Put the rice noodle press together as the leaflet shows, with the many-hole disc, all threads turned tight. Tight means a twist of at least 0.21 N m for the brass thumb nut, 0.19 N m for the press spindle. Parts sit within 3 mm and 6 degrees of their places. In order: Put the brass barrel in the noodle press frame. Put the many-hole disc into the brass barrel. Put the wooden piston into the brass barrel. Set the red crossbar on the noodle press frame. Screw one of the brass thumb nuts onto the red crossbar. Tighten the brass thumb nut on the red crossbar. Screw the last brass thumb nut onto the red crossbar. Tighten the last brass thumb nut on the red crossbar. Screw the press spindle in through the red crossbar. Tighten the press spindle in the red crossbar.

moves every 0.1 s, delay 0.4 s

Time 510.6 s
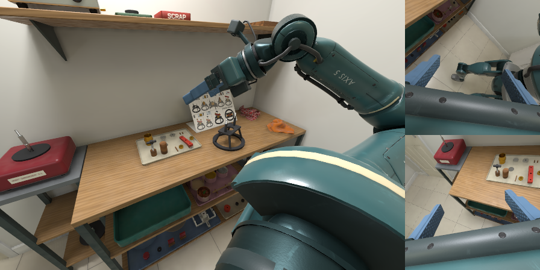C531 R496527341426558536551512585110e600534306 L420561267566562542572464441110e385567182 E449532

hold
B501499500
B504495498
B508491497
B513486495
B517481494
B520477492
B523474491
B526471490
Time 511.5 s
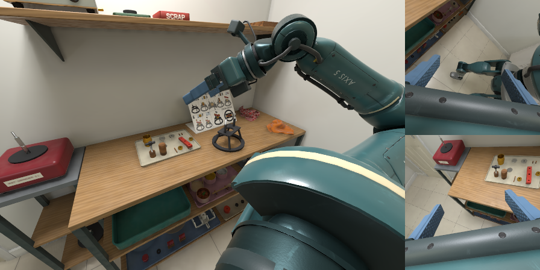C531 R496527341426557536551512585110e599534306 L420561267566562542572464440110e385567181 E449532

B528468489
B530466488
B532464488
B532463488
B533462487
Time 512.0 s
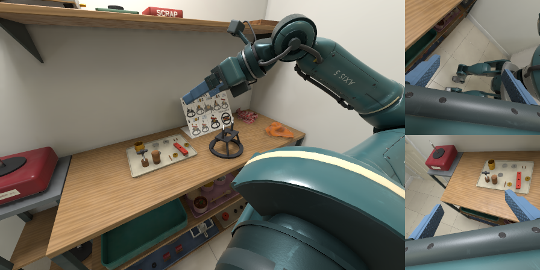C531 R496527341426558536551512585110e599534305 L420561267566562542572464441110e386567179 E449532

B533462487
B532463487
B532464487
B530466488
B528468489
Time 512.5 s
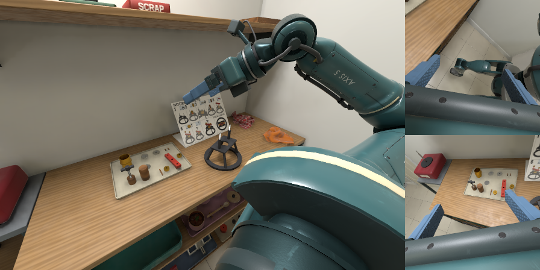C531 R496527341426558536551512585110e599534304 L420561267566562542572464441110e386567179 E449532

B525471490
B523475491
B519478493
B516482494
B512487496
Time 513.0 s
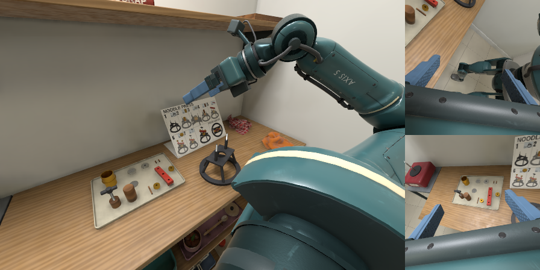C531 R496527341426558536551512585110e599534304 L420561267566562542572463441110e386567179 E449532

B508492497
B503496498
hold
hold
hold
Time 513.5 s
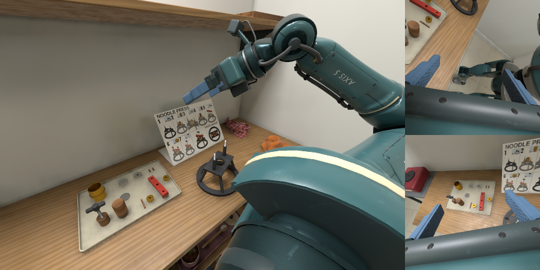C531 R496527341426558536551512585110e600534305 L420561267566562542572463441110e385567181 E449532

hold
hold
hold
E503504
E518522
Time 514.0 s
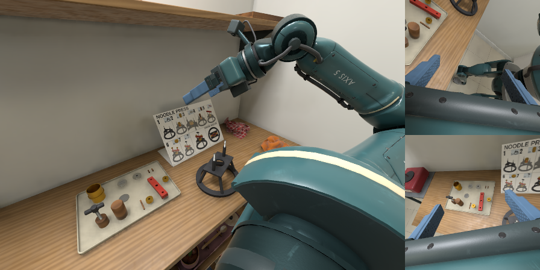C531 R496527341426558536551512585110e600534306 L420561267566562542572464441110e385567182 E449532

E537546
E551563
E547559
hold
hold
hold
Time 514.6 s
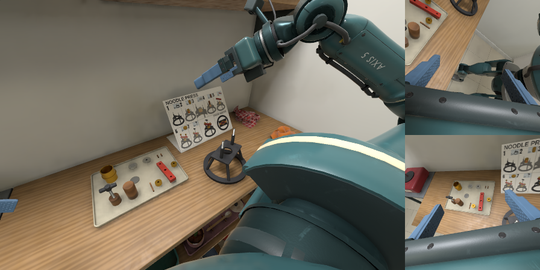C538 R507524342430558542558512580110e607531298 L424558275570562536566464434110e382565194 E454538

hold
hold
hold
hold
hold
R499500502
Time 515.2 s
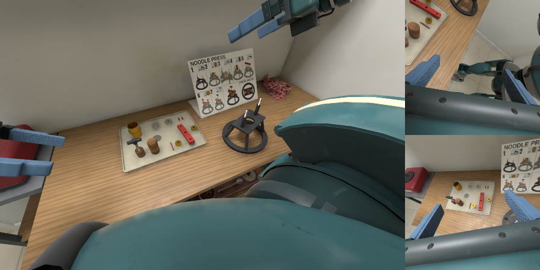C547 R522521343436558551568512572110e615527285 L431554287574562526557464426110e379561212 E461548

R498499505499500501500
R496499510499500502500e498503511
R493499514498500503500e496502516
R490500518498500503500e494504522
R487501523497500504500e491503526
R484503527496500504500e489503529
R481505530496500504500e486504532
R477508533496500504500e483507535
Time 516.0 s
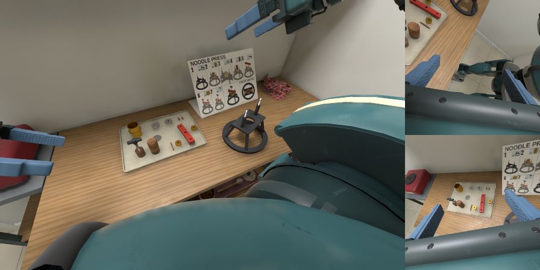C547 R520520346435557550568515572110e614527290 L431554287574562526557464426110e379561212 E461548

R473512535495500504500e479507536
R468517537494501503500e474507538
R464523537494501501500
R459528535494501500500
R454534533494502499500e462509536 Le500500500
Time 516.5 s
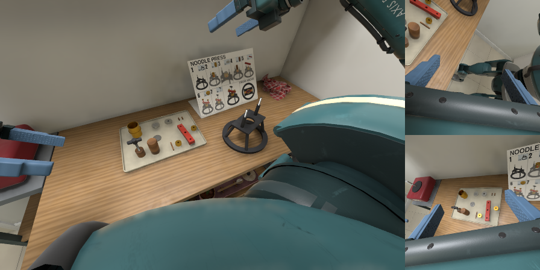C547 R511522361430555546566525571110e607530307 L431554287574562526557464426110e379561212 E461548

R450539530495502498500
R447541525496501497500
R445546519496500495500
R444548514497500494500e449509524
R444549508499500493500
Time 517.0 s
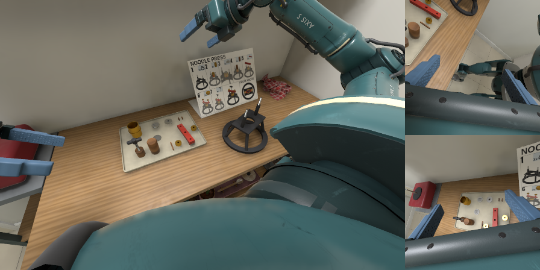C547 R493534379430559540566534567110e589535328 L431554287574562526557464426110e379561212 E461548

R445548503501500492500
R446548498502499492500
R449545494503499492500e449508506
R453542490504498493500
R457536488505498493500
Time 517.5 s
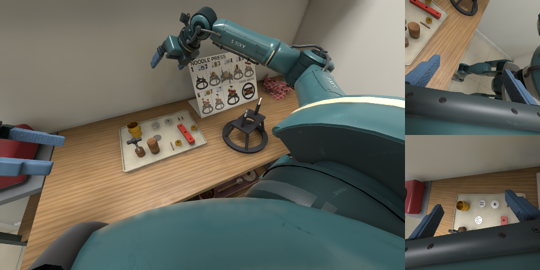C547 R460560390436568536570532564110e563540342 L431554287574562526557464426110e379560212 E461548

R461534486505497493500
R464529485505497494500e462507494
R468524485506497495500e467505493
R472520486506497496500e470503493
R477517488505498497500
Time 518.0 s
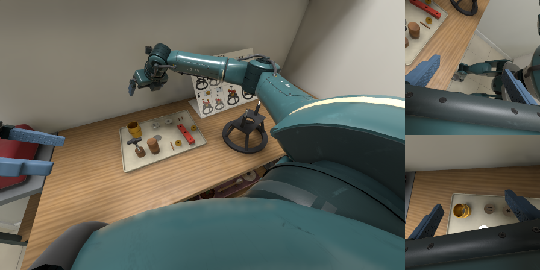C547 R434584386446575538572518568110e536546344 L431554287574562526557464426110e379561212 E461548

R482512490504498497500
R486509491503498498500
R490506494502499499500
R495503496
hold
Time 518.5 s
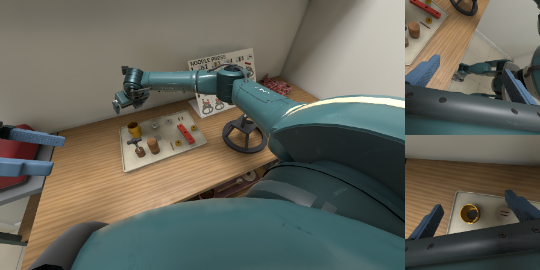C547 R417597379451576543569504572110e518549341 L431554287574562526557464426110e379561212 E461548

R500500500
hold
hold
R501514496501499500460
R502528492
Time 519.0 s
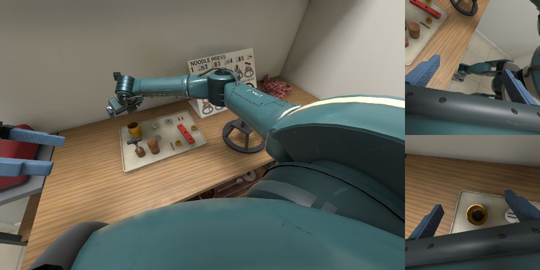C547 R412600376452575544568500574110e513550339 L431554287574562526557464426110e379561212 E461548

R503532493
R501528496
R500526499
R500525499
R500523500
R500521500
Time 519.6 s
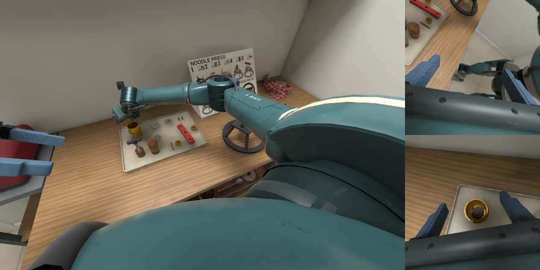C547 R413609374451575544567500574088e513555338 L431554287574562526557464426110e379561211 E461548

R501513500
hold
hold
R500500500500500499460
R500500500500500499460
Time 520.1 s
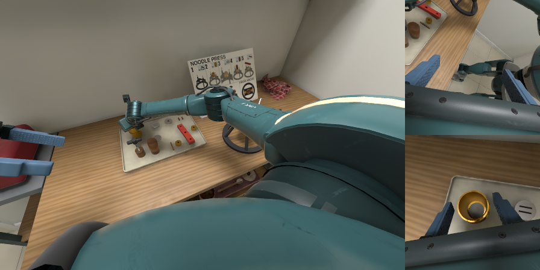C547 R413622373451575544567500574070e511561335 L431554287574562526557464426110e379561212 E461548

R500500500500500500460
R500500500500500500460
R500500500500500500460
R500500500500500500490
R500497500500500500490
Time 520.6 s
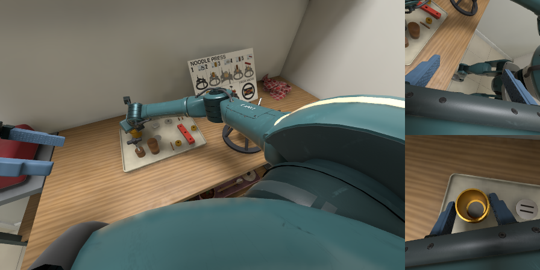C547 R413623373452576544567499574055e511562334 L431554287574562526557464426110e379561212 E461548

R500483500500500500490e502489505
R502467500e507481510
R512458499
R526461498
R538468498
R546478497
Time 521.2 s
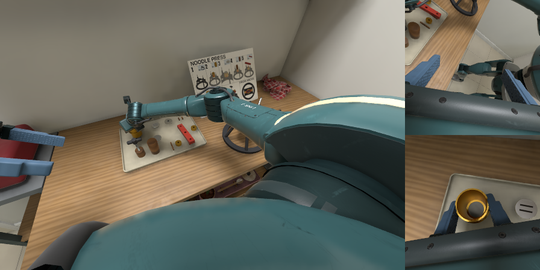C547 R413621373452576544567500574049e512560335 L431554287574562526557463426110e379561211 E461548

R549483497500501500500
R550483497
R550483497
R550483497e550486498
R550483497
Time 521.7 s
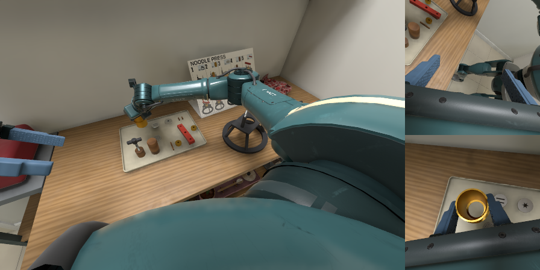C547 R429603372452575544567500574049e530551343 L431554287574562526557464426110e379561211 E461548

R550483497500501500500
R550483497
R549484497
R550483497
R550483497
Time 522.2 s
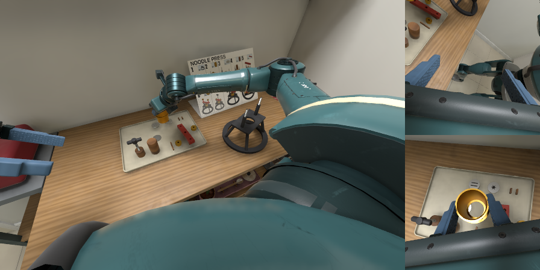C547 R455594370452575545568500574049e557545343 L431554287574562526557463426110e379561211 E461548

R550483497
R550483497
R550482497
R550483496500501500500
R550483496
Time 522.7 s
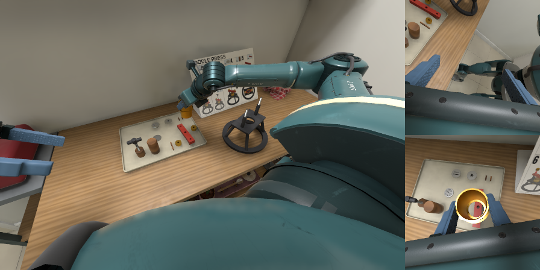C547 R480586369452575545568500573049e583539332 L431554287574562526557463426110e379561211 E461548

R550483497e531493454
R551483497e527496452
R550483497e522498453
R550483497
R550484497500501500500
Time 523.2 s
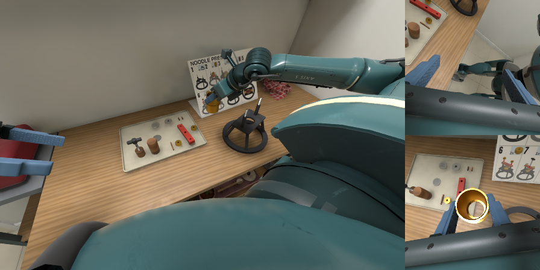C547 R509577366453576545569500572049e604533311 L431554287574562526557463426110e379561211 E461548

R551487497
R550492497e508507462
R545509497
R536526498
R521540499
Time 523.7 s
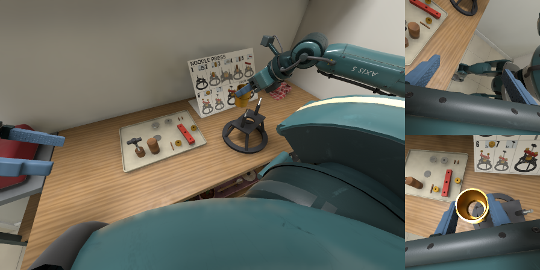C547 R536568365453576546569500572049e615532287 L431554287574562526557463426110e379561211 E461548

R507546499
R501542499e500505502 Le500500501
R500533499
R500518500
hold
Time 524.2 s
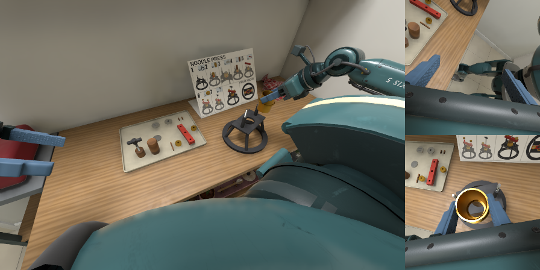C547 R557577364453575546569500572049e618535272 L431554287574562526557464426110e379561211 E461548

R500499499
hold
hold
hold
R493502508
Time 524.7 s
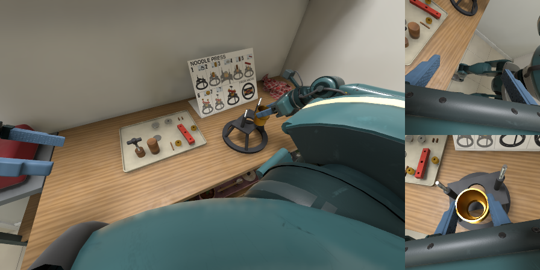C547 R557591364453575546570499572049e618536273 L431554287574562526557464426110e379561211 E461548

R486504517500500501500
R483505521
R486505518
R491505512501501500500
R495507506
R498509502e498503505
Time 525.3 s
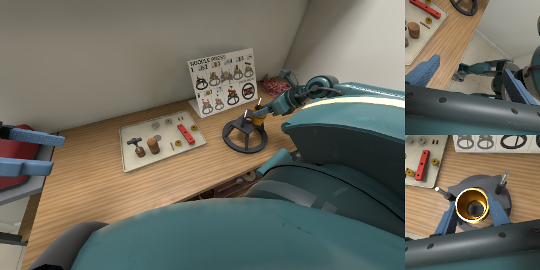C547 R554592367453575546570500572049e617536278 L431554287574562526557464426110e379561212 E461548

R499511500e499505502
R500514500
R500517500
R501518499
R500515500
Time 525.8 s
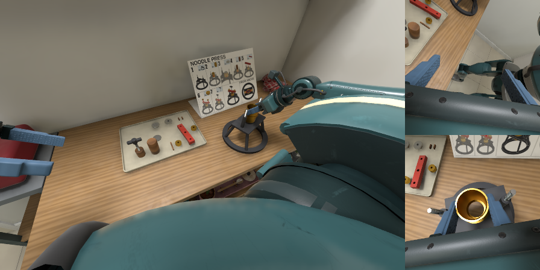C547 R550596373453575546570500571049e615536286 L431554287574562526557464426110e379561211 E461548

R500508500
hold
hold
R500500500500500500513
hold
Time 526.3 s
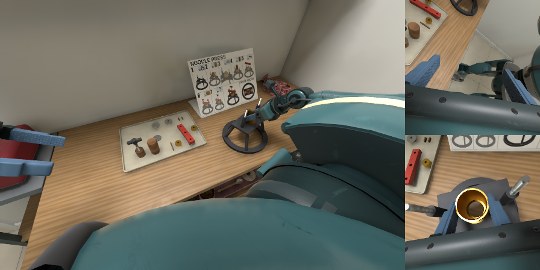C547 R550605373453575547570500571049e615537289 L431554287574562526557464426110e379561211 E461548

hold
hold
R500498500
R500483500
R499467500
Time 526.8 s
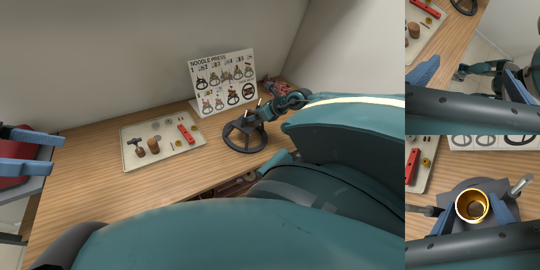C547 R550606373453575547570500571062e615537290 L431554287574562526557464426110e379561211 E461548

R494458503e502500494
R486458508499499500500e499503505
R472473515499495499500
R461492522499491498500
R455506525498491498500
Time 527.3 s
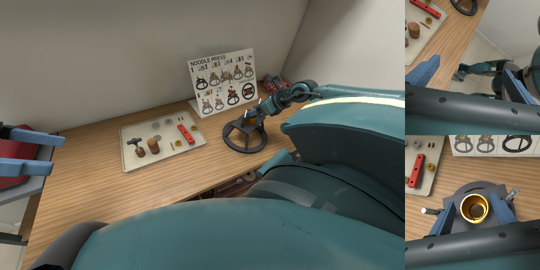C547 R549596373453575547570500571062e615536287 L431554287574562526557464426110e379561211 E461548

R455511525499492498500
R454513525499492498500
R454513524499491498500
R453513521499491499500
R453514517499491499500
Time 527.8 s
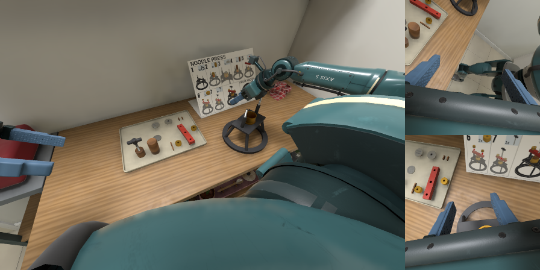C547 R531589383450577539561500579062e609536303 L431554287574562526557464426110e379561211 E461548

R451514512499491498500
R451514507499491497500
R450514501500491498500e461502525
R451514495500491498500
R451514489500491498500
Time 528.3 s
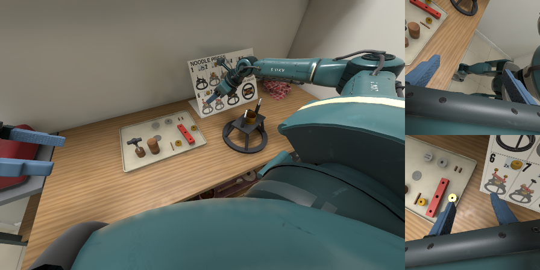C547 R505596394447580528547501588062e591536327 L431554287574562526557464426110e379561211 E461548

R452515483500491497500
R454514477500491497500
R456513473499491498500
R457513471499491498500
R457513470500492498500e467502506
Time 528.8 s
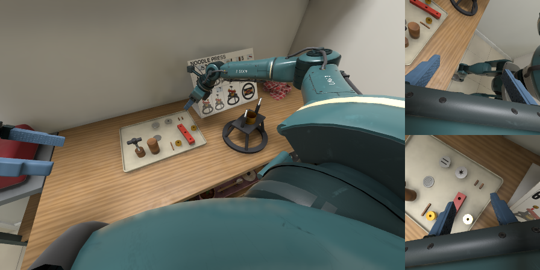C547 R478604392446583518531500595062e569538340 L431554287574562526557464426110e379561212 E461548

R458513470500492498500e464501505
R459513471500492498500
R463521473499493498500
R470529478499494499500
R483532488500496500500
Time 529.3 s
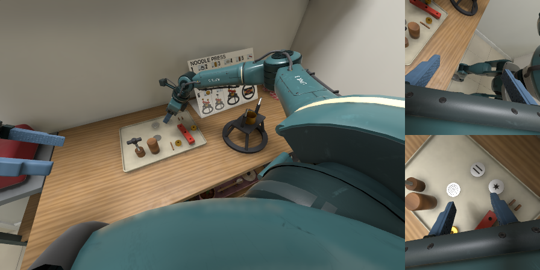C547 R454611377448585508515499599062e551541344 L431554287574562526557464426110e379560212 E461548

R494531496
R500520499
hold
hold
hold
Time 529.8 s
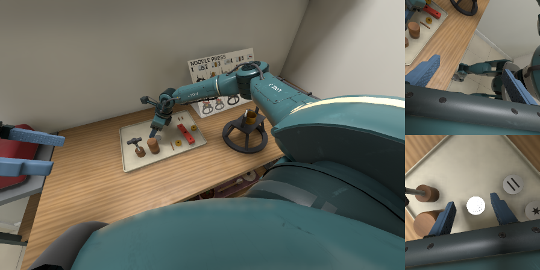C547 R439625366450586502504500600062e534547344 L431554287574562526557464426110e379561212 E461548

R500506501
R500513502500500499500
R500515501
R500512501
R500507500
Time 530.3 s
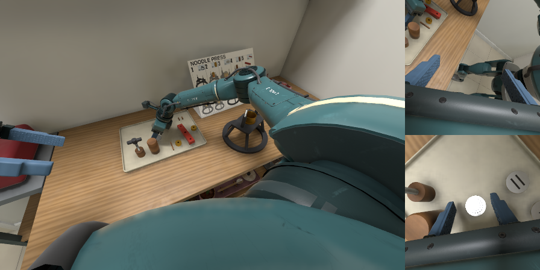C547 R439629366449586502504500600062e533550343 L431554287574562526557464426110e379561212 E461548

hold
hold
R500501500501500500460
R500501500501500500460
R500502501500501499460
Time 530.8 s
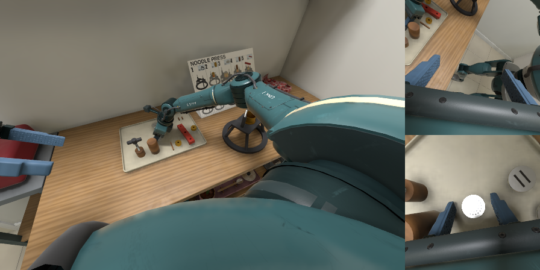C547 R439634366450587502504500600062e531554342 L431554287574562526557464426110e379561212 E461548

R500502502500501499460
R500501502501500500460
R500501501501500500490
R501499500500500500490
R504486500500500500490
R510471501500503500500
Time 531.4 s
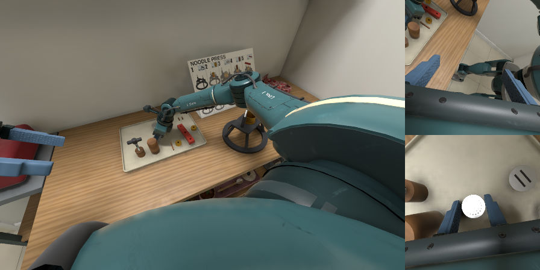C547 R439634366450587502505500600041e531554342 L431554287574562526557464426110e379561212 E461548

R523466502500511500500
R536470502500519500500
R543473502500522500500
R545474502500521500500
R545474503499521500500
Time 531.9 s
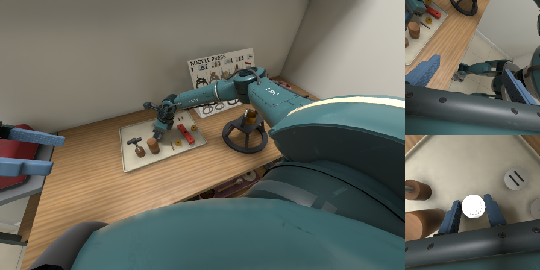C547 R442628366450587503506500600041e534550344 L431554287574562526557464426110e379561211 E461548

R546474503499522500500e542485491
R546474502500521500500
R546475502500521500500
R547475503500521500500
R546475503500521499500
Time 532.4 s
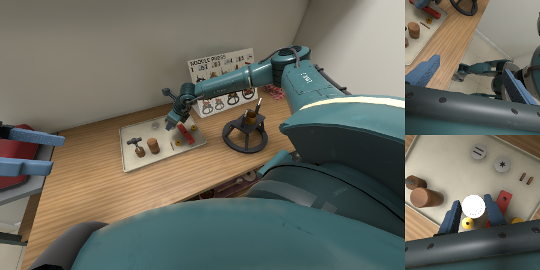C547 R464613368455587522543500590041e558538343 L431554287574562526557464426110e379561212 E461548

R546474502499522499500
R547474502499522500500
R548474502500521500500
R548475501500521499500
R547475501499522499500
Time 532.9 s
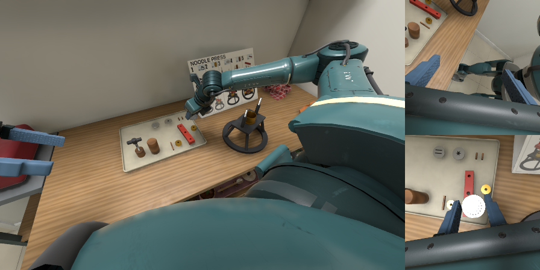C547 R489599369466586538574500567041e579534335 L431554287574562526557464426110e379561211 E461548

R547475501499522500500
R548475501500521500500
R548475501500521499500
R549477500499524499500
R549482500499525499500e512508482
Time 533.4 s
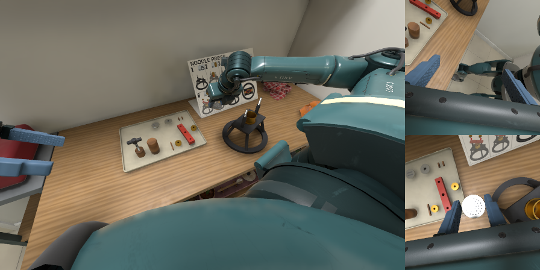C547 R514585370483586547595501532041e595534322 L431554287574562526557464426110e379561212 E461548

R545500500499521499500e513510481
R538520500499515499500e512509480
R523537500500508499500e509505484
R508544500e504501492
R501541500e501500498
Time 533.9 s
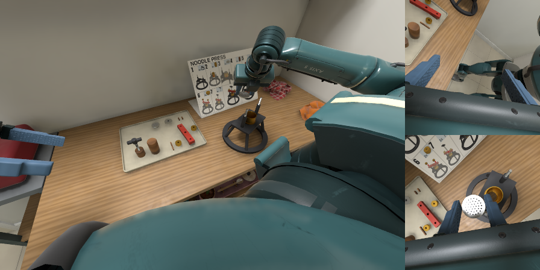C547 R540573370504587550600501490041e605538311 L431554287574562526557464426110e379561212 E461548

R500532500
R500518500
hold
hold
hold
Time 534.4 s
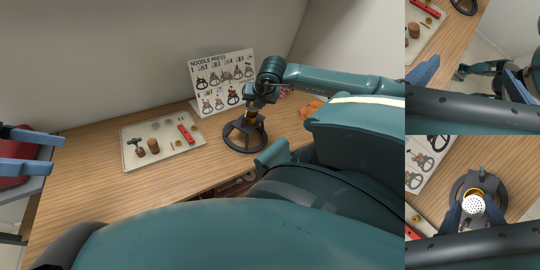C547 R550590370512587549597500476041e608540304 L431554287574562526557464426110e379561211 E461548

R502504506
R503508512
R502509510
R501507504
R500506501
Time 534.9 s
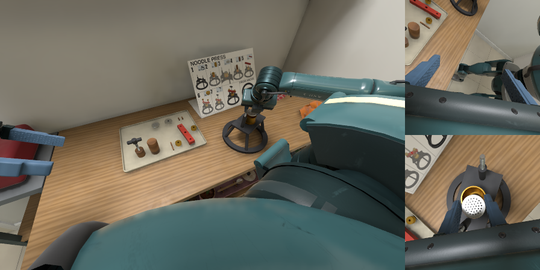C547 R550595370512587549597500477041e608540305 L431554287574562526557464426110e379561212 E461548

R500506500
R500504500
hold
hold
R500500500500500500512
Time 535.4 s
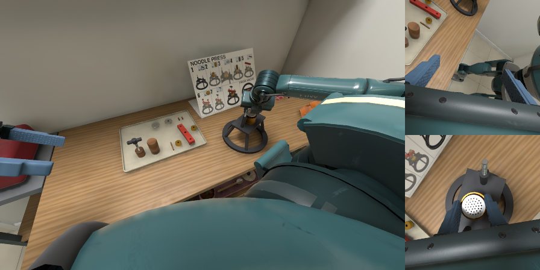C547 R551599374512587549597500476041e607539307 L431554287574562526557464426110e379561212 E461548

hold
hold
hold
hold
hold
hold
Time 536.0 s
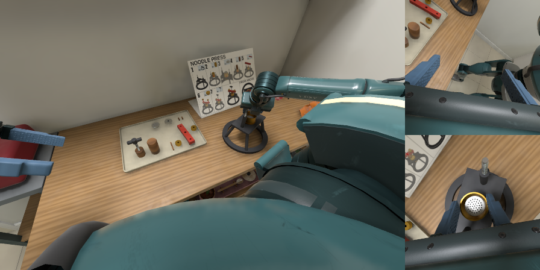C547 R551600374512587549597500476053e607539307 L431554287574562526557464426110e379561212 E461548

R500483500500500500509
R499466499
R493457498500499500500
R484458497500497500500
R468475494499489500500
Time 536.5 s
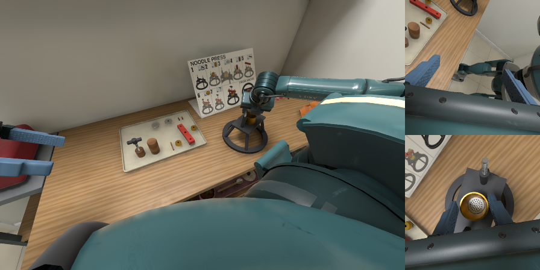C547 R551600374512587549597500476053e607539307 L431554287574562526557464426110e379561212 E461548

R454496491500481500500
R447510489500479500500
R447515488500480500500
R448516488500481500500
R449516488500481500500
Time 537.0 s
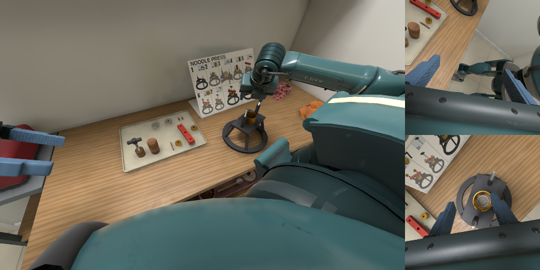C547 R544582372508587549599500484062e606538309 L431554287574562526557464426110e379561212 E461548

R449516489500480501500
R448516488500480501500e470493526 Le500500500
R448516488500481500500
R449514488500481500500
R449516487499481501500
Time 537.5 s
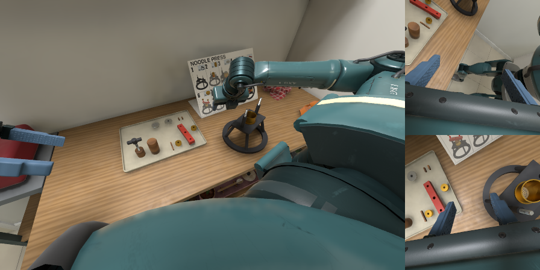C547 R516589366490587549598500521062e595535323 L431554287574562526557464426110e379561212 E461548

R449516487500481501500
R449516487500481500500e458499518
R449515487500481500500
R449515488500481501500
R450516487500481501500
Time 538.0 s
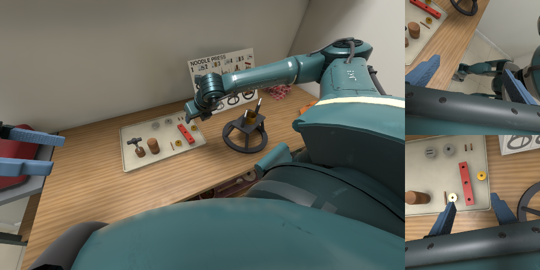C547 R488598359473587541584500555062e576533336 L431554287574562526557464426110e379561212 E461548

R450515487500481500500e457505508
R452514487500482500500e457505504
R461512489500485500500e466503502
R472509493500489501500
R485504497
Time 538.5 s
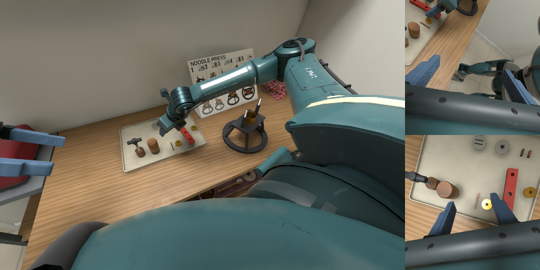C547 R460607351460587529559500581062e553535344 L431554287574562526557464426110e379561211 E461548

hold
R500500500500500500500
hold
hold
R501507500
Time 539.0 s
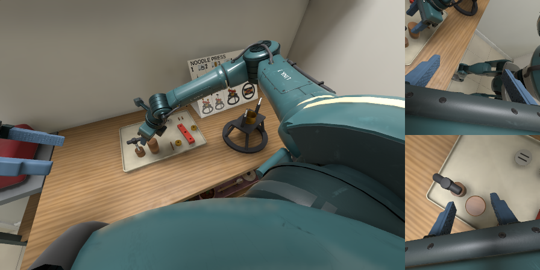C547 R442612347454587519538500592062e537536345 L431554287574562526557464426110e379560212 E461548

R501513501
R501516501
R501513502
R501507501
R500502500
hold
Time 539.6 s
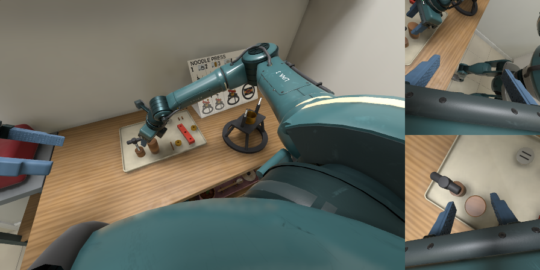C547 R442615347454587519538500592062e536538345 L431554287574562526557464426110e379560212 E461548

hold
R500500500500500500460
R500500500500500500460
R500500500500500500460
R500500500500500500460
R500500500500500500460
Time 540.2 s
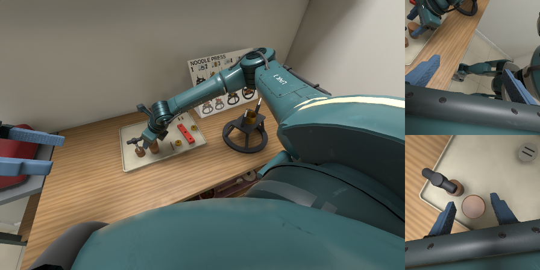C547 R442618347454587519538500592062e536540345 L431554287574562526557464426110e379560212 E461548

hold
R500497500
R500483500
R500466500e505481501
R500455500e507475500
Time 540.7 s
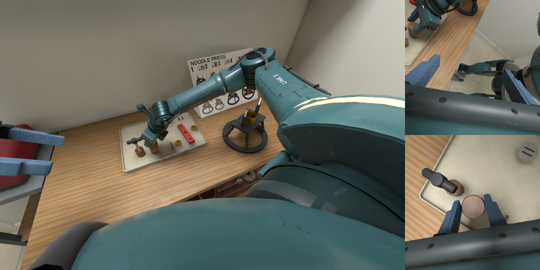C547 R442618347454587519538500592041e536540345 L431554287574562526557464426110e379560212 E461548

R500450500e510475500
R504448501e514476499
R509449502e516474497
R520454504500505500500
R530458506500510500500
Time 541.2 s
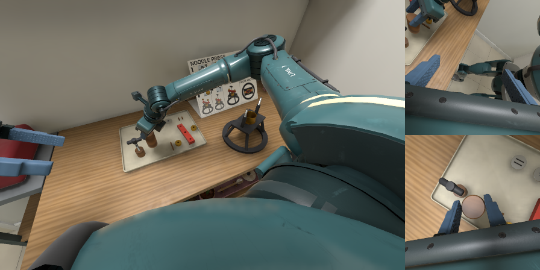C547 R442603347454587519538500592041e538533345 L431554287574562526557464426110e379560212 E461548

R539466509500516500500
R546474510500521500500
R549481511500522500500
R551485512500521500500
R552487512500520500500e539501486
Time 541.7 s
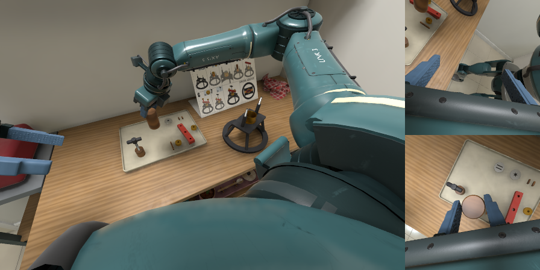C547 R453577349456586524548500588041e549521343 L431553287574562526557463426110e379560212 E461548

R553488511499520500500
R553488511499520499500
R553488511500520499500
R553487511500520499500
R553487511500521500500
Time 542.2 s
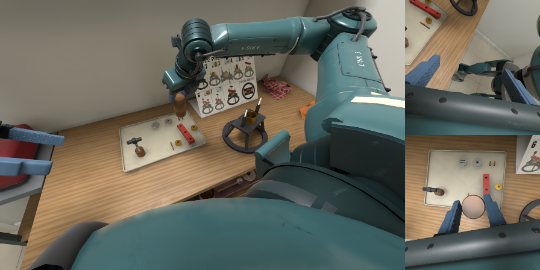C547 R477569355466586538575500566041e571520337 L431554287574562526557463426110e379560212 E461548

R554487510500521500500
R554487510500520499500
R553487510500520499500
R553487511500521500500
R555490511500523500500
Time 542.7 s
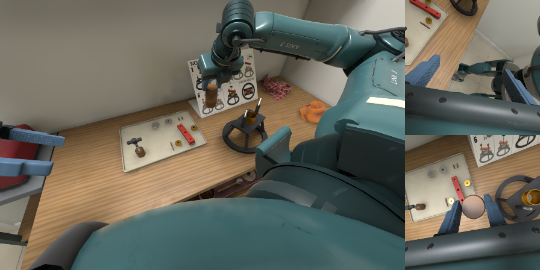C547 R508561361484587547595501531041e589527327 L431554287574562526557464426110e379561211 E461548

R555496510499524499500
R548512508500519499500e514518480
R539528507500513499500e515522477
R522541504500507500500e512519479
R509548502e508512483
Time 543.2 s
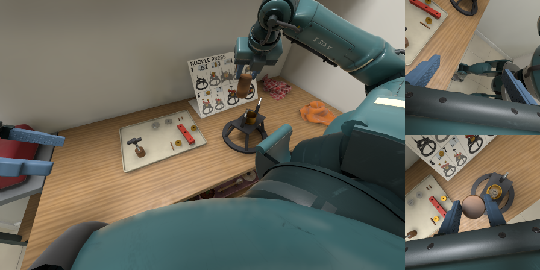C547 R537555366502587550600501493041e600535317 L431554287574562526557464426110e379561212 E461548

R502545500
R500534500
R500519500
hold
hold
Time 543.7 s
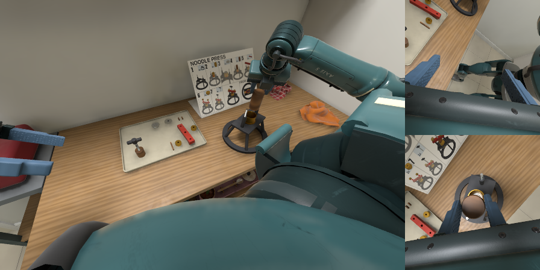C547 R550573369511587548597500477041e607544306 L431554287574562526557464426110e379561212 E461548

hold
hold
R502500509500500499500
R503502516
R502505514
R501507507
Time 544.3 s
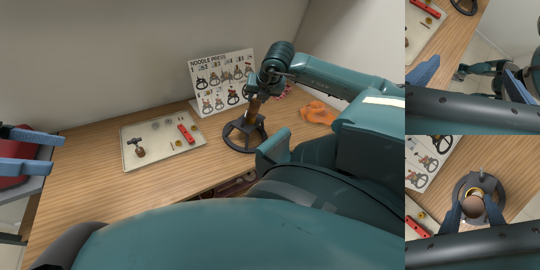C547 R550580368511587548597501477041e608545304 L431554287574562526557464426110e379561212 E461548

R501507502
R500507500
R500507500
R500507500
R500504500
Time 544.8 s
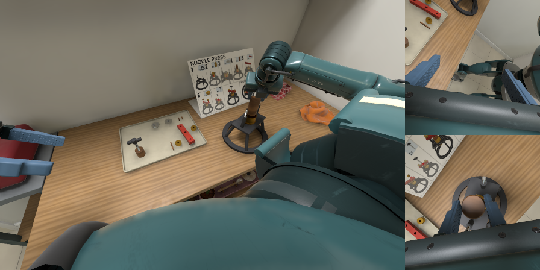C547 R551582374512587548597500477041e607543306 L431554287574562526557464426110e379561211 E461548

hold
hold
R500506500
R500513500
R500516500
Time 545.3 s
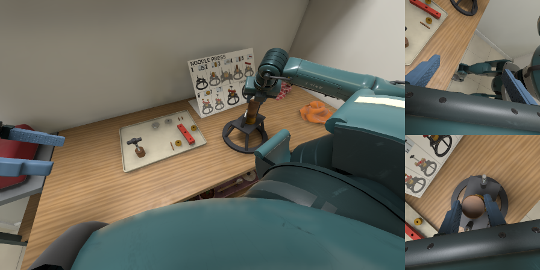C547 R551586374512587548597500477041e607543305 L431554287574562526557464426110e379561211 E461548

R500516500e500504499
R500516500
R500515500
R500515499
R500513500
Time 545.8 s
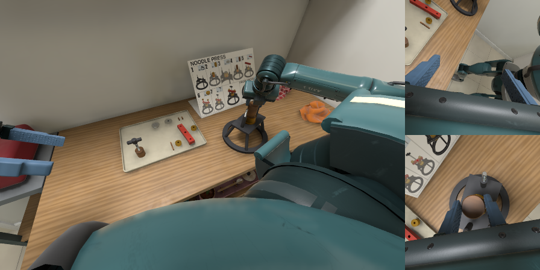C547 R551590374512587548597500477041e607543305 L431554287574562526557464426110e379561212 E461548

R500508500
hold
hold
hold
hold
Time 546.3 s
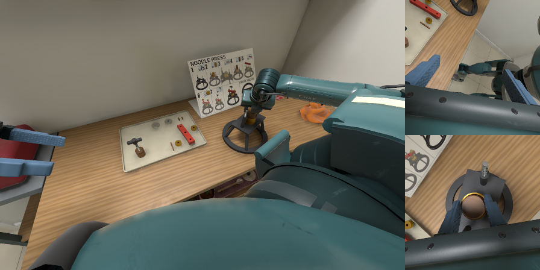C547 R551599374512587548597500477041e607543306 L431554287574562526557464426110e379561211 E461548

R500500500500500500508
hold
R500497500
R500484500
R499469499
R494460499
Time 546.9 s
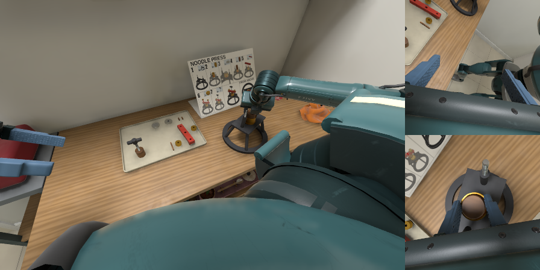C547 R551600374512587548597500477041e607543306 L431554287574562526557464426110e379561211 E461548

R486461500500498500500
R471482501500492500500
R457506501501486500500
R454522500501485500500
R456527499500486501500
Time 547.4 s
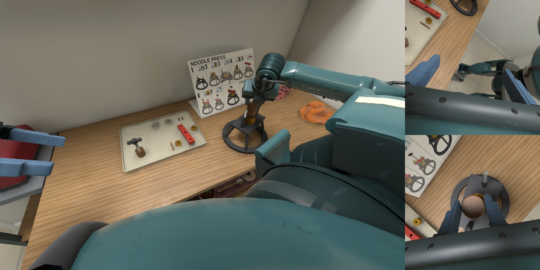C547 R550586374512587548597500477042e607543306 L431554287574562526557464426110e379561212 E461548

R457529499500486501500
R457528499500487500500
R456528499500487500500
R456528499500487500500
R456529499500487500500
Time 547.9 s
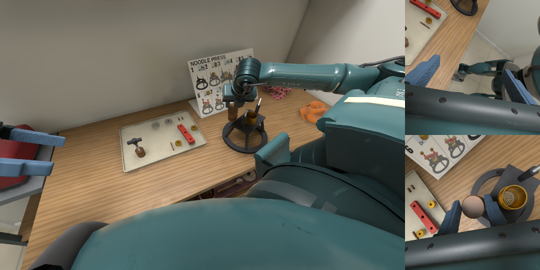C547 R528592374500587550600500501042e599536318 L431554287574562526557464426110e379561211 E461548

R456529499500487501500
R456528499500487501500
R456527499501487500500e460504519
R457527498501487500500e459506517
R459526498500488500500e462508512
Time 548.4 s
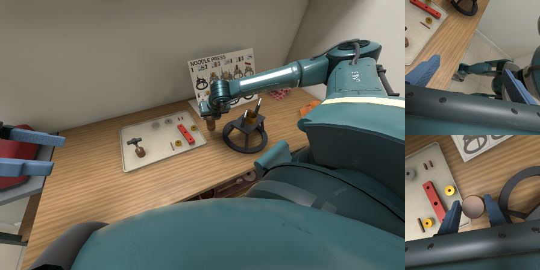C547 R504608373488587548597499525042e582532333 L431554287574562526557464426110e379561211 E461548

R467526498499490500505e467509509
R474524497498491501500
R483521495496494503490
hold
hold
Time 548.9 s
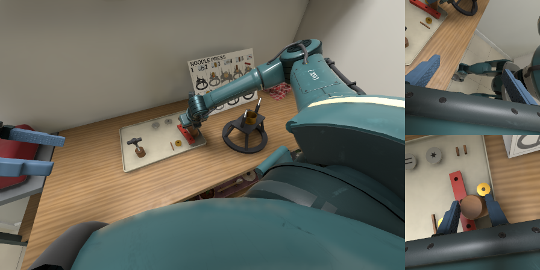C547 R482620373479586547589497545046e560535343 L431554287574562526557464426110e379561212 E461548

hold
hold
hold
R502507495
R503502498
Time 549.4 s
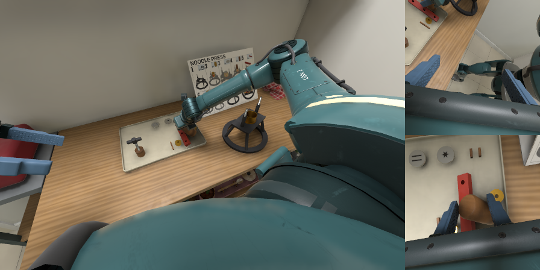C547 R476622374476585547585495552050e553535345 L431553287574562526557464426110e379560212 E461548

R504500499
R506498498
R507498497
R508498497
R509497498
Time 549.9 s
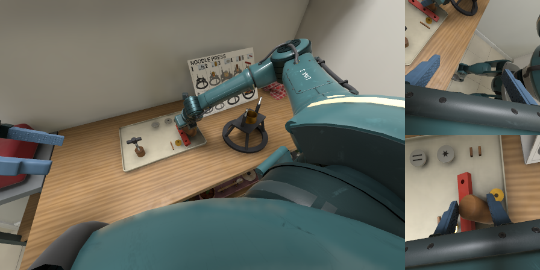C547 R477621374474586544585499552050e555535344 L431553287574562526557464426110e379560212 E461548

R511497498
R511498499
R511498500500501500504
R510498499500500499504
R510499499500500499500
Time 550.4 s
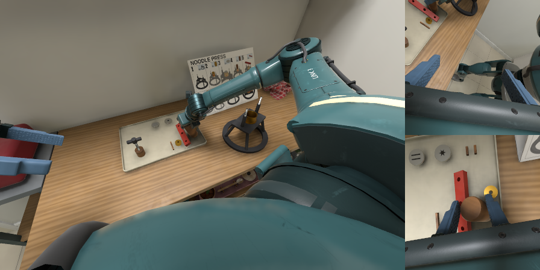C547 R481619373474586543586500552045e559534343 L431553287574562526557464426110e379560212 E461548

R508499499
R507500499
R505500500
R503500500e505505498 Le501500500
hold
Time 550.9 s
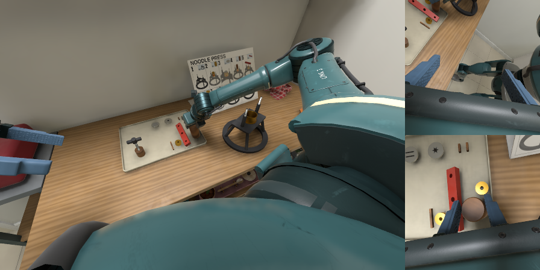C547 R486618372474587543586500551042e565534341 L431553287574562526557464426110e379560212 E461548

hold
hold
hold
R501500500500500500490
hold
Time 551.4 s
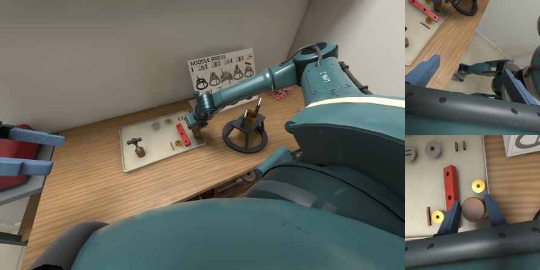C547 R488619372474586543586500551042e568536340 L431554287574562526557464426110e379561212 E461548

R500499500
R500493500
R500485500
R499481499
R499480498
R499479499
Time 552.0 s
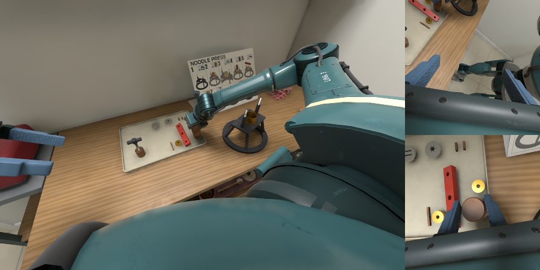C547 R488618372474587543586500551041e568536340 L431554287574562526557464426110e379561212 E461548

R499481499
R499489500
hold
R500500500
hold
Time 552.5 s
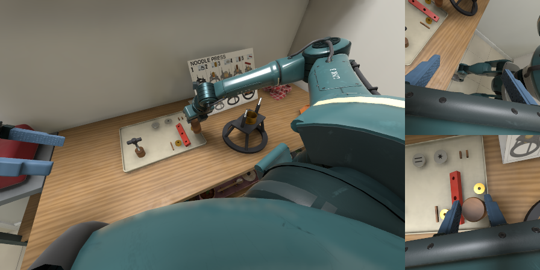C547 R488608371474586543586500551041e571533339 L431554287574562526557464426110e379561212 E461548

R501498500
R504485504500501500500
R509473510500502500500
R521474521501506500500e517492491
R531481531502511501500e518496490
R536485536502513501500e517499490
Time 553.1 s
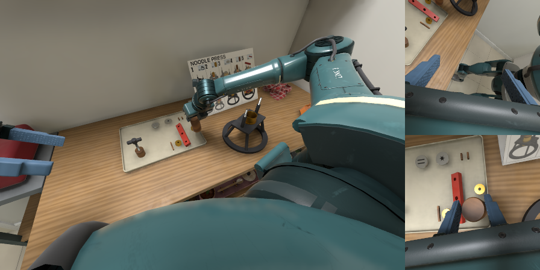C547 R488606371474587543586500551041e572532338 L431554287574562526557464426110e379561212 E461548

R538486537502513500500
R540485534501514500500
R542484528502514501500
R546483515502515502500
R548482502503517503500
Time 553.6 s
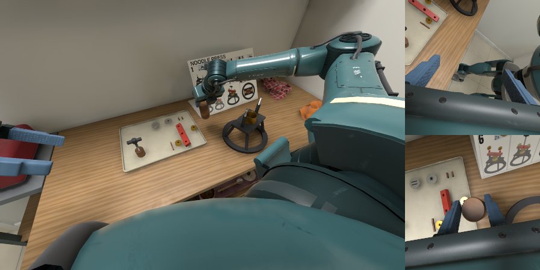C547 R500594384480585548592500539041e580529334 L431554287574562526557464426110e379561212 E461548

R545483487503517504500
R541484475502515505500
R537485467502514505500
R533486462502513505500
R531488460502513505500e524521460
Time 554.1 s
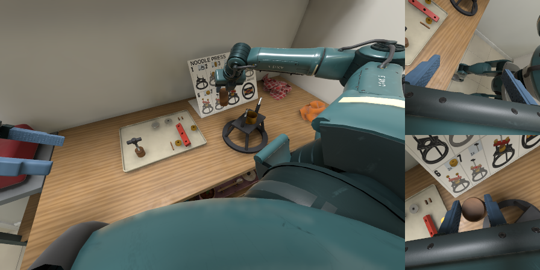C547 R524585395492583555599502512041e592532325 L431554287574562526557464426110e379561212 E461548

R530492462502513504500e519523461
R522504472501509503500e514515468
R513515483500504501500e508508478
R505513492
R501504498
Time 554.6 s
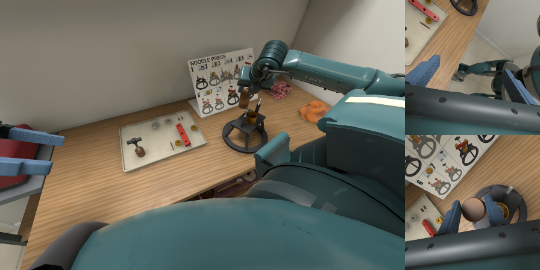C547 R544577378499580560598512486041e608542305 L431554287574562526557463426110e379561212 E461548

R500501499
hold
R500500501
R503502509500501501500
R505504516
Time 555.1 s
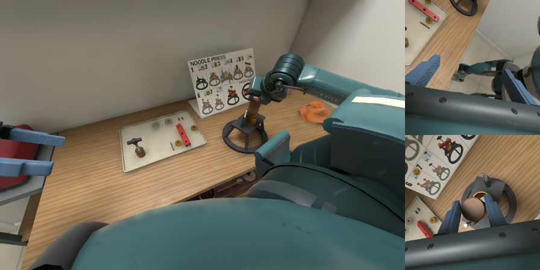C547 R550581370502579561596515478041e612547295 L431554287574562526557464426110e379561212 E461548

R504506514
R502506507
R501507502
R500508500
R500507500
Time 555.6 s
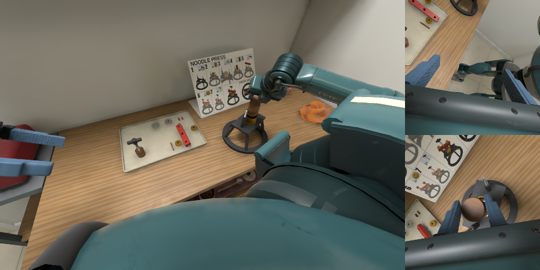C547 R552582374502580560596515477041e611547296 L431554287574562526557464426110e379561212 E461548

R500506500
R500504500
hold
hold
R500507500
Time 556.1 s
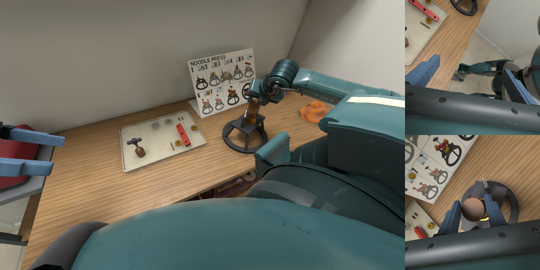C547 R552586375502580561596515477041e611546296 L431554287574562526557464426110e379561212 E461548

R500515500
R500518500
R500517500
R500517500e500502500
R500516499
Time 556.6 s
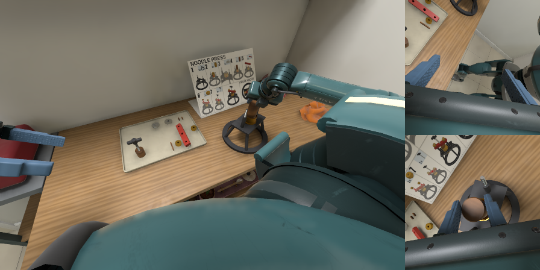C547 R552589375502580560596515477041e611546296 L431554287574562526557464426110e379561212 E461548

R500509500
R500503500
hold
hold
R500500500500500500512
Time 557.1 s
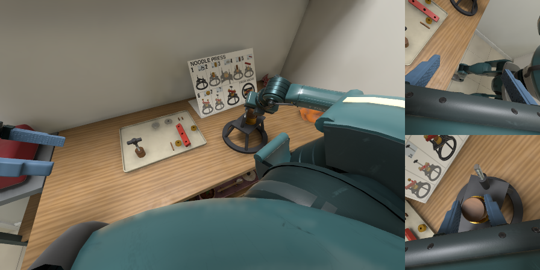C547 R552598375502580560596515477041e611546297 L431554287574562526557464426110e379561212 E461548

hold
hold
hold
hold
hold
R500484500
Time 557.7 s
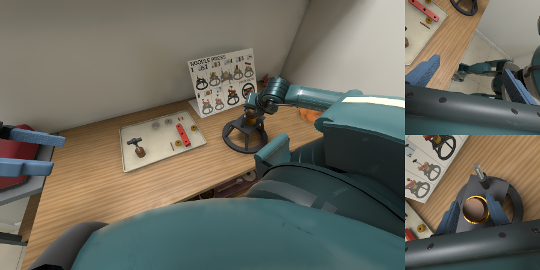C547 R552599375502580561596516477052e611546297 L431554287574562526557464426110e379561212 E461548

R499467500
R494457499
R487460499500499499500e495498513
R472479498500494494500e487492528
R459501498499490490500
R454515498499489489500
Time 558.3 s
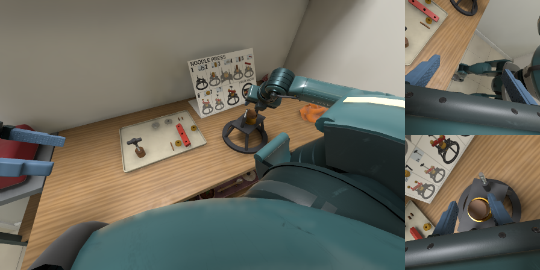C547 R552589375502580561596516477053e611546297 L431554287574562526557464426110e379561212 E461548

R455521497499490490500
R456522497500490491500
R455523497500490491500
R455523497499490490500
R455522497499490491500
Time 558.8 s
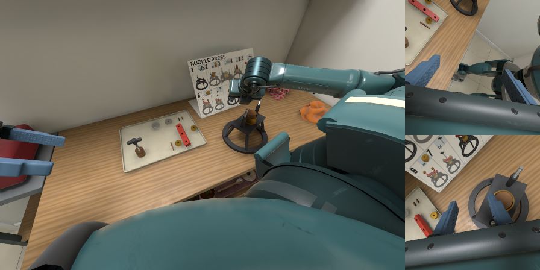C547 R534585374505580560600502490053e603539312 L431554287574562526557464426110e379561212 E461548

R455522497499490491500e444491531
R455522497499490491500
R455522497499490491500
R455523496499490491500
R455522496500491491500
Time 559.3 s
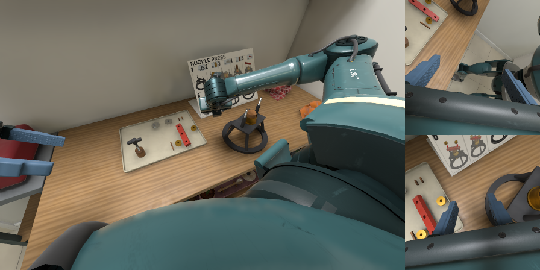C547 R509598372508579560598484509053e580531334 L431554287574562526557464426110e379561212 E461548

R455522496499490491500e442508505
R456523497499489490500e445508501
R459524498499490490500
R472526498500494494500
R485526499500497499500
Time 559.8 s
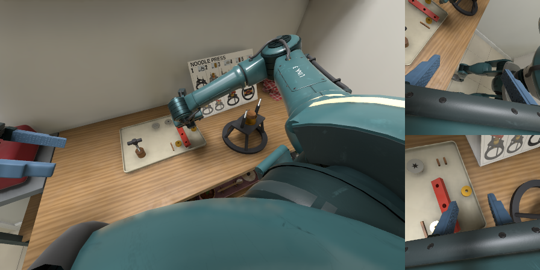C547 R485611370511578561591467526053e548533345 L431555287574562526557464426110e379561211 E461548

R495516500
R499505500
hold
R500500500500500500500
R501501500500500500484
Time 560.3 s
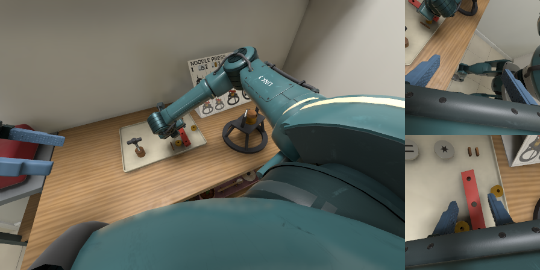C547 R470623369513577562582457537053e525539344 L431554287574562526557464426110e379561212 E461548

R504507502
R507514504499500499500
R509516505
R508515504499500499500
R505509502
hold
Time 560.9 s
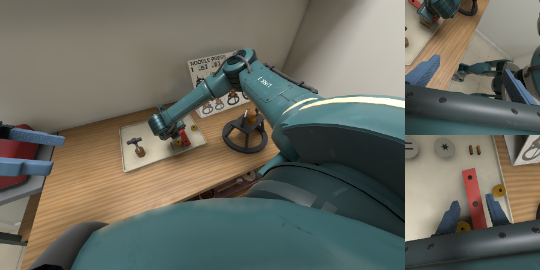C547 R470625369512578562583457537042e525541344 L431554287574562526557464426110e379561212 E461548

hold
R500500500
R500500500500500500463
hold
hold
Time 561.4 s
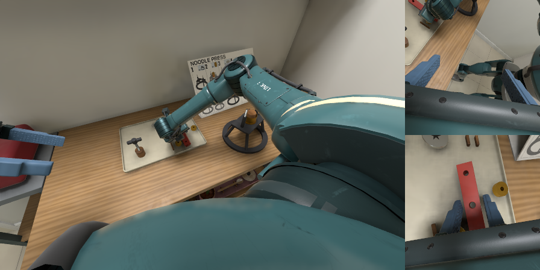C547 R473631371513578561582457538037e526544344 L431554287574562526557464426110e379561212 E461548

hold
R500497500
R500484500
R502467500501501500500e508479503
R510456499501504502500e517473504
R521455498501508503500e527474504 Le499499499
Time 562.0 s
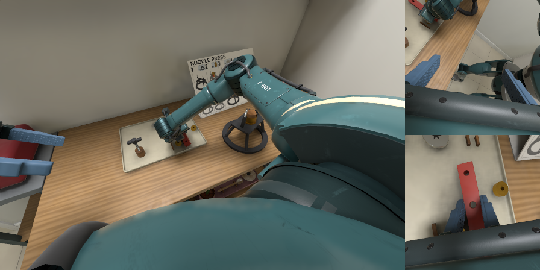C547 R473631371513578561582457538028e526544343 L431554287574562526557464426110e379561212 E461548

R533461497501513505500e534480502
R541468496501517507500
R545471496502519507500
R546472496502519507500
R545472495501519507500
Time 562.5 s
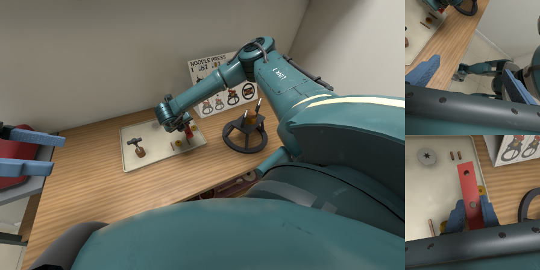C547 R479613370516578560586459530028e534534345 L431554287574562526557464426110e379560211 E461548

R545472495501519507500
R545472496502519507500
R545472496502518507500
R545472495501518507500
R546472495501519507500
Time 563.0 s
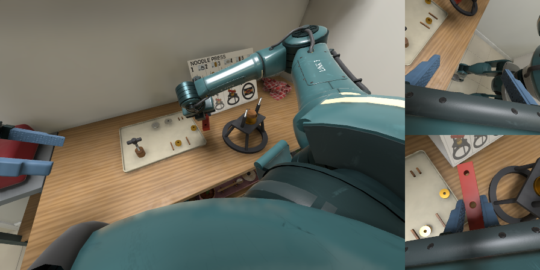C547 R503598368525580555596472498028e558528343 L431554287574562526557463426110e379560211 E461548

R545472495502519507500
R544472495502519507500
R545472495501518507500
R545474495501518507500
R543483495501518506500
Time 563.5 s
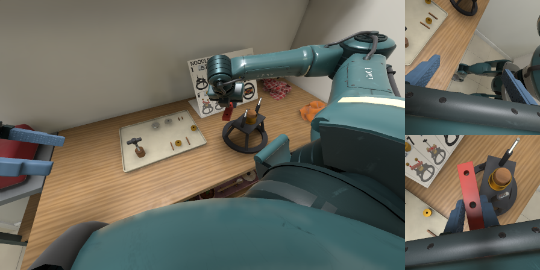C547 R528583366531583547593485465028e583529332 L431554287574562526557463426110e379561211 E461548

R539495495501517506500
R524512497501511503500
R508523500e506509491
R500518500
hold
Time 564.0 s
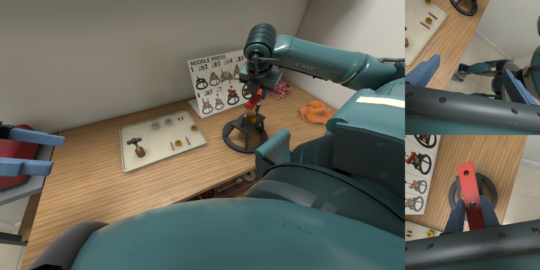C547 R551572363534586537577498436028e601536316 L431554287574562526557464426110e379560211 E461548

hold
hold
R495499512
R491499523500499501500
R491500524
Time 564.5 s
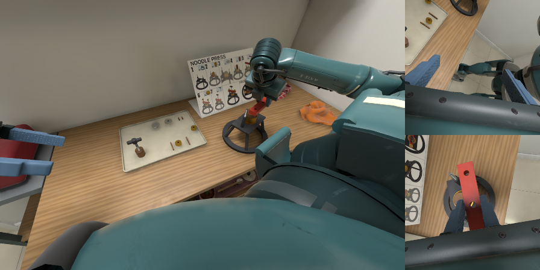C547 R556579363535587536572500431028e604540311 L431554287574562526557464426110e379560211 E461548

R493502517
R496505509
R499507503
R500508500
R500507499
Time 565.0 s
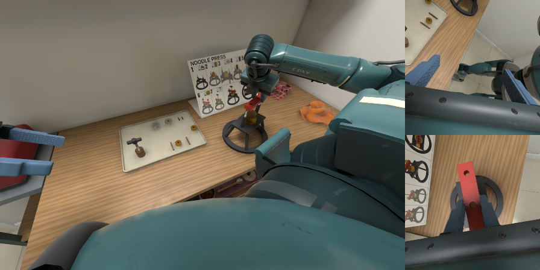C547 R553580371533587536573500432028e601537315 L431554287574562526557464426110e379560211 E461548

hold
R499500499
hold
hold
R500504500
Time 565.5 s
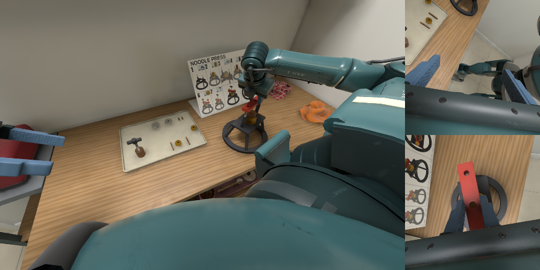C547 R552584373533587536573500432028e600537317 L431554287574562526557464426110e379560211 E461548

R500509500
R500511500
R500510500
R500510499
R500509499
R500505499
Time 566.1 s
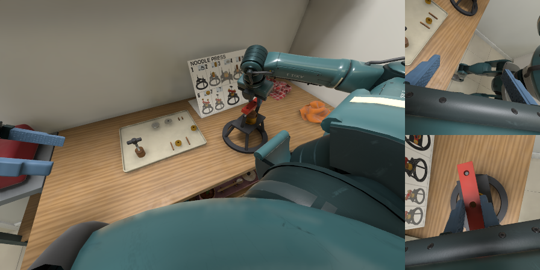C547 R552586373533587536573500432028e600537317 L431554287574562526557464426110e379560211 E461548

hold
hold
hold
hold
R500500500501500500519
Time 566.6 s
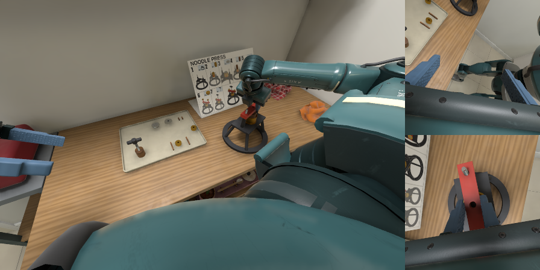C547 R552592372533587536573500432028e600537317 L431554287574562526557464426110e379560211 E461548

hold
hold
hold
hold
hold
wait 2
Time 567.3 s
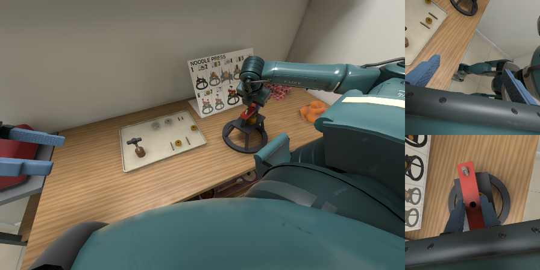C547 R552592373533587537573501432032e600537317 L431554287574562526557464426110e379560211 E461548

R500491500
R500474500
R496462499499498500500
R489458498499496500500
R479470498497487500500
R468494496494473500500
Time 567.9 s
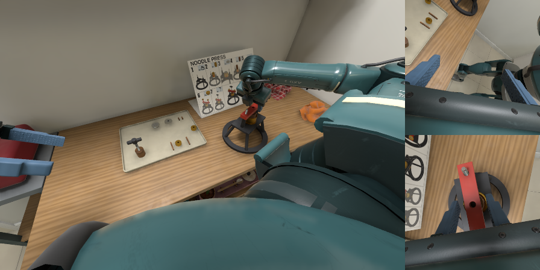C547 R552591373533587537573501432047e600537317 L431554287574562526557464426110e379561211 E461548

R459513494492463501500
R454524493491460501500
R452528492491461502500
R451530491491461502500
R452530490491461501500e481491516
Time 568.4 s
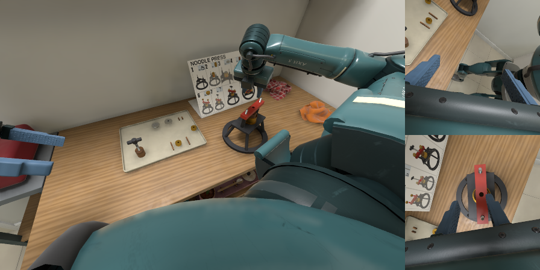C547 R543576371525589539586498449047e598535319 L431554287574562526557464426110e379560212 E461548

R451530489491460501500e477489519
R452529489492460500500e470490522
R454530490494460496500
R455530490495460493500
R455529490496461493500
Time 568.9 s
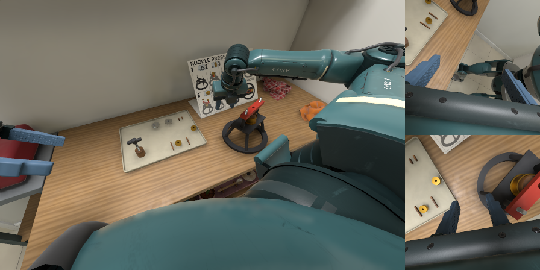C547 R518590366497595530598497521047e591532326 L431554287574562526557464426110e379561211 E461548

R456529490496461493500
R456529490496461492500e443503517
R458528490496460492500e442506512
R462527491496460493500
R471527494497469494500
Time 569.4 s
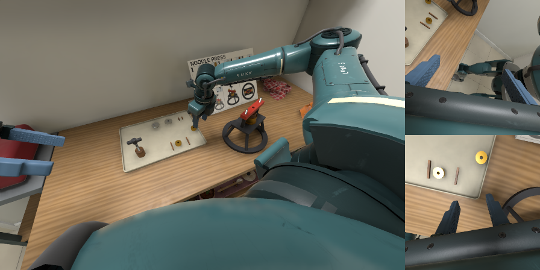C547 R493606361489599512557496582047e569528339 L431554287574562526557464426110e379560211 E461548

R481529497498484497500
R491524498
R497512499
hold
hold
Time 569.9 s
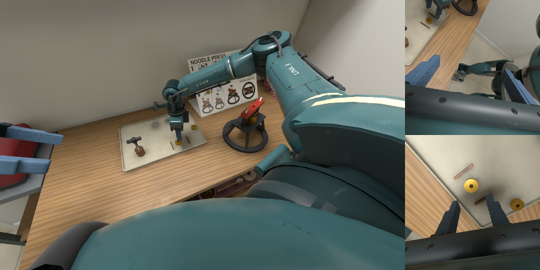C547 R472620356500600500491500600047e539532345 L431553287574562526557463426110e379560212 E461548

hold
R500506502501500501500
R500513502
R501515502
R500512502501500500500
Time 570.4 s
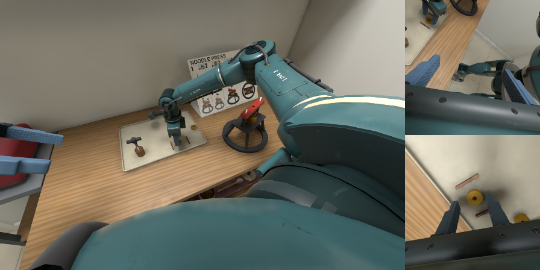C547 R469626355500600499487501599047e535536345 L431553287574562526557464426110e379560212 E461548

R500507501
hold
hold
hold
R500500500500500500460
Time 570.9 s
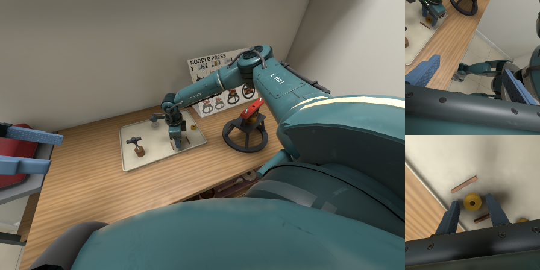C547 R470631356500600500487500599047e534539345 L431553287574562526557464426110e379560212 E461548

R500500500500500500460
R500500500500500500460
R500500500500500500463
hold
hold
R502491501
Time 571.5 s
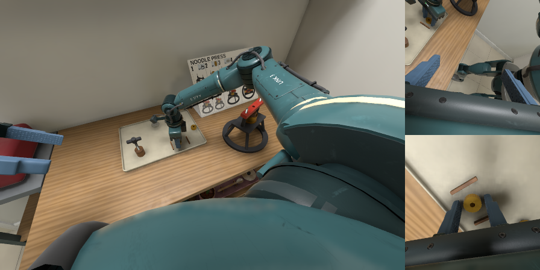C547 R470632356499600501487499599042e534539345 L431553287574562526557464426110e379560212 E461548

R506476501500498500500
R515466502500490500500
R529464504500476500500
R538467505499466500500
R542468506499464500500
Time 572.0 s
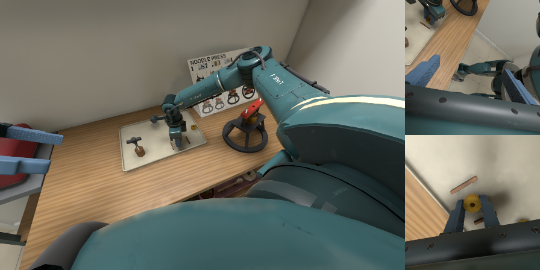C547 R470631356500600501487499599029e535539345 L431553287574562526557464426110e379560212 E461548

R543469506499465499500
R543468506500465499500e544489487
R543468506500465499500e544492484
R544469506500465499500e542497482
R544469506499465499500e540500480
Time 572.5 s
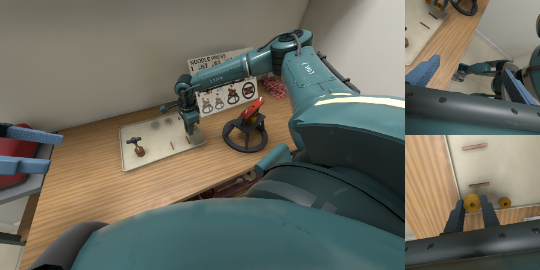C547 R486613358498600500445499584028e555530344 L431553287574562526557464426110e379560212 E461548

R543468506499465499500e537503479
R543469506500465499500e534506478
R544469507500465500500
R544469507500465500500
R543470506500464499500
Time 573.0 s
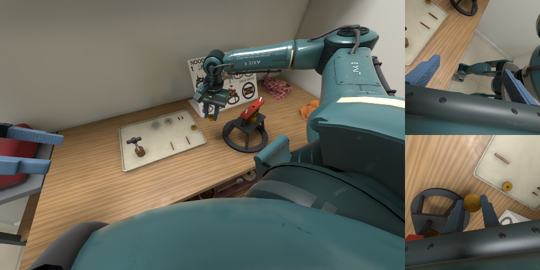C547 R509596362499600500406499533028e579527335 L431553287574562526557464426110e379560212 E461548

R536481505500469499500
R524501504500482499500
R513510503500492499500
hold
hold
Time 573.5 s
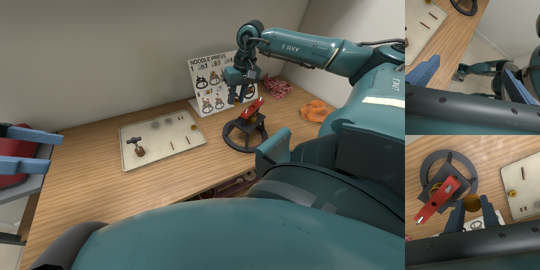C547 R532579365499600500405498468028e595532323 L431553287574562526557464426110e379560212 E461548

R500500500
hold
R503500496
R507500487500499499500
R508503486
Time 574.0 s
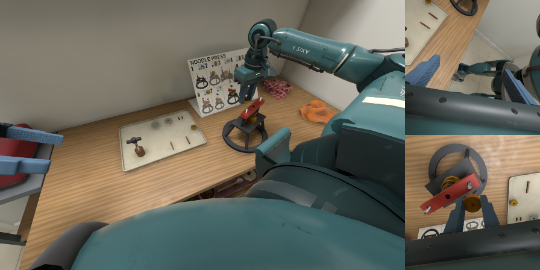C547 R539580366499600499412499452028e598534320 L431553287574562526557464426110e379560212 E461548

R504507492
R501509497
R500509499
R500507500
hold
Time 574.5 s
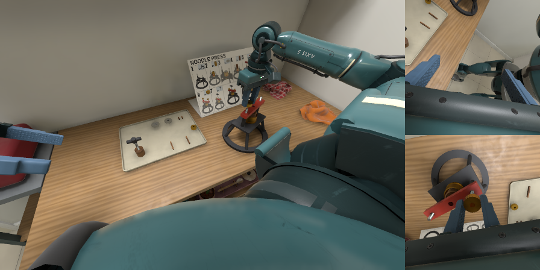C547 R542581362500600500413500451028e600536317 L431553287574562526557464426110e379560212 E461548

hold
hold
R500505500
R500510500500504500500
R500508500500522500500
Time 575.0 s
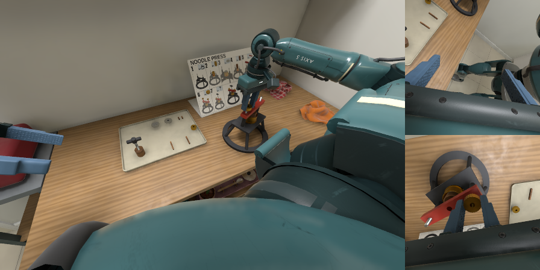C547 R542585362500600499413500451028e601537316 L431553287574562526557464426110e379560212 E461548

R500502500500541500500
R500501499500550500500
R500501499500552500500
R500501499500552500500
R500501499500552500500
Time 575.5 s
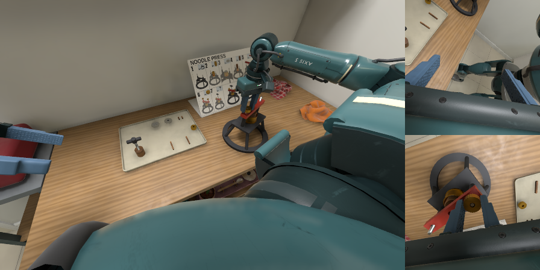C547 R541587362500600499404500471029e601537316 L431553287574562526557464426110e379560212 E461548

R500501499500552500500e500502499
R500501499500552500500
R500501499500552499500
R500501499500552499500
R500501500500551500500
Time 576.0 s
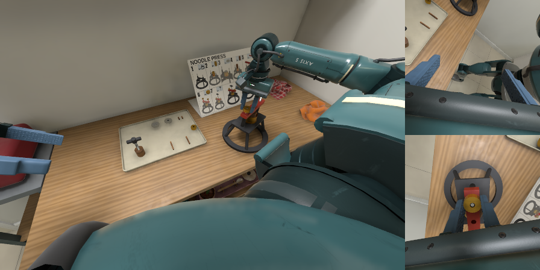C547 R542587362500600500417500555028e601537316 L431553287574562526557464426110e379560212 E461548

R500501500500552500500
R500501500500552500500
R500501500500552500500e500503500 Le501500500
R500501500500552500500
R500501500500552500500
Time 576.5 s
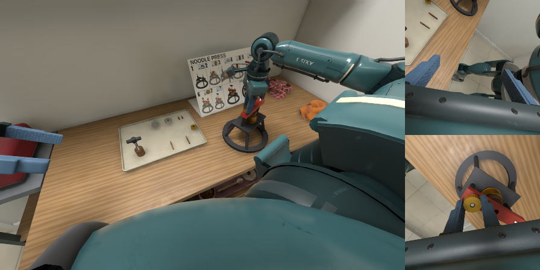C547 R542587362500600500498500600028e601536316 L431552287574562526557464426110e379560212 E461548

R500501500500553500500
R500501500500553500500
R500501500500552500500
R500501500500552500500
R500501500500551500500
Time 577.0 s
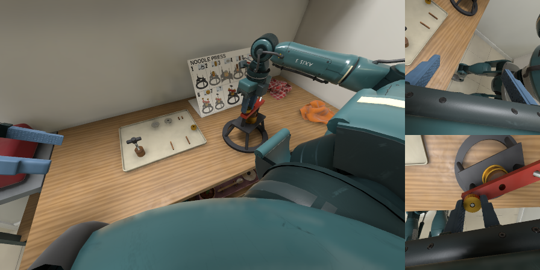C547 R542587362500600500587500549028e601537316 L431553287574562526557464426110e379560212 E461548

R500501500500552500500
R500501500500552500500
R500501500500552500500e499502500
R500501500500552500500
R500501500499552500500
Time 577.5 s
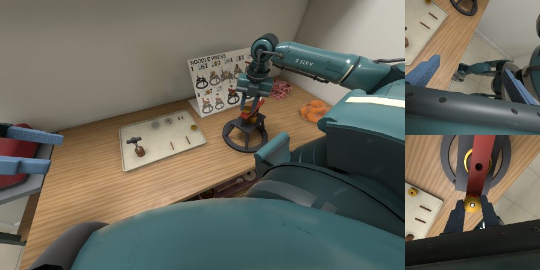C547 R542587362500600500590500456028e601537316 L431553287574562526557464426110e379560212 E461548

R500501500500552500500
R500501500500548499500
R500501500499530500500
R500501500500511500500
hold
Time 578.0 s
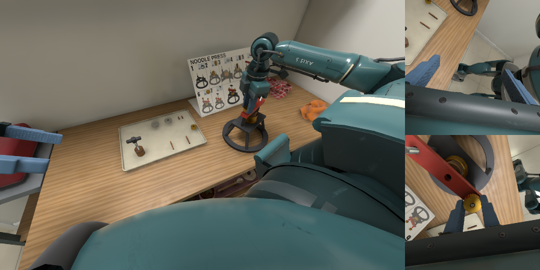C547 R541587362500600500514500401028e601537316 L431552287574562526557464426110e379560212 E461548

hold
R500501500500500500516
hold
hold
hold
R500500500500496500500
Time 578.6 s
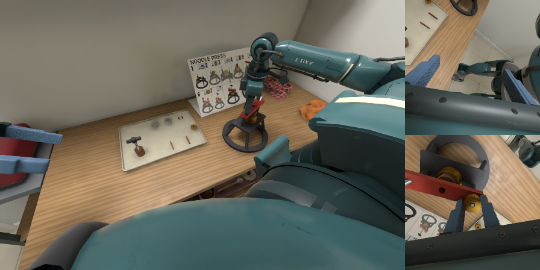C547 R541587362500600500477500403028e601536316 L431552287574562526557464426110e379560212 E461548

R500500500500477500500
R500500500500457500500
R500500500500448500500
R500500500500446500500
R500500500500447500500
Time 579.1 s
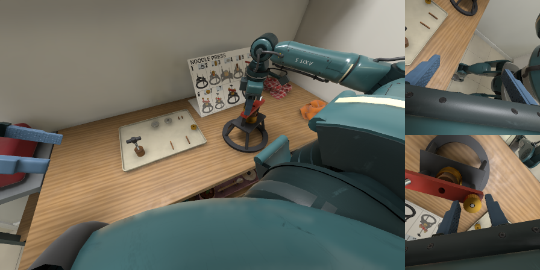C547 R541587362500600500479500402044e601536316 L431552287574562526557464426110e379560212 E461548

R500500500500446500500
R500500500500446500500
R500500500500446500500
R500500500500447500500
R500500500500446500500
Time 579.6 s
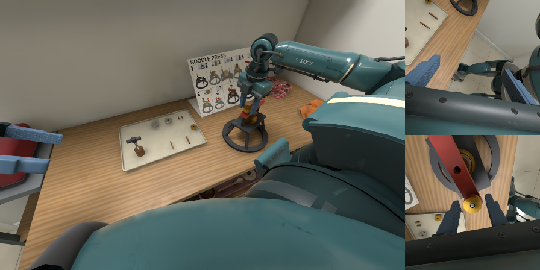C547 R541587362500600500564500423044e601536316 L431552287574562526557464426110e379560212 E461548

R500500500499446500500
R500500500499447500500
R500500500500446500500
R500500500500447501500e501504499 Le500500499
R500500500500446501500
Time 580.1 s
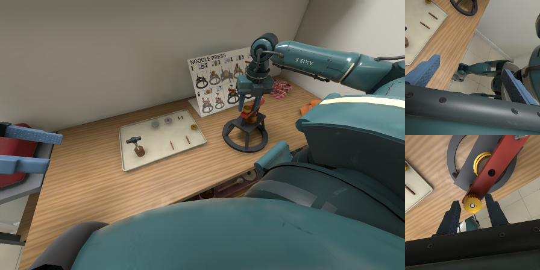C547 R541587362500600500599500514044e601536316 L431552287574562526557464426110e379560212 E461548

R500500501500446500500
R500501500500446500500
R500500500500447500500
R500500500500447500500
R500500500500446500500
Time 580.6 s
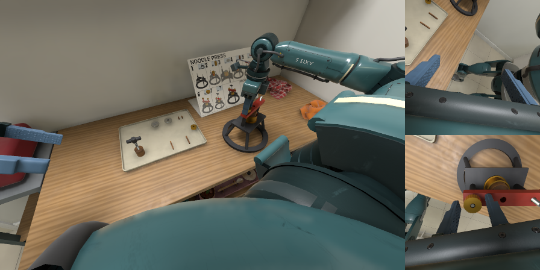C547 R541587362499600500541500591044e601536316 L431552287574562526557464426110e379560212 E461548

R500500500499446500500
R500500500499446500500
R500500500500447500500
R500500500500447501500
R500500500500446501500
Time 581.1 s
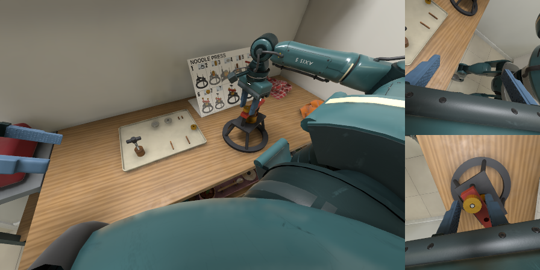C547 R541587362500600500445500584044e601536316 L431552287574562526557464426110e379560212 E461548

R500500500500450500500
R500500500500469500500
R500500500500489500500
hold
hold
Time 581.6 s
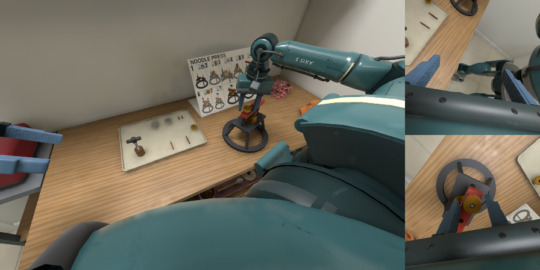C547 R541587362500600499400500498044e601536316 L431552287574562526557464426110e379560212 E461548

R500500500500500500460
R500500500500500500460
R500500500500500500460
hold
hold
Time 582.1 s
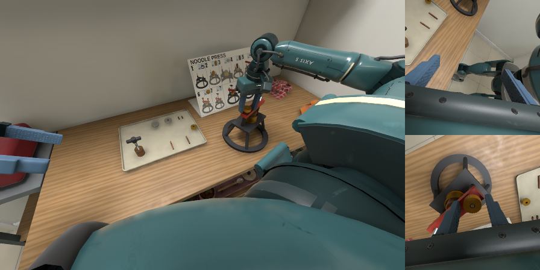C547 R541587362500600499404500471044e601535316 L431552287574562526557464426110e379560212 E461548

hold
R500500500500504500500
R500500500500523500500
R500500500500542500500
R500501500500551500500
R500501500500554500500
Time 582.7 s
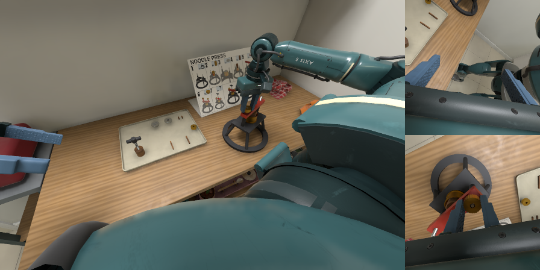C547 R541587362500600499404500471029e601535316 L431552287574562526557464426110e379560212 E461548

R500501500500554499500
R500501500500554499500
R500501500500553500500
R500501500500553500500
R500501500500554499500
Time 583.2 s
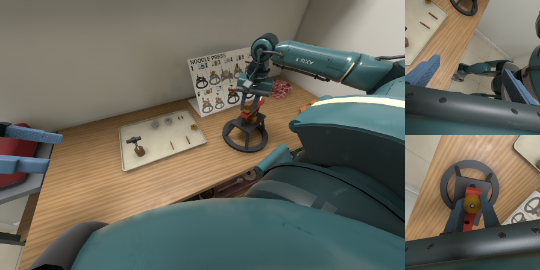C547 R541587362500600500409500542028e601535316 L431552287574562526557464426110e379560212 E461548

R500501500500554500500
R500501500500554500500
R500501500500554500500
R500501500500554500500
R500501500500553500500
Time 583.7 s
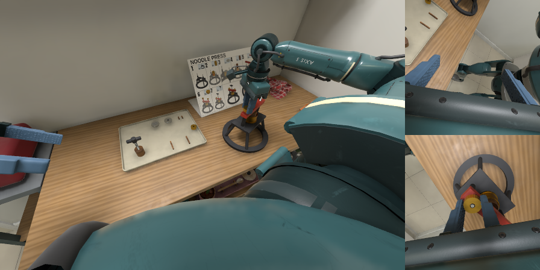C547 R541587362500600500486500599028e601535316 L431552287574562526557464426110e379560212 E461548

R500501500500553500500
R500501500500554500500
R500501500500555500500e499504501 Le500500499
R500501500500554500500
R499501501500554500500
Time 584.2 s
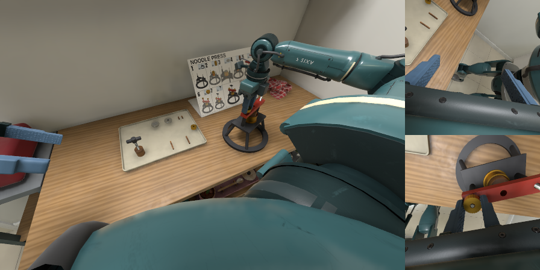C547 R541587362500600500576500565028e601535316 L431552287574562526557464426110e379560212 E461548

R499501500500554500500
R500501500500554500500
R500501500500554500500
R499501501500553500500
R499501501500553500500
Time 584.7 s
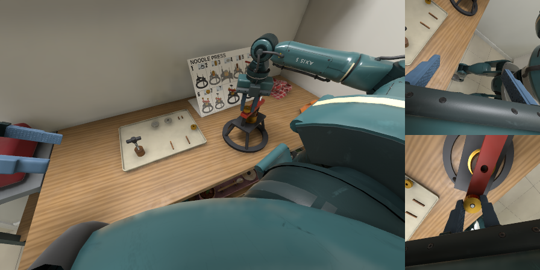C547 R541587362500600500595500470028e601535316 L431552287574562526557464426110e379560212 E461548

R499501501500554500500
R499501501500550500500
R499501501500532500500
hold
hold
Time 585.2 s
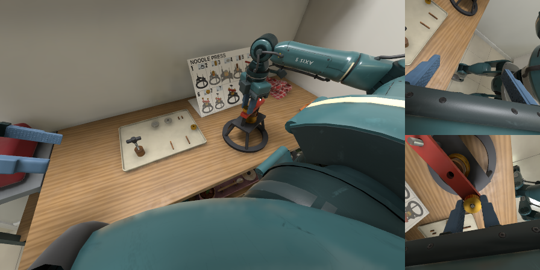C547 R541587362500600500525500403028e601535316 L431552287574562526557464426110e379560212 E461548

hold
R499501501500500500516
hold
hold
hold
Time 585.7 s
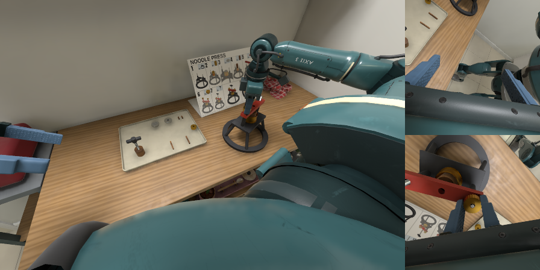C547 R541588362500600500477500403028e601535316 L431552287574562526557464426110e379560212 E461548

R500499500500487500500
R500500500500466500500
R500500500500452500500
R501500500500447500500
R500500500500446500500
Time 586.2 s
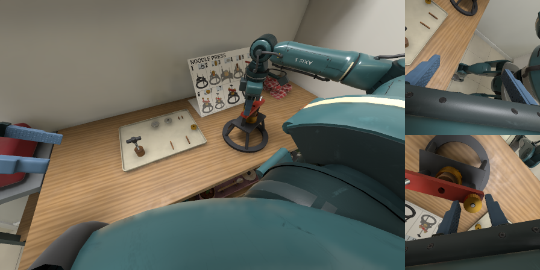C547 R541588362500600500477500403044e601535316 L431552287574562526557464426110e379560212 E461548

R500500499500446500500
R500500499500446500500
R500500500500446500500
R500500500500446500500
R500500500500447500500
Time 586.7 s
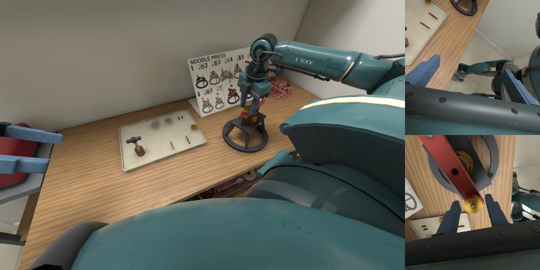C547 R541588362500600500556500417044e601535316 L431552287574562526557464426110e379560212 E461548

R500500500500447500500
R501500500500446500500
R500500500500446500500
R500500500500447500500
R500500500499447500500
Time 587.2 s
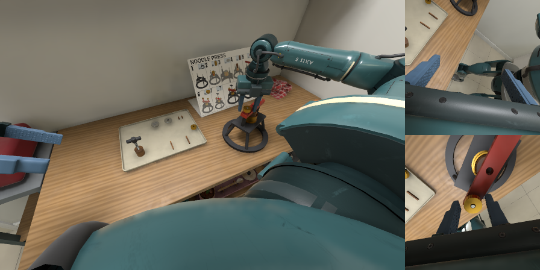C547 R541588362500600500600500504044e601534316 L431552287574562526557464426110e379560212 E461548

R500500500499447500500
R500500500500446500500
R500500500500446500500
R500500500500446500500e500504500 Le500500499
R500500500500446501500
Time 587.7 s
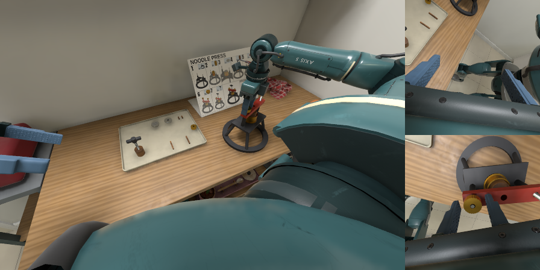C547 R541588362500600500550500586044e601534316 L431552287574562526557464426110e379560212 E461548

R500499500500446501500
R501500499499447500500
R500500500500447500500
R500500500500446500500
R500500500500446500500
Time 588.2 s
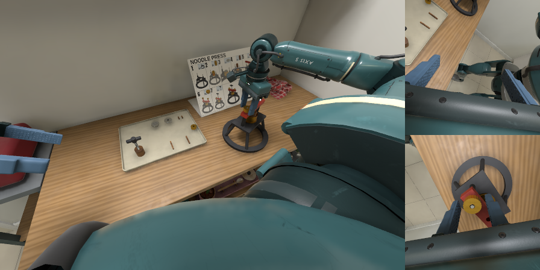C547 R541587362500600500453500589044e601535316 L431552287574562526557464426110e379559212 E461548

R500500500500447500500
R500500500500458500500
R500500500500479500500
hold
hold
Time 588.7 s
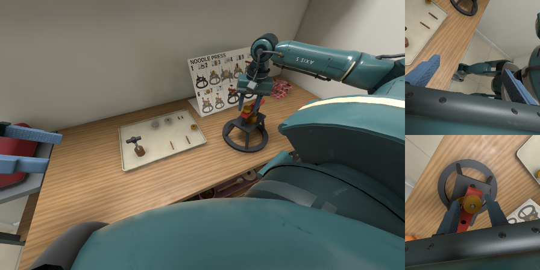C547 R541587361500600499402500519044e601534316 L431552287574562526557464426110e379559212 E461548

R500500500500500500460
R500500500500500500460
R500500500500500500460
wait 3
R500500500500501500460
hold
hold
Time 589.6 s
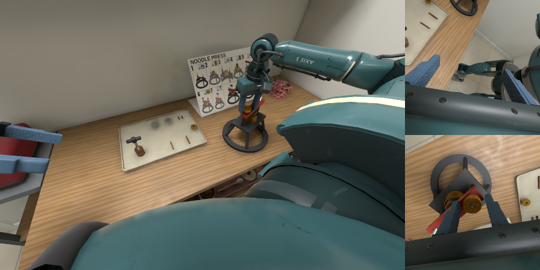C547 R541587361500600499404500470044e601534316 L431552287574562526557464426110e379559212 E461548

hold
R500500500500503500500
R500500500500522500500
R500500500500542500500
R500500500500552500500
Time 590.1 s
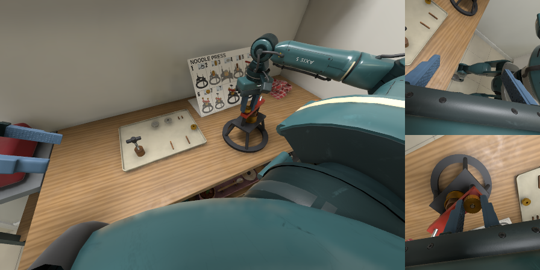C547 R541587361500600499404500471029e601534316 L431552287574562526557464426110e379559212 E461548

R500500500500554500500
R500500500500554499500
R500500500500554499500
R500500500500554500500
R500500500500554500500
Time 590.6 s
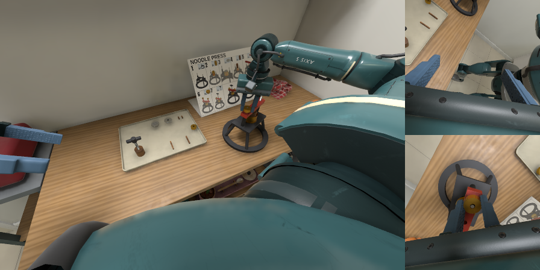C547 R541588361500600499405500532028e601534316 L431552287574562526557464426110e379559212 E461548

R500500500500553499500
R500500500500554499500
R500500500500554500500
R500500500500554500500e500504501 Le501500500
R500500500500554500500
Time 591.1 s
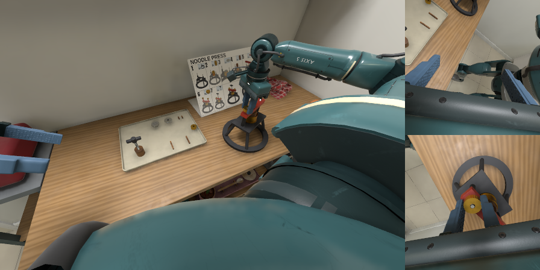C547 R541588362500600500477500597028e601534315 L431552287574562526557464426110e379559212 E461548

R500500500500557500500
R500500500500556499500
R500500500500554500500
R500500500500554500500
R500500500500554499500
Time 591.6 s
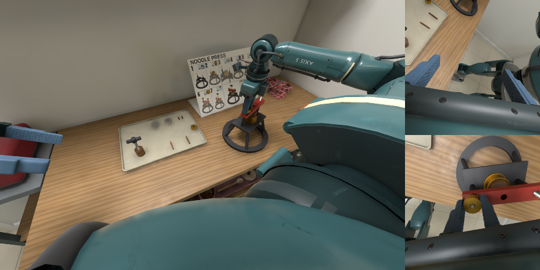C547 R541588362500600500561500580028e601535316 L431552287574562526557464426110e379560212 E461548

R500500500500554500500
R499500500500553500500
R499500500500553499500
R499500500500554499500
R499500500500554500500
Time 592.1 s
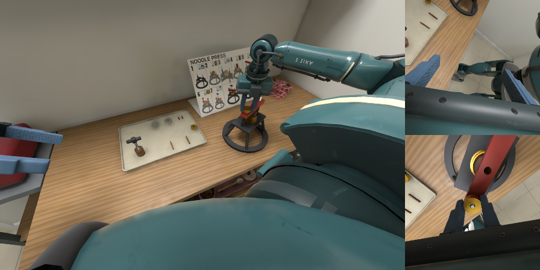C547 R541588362500600500598500479028e601535316 L431552287574562526557464426110e379560212 E461548

R499500500500554500500
R499500500500554500500
R499500501500550500500
R499500501500531500500
R499500501500512500500
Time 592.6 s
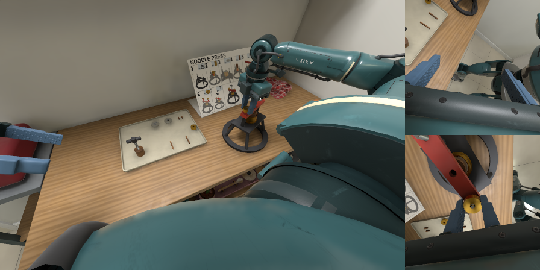C547 R541588362500600500535500406028e601534316 L431552287574562526557464426110e379560212 E461548

hold
hold
R499500501500499500516
hold
hold
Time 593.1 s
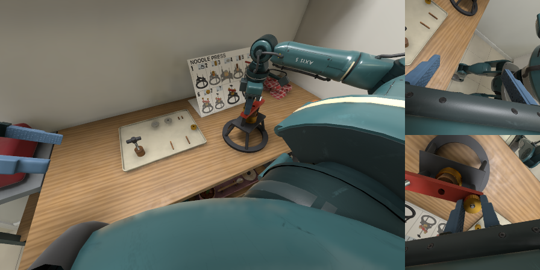C547 R541588362500600500477500403028e601534316 L431552287574562526557464426110e379560212 E461548

hold
R500500500500496500500
R500500500500478500500
R500500500500458500500
R500500500500448500500
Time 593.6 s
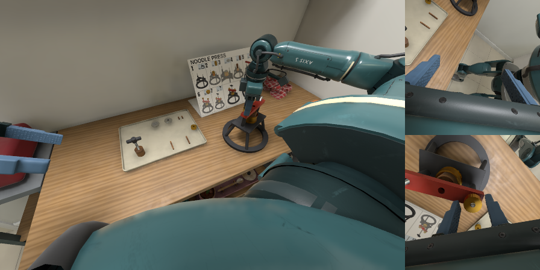C547 R541588362500600500477500403044e601534316 L431552287574562526557464426110e379560212 E461548

R500500500500446500500
R500500500500446500500
R500500500500446500500
R500500500500446500500
R500500500500446500500
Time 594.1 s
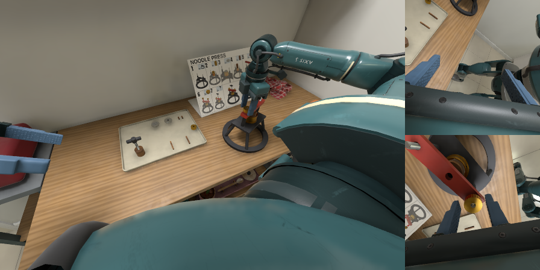C547 R541588362500600500539500408044e601534316 L431552287574562526557464426110e379560212 E461548

R500500500500447500500
R501500499500446500500
R500500500500446500500
R500500500500446500500
R500500500500447500500
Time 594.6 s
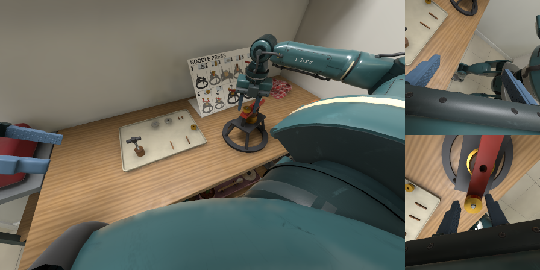C547 R541588362500600500599500484044e601534316 L431552287574562526557464426110e379560212 E461548

R500500500499447500500
R500500500499446500500
R500500500500446500500
R500500500500446501500
R500500500500446500500
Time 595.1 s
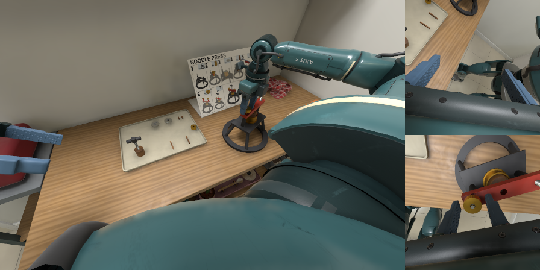C547 R541588362500600500567500574044e601533316 L431552287574562526557464426110e379560212 E461548

R500500500500446500500e500503501
R500500500500446500500
R500500500499447500500
R501500499499447500500
R500500499500446500500
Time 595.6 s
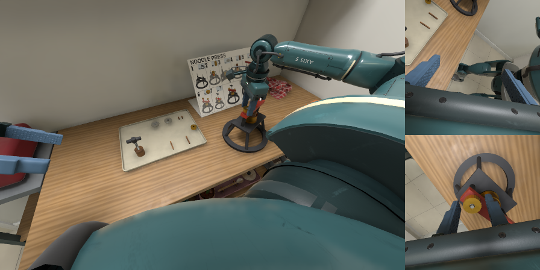C547 R541588362500600500472500596044e601533316 L431552287574562526557464426110e379560212 E461548

R500500500500446500500
R500500500500446500500
R500500500499450500500
R500500500500468500500
hold
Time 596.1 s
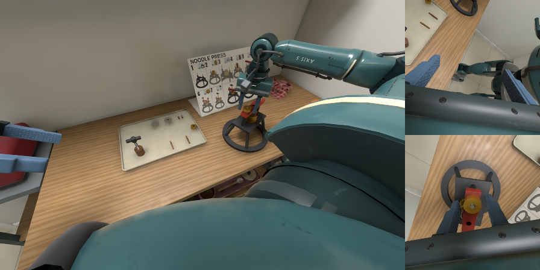C547 R541587361500600500404500528044e601533316 L431551287574562526557464426110e379559212 E461548

R500500500500499500500
hold
R500500500500500500460
R500500500500500500460
R500500500500500500461
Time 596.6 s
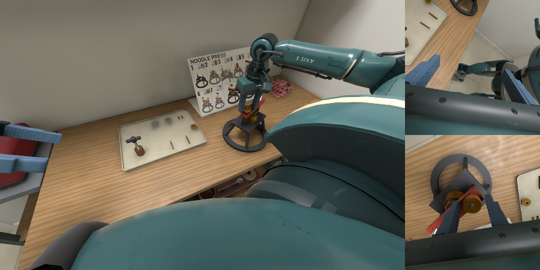C547 R541587361500600500404500471044e601533316 L431552287574562526557464426110e379559212 E461548

hold
R500500500500504500500
R500500500500523500500
R500500500500542500500
R500500500500551500500
R500500500500553500500
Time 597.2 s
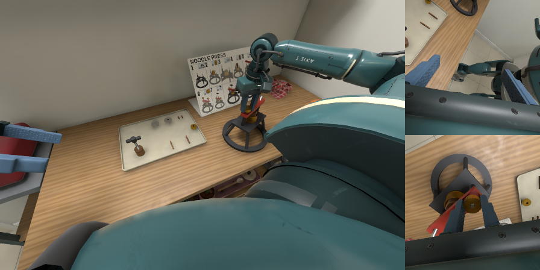C547 R541587361500600500404500471029e601533316 L431552287574562526557464426110e379559212 E461548

R500500500500555500500
R500500500500554500500
R500500500501554500500
R500500500501553500500
R500500500500554500500
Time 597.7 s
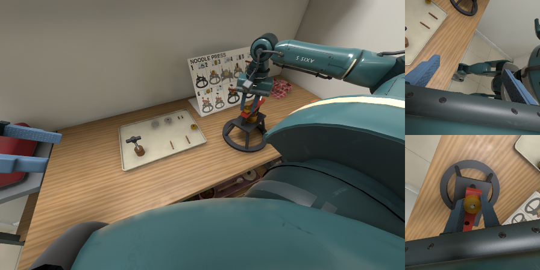C547 R541587361500600499409500541028e601533316 L431552287574562526557464426110e379559212 E461548

R500500500500554500500
R500500500500554499500
R500500500500554499500
R500500500500554499500
R500500500500554499500
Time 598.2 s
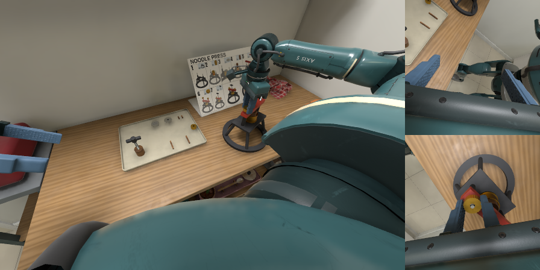C547 R541587361500600499486500599028e601532316 L431552287574562526557464426110e379559212 E461548

R500500500500553499500
R500500500501554499500
R500500500501553499500
R500500500500553499500
R500500500500553499500
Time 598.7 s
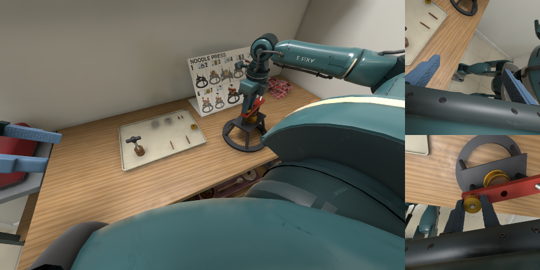C547 R541588362500600499577501564028e601532316 L431551287574562526557464426110e379559212 E461548

R500500500500554499500
R499500500500554499500
R499500500500554499500e499504503
R499500500500554499500
R499500500500554499500
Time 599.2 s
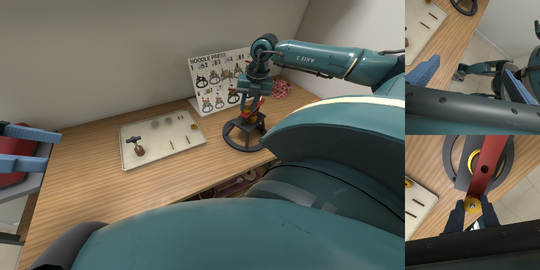C547 R541588362500600500595500470028e601532316 L431551287574562526557464426110e379559212 E461548

R499500500500554500500
R499500501500550500500
R499500501500531500500
R499500501500511500500
hold
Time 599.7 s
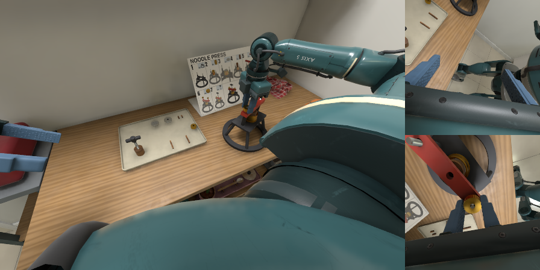C547 R541587362500600500525500403028e601532316 L431551287574562526557464426110e379559213 E461548

hold
R499500501500500500516
hold
hold
hold
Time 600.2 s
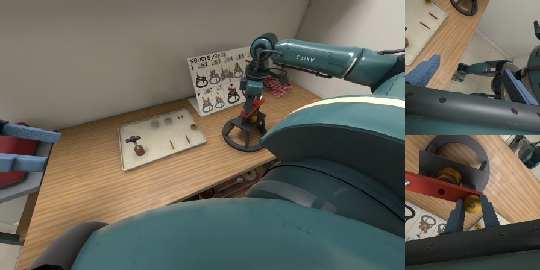C547 R541587362500600499477500403028e601532316 L431551287574562526557464426110e379559213 E461548

R500500500500488500500
R500500500500466500500
R500500500500451500500
R501500499500447500500
R501500499500447500500
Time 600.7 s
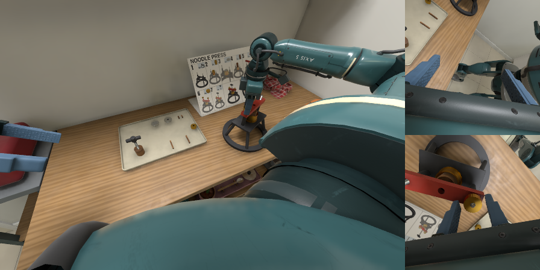C547 R541587362500600499479500402044e601532316 L431551287574562526557464426110e379559213 E461548

R500500500499446500500
R500500500499446500500
R500500500500446500500
R500500500500446500500
R500500500500446500500
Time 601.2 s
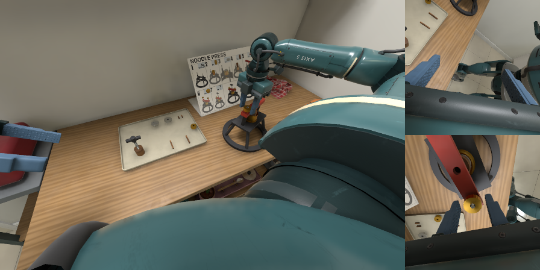C547 R541587362500600500564500423044e601532316 L431551287574562526557464426110e379559213 E461548

R500500500500446500500
R500500500500447500500
R500500500500447500500
R500500500500447501500
R500500500499446500500
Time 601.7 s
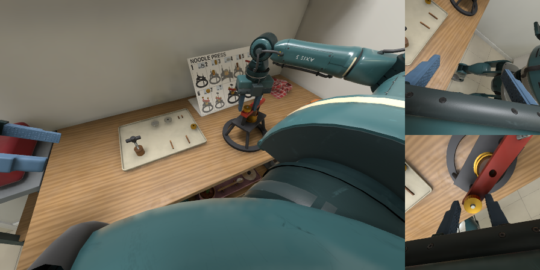C547 R541587362501600500599500514044e601532316 L431551287574562526557464426110e379559213 E461548

R500500500499446500500
R500500500500446500500
R501500500500447500500
R500500500500447500500
R500500500500446500500
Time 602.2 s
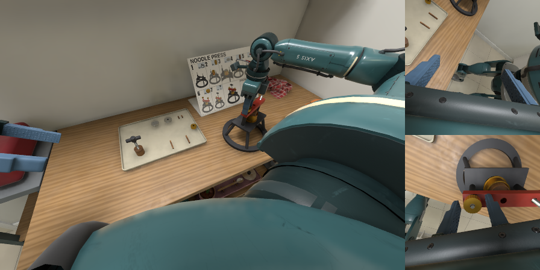C547 R541587362500600500541500591044e601531316 L431551287574562526557464426110e379559213 E461548

R500500500500446500500
R500500500499446500500e500503501
R500500500499447500500
R500500500500447500500
R500500500500446500500
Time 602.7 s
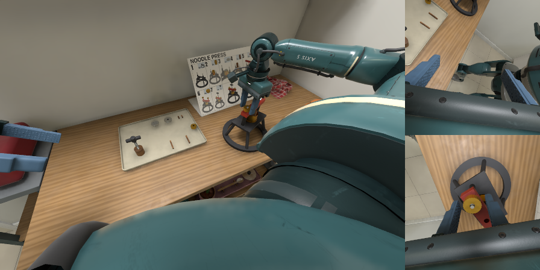C547 R541587362500600500445500584044e601531316 L431551287574562526557464426110e379559213 E461548

R500500500499446500500
R500500500499459500500
R500500500500480500500
hold
hold
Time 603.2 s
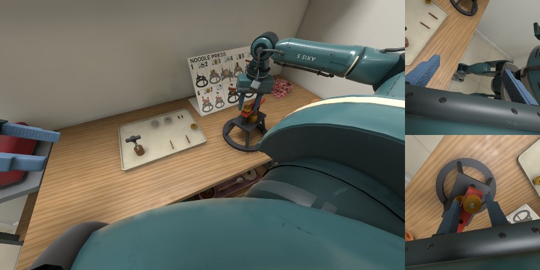C547 R541587362500600500400500498044e601531316 L431550287574562526557464426110e379559213 E461548

R500500500500500500460
R500500500500500500460
R500500500500500500460
hold
hold
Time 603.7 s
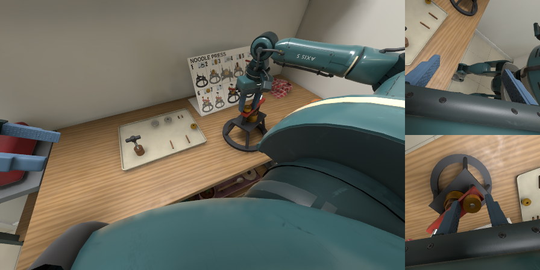C547 R541587362500600499404500471044e601531316 L431551287574562526557464426110e379559213 E461548

hold
R500500500500504500500
R500500500500521500500
R500500500500540500500
R500500500500550500500
R500500500500552500500
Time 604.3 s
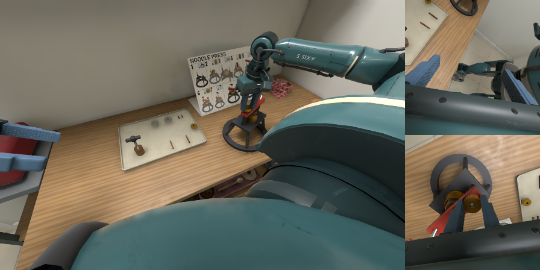C547 R541587362500600499404500471028e601531316 L431551287574562526557464426110e379559213 E461548

R500500500500552500500
R500500500500552500500
R500500500501552500500
R500500500501552500500
R500500500500552500500
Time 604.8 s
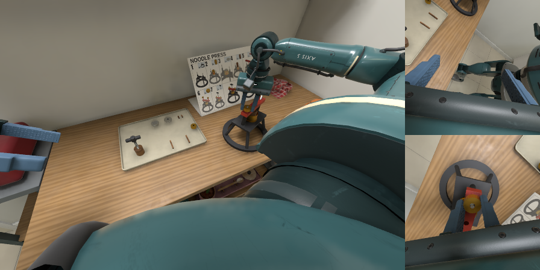C547 R541587362500600499408500539028e601531316 L431551287574562526557464426110e379559213 E461548

R500500500500551499500
R499500500500551499500
R499500500500552500500
R500500500501552500500
R500500500501552500500
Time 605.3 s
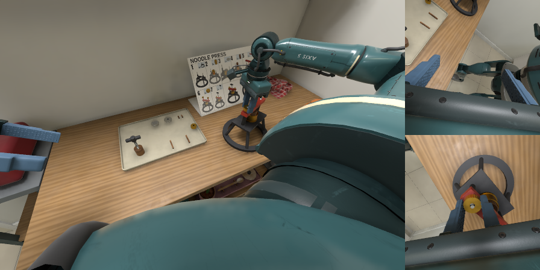C547 R542587362499600499481500598028e601530315 L431551287574562526557464426110e379559213 E461548

R500500501501552499500
R499500501500552499500
R500500501501551499500
R500500501501552499500
R500500501501552499500
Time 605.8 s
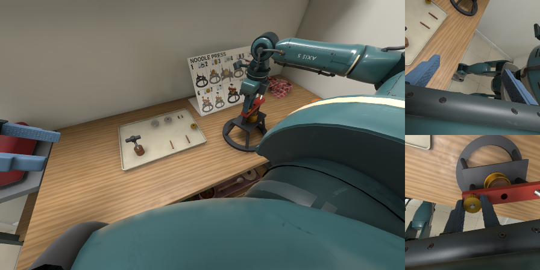C547 R542587361500600500570501572028e601530315 L431551287574562526557464426110e379559213 E461548

R500500501501552499500
R500500501500552499500
R500500501500552499500
R500500501500552499500e500505502
R500500501500552499500
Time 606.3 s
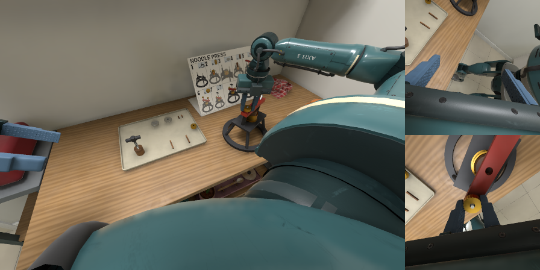C547 R541587362500600499599500483028e601530316 L431551287574562526557464426110e379559213 E461548

R499500501500553499500
R499500501500550500500
R499500501500532500500
R500501501
R500500501500503500500
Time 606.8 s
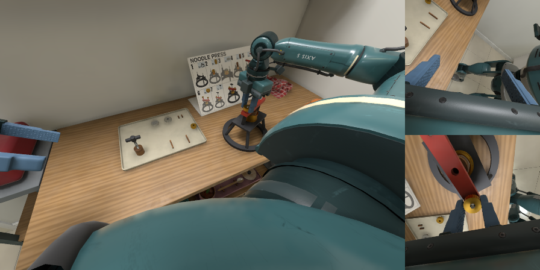C547 R541586362500600499543499410029e601531316 L431550287574562526557464426110e379559213 E461548

hold
R500500501500501500515
hold
hold
hold
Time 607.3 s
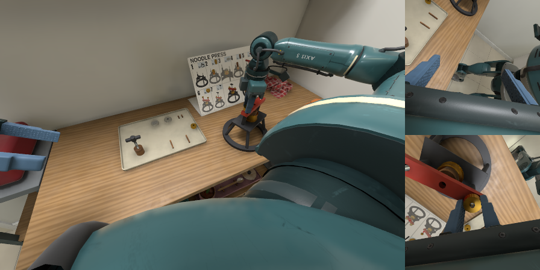C547 R541586362500600499498499400029e601531316 L431550287574562526557464426110e379559213 E461548

R500498500
R497486501
R491477502501499499500
R479492507503491492500
R467514512505483486500e463532537
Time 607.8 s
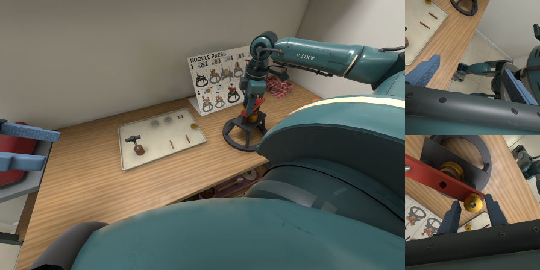C547 R541586362500600499497499400044e601531316 L431550287574562526557464426110e379559213 E461548

R462527515506481484500e455535536
R462528515507482485500e453532530
R462530514506483486500e454529524
R461528515507483486500
R461528515507483486500
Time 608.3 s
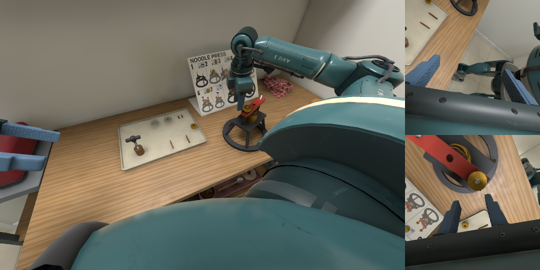C547 R531585366513599506514504401044e592540325 L431550287574562526557464426110e379559213 E461548

R461529514506483486500e452515513
R461529515506482486500e452508511
R462528515506482486500e453501509
R462530515507481485500e450501506
R464530515507482486500e452501502
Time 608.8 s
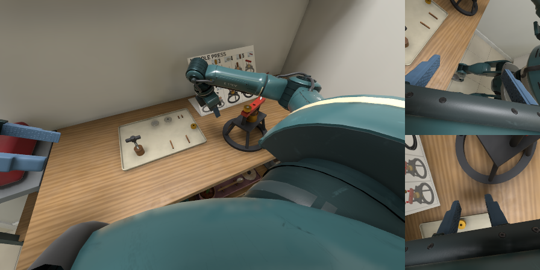C547 R512599373532592523543507410044e566554338 L431551287574562526557464426110e379559213 E461548

R474531510504488491500e465506498
R487529505e480510496
R496520502
hold
hold
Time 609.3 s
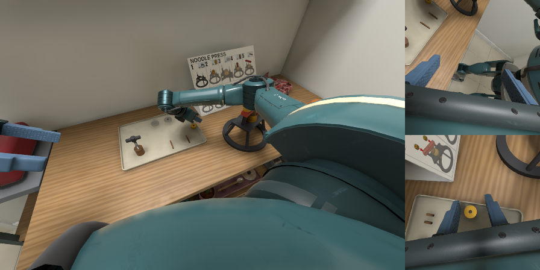C547 R490616381545576547573500431044e539557342 L431551287574562526557464426110e379559213 E461548

hold
R501507500500500500494
R501514501
R501515501500500501500
R501512501
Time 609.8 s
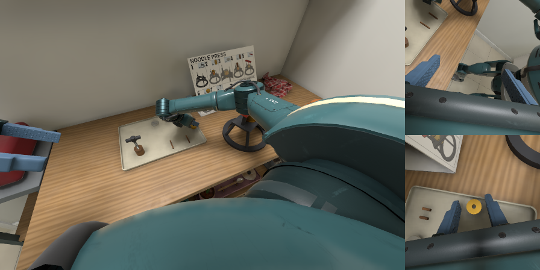C547 R487623382545575548574500432044e533559341 L431551287574562526557464426110e379559213 E461548

R501507500
hold
R499500500
hold
R500500501500499500462
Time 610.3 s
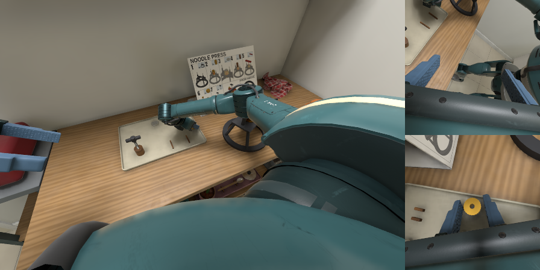C547 R488629382544576548573500432038e533562340 L431551287574562526557464426110e379559213 E461548

hold
R500500500
hold
R501497500
R504484499
R510469499500499500500
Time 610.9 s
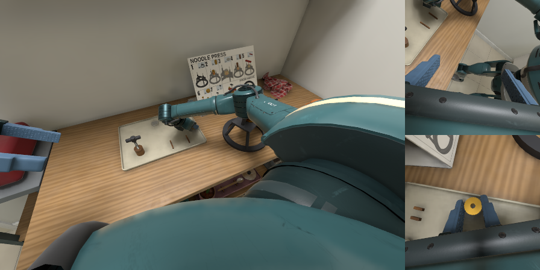C547 R488629383544576549574500433030e533562340 L431551287574562526557464426110e379559213 E461548

R523463499500495500500
R534464498500491500500
R540467497500489500500
R542468497500489499500
R541469497499489499500
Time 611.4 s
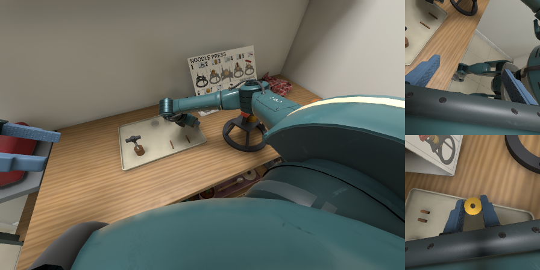C547 R491620382542576550575501434029e537559341 L431551287574562526557464426110e379559213 E461548

R541468498499489500500
R542468497500489500500
R542468497500489500500
R541469497500490499500
R541468497500490499500
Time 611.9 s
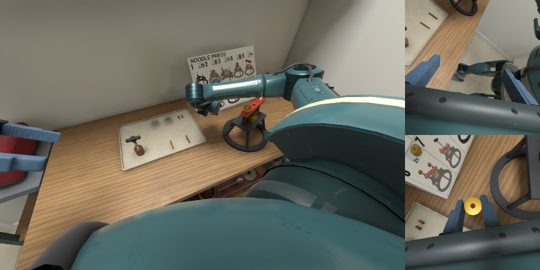C547 R510604381533576557586501450029e566548340 L431551287574562526557463426110e379559213 E461548

R540469497499489500500
R541469497499489500500
R542468496500489500500e537491450
R541469496500489500500
R540478496500489500500
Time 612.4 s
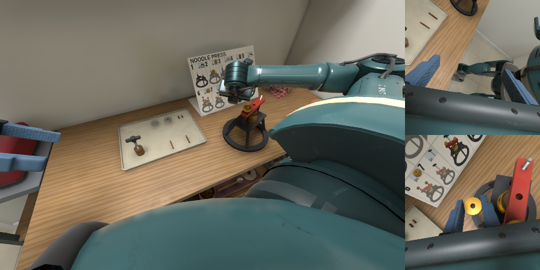C547 R535585379519576562595500470029e593537324 L431551287574562526557463426110e379559213 E461548

R538490497500490500500
R524509498500494500500
R508523499
R501520500
hold
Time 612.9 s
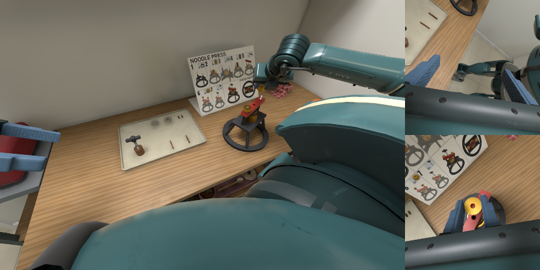C547 R557570377506576565600500491029e612532298 L431551287574562526557463426110e379559213 E461548

hold
hold
R499500511
R498500520501500500500
R498502518
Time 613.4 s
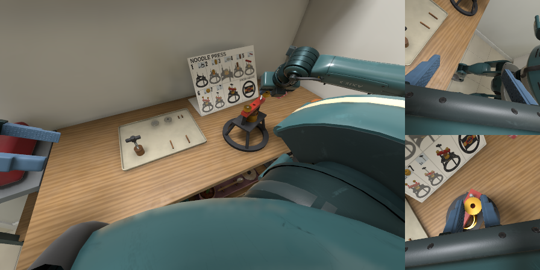C547 R561577377503576565600501494029e614531290 L431551287574562526557464426110e379559213 E461548

R500504510
R501506504
R500508501
R499508500
R499507500
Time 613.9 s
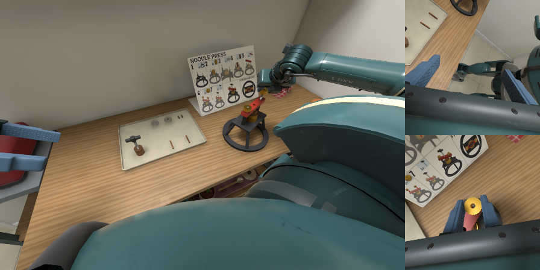C547 R561578383504576565600501494029e613531295 L431551287574562526557464426110e379559213 E461548

R500504500
hold
hold
R500505500
R500510500e500504501
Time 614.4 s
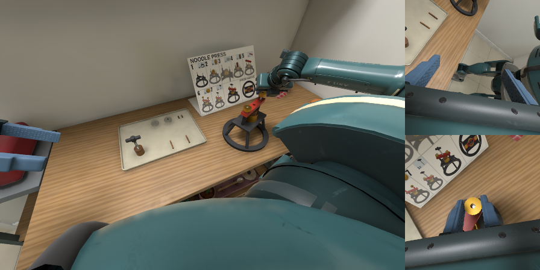C547 R561582384504576565600500494029e612531296 L431551287574562526557464426110e379559213 E461548

R500508500
hold
hold
R500504501499500500519
hold
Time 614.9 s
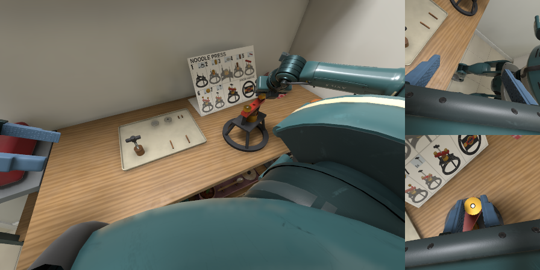C547 R561584384504576565600500494029e612532296 L431551287574562526557464426110e379559213 E461548

hold
hold
R500500499500497500500
R499500500496485499500
R498500500492472499500
R498500499491465499500
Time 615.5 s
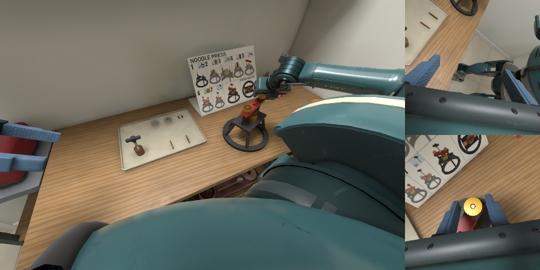C547 R561585384504576565600500494048e612532296 L431551287574562526557464426110e379559213 E461548

R498500499492464498500
R498500499492463496500
R498501498491462494500
R498501498492462493500
R498501498493462492500
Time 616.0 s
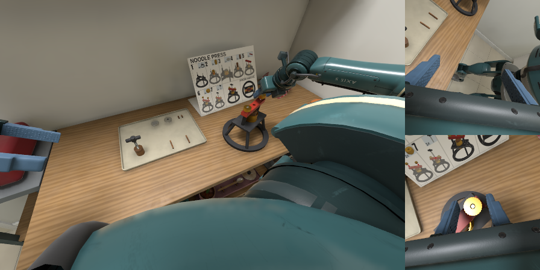C547 R560585384484582555596500528048e613530293 L431551287574562526557464426110e379559213 E461548

R499501497495462491500
R500501497496462490500
R500501498497462490500
R500501499498462490500
R501502499500463489500
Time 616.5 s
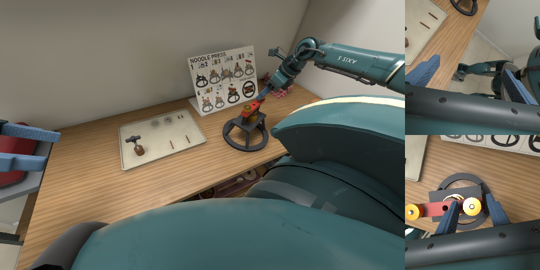C547 R559585383465591523555500583048e610531302 L431551287574562526557464426110e379559213 E461548

R502501499502463489500
R502501500503463490500
R501501500504463490500
R501500500506463491500
R501500500507463492500
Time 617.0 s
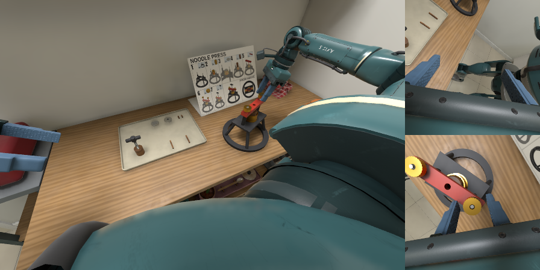C547 R560586382476597497488500599048e602533314 L431551287574562526557464426110e379559213 E461548

R501500501506463495500
R500500501503463497500
R500500500501462499500
R500500500501463500500
R500500500500463500500
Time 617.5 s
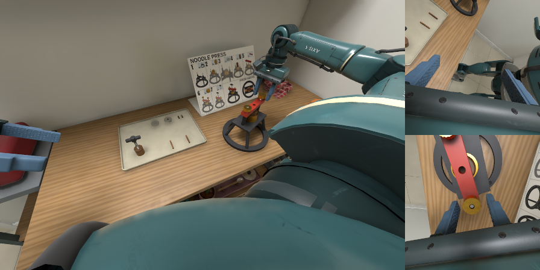C547 R560586382497600497426499568048e599534318 L431551287574562526557464426110e379559213 E461548

R500500500500464500500
R500501500500475500500
R500500500500490500500
hold
hold
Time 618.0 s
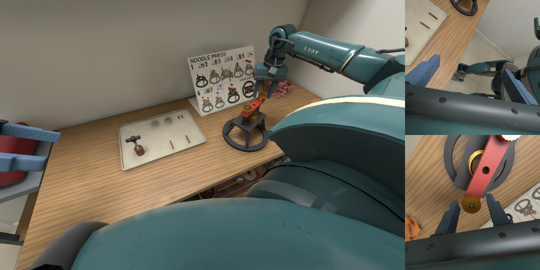C547 R560586382500600500400500504048e599534318 L431551287574562526557464426110e379559213 E461548

R501500500
R501499500
hold
hold
hold
R500500500500500500460
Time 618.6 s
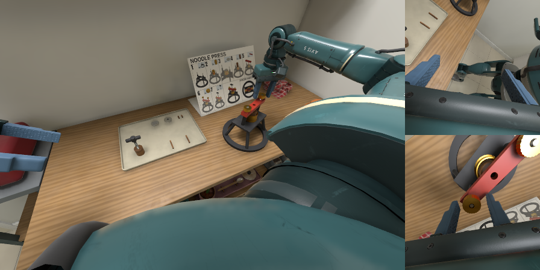C547 R560586382500600500402500482048e600534318 L431551287574562526557464426110e379559213 E461548

R500500500500500500460
R500500500500500500460
R500500500500500500467
hold
hold
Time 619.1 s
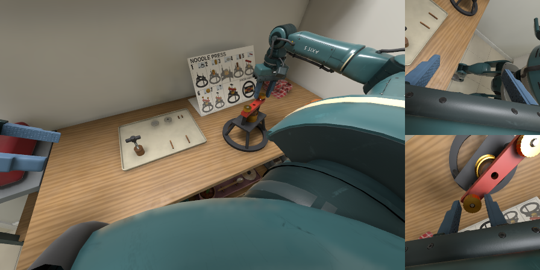C547 R561586382500600500402500482038e600534318 L431551287574562526557464426110e379559213 E461548

R500500500500512500500
R500500500500533500500
R500500500500547500500
R500500500500551500500
R500500500500552500500
R500500500500552500500
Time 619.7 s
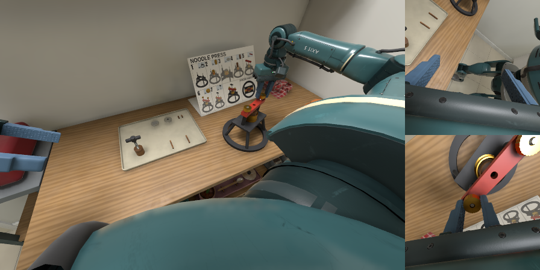C547 R561586382500600500401500488029e600534318 L431551287574562526557464426110e379559213 E461548

R500500500500551500500
R500500500500552500500
R499500500500552500500
R499500501500553500500
R499500501500552500500
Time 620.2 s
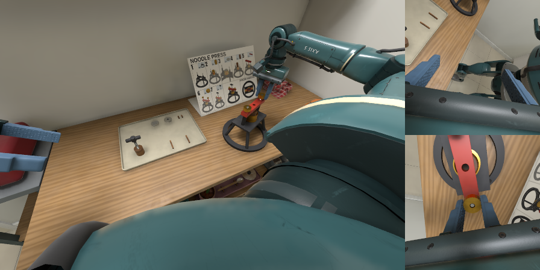C547 R561586382500600500431500573028e600534318 L431551287574562526557464426110e379559213 E461548

R499500501500552500500
R499500501500552500500
R500500501500551500500
R500500501500552500500
R500500501500552500500
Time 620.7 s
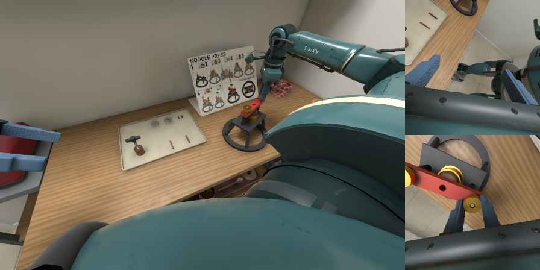C547 R561586382500600500522500598028e600534318 L431551287574562526557464426110e379559213 E461548

R500500501500552500500
R500500501500552500500
R500500502500552500500
R500500502500552500500
R500500502500552500500
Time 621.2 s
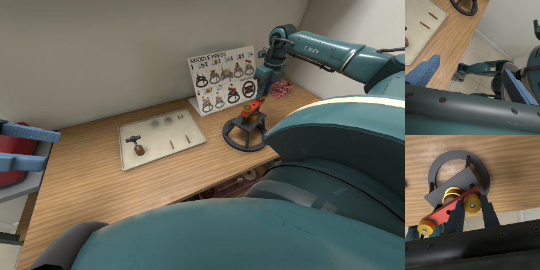C547 R561586382500600500593500537028e600533318 L431551287574562526557464426110e379559213 E461548

R500500501500552500500
R500500501500553500500e500503500
R500500501500552500500
R500500501500552500500
R501500501500552500500
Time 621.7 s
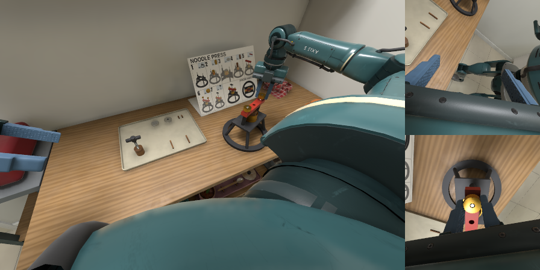C547 R561586382500600500583500445028e600533318 L431551287574562526557464426110e379559213 E461548

R501500501500552500500
R501500501500552500500
R501500501500541500500
R500500501500520500500
hold
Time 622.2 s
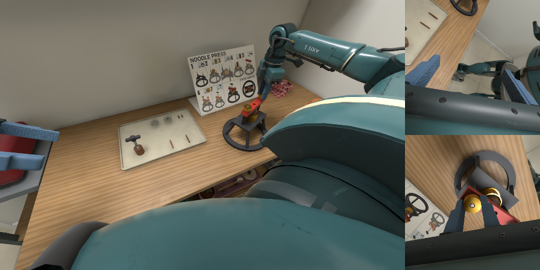C547 R560585382499600500501500400028e600533318 L431550287574562526557464426110e379559213 E461548

hold
R501500500500500500516
hold
R500500500
hold
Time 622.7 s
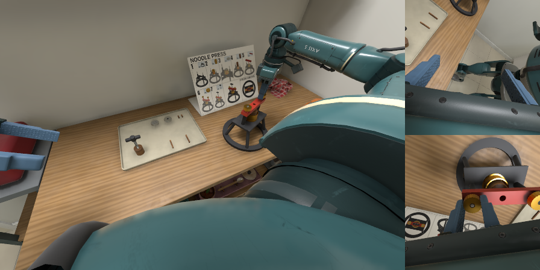C547 R560585382499600500447500415028e600533318 L431550287574562526557464426110e379559213 E461548

R500500500500496500500
R500500500500477500500
R500500500500457500500
R500500500500448500500
R500500500500447500500
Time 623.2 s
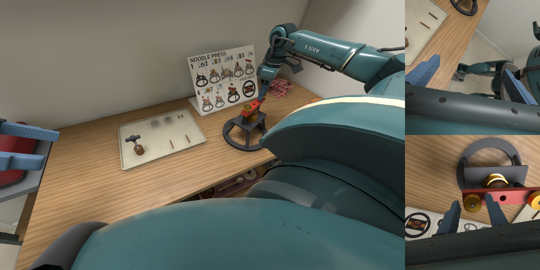C547 R561585382499600500447500415044e600533318 L431550287574562526557464426110e379559213 E461548

R500500500500447500500
R500500500500446500500
R500500500500446500500
R500500500501446500500
R500500500501446500500
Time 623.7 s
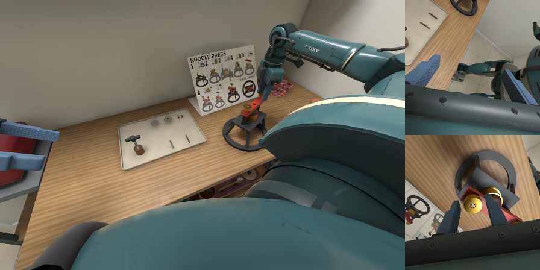C547 R561585382499600500517500401044e600533318 L431550287574562526557464426110e379559213 E461548

R500500500500446500500
R500500500500447500500
R500500500500447500500
R500500500500446499500
R500500500500446499500
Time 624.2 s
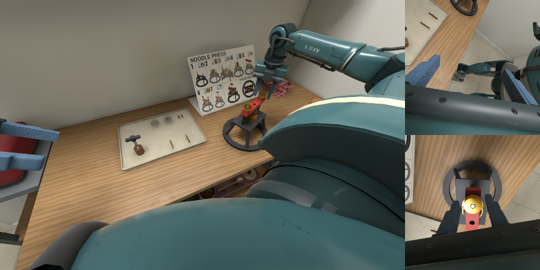C547 R561585382500600500592500462044e600533317 L431550287574562526557464426110e379559213 E461548

R500500500500446500500
R500500500500446500500
R500500500500447500500
R500500500500446500500
R501500500500446500500
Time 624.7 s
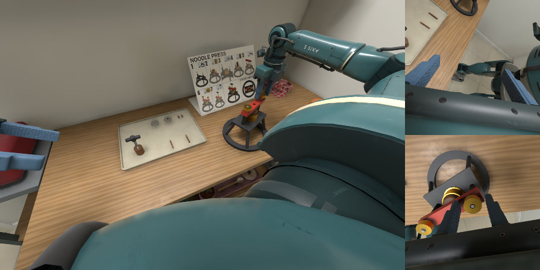C547 R561585382500600500582500557044e599533318 L431550287574562526557464426110e379559213 E461548

R500500500500446500500
R500500500500446500500
R500500500500446500500
R500500500500446500500
R500500500500447500500
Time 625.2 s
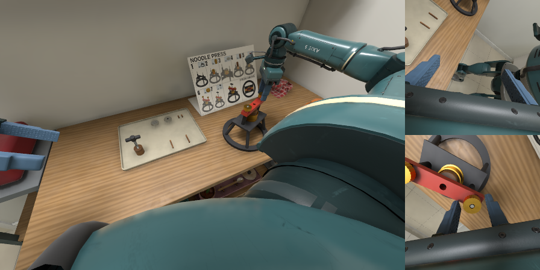C547 R561585382500600501496499600044e600532317 L431550287574562526557464426110e379559213 E461548

R500500500500446499500
R500500500500450499500
R499500500500468500500
hold
hold
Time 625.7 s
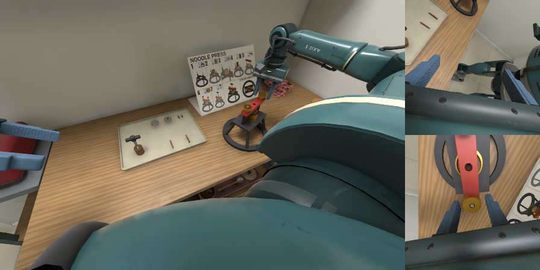C547 R561585382499600501413499550044e600532317 L431550287574562526557464426110e379559213 E461548

hold
R500500500500500500460
R500500500500500500460
R500500500500500500461
hold
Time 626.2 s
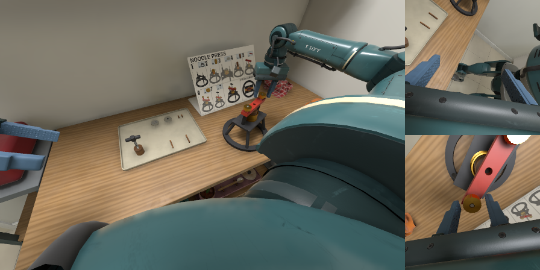C547 R561585382499600501400499503044e600532317 L431550287574562526557464426110e379559213 E461548

hold
hold
R500500500500512500500
R500500500500534500500
R500500500500549500500
R500500500500553500500
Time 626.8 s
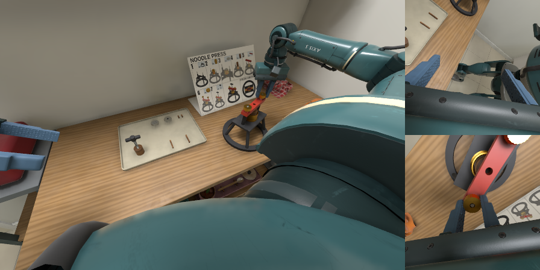C547 R561585382499600501400499503029e600532317 L431550287574562526557464426110e379559213 E461548

R500500500500554501500
R499500500500554501500
R499500500500553500500
R499500500500554501500
R499500501500554501500
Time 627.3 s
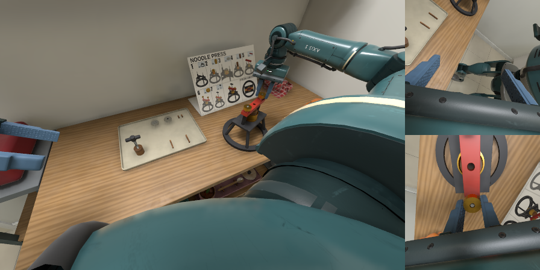C547 R561585382500600501421500561028e600532317 L431550287574562526557464426110e379559213 E461548

R499500501500553500500
R499500501500553501500
R499500501501554501500
R499501501501555500500
R499501501500554500500
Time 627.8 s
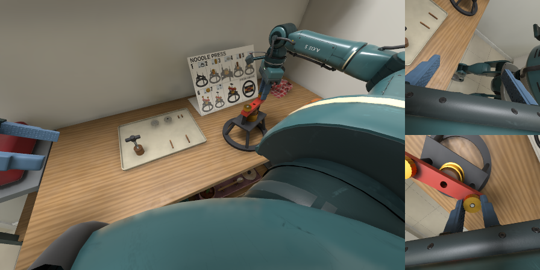C547 R561585382500600500510500600028e600532318 L431550287574562526557464426110e379559213 E461548

R499501502501554500500
R499501502501554500500
R499501502501554500500
R499501502501554500500
R500501502501553500500
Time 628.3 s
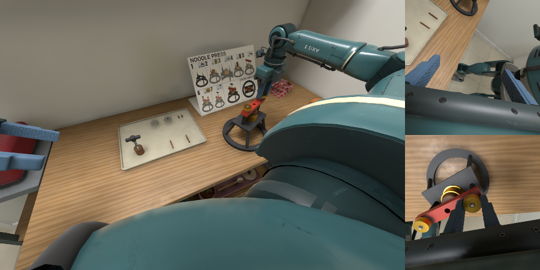C547 R561585382500600500589500545028e599532318 L431550287574562526557464426110e378559213 E461548

R500501502501554500500
R500501502501554500500
R500501501501554500500
R500501501501554500500
R500501501500554500500
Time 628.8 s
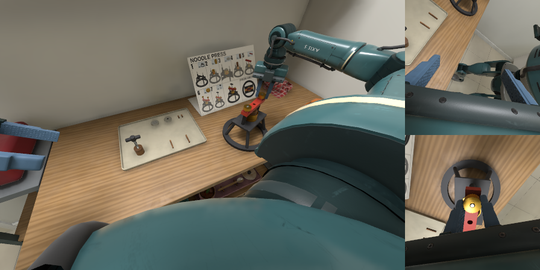C547 R561585382500600499586500449028e599532318 L431550287574562526557464426110e379559213 E461548

R500501501500554500500
R500501501501554500500
R500501501500542500500
R500501501500520500500
hold
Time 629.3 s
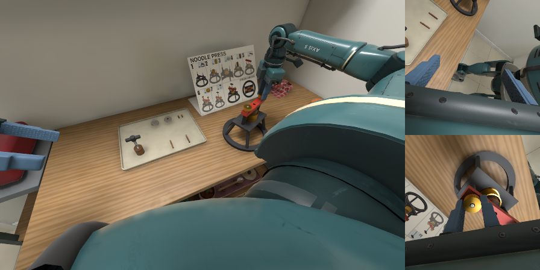C547 R561586382500600500513500401028e599532318 L431550287574562526557464426110e379559213 E461548

hold
R500501500500500500516
hold
hold
hold
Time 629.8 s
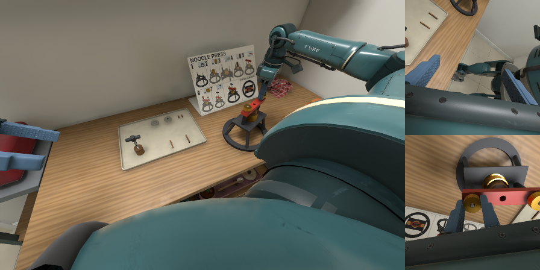C547 R561586382499600500447499415028e599532318 L431550287574562526557464426110e379559213 E461548

R500499500501496500500
R500499500501478500500
R500500500500458500500
R500500500500448500500
R500500500500447499500
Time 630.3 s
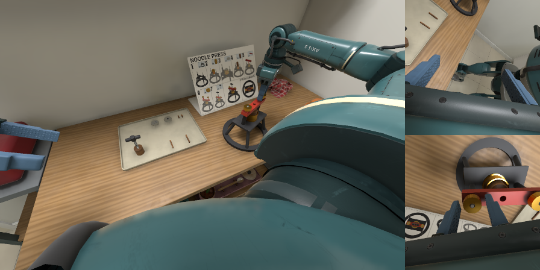C547 R560586382499600500447499415044e599532318 L431550287574562526557464426110e379559213 E461548

R500500500500447499500
R500500500500446500500
R500500500500446500500
R500500500500446500500
R500500500500447500500
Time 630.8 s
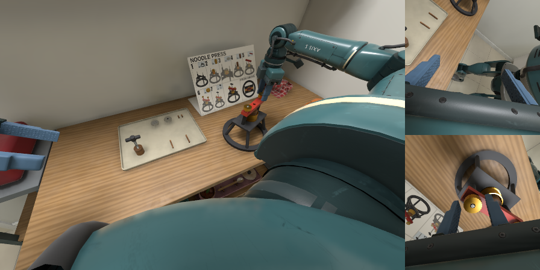C547 R561586382500600500517500401044e600532317 L431550287574562526557464426110e379559213 E461548

R500500500500446500500
R500500500500446500500
R500500500500446500500
R500500501500447500500
R500500501500446500500
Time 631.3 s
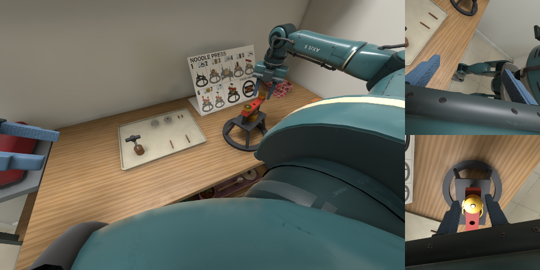C547 R561586382500600500592500461044e600532318 L431550287574562526557464426110e379559213 E461548

R500500500500446500500
R501500500500447500500
R501500500501447500500
R500500500501446500500
R500500500500446499500
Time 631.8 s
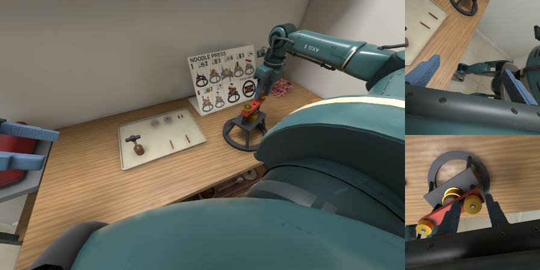C547 R561586382500600500582500558044e599532318 L431550287574562526557464426110e379559213 E461548

R500500500500447499500
R500500500500446500500
R500500500500446500500
R500500500500446500500
R500500500499446499500
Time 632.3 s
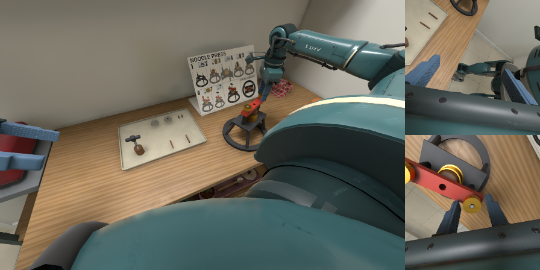C547 R561586382500600501495499600044e600531317 L431550287574562526557464426110e379559213 E461548

R500500500500446499500
R500500500500450500500
R500500499500469500500
R500500500500489500500
hold
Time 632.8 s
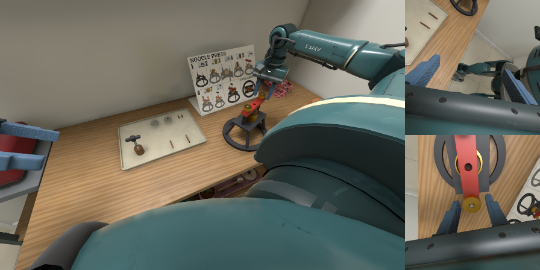C547 R561586382500600500413499549044e600531317 L431550287574562526557464426110e379559213 E461548

hold
R500500500500500500460
R500500500500500500460
R500500500500500500460
R500500500500500500464
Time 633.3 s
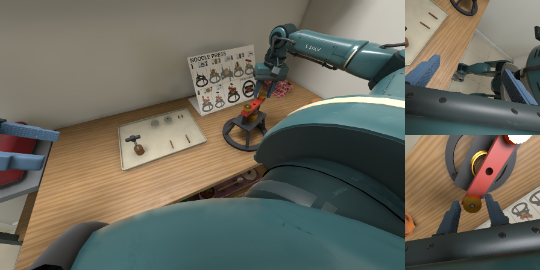C547 R561586382499600501400499503044e600531317 L431550287574562526557464426110e379559213 E461548

hold
hold
R500500500500504500500
R500500500500523500500
R500500500500543500500
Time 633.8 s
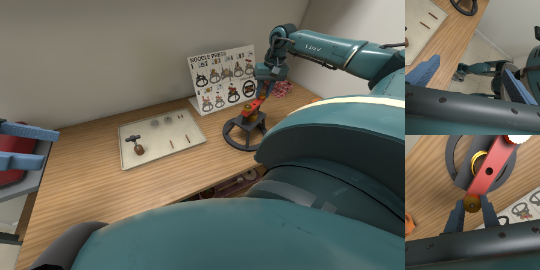C547 R561586382499600501400499503029e600531317 L431550287574562526557464426110e379559213 E461548

R500500500500552500500
R500500500500553500500
R499500500500553501500
R499500500500553501500
R499500500500554500500
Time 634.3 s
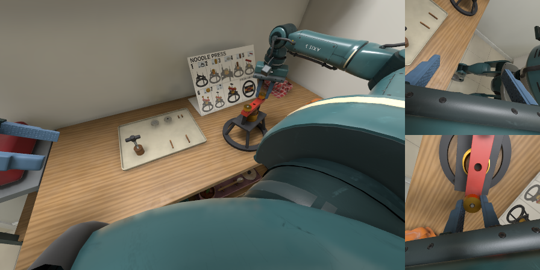C547 R561586382500600501410500545028e600531317 L431550287574562526557464426110e379559213 E461548

R499500500500554500500
R499500501501554501500
R499500501501554501500
R499500501500554500500
R499500501501554500500e501504501
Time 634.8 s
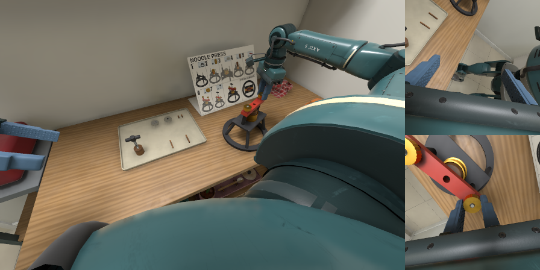C547 R561586382500600500480500598028e599531317 L431550287574562526557464426110e378559213 E461548

R499500501501554500500
R499500502501553500500
R499500502501554500500
R499500502501554500500
R499500502501554500500
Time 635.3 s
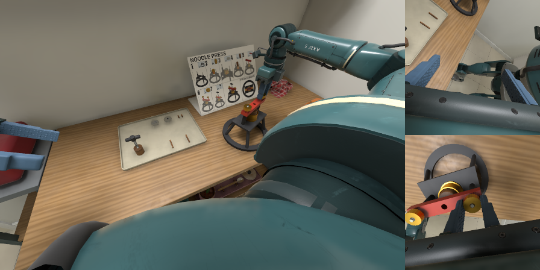C547 R561585382500600500579500562028e599531318 L431550287574562526557464426110e379558213 E461548

R500500502501554500500
R500500502501554500500
R500500502501554500500
R500500502501554500500
R500500502501553500500
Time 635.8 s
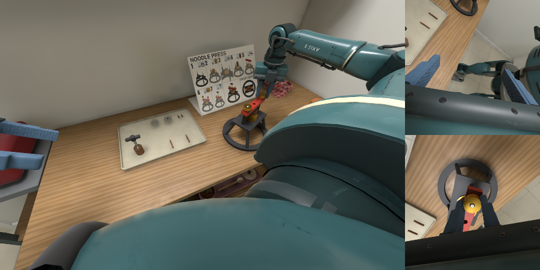C547 R561585382500600499594500467028e599531318 L431549287574562526557464426110e378558213 E461548

R500500501501554500500
R500500501501554500500
R500500501500554500500
R500500501500550500500
R500500501500532500500
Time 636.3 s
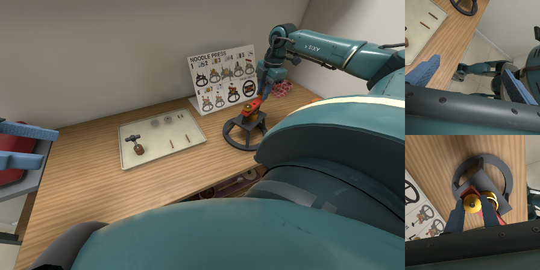C547 R560585382499600499523500403028e599531318 L431549287574562526557464426110e379558213 E461548

hold
hold
hold
R500500500500500499516
hold
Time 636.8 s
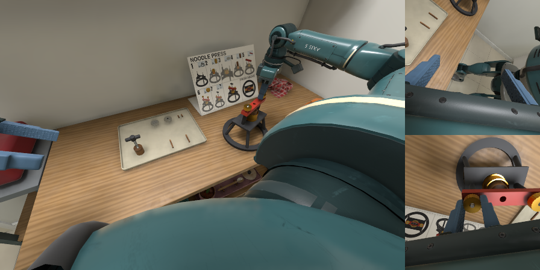C547 R560586382499600500447499415028e599531318 L431549287574562526557464426110e379558213 E461548

hold
hold
hold
hold
hold
hold
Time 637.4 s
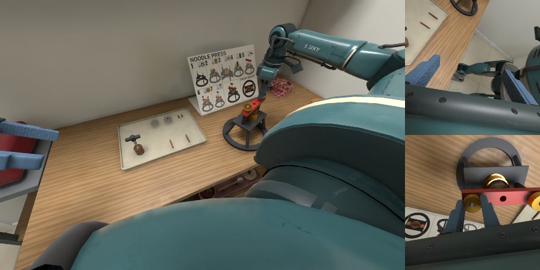C547 R560585382500600500447499415031e599531318 L431549287574562526557464426110e379558213 E461548

R500500500500488500500
R500500500500467500500
R500500500500452500500
R501500500500447500500
R501500500500446500500
R500500500500446500500
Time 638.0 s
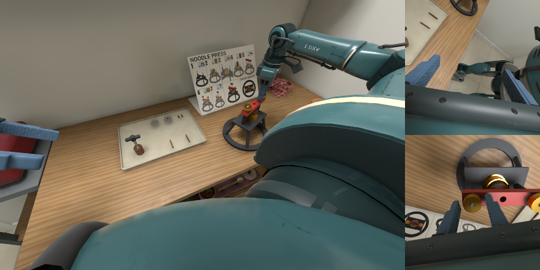C547 R560585382500600500453500412044e599531318 L431549287574562526557464426110e379558213 E461548

R500500500500447500500
R500500500500446500500
R500500500500447500500
R500500500500447500500
R500500500500446500500
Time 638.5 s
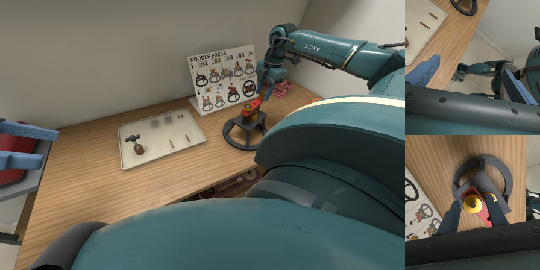C547 R561585382500600500536500407044e599531318 L431549287574562526557464426110e379558213 E461548

R500500500500446500500
R500500500500446500500
R500500500500446500500
R500500500500447500500
R500500500500446500500
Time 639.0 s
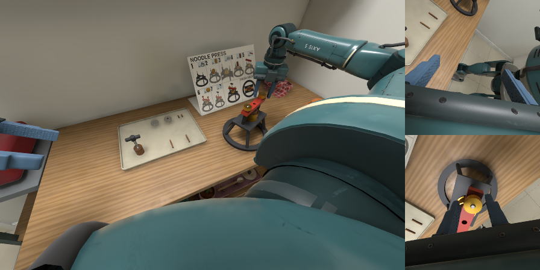C547 R561585382500600500600500491044e599531318 L431549287574562526557464426110e379558213 E461548

R500500500500446500500
R500500500500446500500
R500500500500446500500
R500500500500447500500
R500500500500446500500
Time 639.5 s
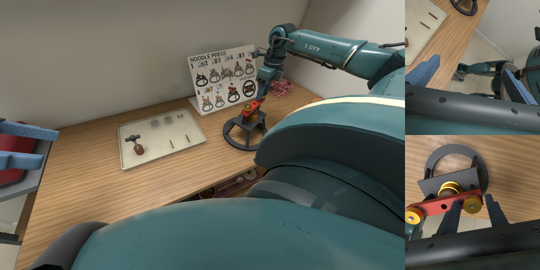C547 R561586382500600500561500579044e599531318 L431549287574562526557464426110e379558213 E461548

R501500500500447500500
R501500500500447500500
R500500500500447500500
R500500500500446500500
R500500500500446500500
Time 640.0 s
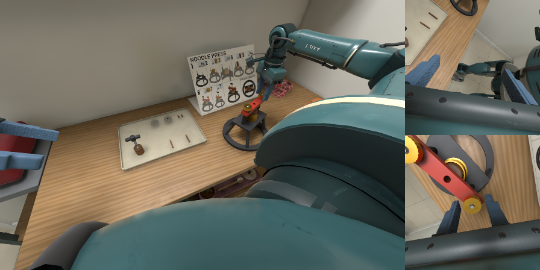C547 R561585382500600500466500594044e600530317 L431549287574562526557464426110e379558213 E461548

R500500500500458500500
R500500500500480500500
hold
hold
R500500500500501500460
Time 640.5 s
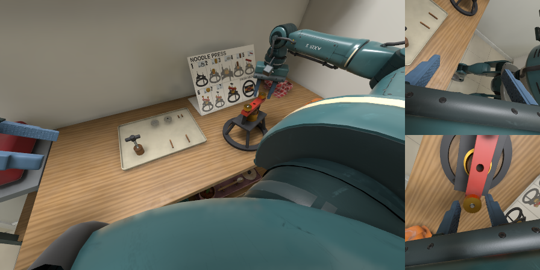C547 R561586382499600500402499521044e600530317 L431549287574562526557464426110e379558213 E461548

R500500500500500500460
R500500500500500500461
hold
R500500500500504500500
R500500500500522500500
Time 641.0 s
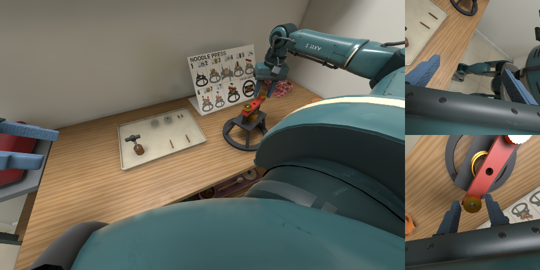C547 R561586382499600500400499504039e600530317 L431549287574562526557464426110e379558213 E461548

R500500500500542500500
R500500500500552500500
R500500500500554500500
R500500500500553500500
R499500500500553500500
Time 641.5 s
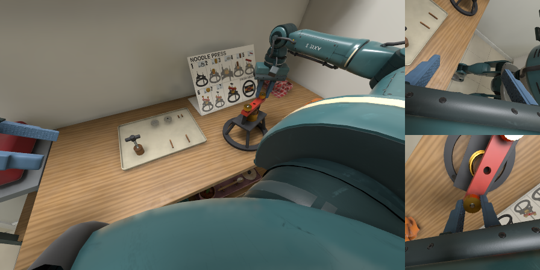C547 R561586382499600500402499517029e600530317 L431549287574562526557464426110e379558213 E461548

R499500500500554500500
R499500501500554500500
R499500501500554500500
R499500501500554500500e501505501
R499500501500554500500
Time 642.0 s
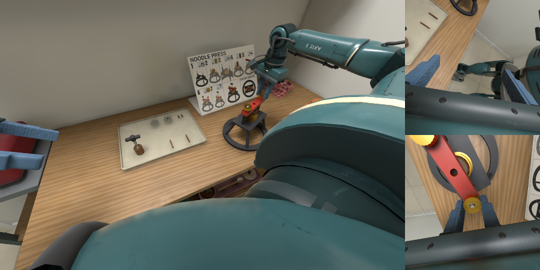C547 R561586382500600500451499587028e600530317 L431549287574562526557464426110e378558213 E461548

R499500501500553500500
R499500501500554500500
R499500501501554500500
R499500501501554500500
R499500502501554500500
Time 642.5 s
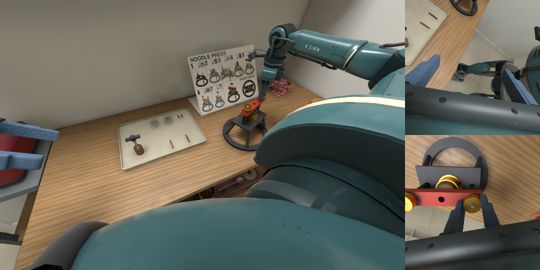C547 R561586382500600500556500583028e599531318 L431549287574562526557464426110e378558213 E461548

R499500502501554500500
R500500502501553500500
R500500502501554500500
R500500502501553500500
R500500502501553500500
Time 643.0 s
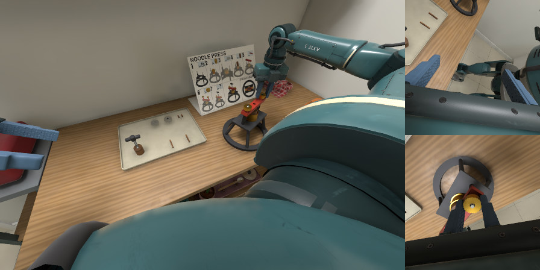C547 R561586382500600499600500496028e599531318 L431549287574562526557464426110e378558213 E461548

R500500501501554500500
R500500501501554500500
R500500501501554500500
R500500501501554500500
R500500501501551500500
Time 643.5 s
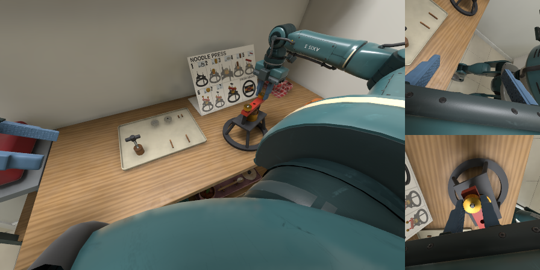C547 R561586382500600499551499414028e599531318 L431549287574562526557464426110e379558213 E461548

R500500501501532500500
hold
hold
hold
R500500500501500500516
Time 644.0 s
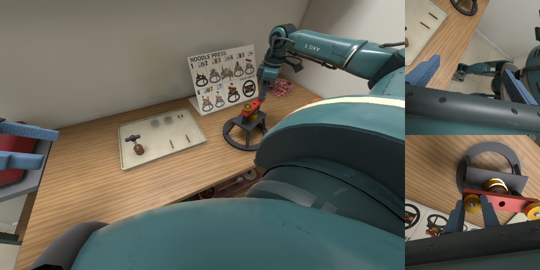C547 R561586382499600499455499410028e599530318 L431549287574562526557464426110e379558213 E461548

hold
hold
hold
R500500500500488499500
R500500500500467499500
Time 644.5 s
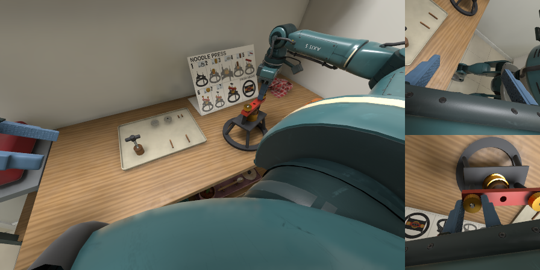C547 R561586382499600500447499415035e600530317 L431549287574562526557464426110e379558213 E461548

R500500500500452500500
R500500500500447500500
R500500500500446500500
R500500500500446500500
R500500500500447500500
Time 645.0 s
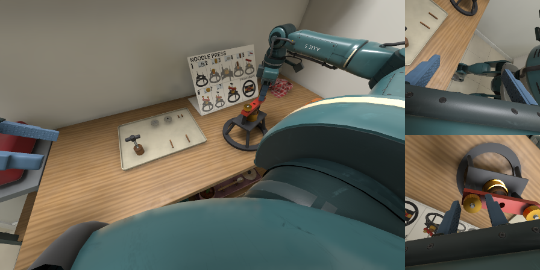C547 R561586382500600500477500403044e600530317 L431549287574562526557464426110e379558213 E461548

R500500500500446499500
R500500500500446499500
R500500500500446500500
R500500500500447500500
R501500500500447500500
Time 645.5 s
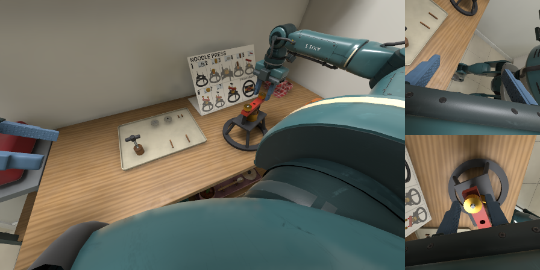C547 R561586382499600500570500428044e600530317 L431549287574562526557464426110e379558213 E461548

R500500500500447500500
R500500500500447500500
R500500500500446500500
R500500500500446500500
R500500501500446500500
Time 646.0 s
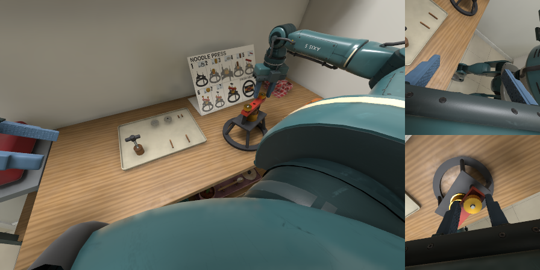C547 R561586382500600500598500521044e600530317 L431549287574562526557464426110e379558213 E461548

R500500501500446500500e501503500
R500500500500446499500
R500499500500447499500
R500500500500447500500
R500500500500446500500
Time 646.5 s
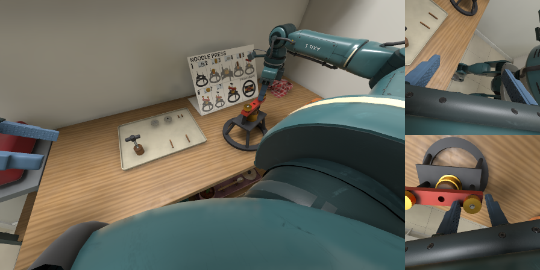C547 R561586382500600500544500590044e599530317 L431549287574562526557464426110e379558213 E461548

R500500500500446500500
R500500500500447500500
R500500500500446500500
R500500500500446500500
R500500500500459500500
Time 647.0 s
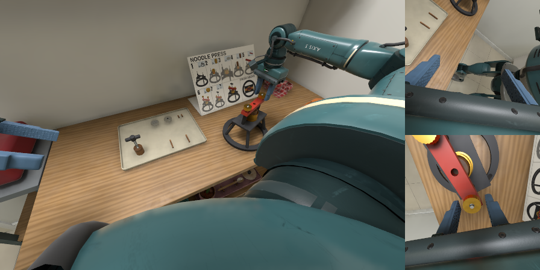C547 R561586382500600501439499579044e600530317 L431549287574562526557464426110e379558213 E461548

R500500500500480500500
hold
hold
R500500500500500499460
R500500500500500500460
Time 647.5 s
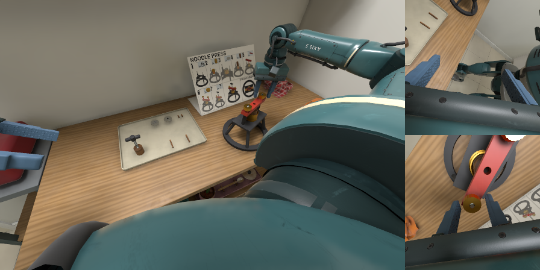C547 R561586382499600501400499505044e600530317 L431549287574562526557464426110e379558213 E461548

R500500500500500500460
R501500500500500500465
hold
hold
R500500500500504500500
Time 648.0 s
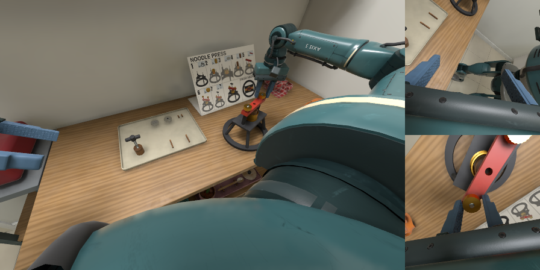C547 R561586382499600501400499503030e600530317 L431549287574562526557464426110e379558213 E461548

R500500500500522500500
R500500500500541500500
R500500500500549500500
R500500500500551500500
R499500500500552500500
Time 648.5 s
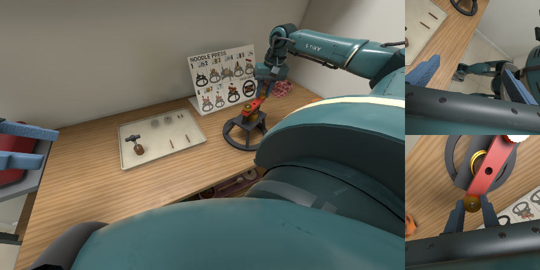C547 R561586382499600501400499505028e600530317 L431549287574562526557464426110e379558213 E461548

R499500500500552501500
R499500500500552501500
R499500500500552501500
R499500501500551501500
R499500501501552501500
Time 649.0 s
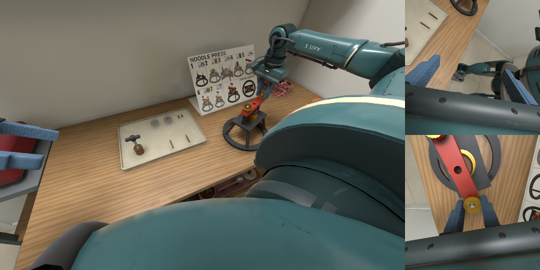C547 R561586382500600500448500586028e599530317 L431549287574562526557464426110e378558213 E461548

R499500501501552501500
R499500501501552500500
R499500501501551500500
R499500502501552500500
R499500502501552500500e501505502
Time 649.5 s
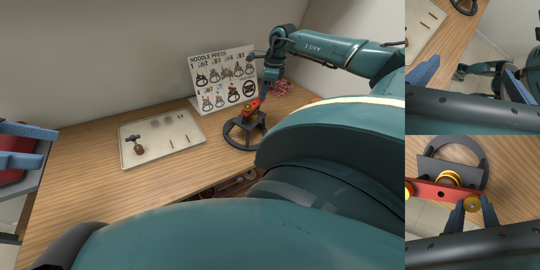C547 R561586382500600500541500591028e600530317 L431549287574562526557464426110e378558213 E461548

R499500502501552500500
R499500502501552500500
R499500502501552500500
R500500502501552500500
R500500502501552500500
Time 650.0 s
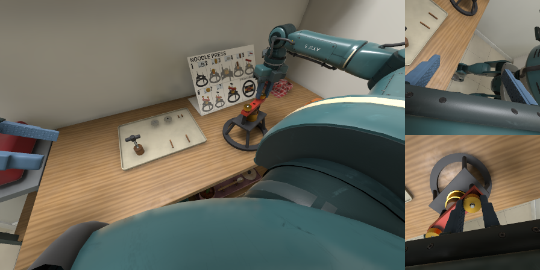C547 R561586382500600499598500518028e599531318 L431549287574562526557464426110e378558213 E461548

R500500502501552500500
R500500502501552500500
R500500502501553500500
R500501501501552500500
R500501501501553500500
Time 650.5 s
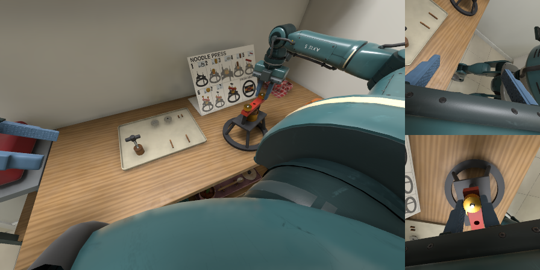C547 R561586382500600499571500429028e600531318 L431549287574562526557464426110e379558213 E461548

R500501501500550500500
R501500501500531500500
R500500501500512500500
hold
hold
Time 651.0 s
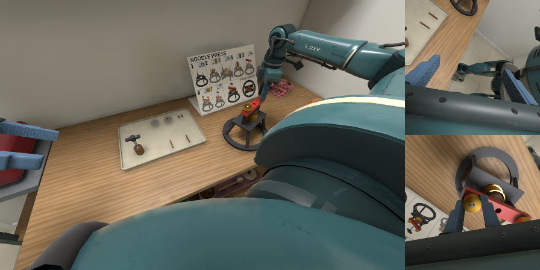C547 R560586382500600500483500402029e600531317 L431549287574562526557464426110e379558213 E461548

R500500500500501500540
R500500500500501500540
R500500500500501500540
R500500500500501500532
hold
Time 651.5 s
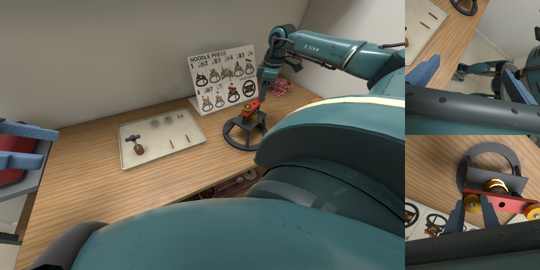C547 R560586382500600500466500406029e599531318 L431549287574562526557464426110e379558213 E461548

hold
hold
hold
R500498500
R497485499
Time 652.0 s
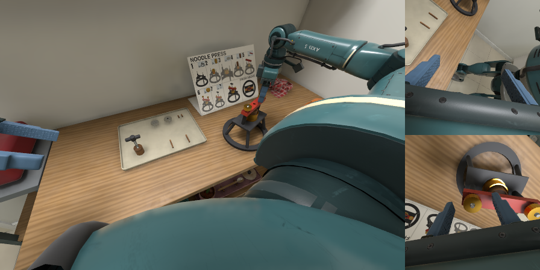C547 R561586382500600500464500407071e599531318 L431549287574562526557464426110e379558213 E461548

R492472498500498500500
R476476492500488500500
R460488487500478500500
R452498486500474500500
R450502485500474500500
R450503485500475500500e476523519
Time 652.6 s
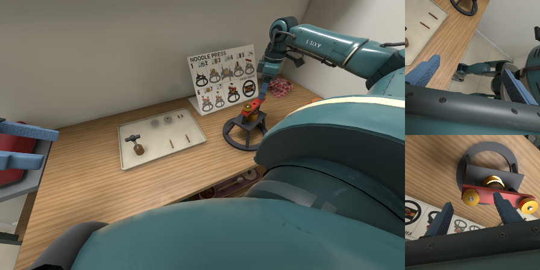C547 R559580382500600500465500406072e599532318 L431549287574562526557464426110e378558213 E461548

R451503485500475500500e473519519
R451502485500475500500e472510519
R451503485499475500500e472503518
R451502485499475500500e472500517
R450503484500474501500e469497517
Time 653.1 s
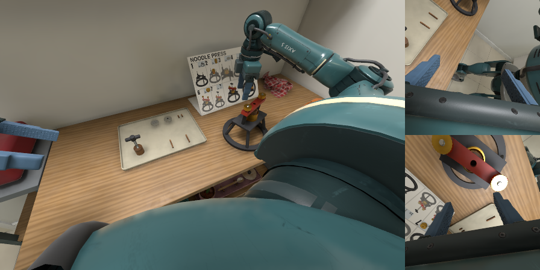C547 R534577374500600500510500400072e589544327 L431549287574562526557464426110e378558213 E461548

R450503485500475501500e468495516
R451502485500475500500e466493515
R451502485500475500500e465493513
R451502485500475501500e463494511
R451502485500475501500e460495509
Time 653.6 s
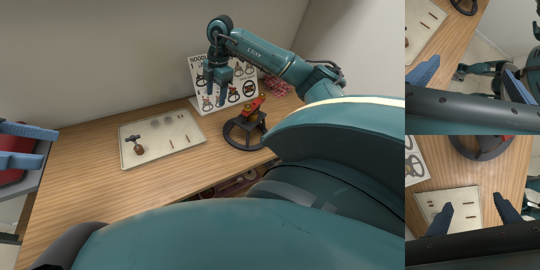C547 R508578365500600500555500417072e573546337 L431550287574562526557464426110e379558213 E461548

R450502485500475500500e459493507
R450503485500475500500e456492505
R451503485500475500500
R451502485500475501500
R450502485500475501500
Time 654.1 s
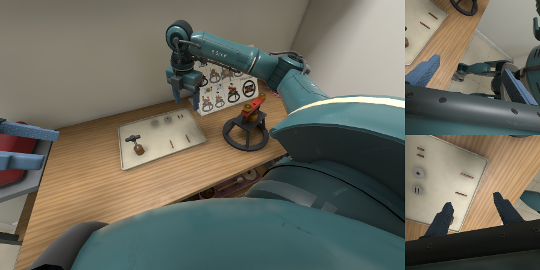C547 R481580357500600500587500451072e553543344 L431550287574562526557464426110e379559213 E461548

R451502485500475500500
R451503485500475500500
R452507485500473501500
R455515486500472501500
R467529490501482501500
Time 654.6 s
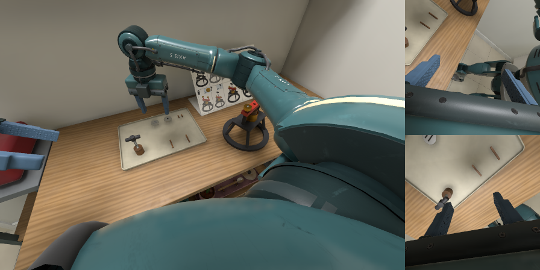C547 R454581349500600499600500497072e527541344 L431550287574562526557464426110e379558213 E461548

R481541495501494501500
R493541499
R498534500
R500520500
hold
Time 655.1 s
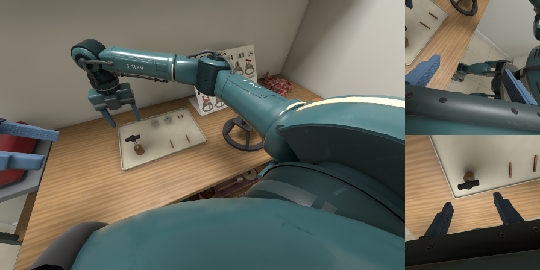C547 R430588341501600500591499541072e505542336 L431550287574562526557464426110e379558213 E461548

hold
hold
R501508501
R502517502
R502519503500499499500
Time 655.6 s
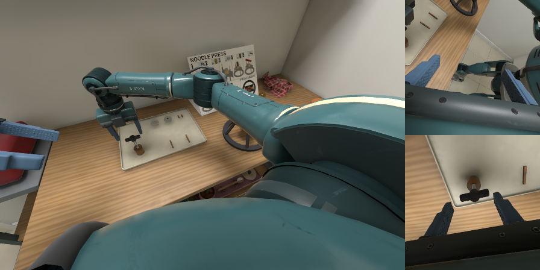C547 R428602341500600500591500541072e503548335 L431550287574562526557464426110e379558213 E461548

R501516503
R501510501
hold
hold
hold
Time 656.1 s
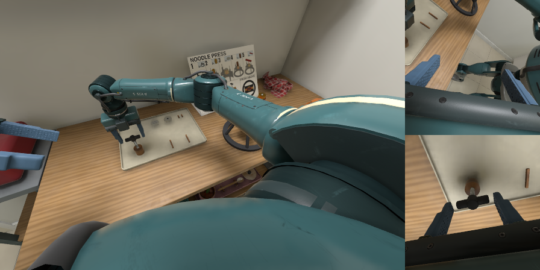C547 R429609342501600500591499542072e503551334 L431550287574562526557464426110e379558213 E461548

R500500500500500501460
R500500500500500501460
R500500500500500500460
R500499500500500499460
R500500500500500500490
R500500500500500500490
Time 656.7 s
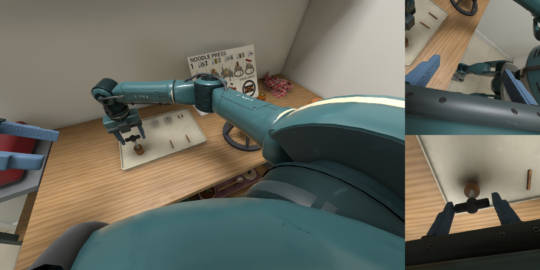C547 R429610342500600500591500542062e504552334 L431550287574562526557464426110e379558213 E461548

R500491500500500500490
R499475500
R503460502500498500500
R512455503500493500500
R524462506500484500500
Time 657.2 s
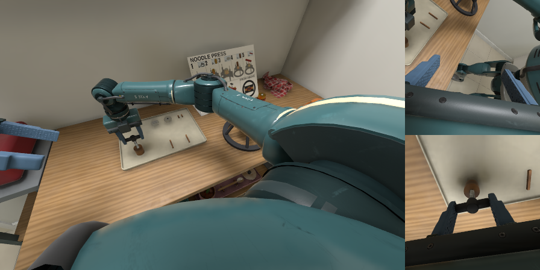C547 R429610342501600500591499542056e504552334 L431550287574562526557464426110e379558213 E461548

R537473510499473500500
R546482513499467500500
R548485513500465500500
R548486513500465499500
R548486513499465499500
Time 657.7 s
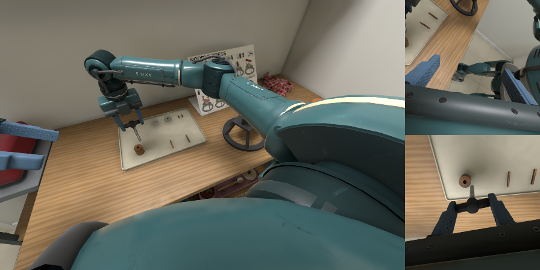C547 R436591344500600501582500558056e509543338 L431550287574562526557464426110e379558213 E461548

R549486513499465499500
R550486513500465500500
R549485513500465500500
R549485513500465499500
R548486513500465499500
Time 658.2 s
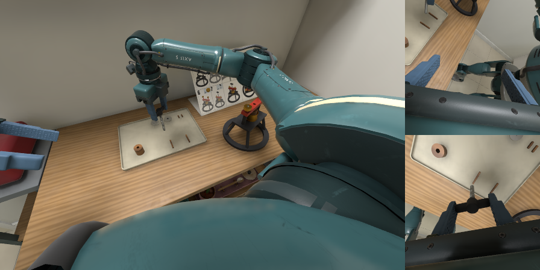C547 R462583351500600500530500595056e534540345 L431550287574562526557463426110e379558213 E461548

R548486513499465500500
R549485514499465500500
R548485513500465500500
R547485513500465499500
R548485513500465499500
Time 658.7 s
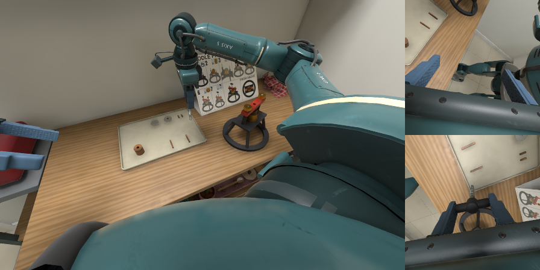C547 R489575358500600501465499594056e558537343 L431550287574562526557463426110e379558213 E461548

R549486513500465500500
R549486513500465500500
R548485513500465500500
R547485513500465499500
R548486513500464499500
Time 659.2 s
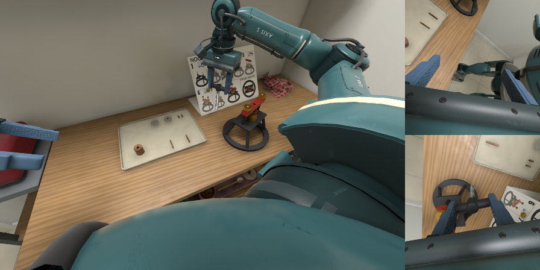C547 R515567366499600500415500553056e578535335 L431550287574562526557463426110e379558213 E461548

R546488512500463500500
R537497510500470500500
R524510507500483500500
R513514503
R505508501
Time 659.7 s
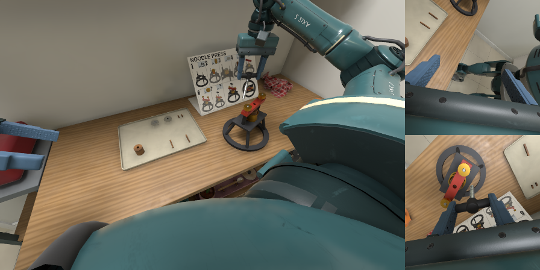C547 R541560373499600499400499490056e591533326 L431550287574562526557464426110e379558213 E461548

R500501500501499500500
hold
R500499500500500500500
R501501496
R501502490499500499500
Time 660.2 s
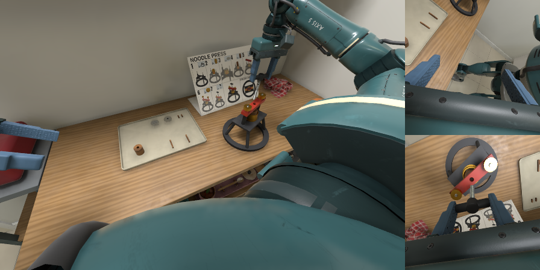C547 R551563376499600499405499468056e596533321 L431550287574562526557464426110e378558213 E461548

R501504488
R501507493
R500509498
R500509500
R500507500
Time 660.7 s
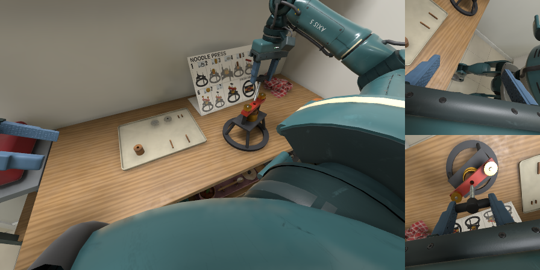C547 R551564373500600499405500468056e597533320 L431550287574562526557464426110e379558213 E461548

hold
hold
hold
R499500500
R499501500500504500500
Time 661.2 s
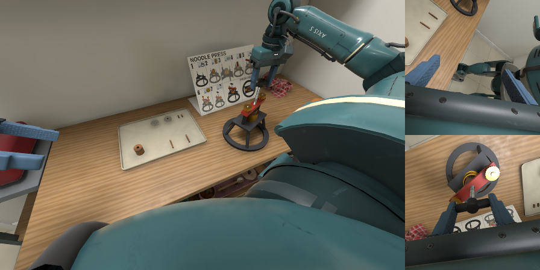C547 R551568372500600499405500468056e599533318 L431550287574562526557464426110e378558213 E461548

R499501500500522500500
R499500500500541500500
R499500500500550500500
R499500500500552500500
R499500500500552500500
R499500500500552500500
R499500500501552500500
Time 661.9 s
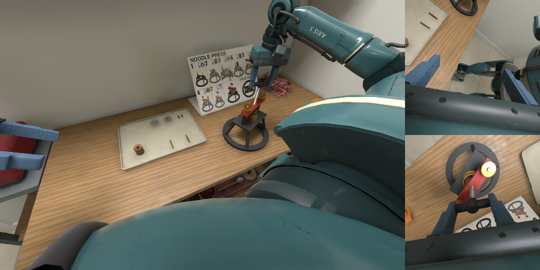C547 R551568372500600499400500499056e599533318 L431550287574562526557464426110e378558213 E461548

R499500500501552500500
R499500500500553500500
R499500500500553500500
R499500500500552500500
R499500500500552500500
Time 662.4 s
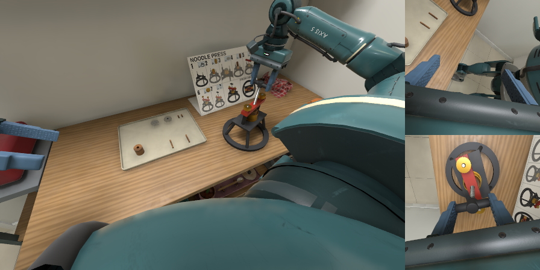C547 R551568372499600500442500582056e600533317 L431550287574562526557464426110e378558213 E461548

R499500500500553500500
R499500500500553500500
R499500500500552500500
R499500500500552499500
R499500500500553499500
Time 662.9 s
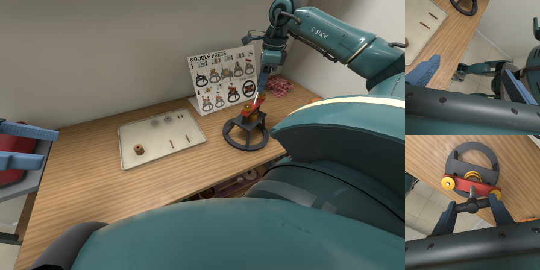C547 R551569372499600500535500594056e600533317 L431550287574562526557464426110e378558213 E461548

R499500500500553499500
R499500500500553499500
R499500500500552499500
R499500500500552499500
R499500500500553499500
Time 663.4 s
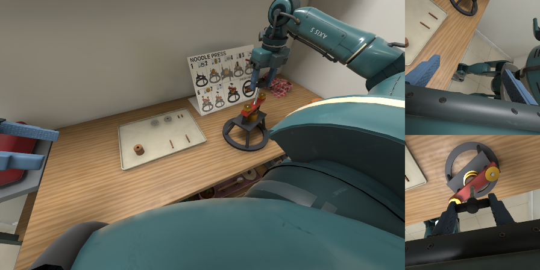C547 R551569372500600500597500524056e600533317 L431550287574562526557464426110e378558213 E461548

R499500500500553499500
R499500500500552499500
R499500500500552499500
R499500500500552500500
R499500500500553500500
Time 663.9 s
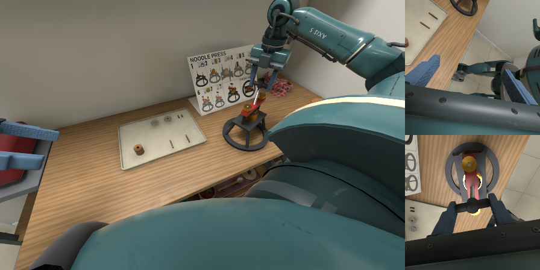C547 R551569372501600500574500433056e599533317 L431550287574562526557464426110e378558213 E461548

R499500500499549500500
R499500500500530500500
R499500500500511500500
hold
hold
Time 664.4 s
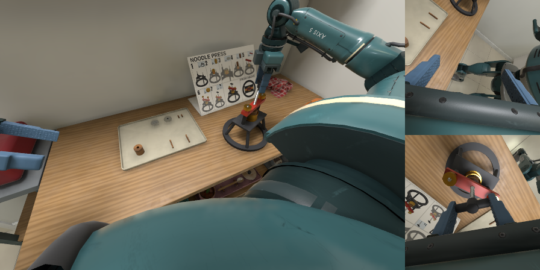C547 R551569372501600499486500401056e599533318 L431550287574562526557464426110e378558213 E461548

R499500500500499500514
hold
hold
hold
R500500500500497500500
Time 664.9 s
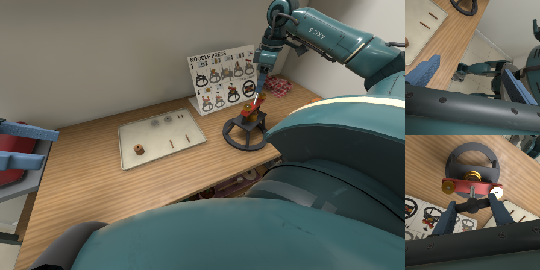C547 R551569372501600499459500409056e599533318 L431550287574562526557464426110e378558213 E461548

R500500500500479500500
R500500500500458501500
R500500501500449501500
R500500501500448500500
R500500500500448500500
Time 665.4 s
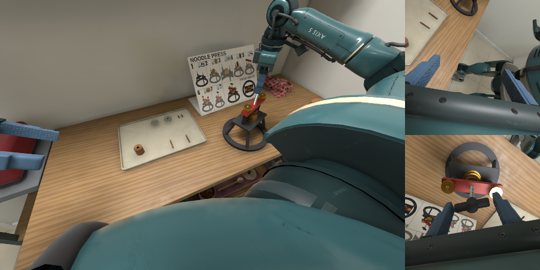C547 R551569372501600499462500408070e599533318 L431550287574562526557464426110e379558213 E461548

R500500499500448500500
R501500500500448500500
R501500500500448500500
R500500500500448500500
R500500500500447500500
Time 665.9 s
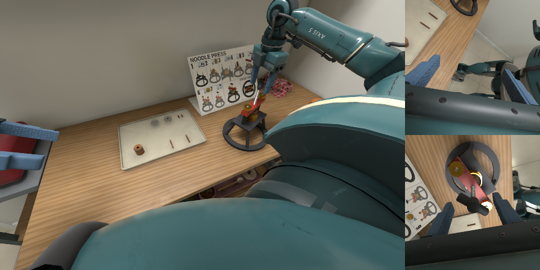C547 R551569372500600500547499412070e599533318 L431550287574562526557464426110e379558213 E461548

R500500500500448500500
R500500500500448500500
R500500500500448500500
R500500500500448500500
R500500500499448500500
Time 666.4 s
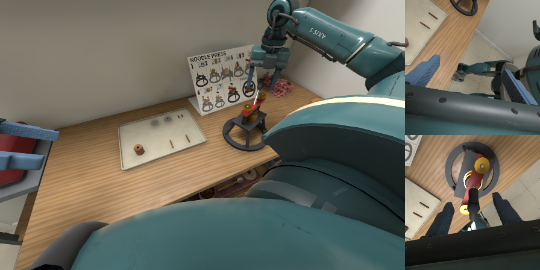C547 R551569372500600500600500491070e600532318 L431550287574562526557464426110e379558213 E461548

R500500500499447500500
R500500500500447500500
R500499500500448500500
R500499500500448500500
R500500500500448500500
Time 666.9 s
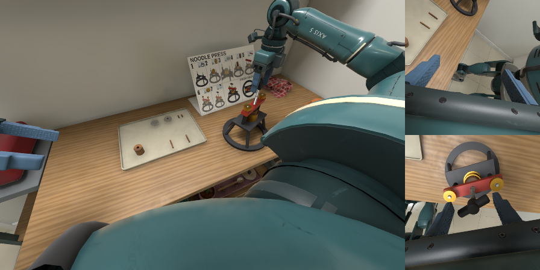C547 R551569372500600500564500577070e600532318 L431550287574562526557464426110e379558213 E461548

R501501500499448500500
R501500500499448500500
R500500500500448500500
R500500500500451500500
R500500500500469500500
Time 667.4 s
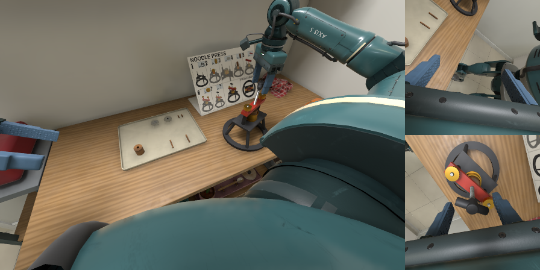C547 R551569372500600500471500596070e600532317 L431550287574562526557464426110e379558213 E461548

hold
hold
R500500499500500500500
hold
R500500500500500500460
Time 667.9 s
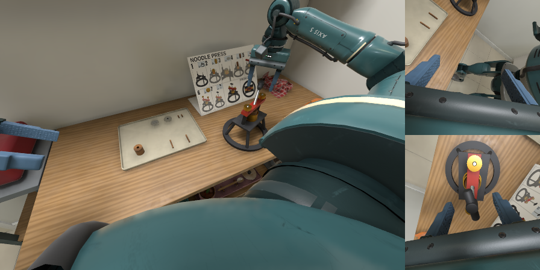C547 R551569372500600500409500541070e600532317 L431550287574562526557464426110e379558213 E461548

R500500500500500500460
R500500500500500500460
R500500500500500500460
R500500500500500500460
R500500500500500500460
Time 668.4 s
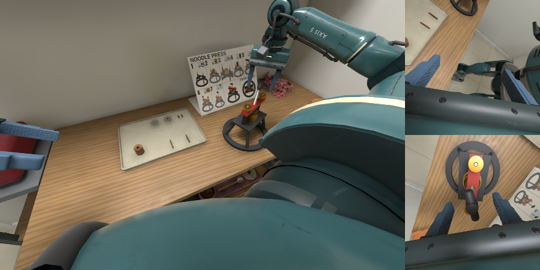C547 R551569372500600500408500540070e600532317 L431550287574562526557464426110e379558213 E461548

R500500500500500500466
hold
hold
hold
R499500501500504500500
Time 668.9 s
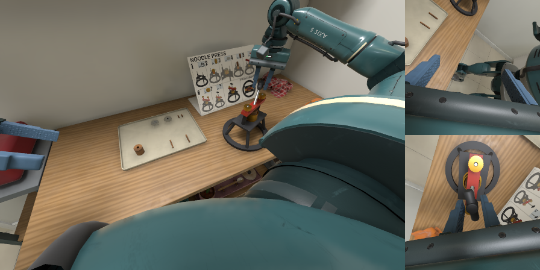C547 R551569372500600500408500540025e600532317 L431550287574562526557464426110e379558213 E461548

R499500501500522500500
R499500500500541500500
R499500500500551500500
R500500500500553500500
R499500500500552500500
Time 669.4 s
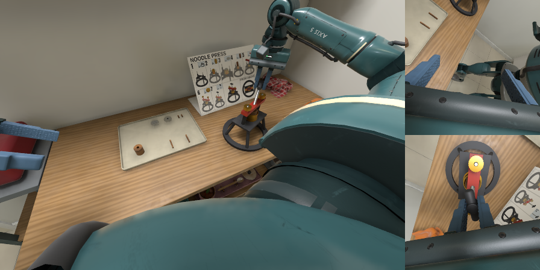C547 R551569372500600500409500542019e600532317 L431550287574562526557464426110e378558213 E461548

R499500500500552500500
R499500500501553500500
R499500500501553500500
R500500500501552500500
R500500500501552500500
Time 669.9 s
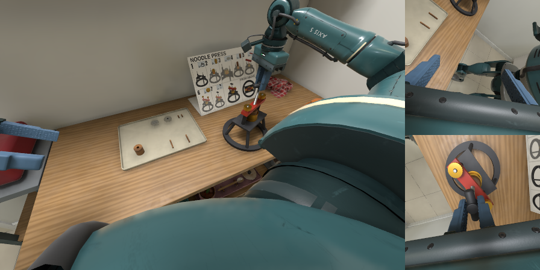C547 R551569372500600500475501597019e600532317 L431550287574562526557464426110e379558213 E461548

R499500500501553500500
R499500500501553500500
R499501500500553500500
R499501500500552500500
R499501500500552500500
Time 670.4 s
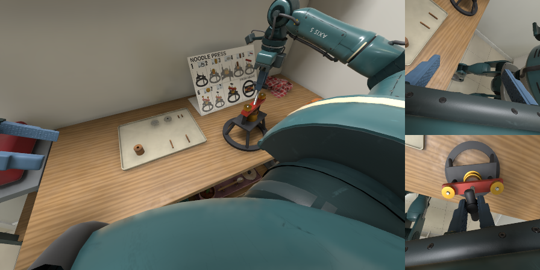C547 R551570372500600500566500575019e600532317 L431550287574562526557464426110e379558213 E461548

R499501500500552500500
R499501500500552500500
R499501500500552500500
R499501500500553500500
R499501500500553499500
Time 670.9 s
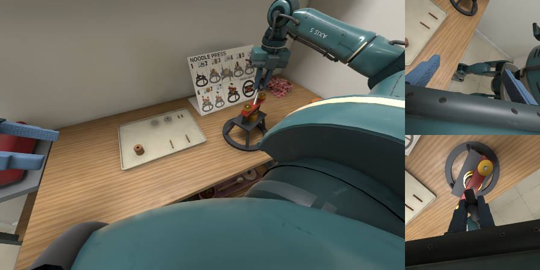C547 R551570372500600500599500486019e600531317 L431550287574562526557464426110e378558213 E461548

R499501500500552499500
R499501500500552500500
R498501500500552500500
R498501500500549500500
R498501500500531500500
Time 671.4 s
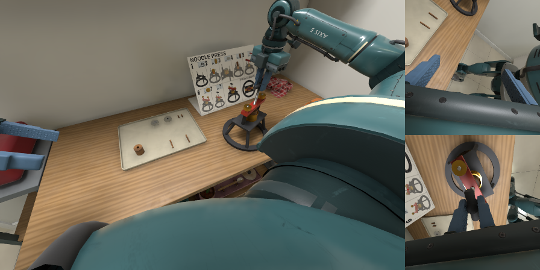C547 R551570372500600500544500410019e600531317 L431550287574562526557464426110e378558213 E461548

R498500500500511500500
hold
hold
R499500501500500500540
R499500501500500500540
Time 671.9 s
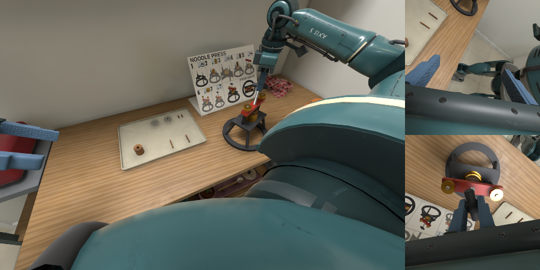C547 R551570372500600500461500408019e600531317 L431550287574562526557464426110e378558213 E461548

R499500500500499500540
R500500500500499500540
hold
hold
hold
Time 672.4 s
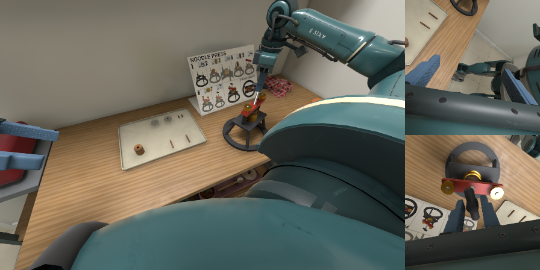C547 R551570372500600499459500409033e600531317 L431550287574562526557464426110e379558213 E461548

hold
R500500500500497500500
R500500500500478500500
R500500500500459500500
R500500500500450500500
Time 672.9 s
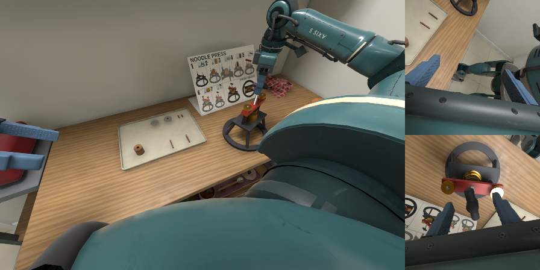C547 R551570372500600499460500408069e600531317 L431550287574562526557464426110e379558213 E461548

R500500500500448500500
R500500500500447500500
R500500500500448500500
R500500499500448500500
R500500500500448500500
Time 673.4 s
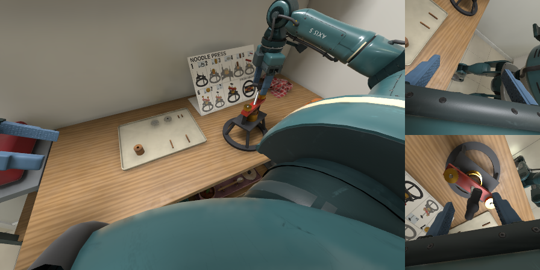C547 R551570372500600500520500402069e600531317 L431550287574562526557464426110e379558213 E461548

R500500500500447500500
R500500500499447500500
R500500500499448500500
R500500500500448500500
R500500500500448500500
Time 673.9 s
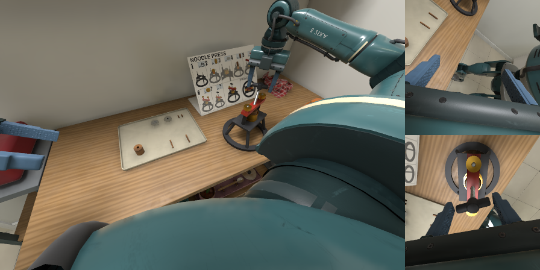C547 R551570372500600500592500462069e600531317 L431550287574562526557464426110e379558213 E461548

R500500500500448500500
R500500500500448500500
R500500500500448500500
R500500500500448500500
R500500500500448500500
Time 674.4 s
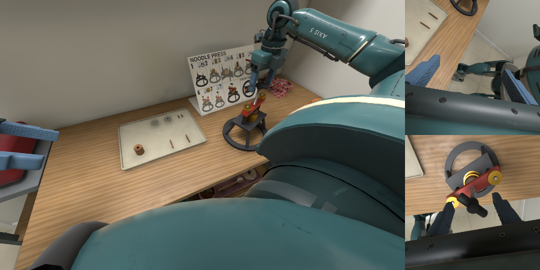C547 R551570372500600500588500547069e600531317 L431550287574562526557464426110e379558213 E461548

R500500500500447500500
R500500500499448500500
R500500500499448500500
R500500500500448500500
R500500500500447500500
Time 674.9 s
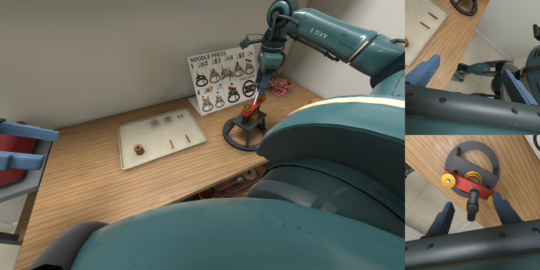C547 R551570372500600500500500600069e600531317 L431550287574562526557464426110e379558213 E461548

R500500500500451500500
R500500500500470500500
R500500500500489500500
hold
hold
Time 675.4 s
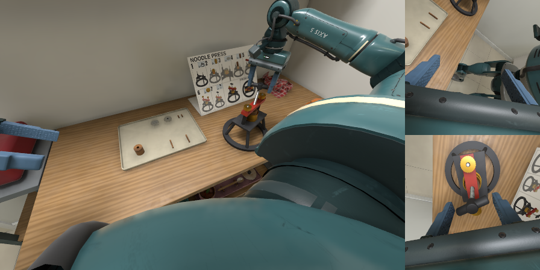C547 R551570372500600500422500563069e600530317 L431550287574562526557464426110e379558213 E461548

R500500500500501500460
R500500500500500500460
R500500500500500500460
R500500500500500500460
R499500500500500500490
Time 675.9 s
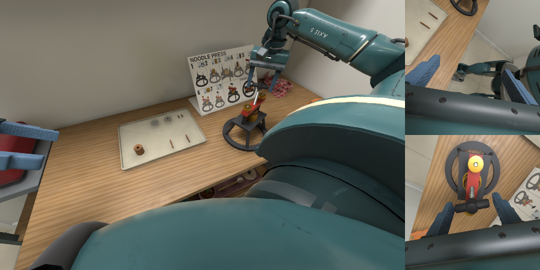C547 R551570372500600500408500540069e600530317 L431550287574562526557464426110e379558213 E461548

R499500500500500500490
R499500500500504500490
R499500500500522500500
R499500500500541500500
R499500500500551500500
R499500500500552500500
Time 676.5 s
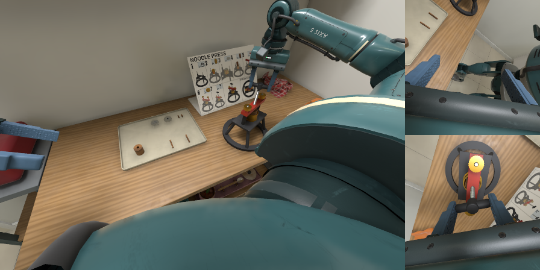C547 R551570372500600500408500540056e600530317 L431550287574562526557464426110e378558213 E461548

R499500500500552500500
R499500500501553500500
R500500500501553500500e501502500
R500500500501552500500
R499500500501552500500
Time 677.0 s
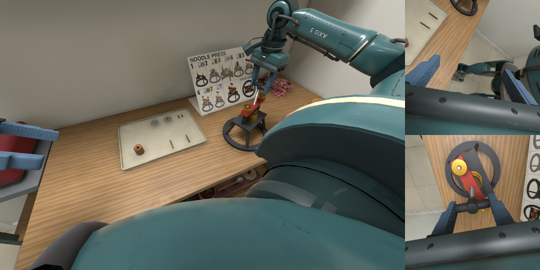C547 R551570372500600500456500590056e600530317 L431550287574562526557464426110e378558213 E461548

R499500500501553500500
R499500500501553500500
R499500500501553500500
R499500500501552499500
R499500500501552499500
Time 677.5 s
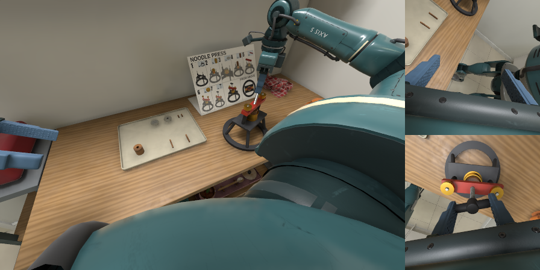C547 R551570372500600499542501591056e600531317 L431549287574562526557464426110e378558213 E461548

R499500500501552499500
R499500500500552499500
R499500500500553499500
R499501500500552499500
R499501500500552499500
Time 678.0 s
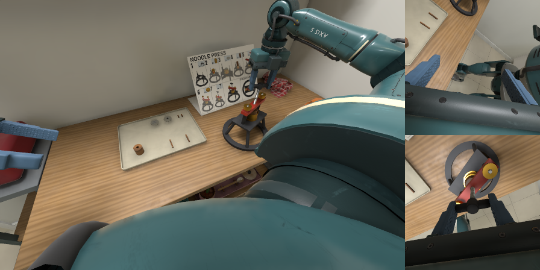C547 R551570372499600500600501506056e600530317 L431549287574562526557464426110e378558213 E461548

R499501500500553499500
R499501500500553499500
R499501500500552500500
R499501500500552500500
R499501500500548500500
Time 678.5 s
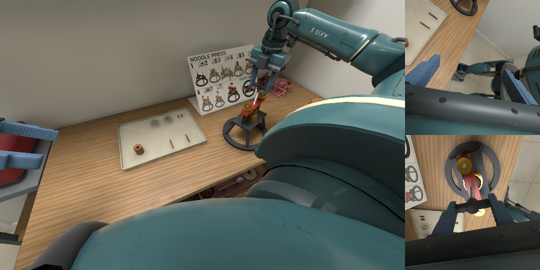C547 R551570372499600500568500427056e600530317 L431549287574562526557464426110e378558213 E461548

R498501500500531500500
hold
hold
hold
R499500500500500500514
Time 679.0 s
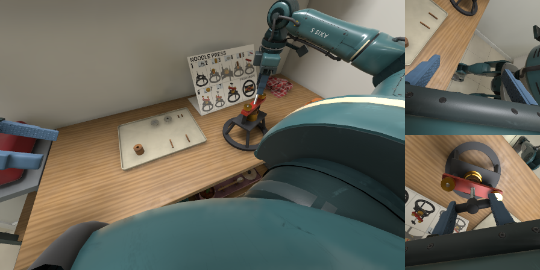C547 R551571372500600500469500405056e600529316 L431549287574562526557464426110e378558213 E461548

hold
hold
hold
R500500500500488500500
R500500500500467500500
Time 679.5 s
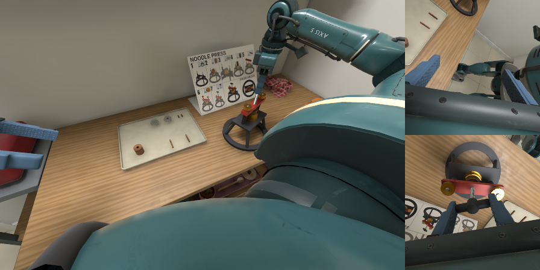C547 R551571372500600500459500409060e600530316 L431549287574562526557464426110e378558213 E461548

R500500500500453500500
R500500500500449500500
R500500500499447500500
R500500500500447500500
R500500500500448500500
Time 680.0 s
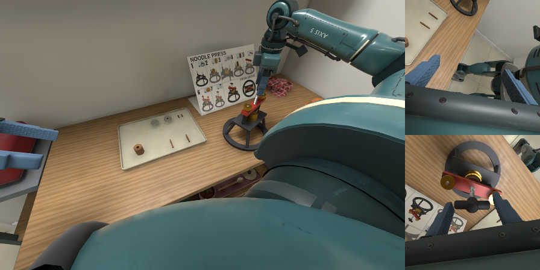C547 R551571372500600500490500400070e600530317 L431549287574562526557464426110e379558213 E461548

R501500500500448500500
R500500500500448500500
R500500500500448500500
R500500500500448500500
R500500500500447500500
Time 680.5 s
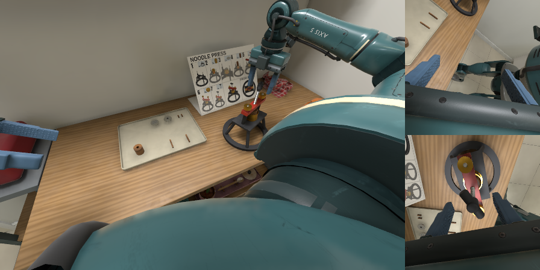C547 R551571372500600500577500436070e600530317 L431549287574562526557464426110e379558213 E461548

R500500500500448500500
R500500500500448500500
R500500500500447500500
R500500500500447500500
R500500500500448500500
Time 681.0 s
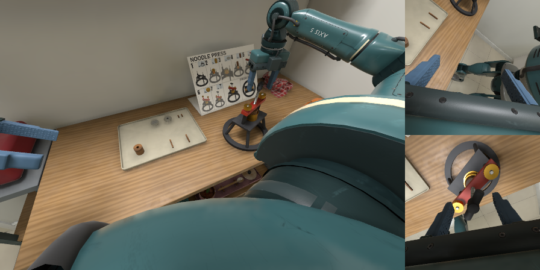C547 R551571372500600500596500529070e600529317 L431549287574562526557464426110e379558213 E461548

R500500500500448500500
R500500500500447500500
R500500500500448500500
R500500500499448500500
R500500500499447500500
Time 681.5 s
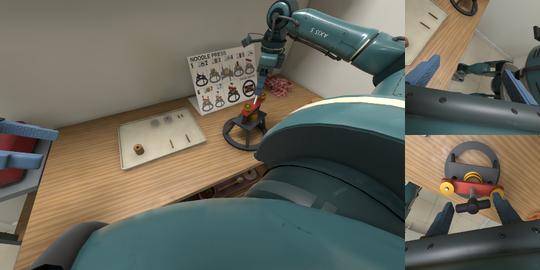C547 R551571372500600500529500596070e600529316 L431549287574562526557464426110e379558213 E461548

R500500500500447500500
R500500500500448500500
R500500500500460500500
R500500500500480500500
hold
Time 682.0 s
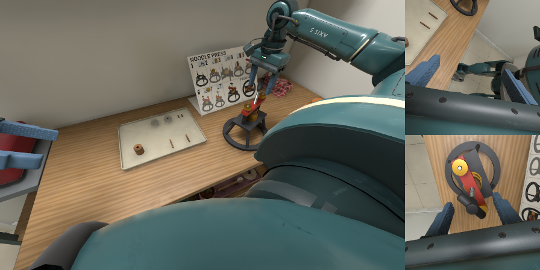C547 R551571372500600500436500577070e600529317 L431549287574562526557464426110e379558213 E461548

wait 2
R500500500500500500460
R500500500500500500460
R500500500500500500460
R500500500500500500460
R500500500500500500460
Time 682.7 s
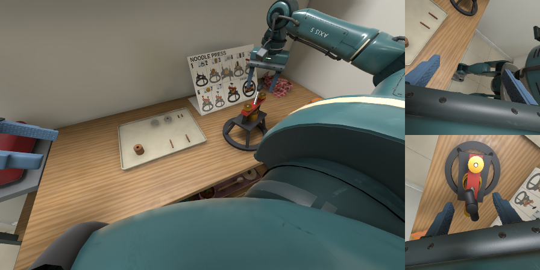C547 R551571372500600500408500540070e600529316 L431549287574562526557464426110e379558213 E461548

R500500500500500500460
hold
hold
hold
hold
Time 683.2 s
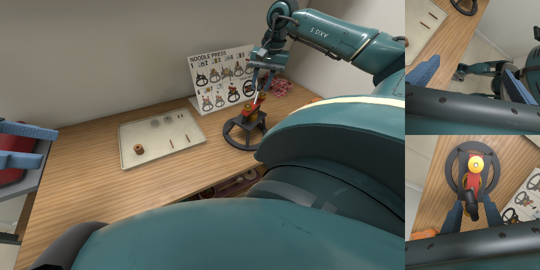C547 R551571372500600500408500540032e600529316 L431549287574562526557464426110e379558213 E461548

R500500501500512500500
R500500501500533500500
R500500501500548500500
R500500501501552500500
R500500500501552500500e501503501
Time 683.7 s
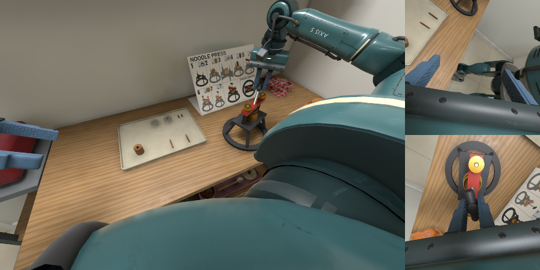C547 R551571372500600500409500542019e600529316 L431549287574562526557464426110e378558213 E461548

R500500500501553500500
R500500500501552500500
R500500500501553500500
R500500500500553500500
R500500500500552500500
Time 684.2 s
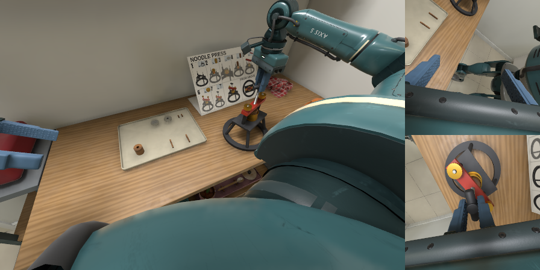C547 R551571372500600500475500597019e600530316 L431549287574562526557464426110e379558213 E461548

R500500500501552500500
R500500500500553500500
R500500500500553500500
R500500500500553499500
R499500500500552499500
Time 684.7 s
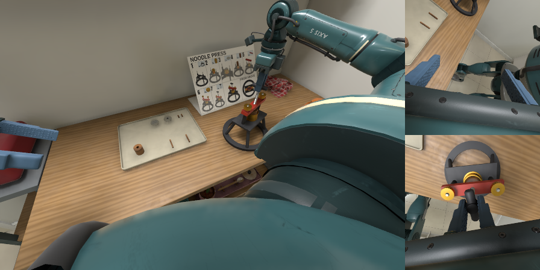C547 R551571372500600500566500575019e600530317 L431549287574562526557464426110e378558213 E461548

R499500499500552500500
R499500499500552500500
R499500500500552500500
R499501500500552500500
R499501500500553500500
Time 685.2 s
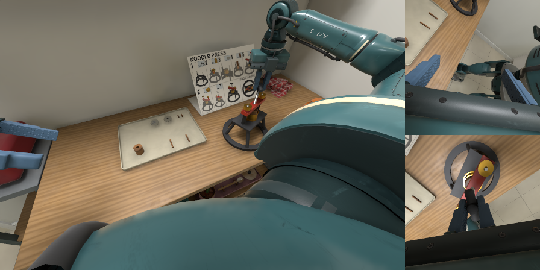C547 R551571372500600500599500486019e600530317 L431549287574562526557464426110e378558213 E461548

R499501500500552499500
R499501500500552499500
R498501500500552500500
R498501500500552500500
R498501500500541500500
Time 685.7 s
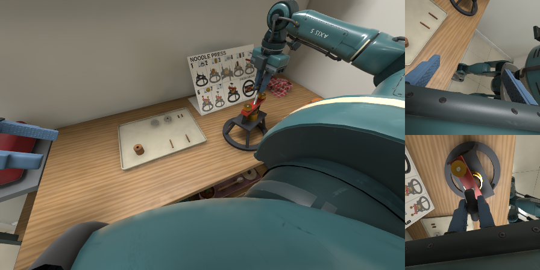C547 R551571372500600500543500410019e600529316 L431549287574562526557464426110e378558213 E461548

R499500500501520500500
hold
R498500501500501500500
hold
hold
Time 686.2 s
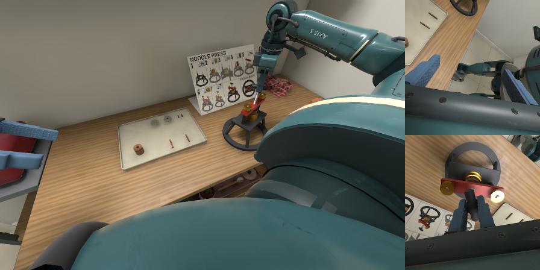C547 R551572372500600499461500408019e600529317 L431549287574562526557464426110e378558213 E461548

hold
R499500500501499501540
R499500500501499501540
R499500500500500500540
R499501500499500500538
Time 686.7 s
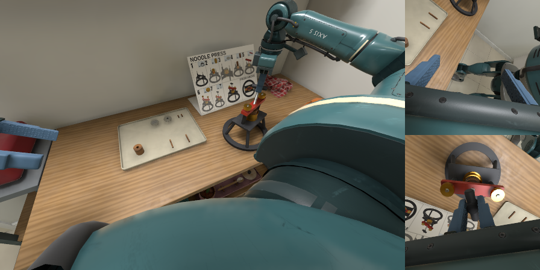C547 R551572372501600499459500409019e600529317 L431549287574562526557464426110e378558213 E461548

hold
hold
hold
hold
R501500500501488500500
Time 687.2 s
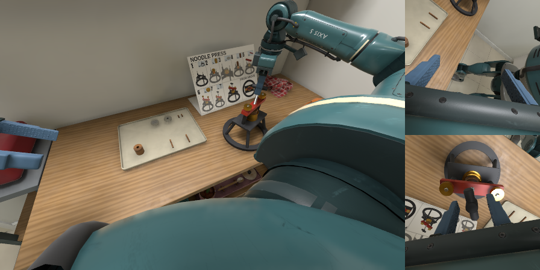C547 R551572372500600499459500409049e600529316 L431549287574562526557464426110e379558213 E461548

R501499500500467500500
R500499500500453500500
R499500501500448500500
R500501500500448500500
R500500500500448500500
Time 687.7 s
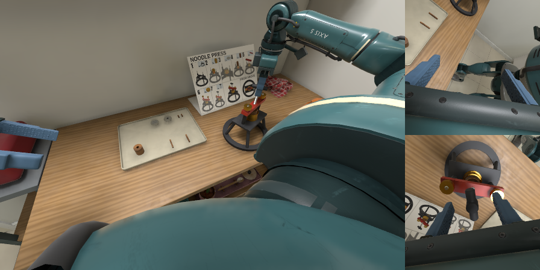C547 R551572372500600500472500404069e600529316 L431549287574562526557464426110e379558213 E461548

R500500500500448500500
R500500500500447500500
R500500500500448500500
R500500500500448500500
R500500500500448500500
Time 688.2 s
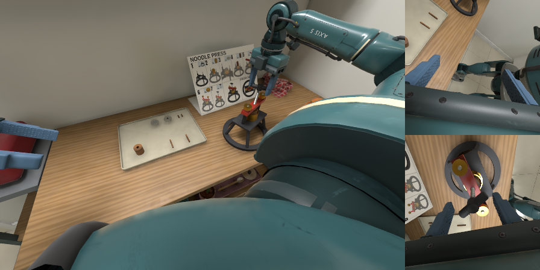C547 R551572372500600500555500417069e600529316 L431549287574562526557464426110e379558213 E461548

R500500500500448500500
R500500500500448500500
R500500500500447500500
R500500500500447500500e500504502
R500500500500448500500
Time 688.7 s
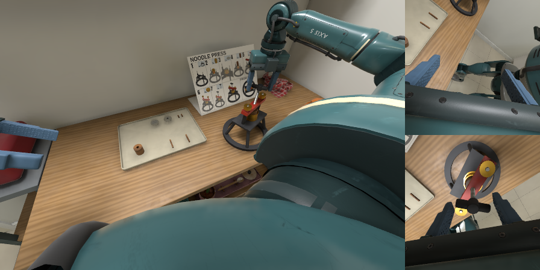C547 R551572372500600500600500509069e600529316 L431549287574562526557464426110e379558213 E461548

R500500500500448500500
R501500500500448500500
R500499500500448500500
R500500500500448500500
R500500500500448500500
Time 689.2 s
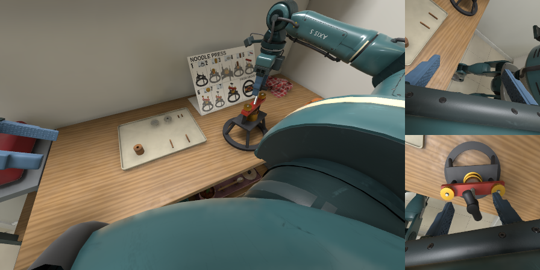C547 R551572372500600500547500588069e600530316 L431549287574562526557464426110e378558213 E461548

R500500500500448500500
R500500500500448500500
R500500500500448500500
R500500500500459500500
R500500500500480500500
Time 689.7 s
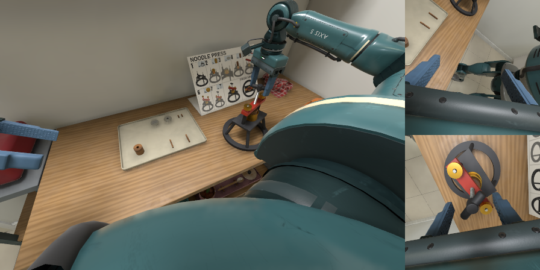C547 R551572372500600500453500588069e600529316 L431549287574562526557464426110e379558213 E461548

hold
hold
R500500500500500499460
R500500500500500499460
R500500500500500500460
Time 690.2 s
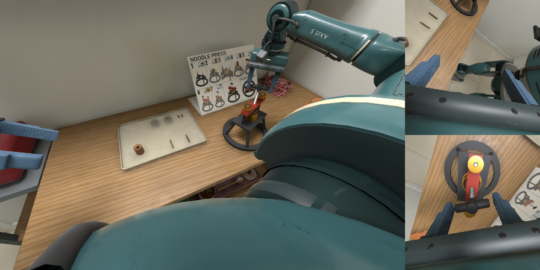C547 R551572372500600500408500540069e601529316 L431549287574562526557464426110e379558213 E461548

R500500500500500500460
R499500500500504500490
R499500500500522501490
R499500500500541501490
R499500500500551500500
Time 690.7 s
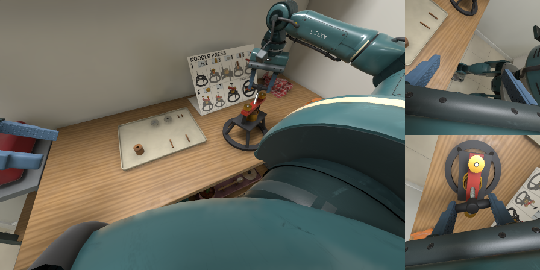C547 R551572372501600500408500540056e600529316 L431549287574562526557464426110e378558213 E461548

R499500500500552501500
R499500500501552501500
R499500500501552500500
R499500500501553500500
R499500500501553500500
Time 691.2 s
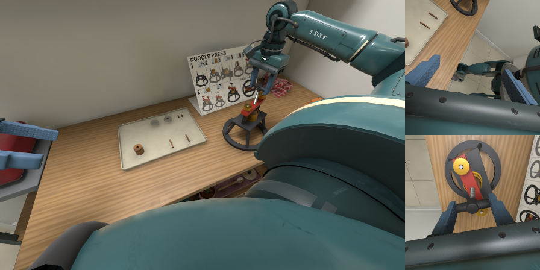C547 R551572372500600499448501586056e600530317 L431549287574562526557464426110e378558213 E461548

R499500500501552500500
R499500500501553500500
R499500500501552500500
R499500500501552499500
R499500500501552499500
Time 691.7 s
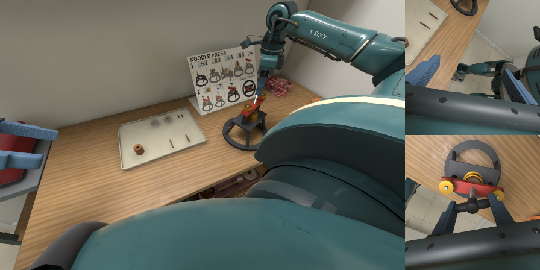C547 R551572372500600499542501591056e600529316 L431549287574562526557464426110e378558213 E461548

R499500500501553499500
R499500500501552499500e501503500
R499500500501552499500
R499500500500552499500
R499500500500553499500
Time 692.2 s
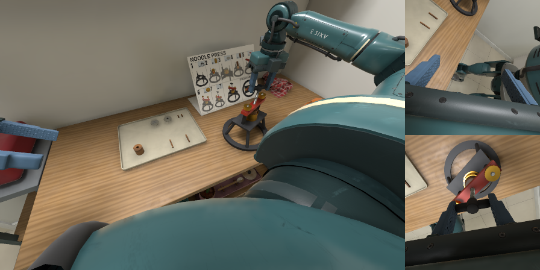C547 R551572372499600499599501516056e600529316 L431549287574562526557464426110e378558213 E461548

R499501500500553499500
R499501500500553499500
R499501500500552499500
R499501500500552500500
R499501500500552500500
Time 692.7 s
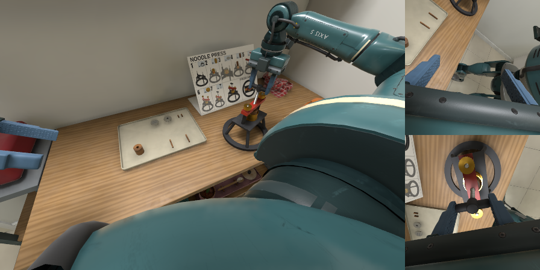C547 R551572372499600500567501426056e600529316 L431549287574562526557464426110e378558213 E461548

R499501500500549500500
R499500500500531500500
hold
hold
hold
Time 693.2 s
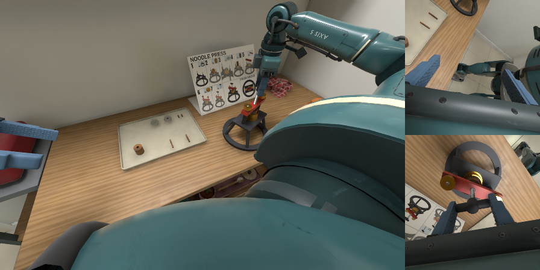C547 R551572372500600500477500403056e601528316 L431549287574562526557464426110e378558213 E461548

R499500500500500500514
hold
hold
hold
R500500500499488500500
R500500500499467500500
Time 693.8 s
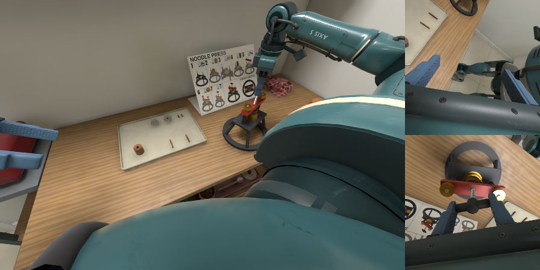C547 R551572372500600500459500409059e600529316 L431549287574562526557464426110e378558213 E461548

R500500500500453500500
R501500500500448500500
R501500500500447500500
R500500500500448500500
R500500500500448500500
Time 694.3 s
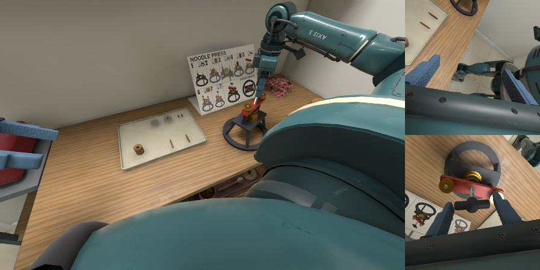C547 R551572372500600499481499402070e600529316 L431549287574562526557464426110e379558213 E461548

R500500500500448500500
R500500500500460500500
R500500500500480500500
hold
hold
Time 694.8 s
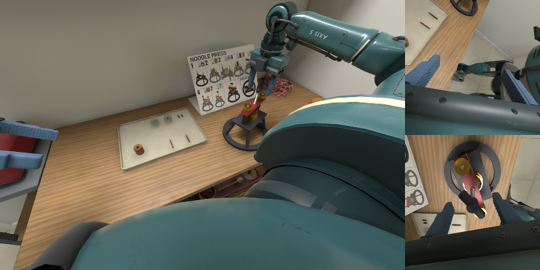C547 R551572372500600500571500429070e600529316 L431549287574562526557464426110e379558213 E461548

R500500500500500500460
R500500500500500500460
R500500500500500500460
R500500500500500500460
R500500500500500500460
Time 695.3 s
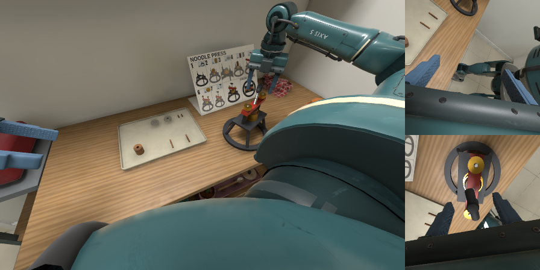C547 R551572372500600500592500460070e601528316 L431549287574562526557464426110e379558213 E461548

R500500500500500500461
hold
hold
hold
hold
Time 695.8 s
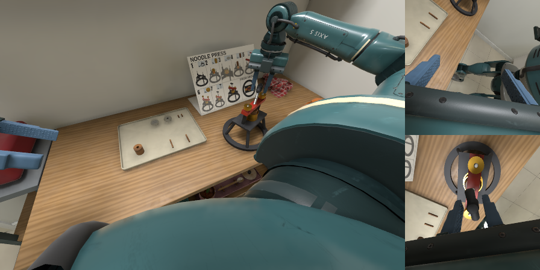C547 R551572372500600500592500460030e601528316 L431549287574562526557464426110e379558213 E461548

R499500500500503500500
R499500500500521500500
R499501500500540500500
R499501500500548500500
R499501500500549500500e500503501
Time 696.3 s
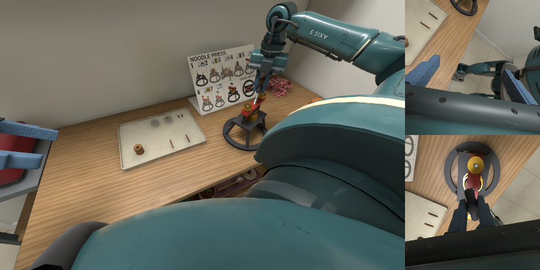C547 R551572372500600500591500459019e600528316 L431549287574562526557464426110e378558213 E461548

R499501500500550500500
R499501500500548500500
R500501501500531500500
hold
R500501500500504500500
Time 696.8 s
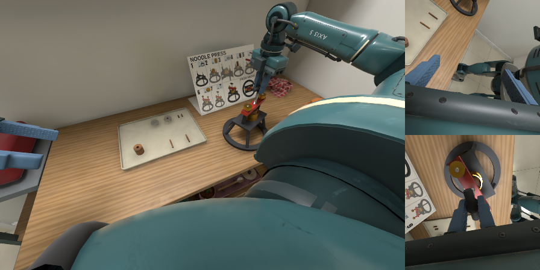C547 R551573372500600500539500408019e600529316 L431549287574562526557464426110e378558213 E461548

hold
hold
R500501500500502500540
R500501500500502500540
R500500500500502500540
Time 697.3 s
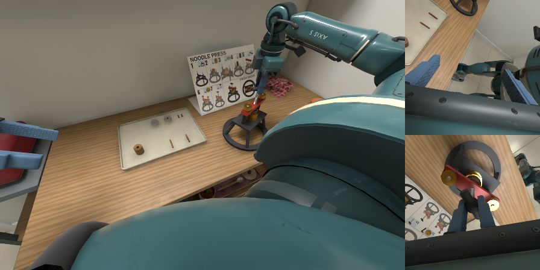C547 R551573372500600500506500400020e600529316 L431549287574562526557464426110e378558213 E461548

R500499500500502500540
R500499500500501500540
R500500501500500500538
hold
hold
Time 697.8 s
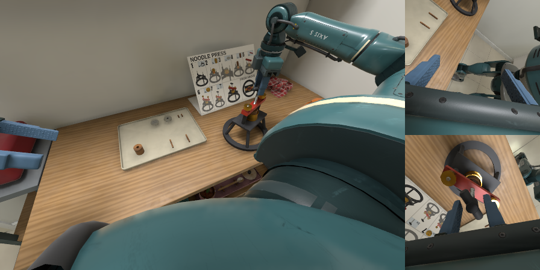C547 R551573372500600500504500400043e601529316 L431549287574562526557464426110e379558213 E461548

hold
hold
R500498500
R500484499
R500470498500499499500
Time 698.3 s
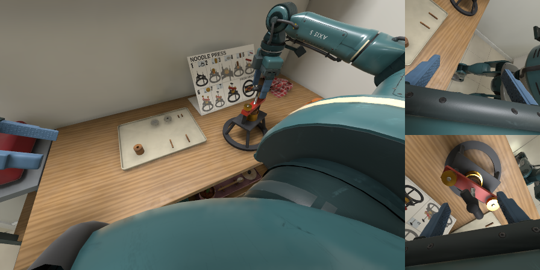C547 R551573372500600500504500400083e600529316 L431549287574562526557464426110e379558213 E461548

R500468490501492498500
R499475482502484496500
R499484473504477495500e510486486
R497494469505472494500e514479478
R497498467505469493500
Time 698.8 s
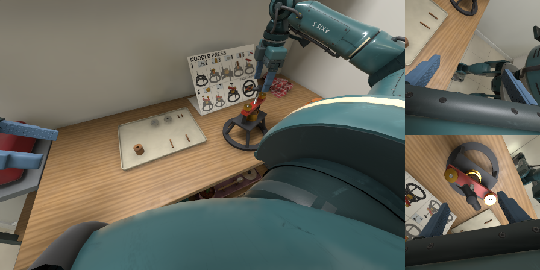C547 R551564371500600500506500400085e600530317 L431549287574562526557464426110e379558213 E461548

R497499466504469493500
R497499467504470494500
R496499467504469494500
R496498467504470494500
R496498468504472494500
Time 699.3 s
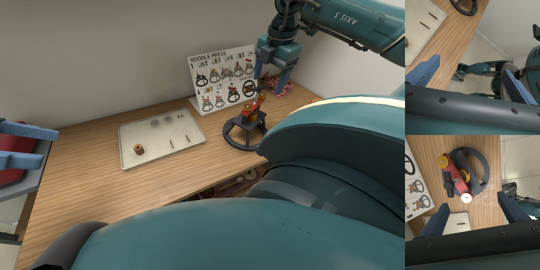C547 R550559356509599511552505415085e605523309 L431549287574562526557464426110e379558213 E461548

R497499474503477495500
R498500481502482496500
R499500490501490498500
hold
hold
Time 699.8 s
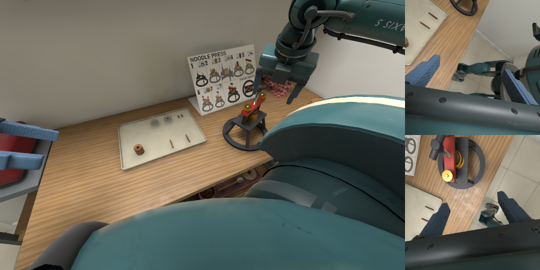C547 R548558338511596525590502456085e610516295 L431549287574562526557463426110e379558213 E461548

hold
hold
hold
hold
hold
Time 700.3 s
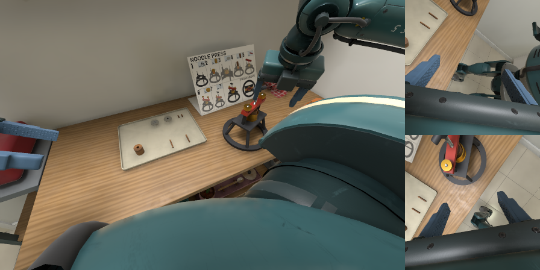C547 R548558334510595528595500467085e612515291 L431549287574562526557464426110e379558213 E461548

hold
hold
hold
hold
hold
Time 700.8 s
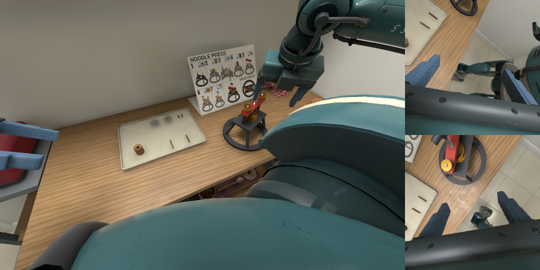C547 R548558334510596528594500467085e612515291 L431549287574562526557464426110e379558213 E461548

hold
hold
hold
hold
hold
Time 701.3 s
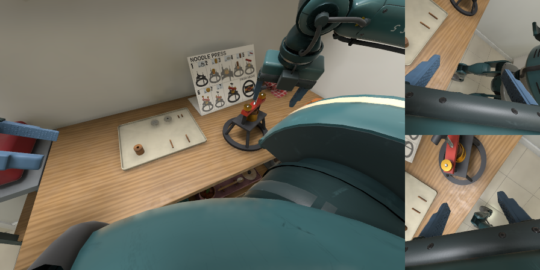C547 R548558334510596528594500467085e612515291 L431549287574562526557464426110e379558213 E461548

done
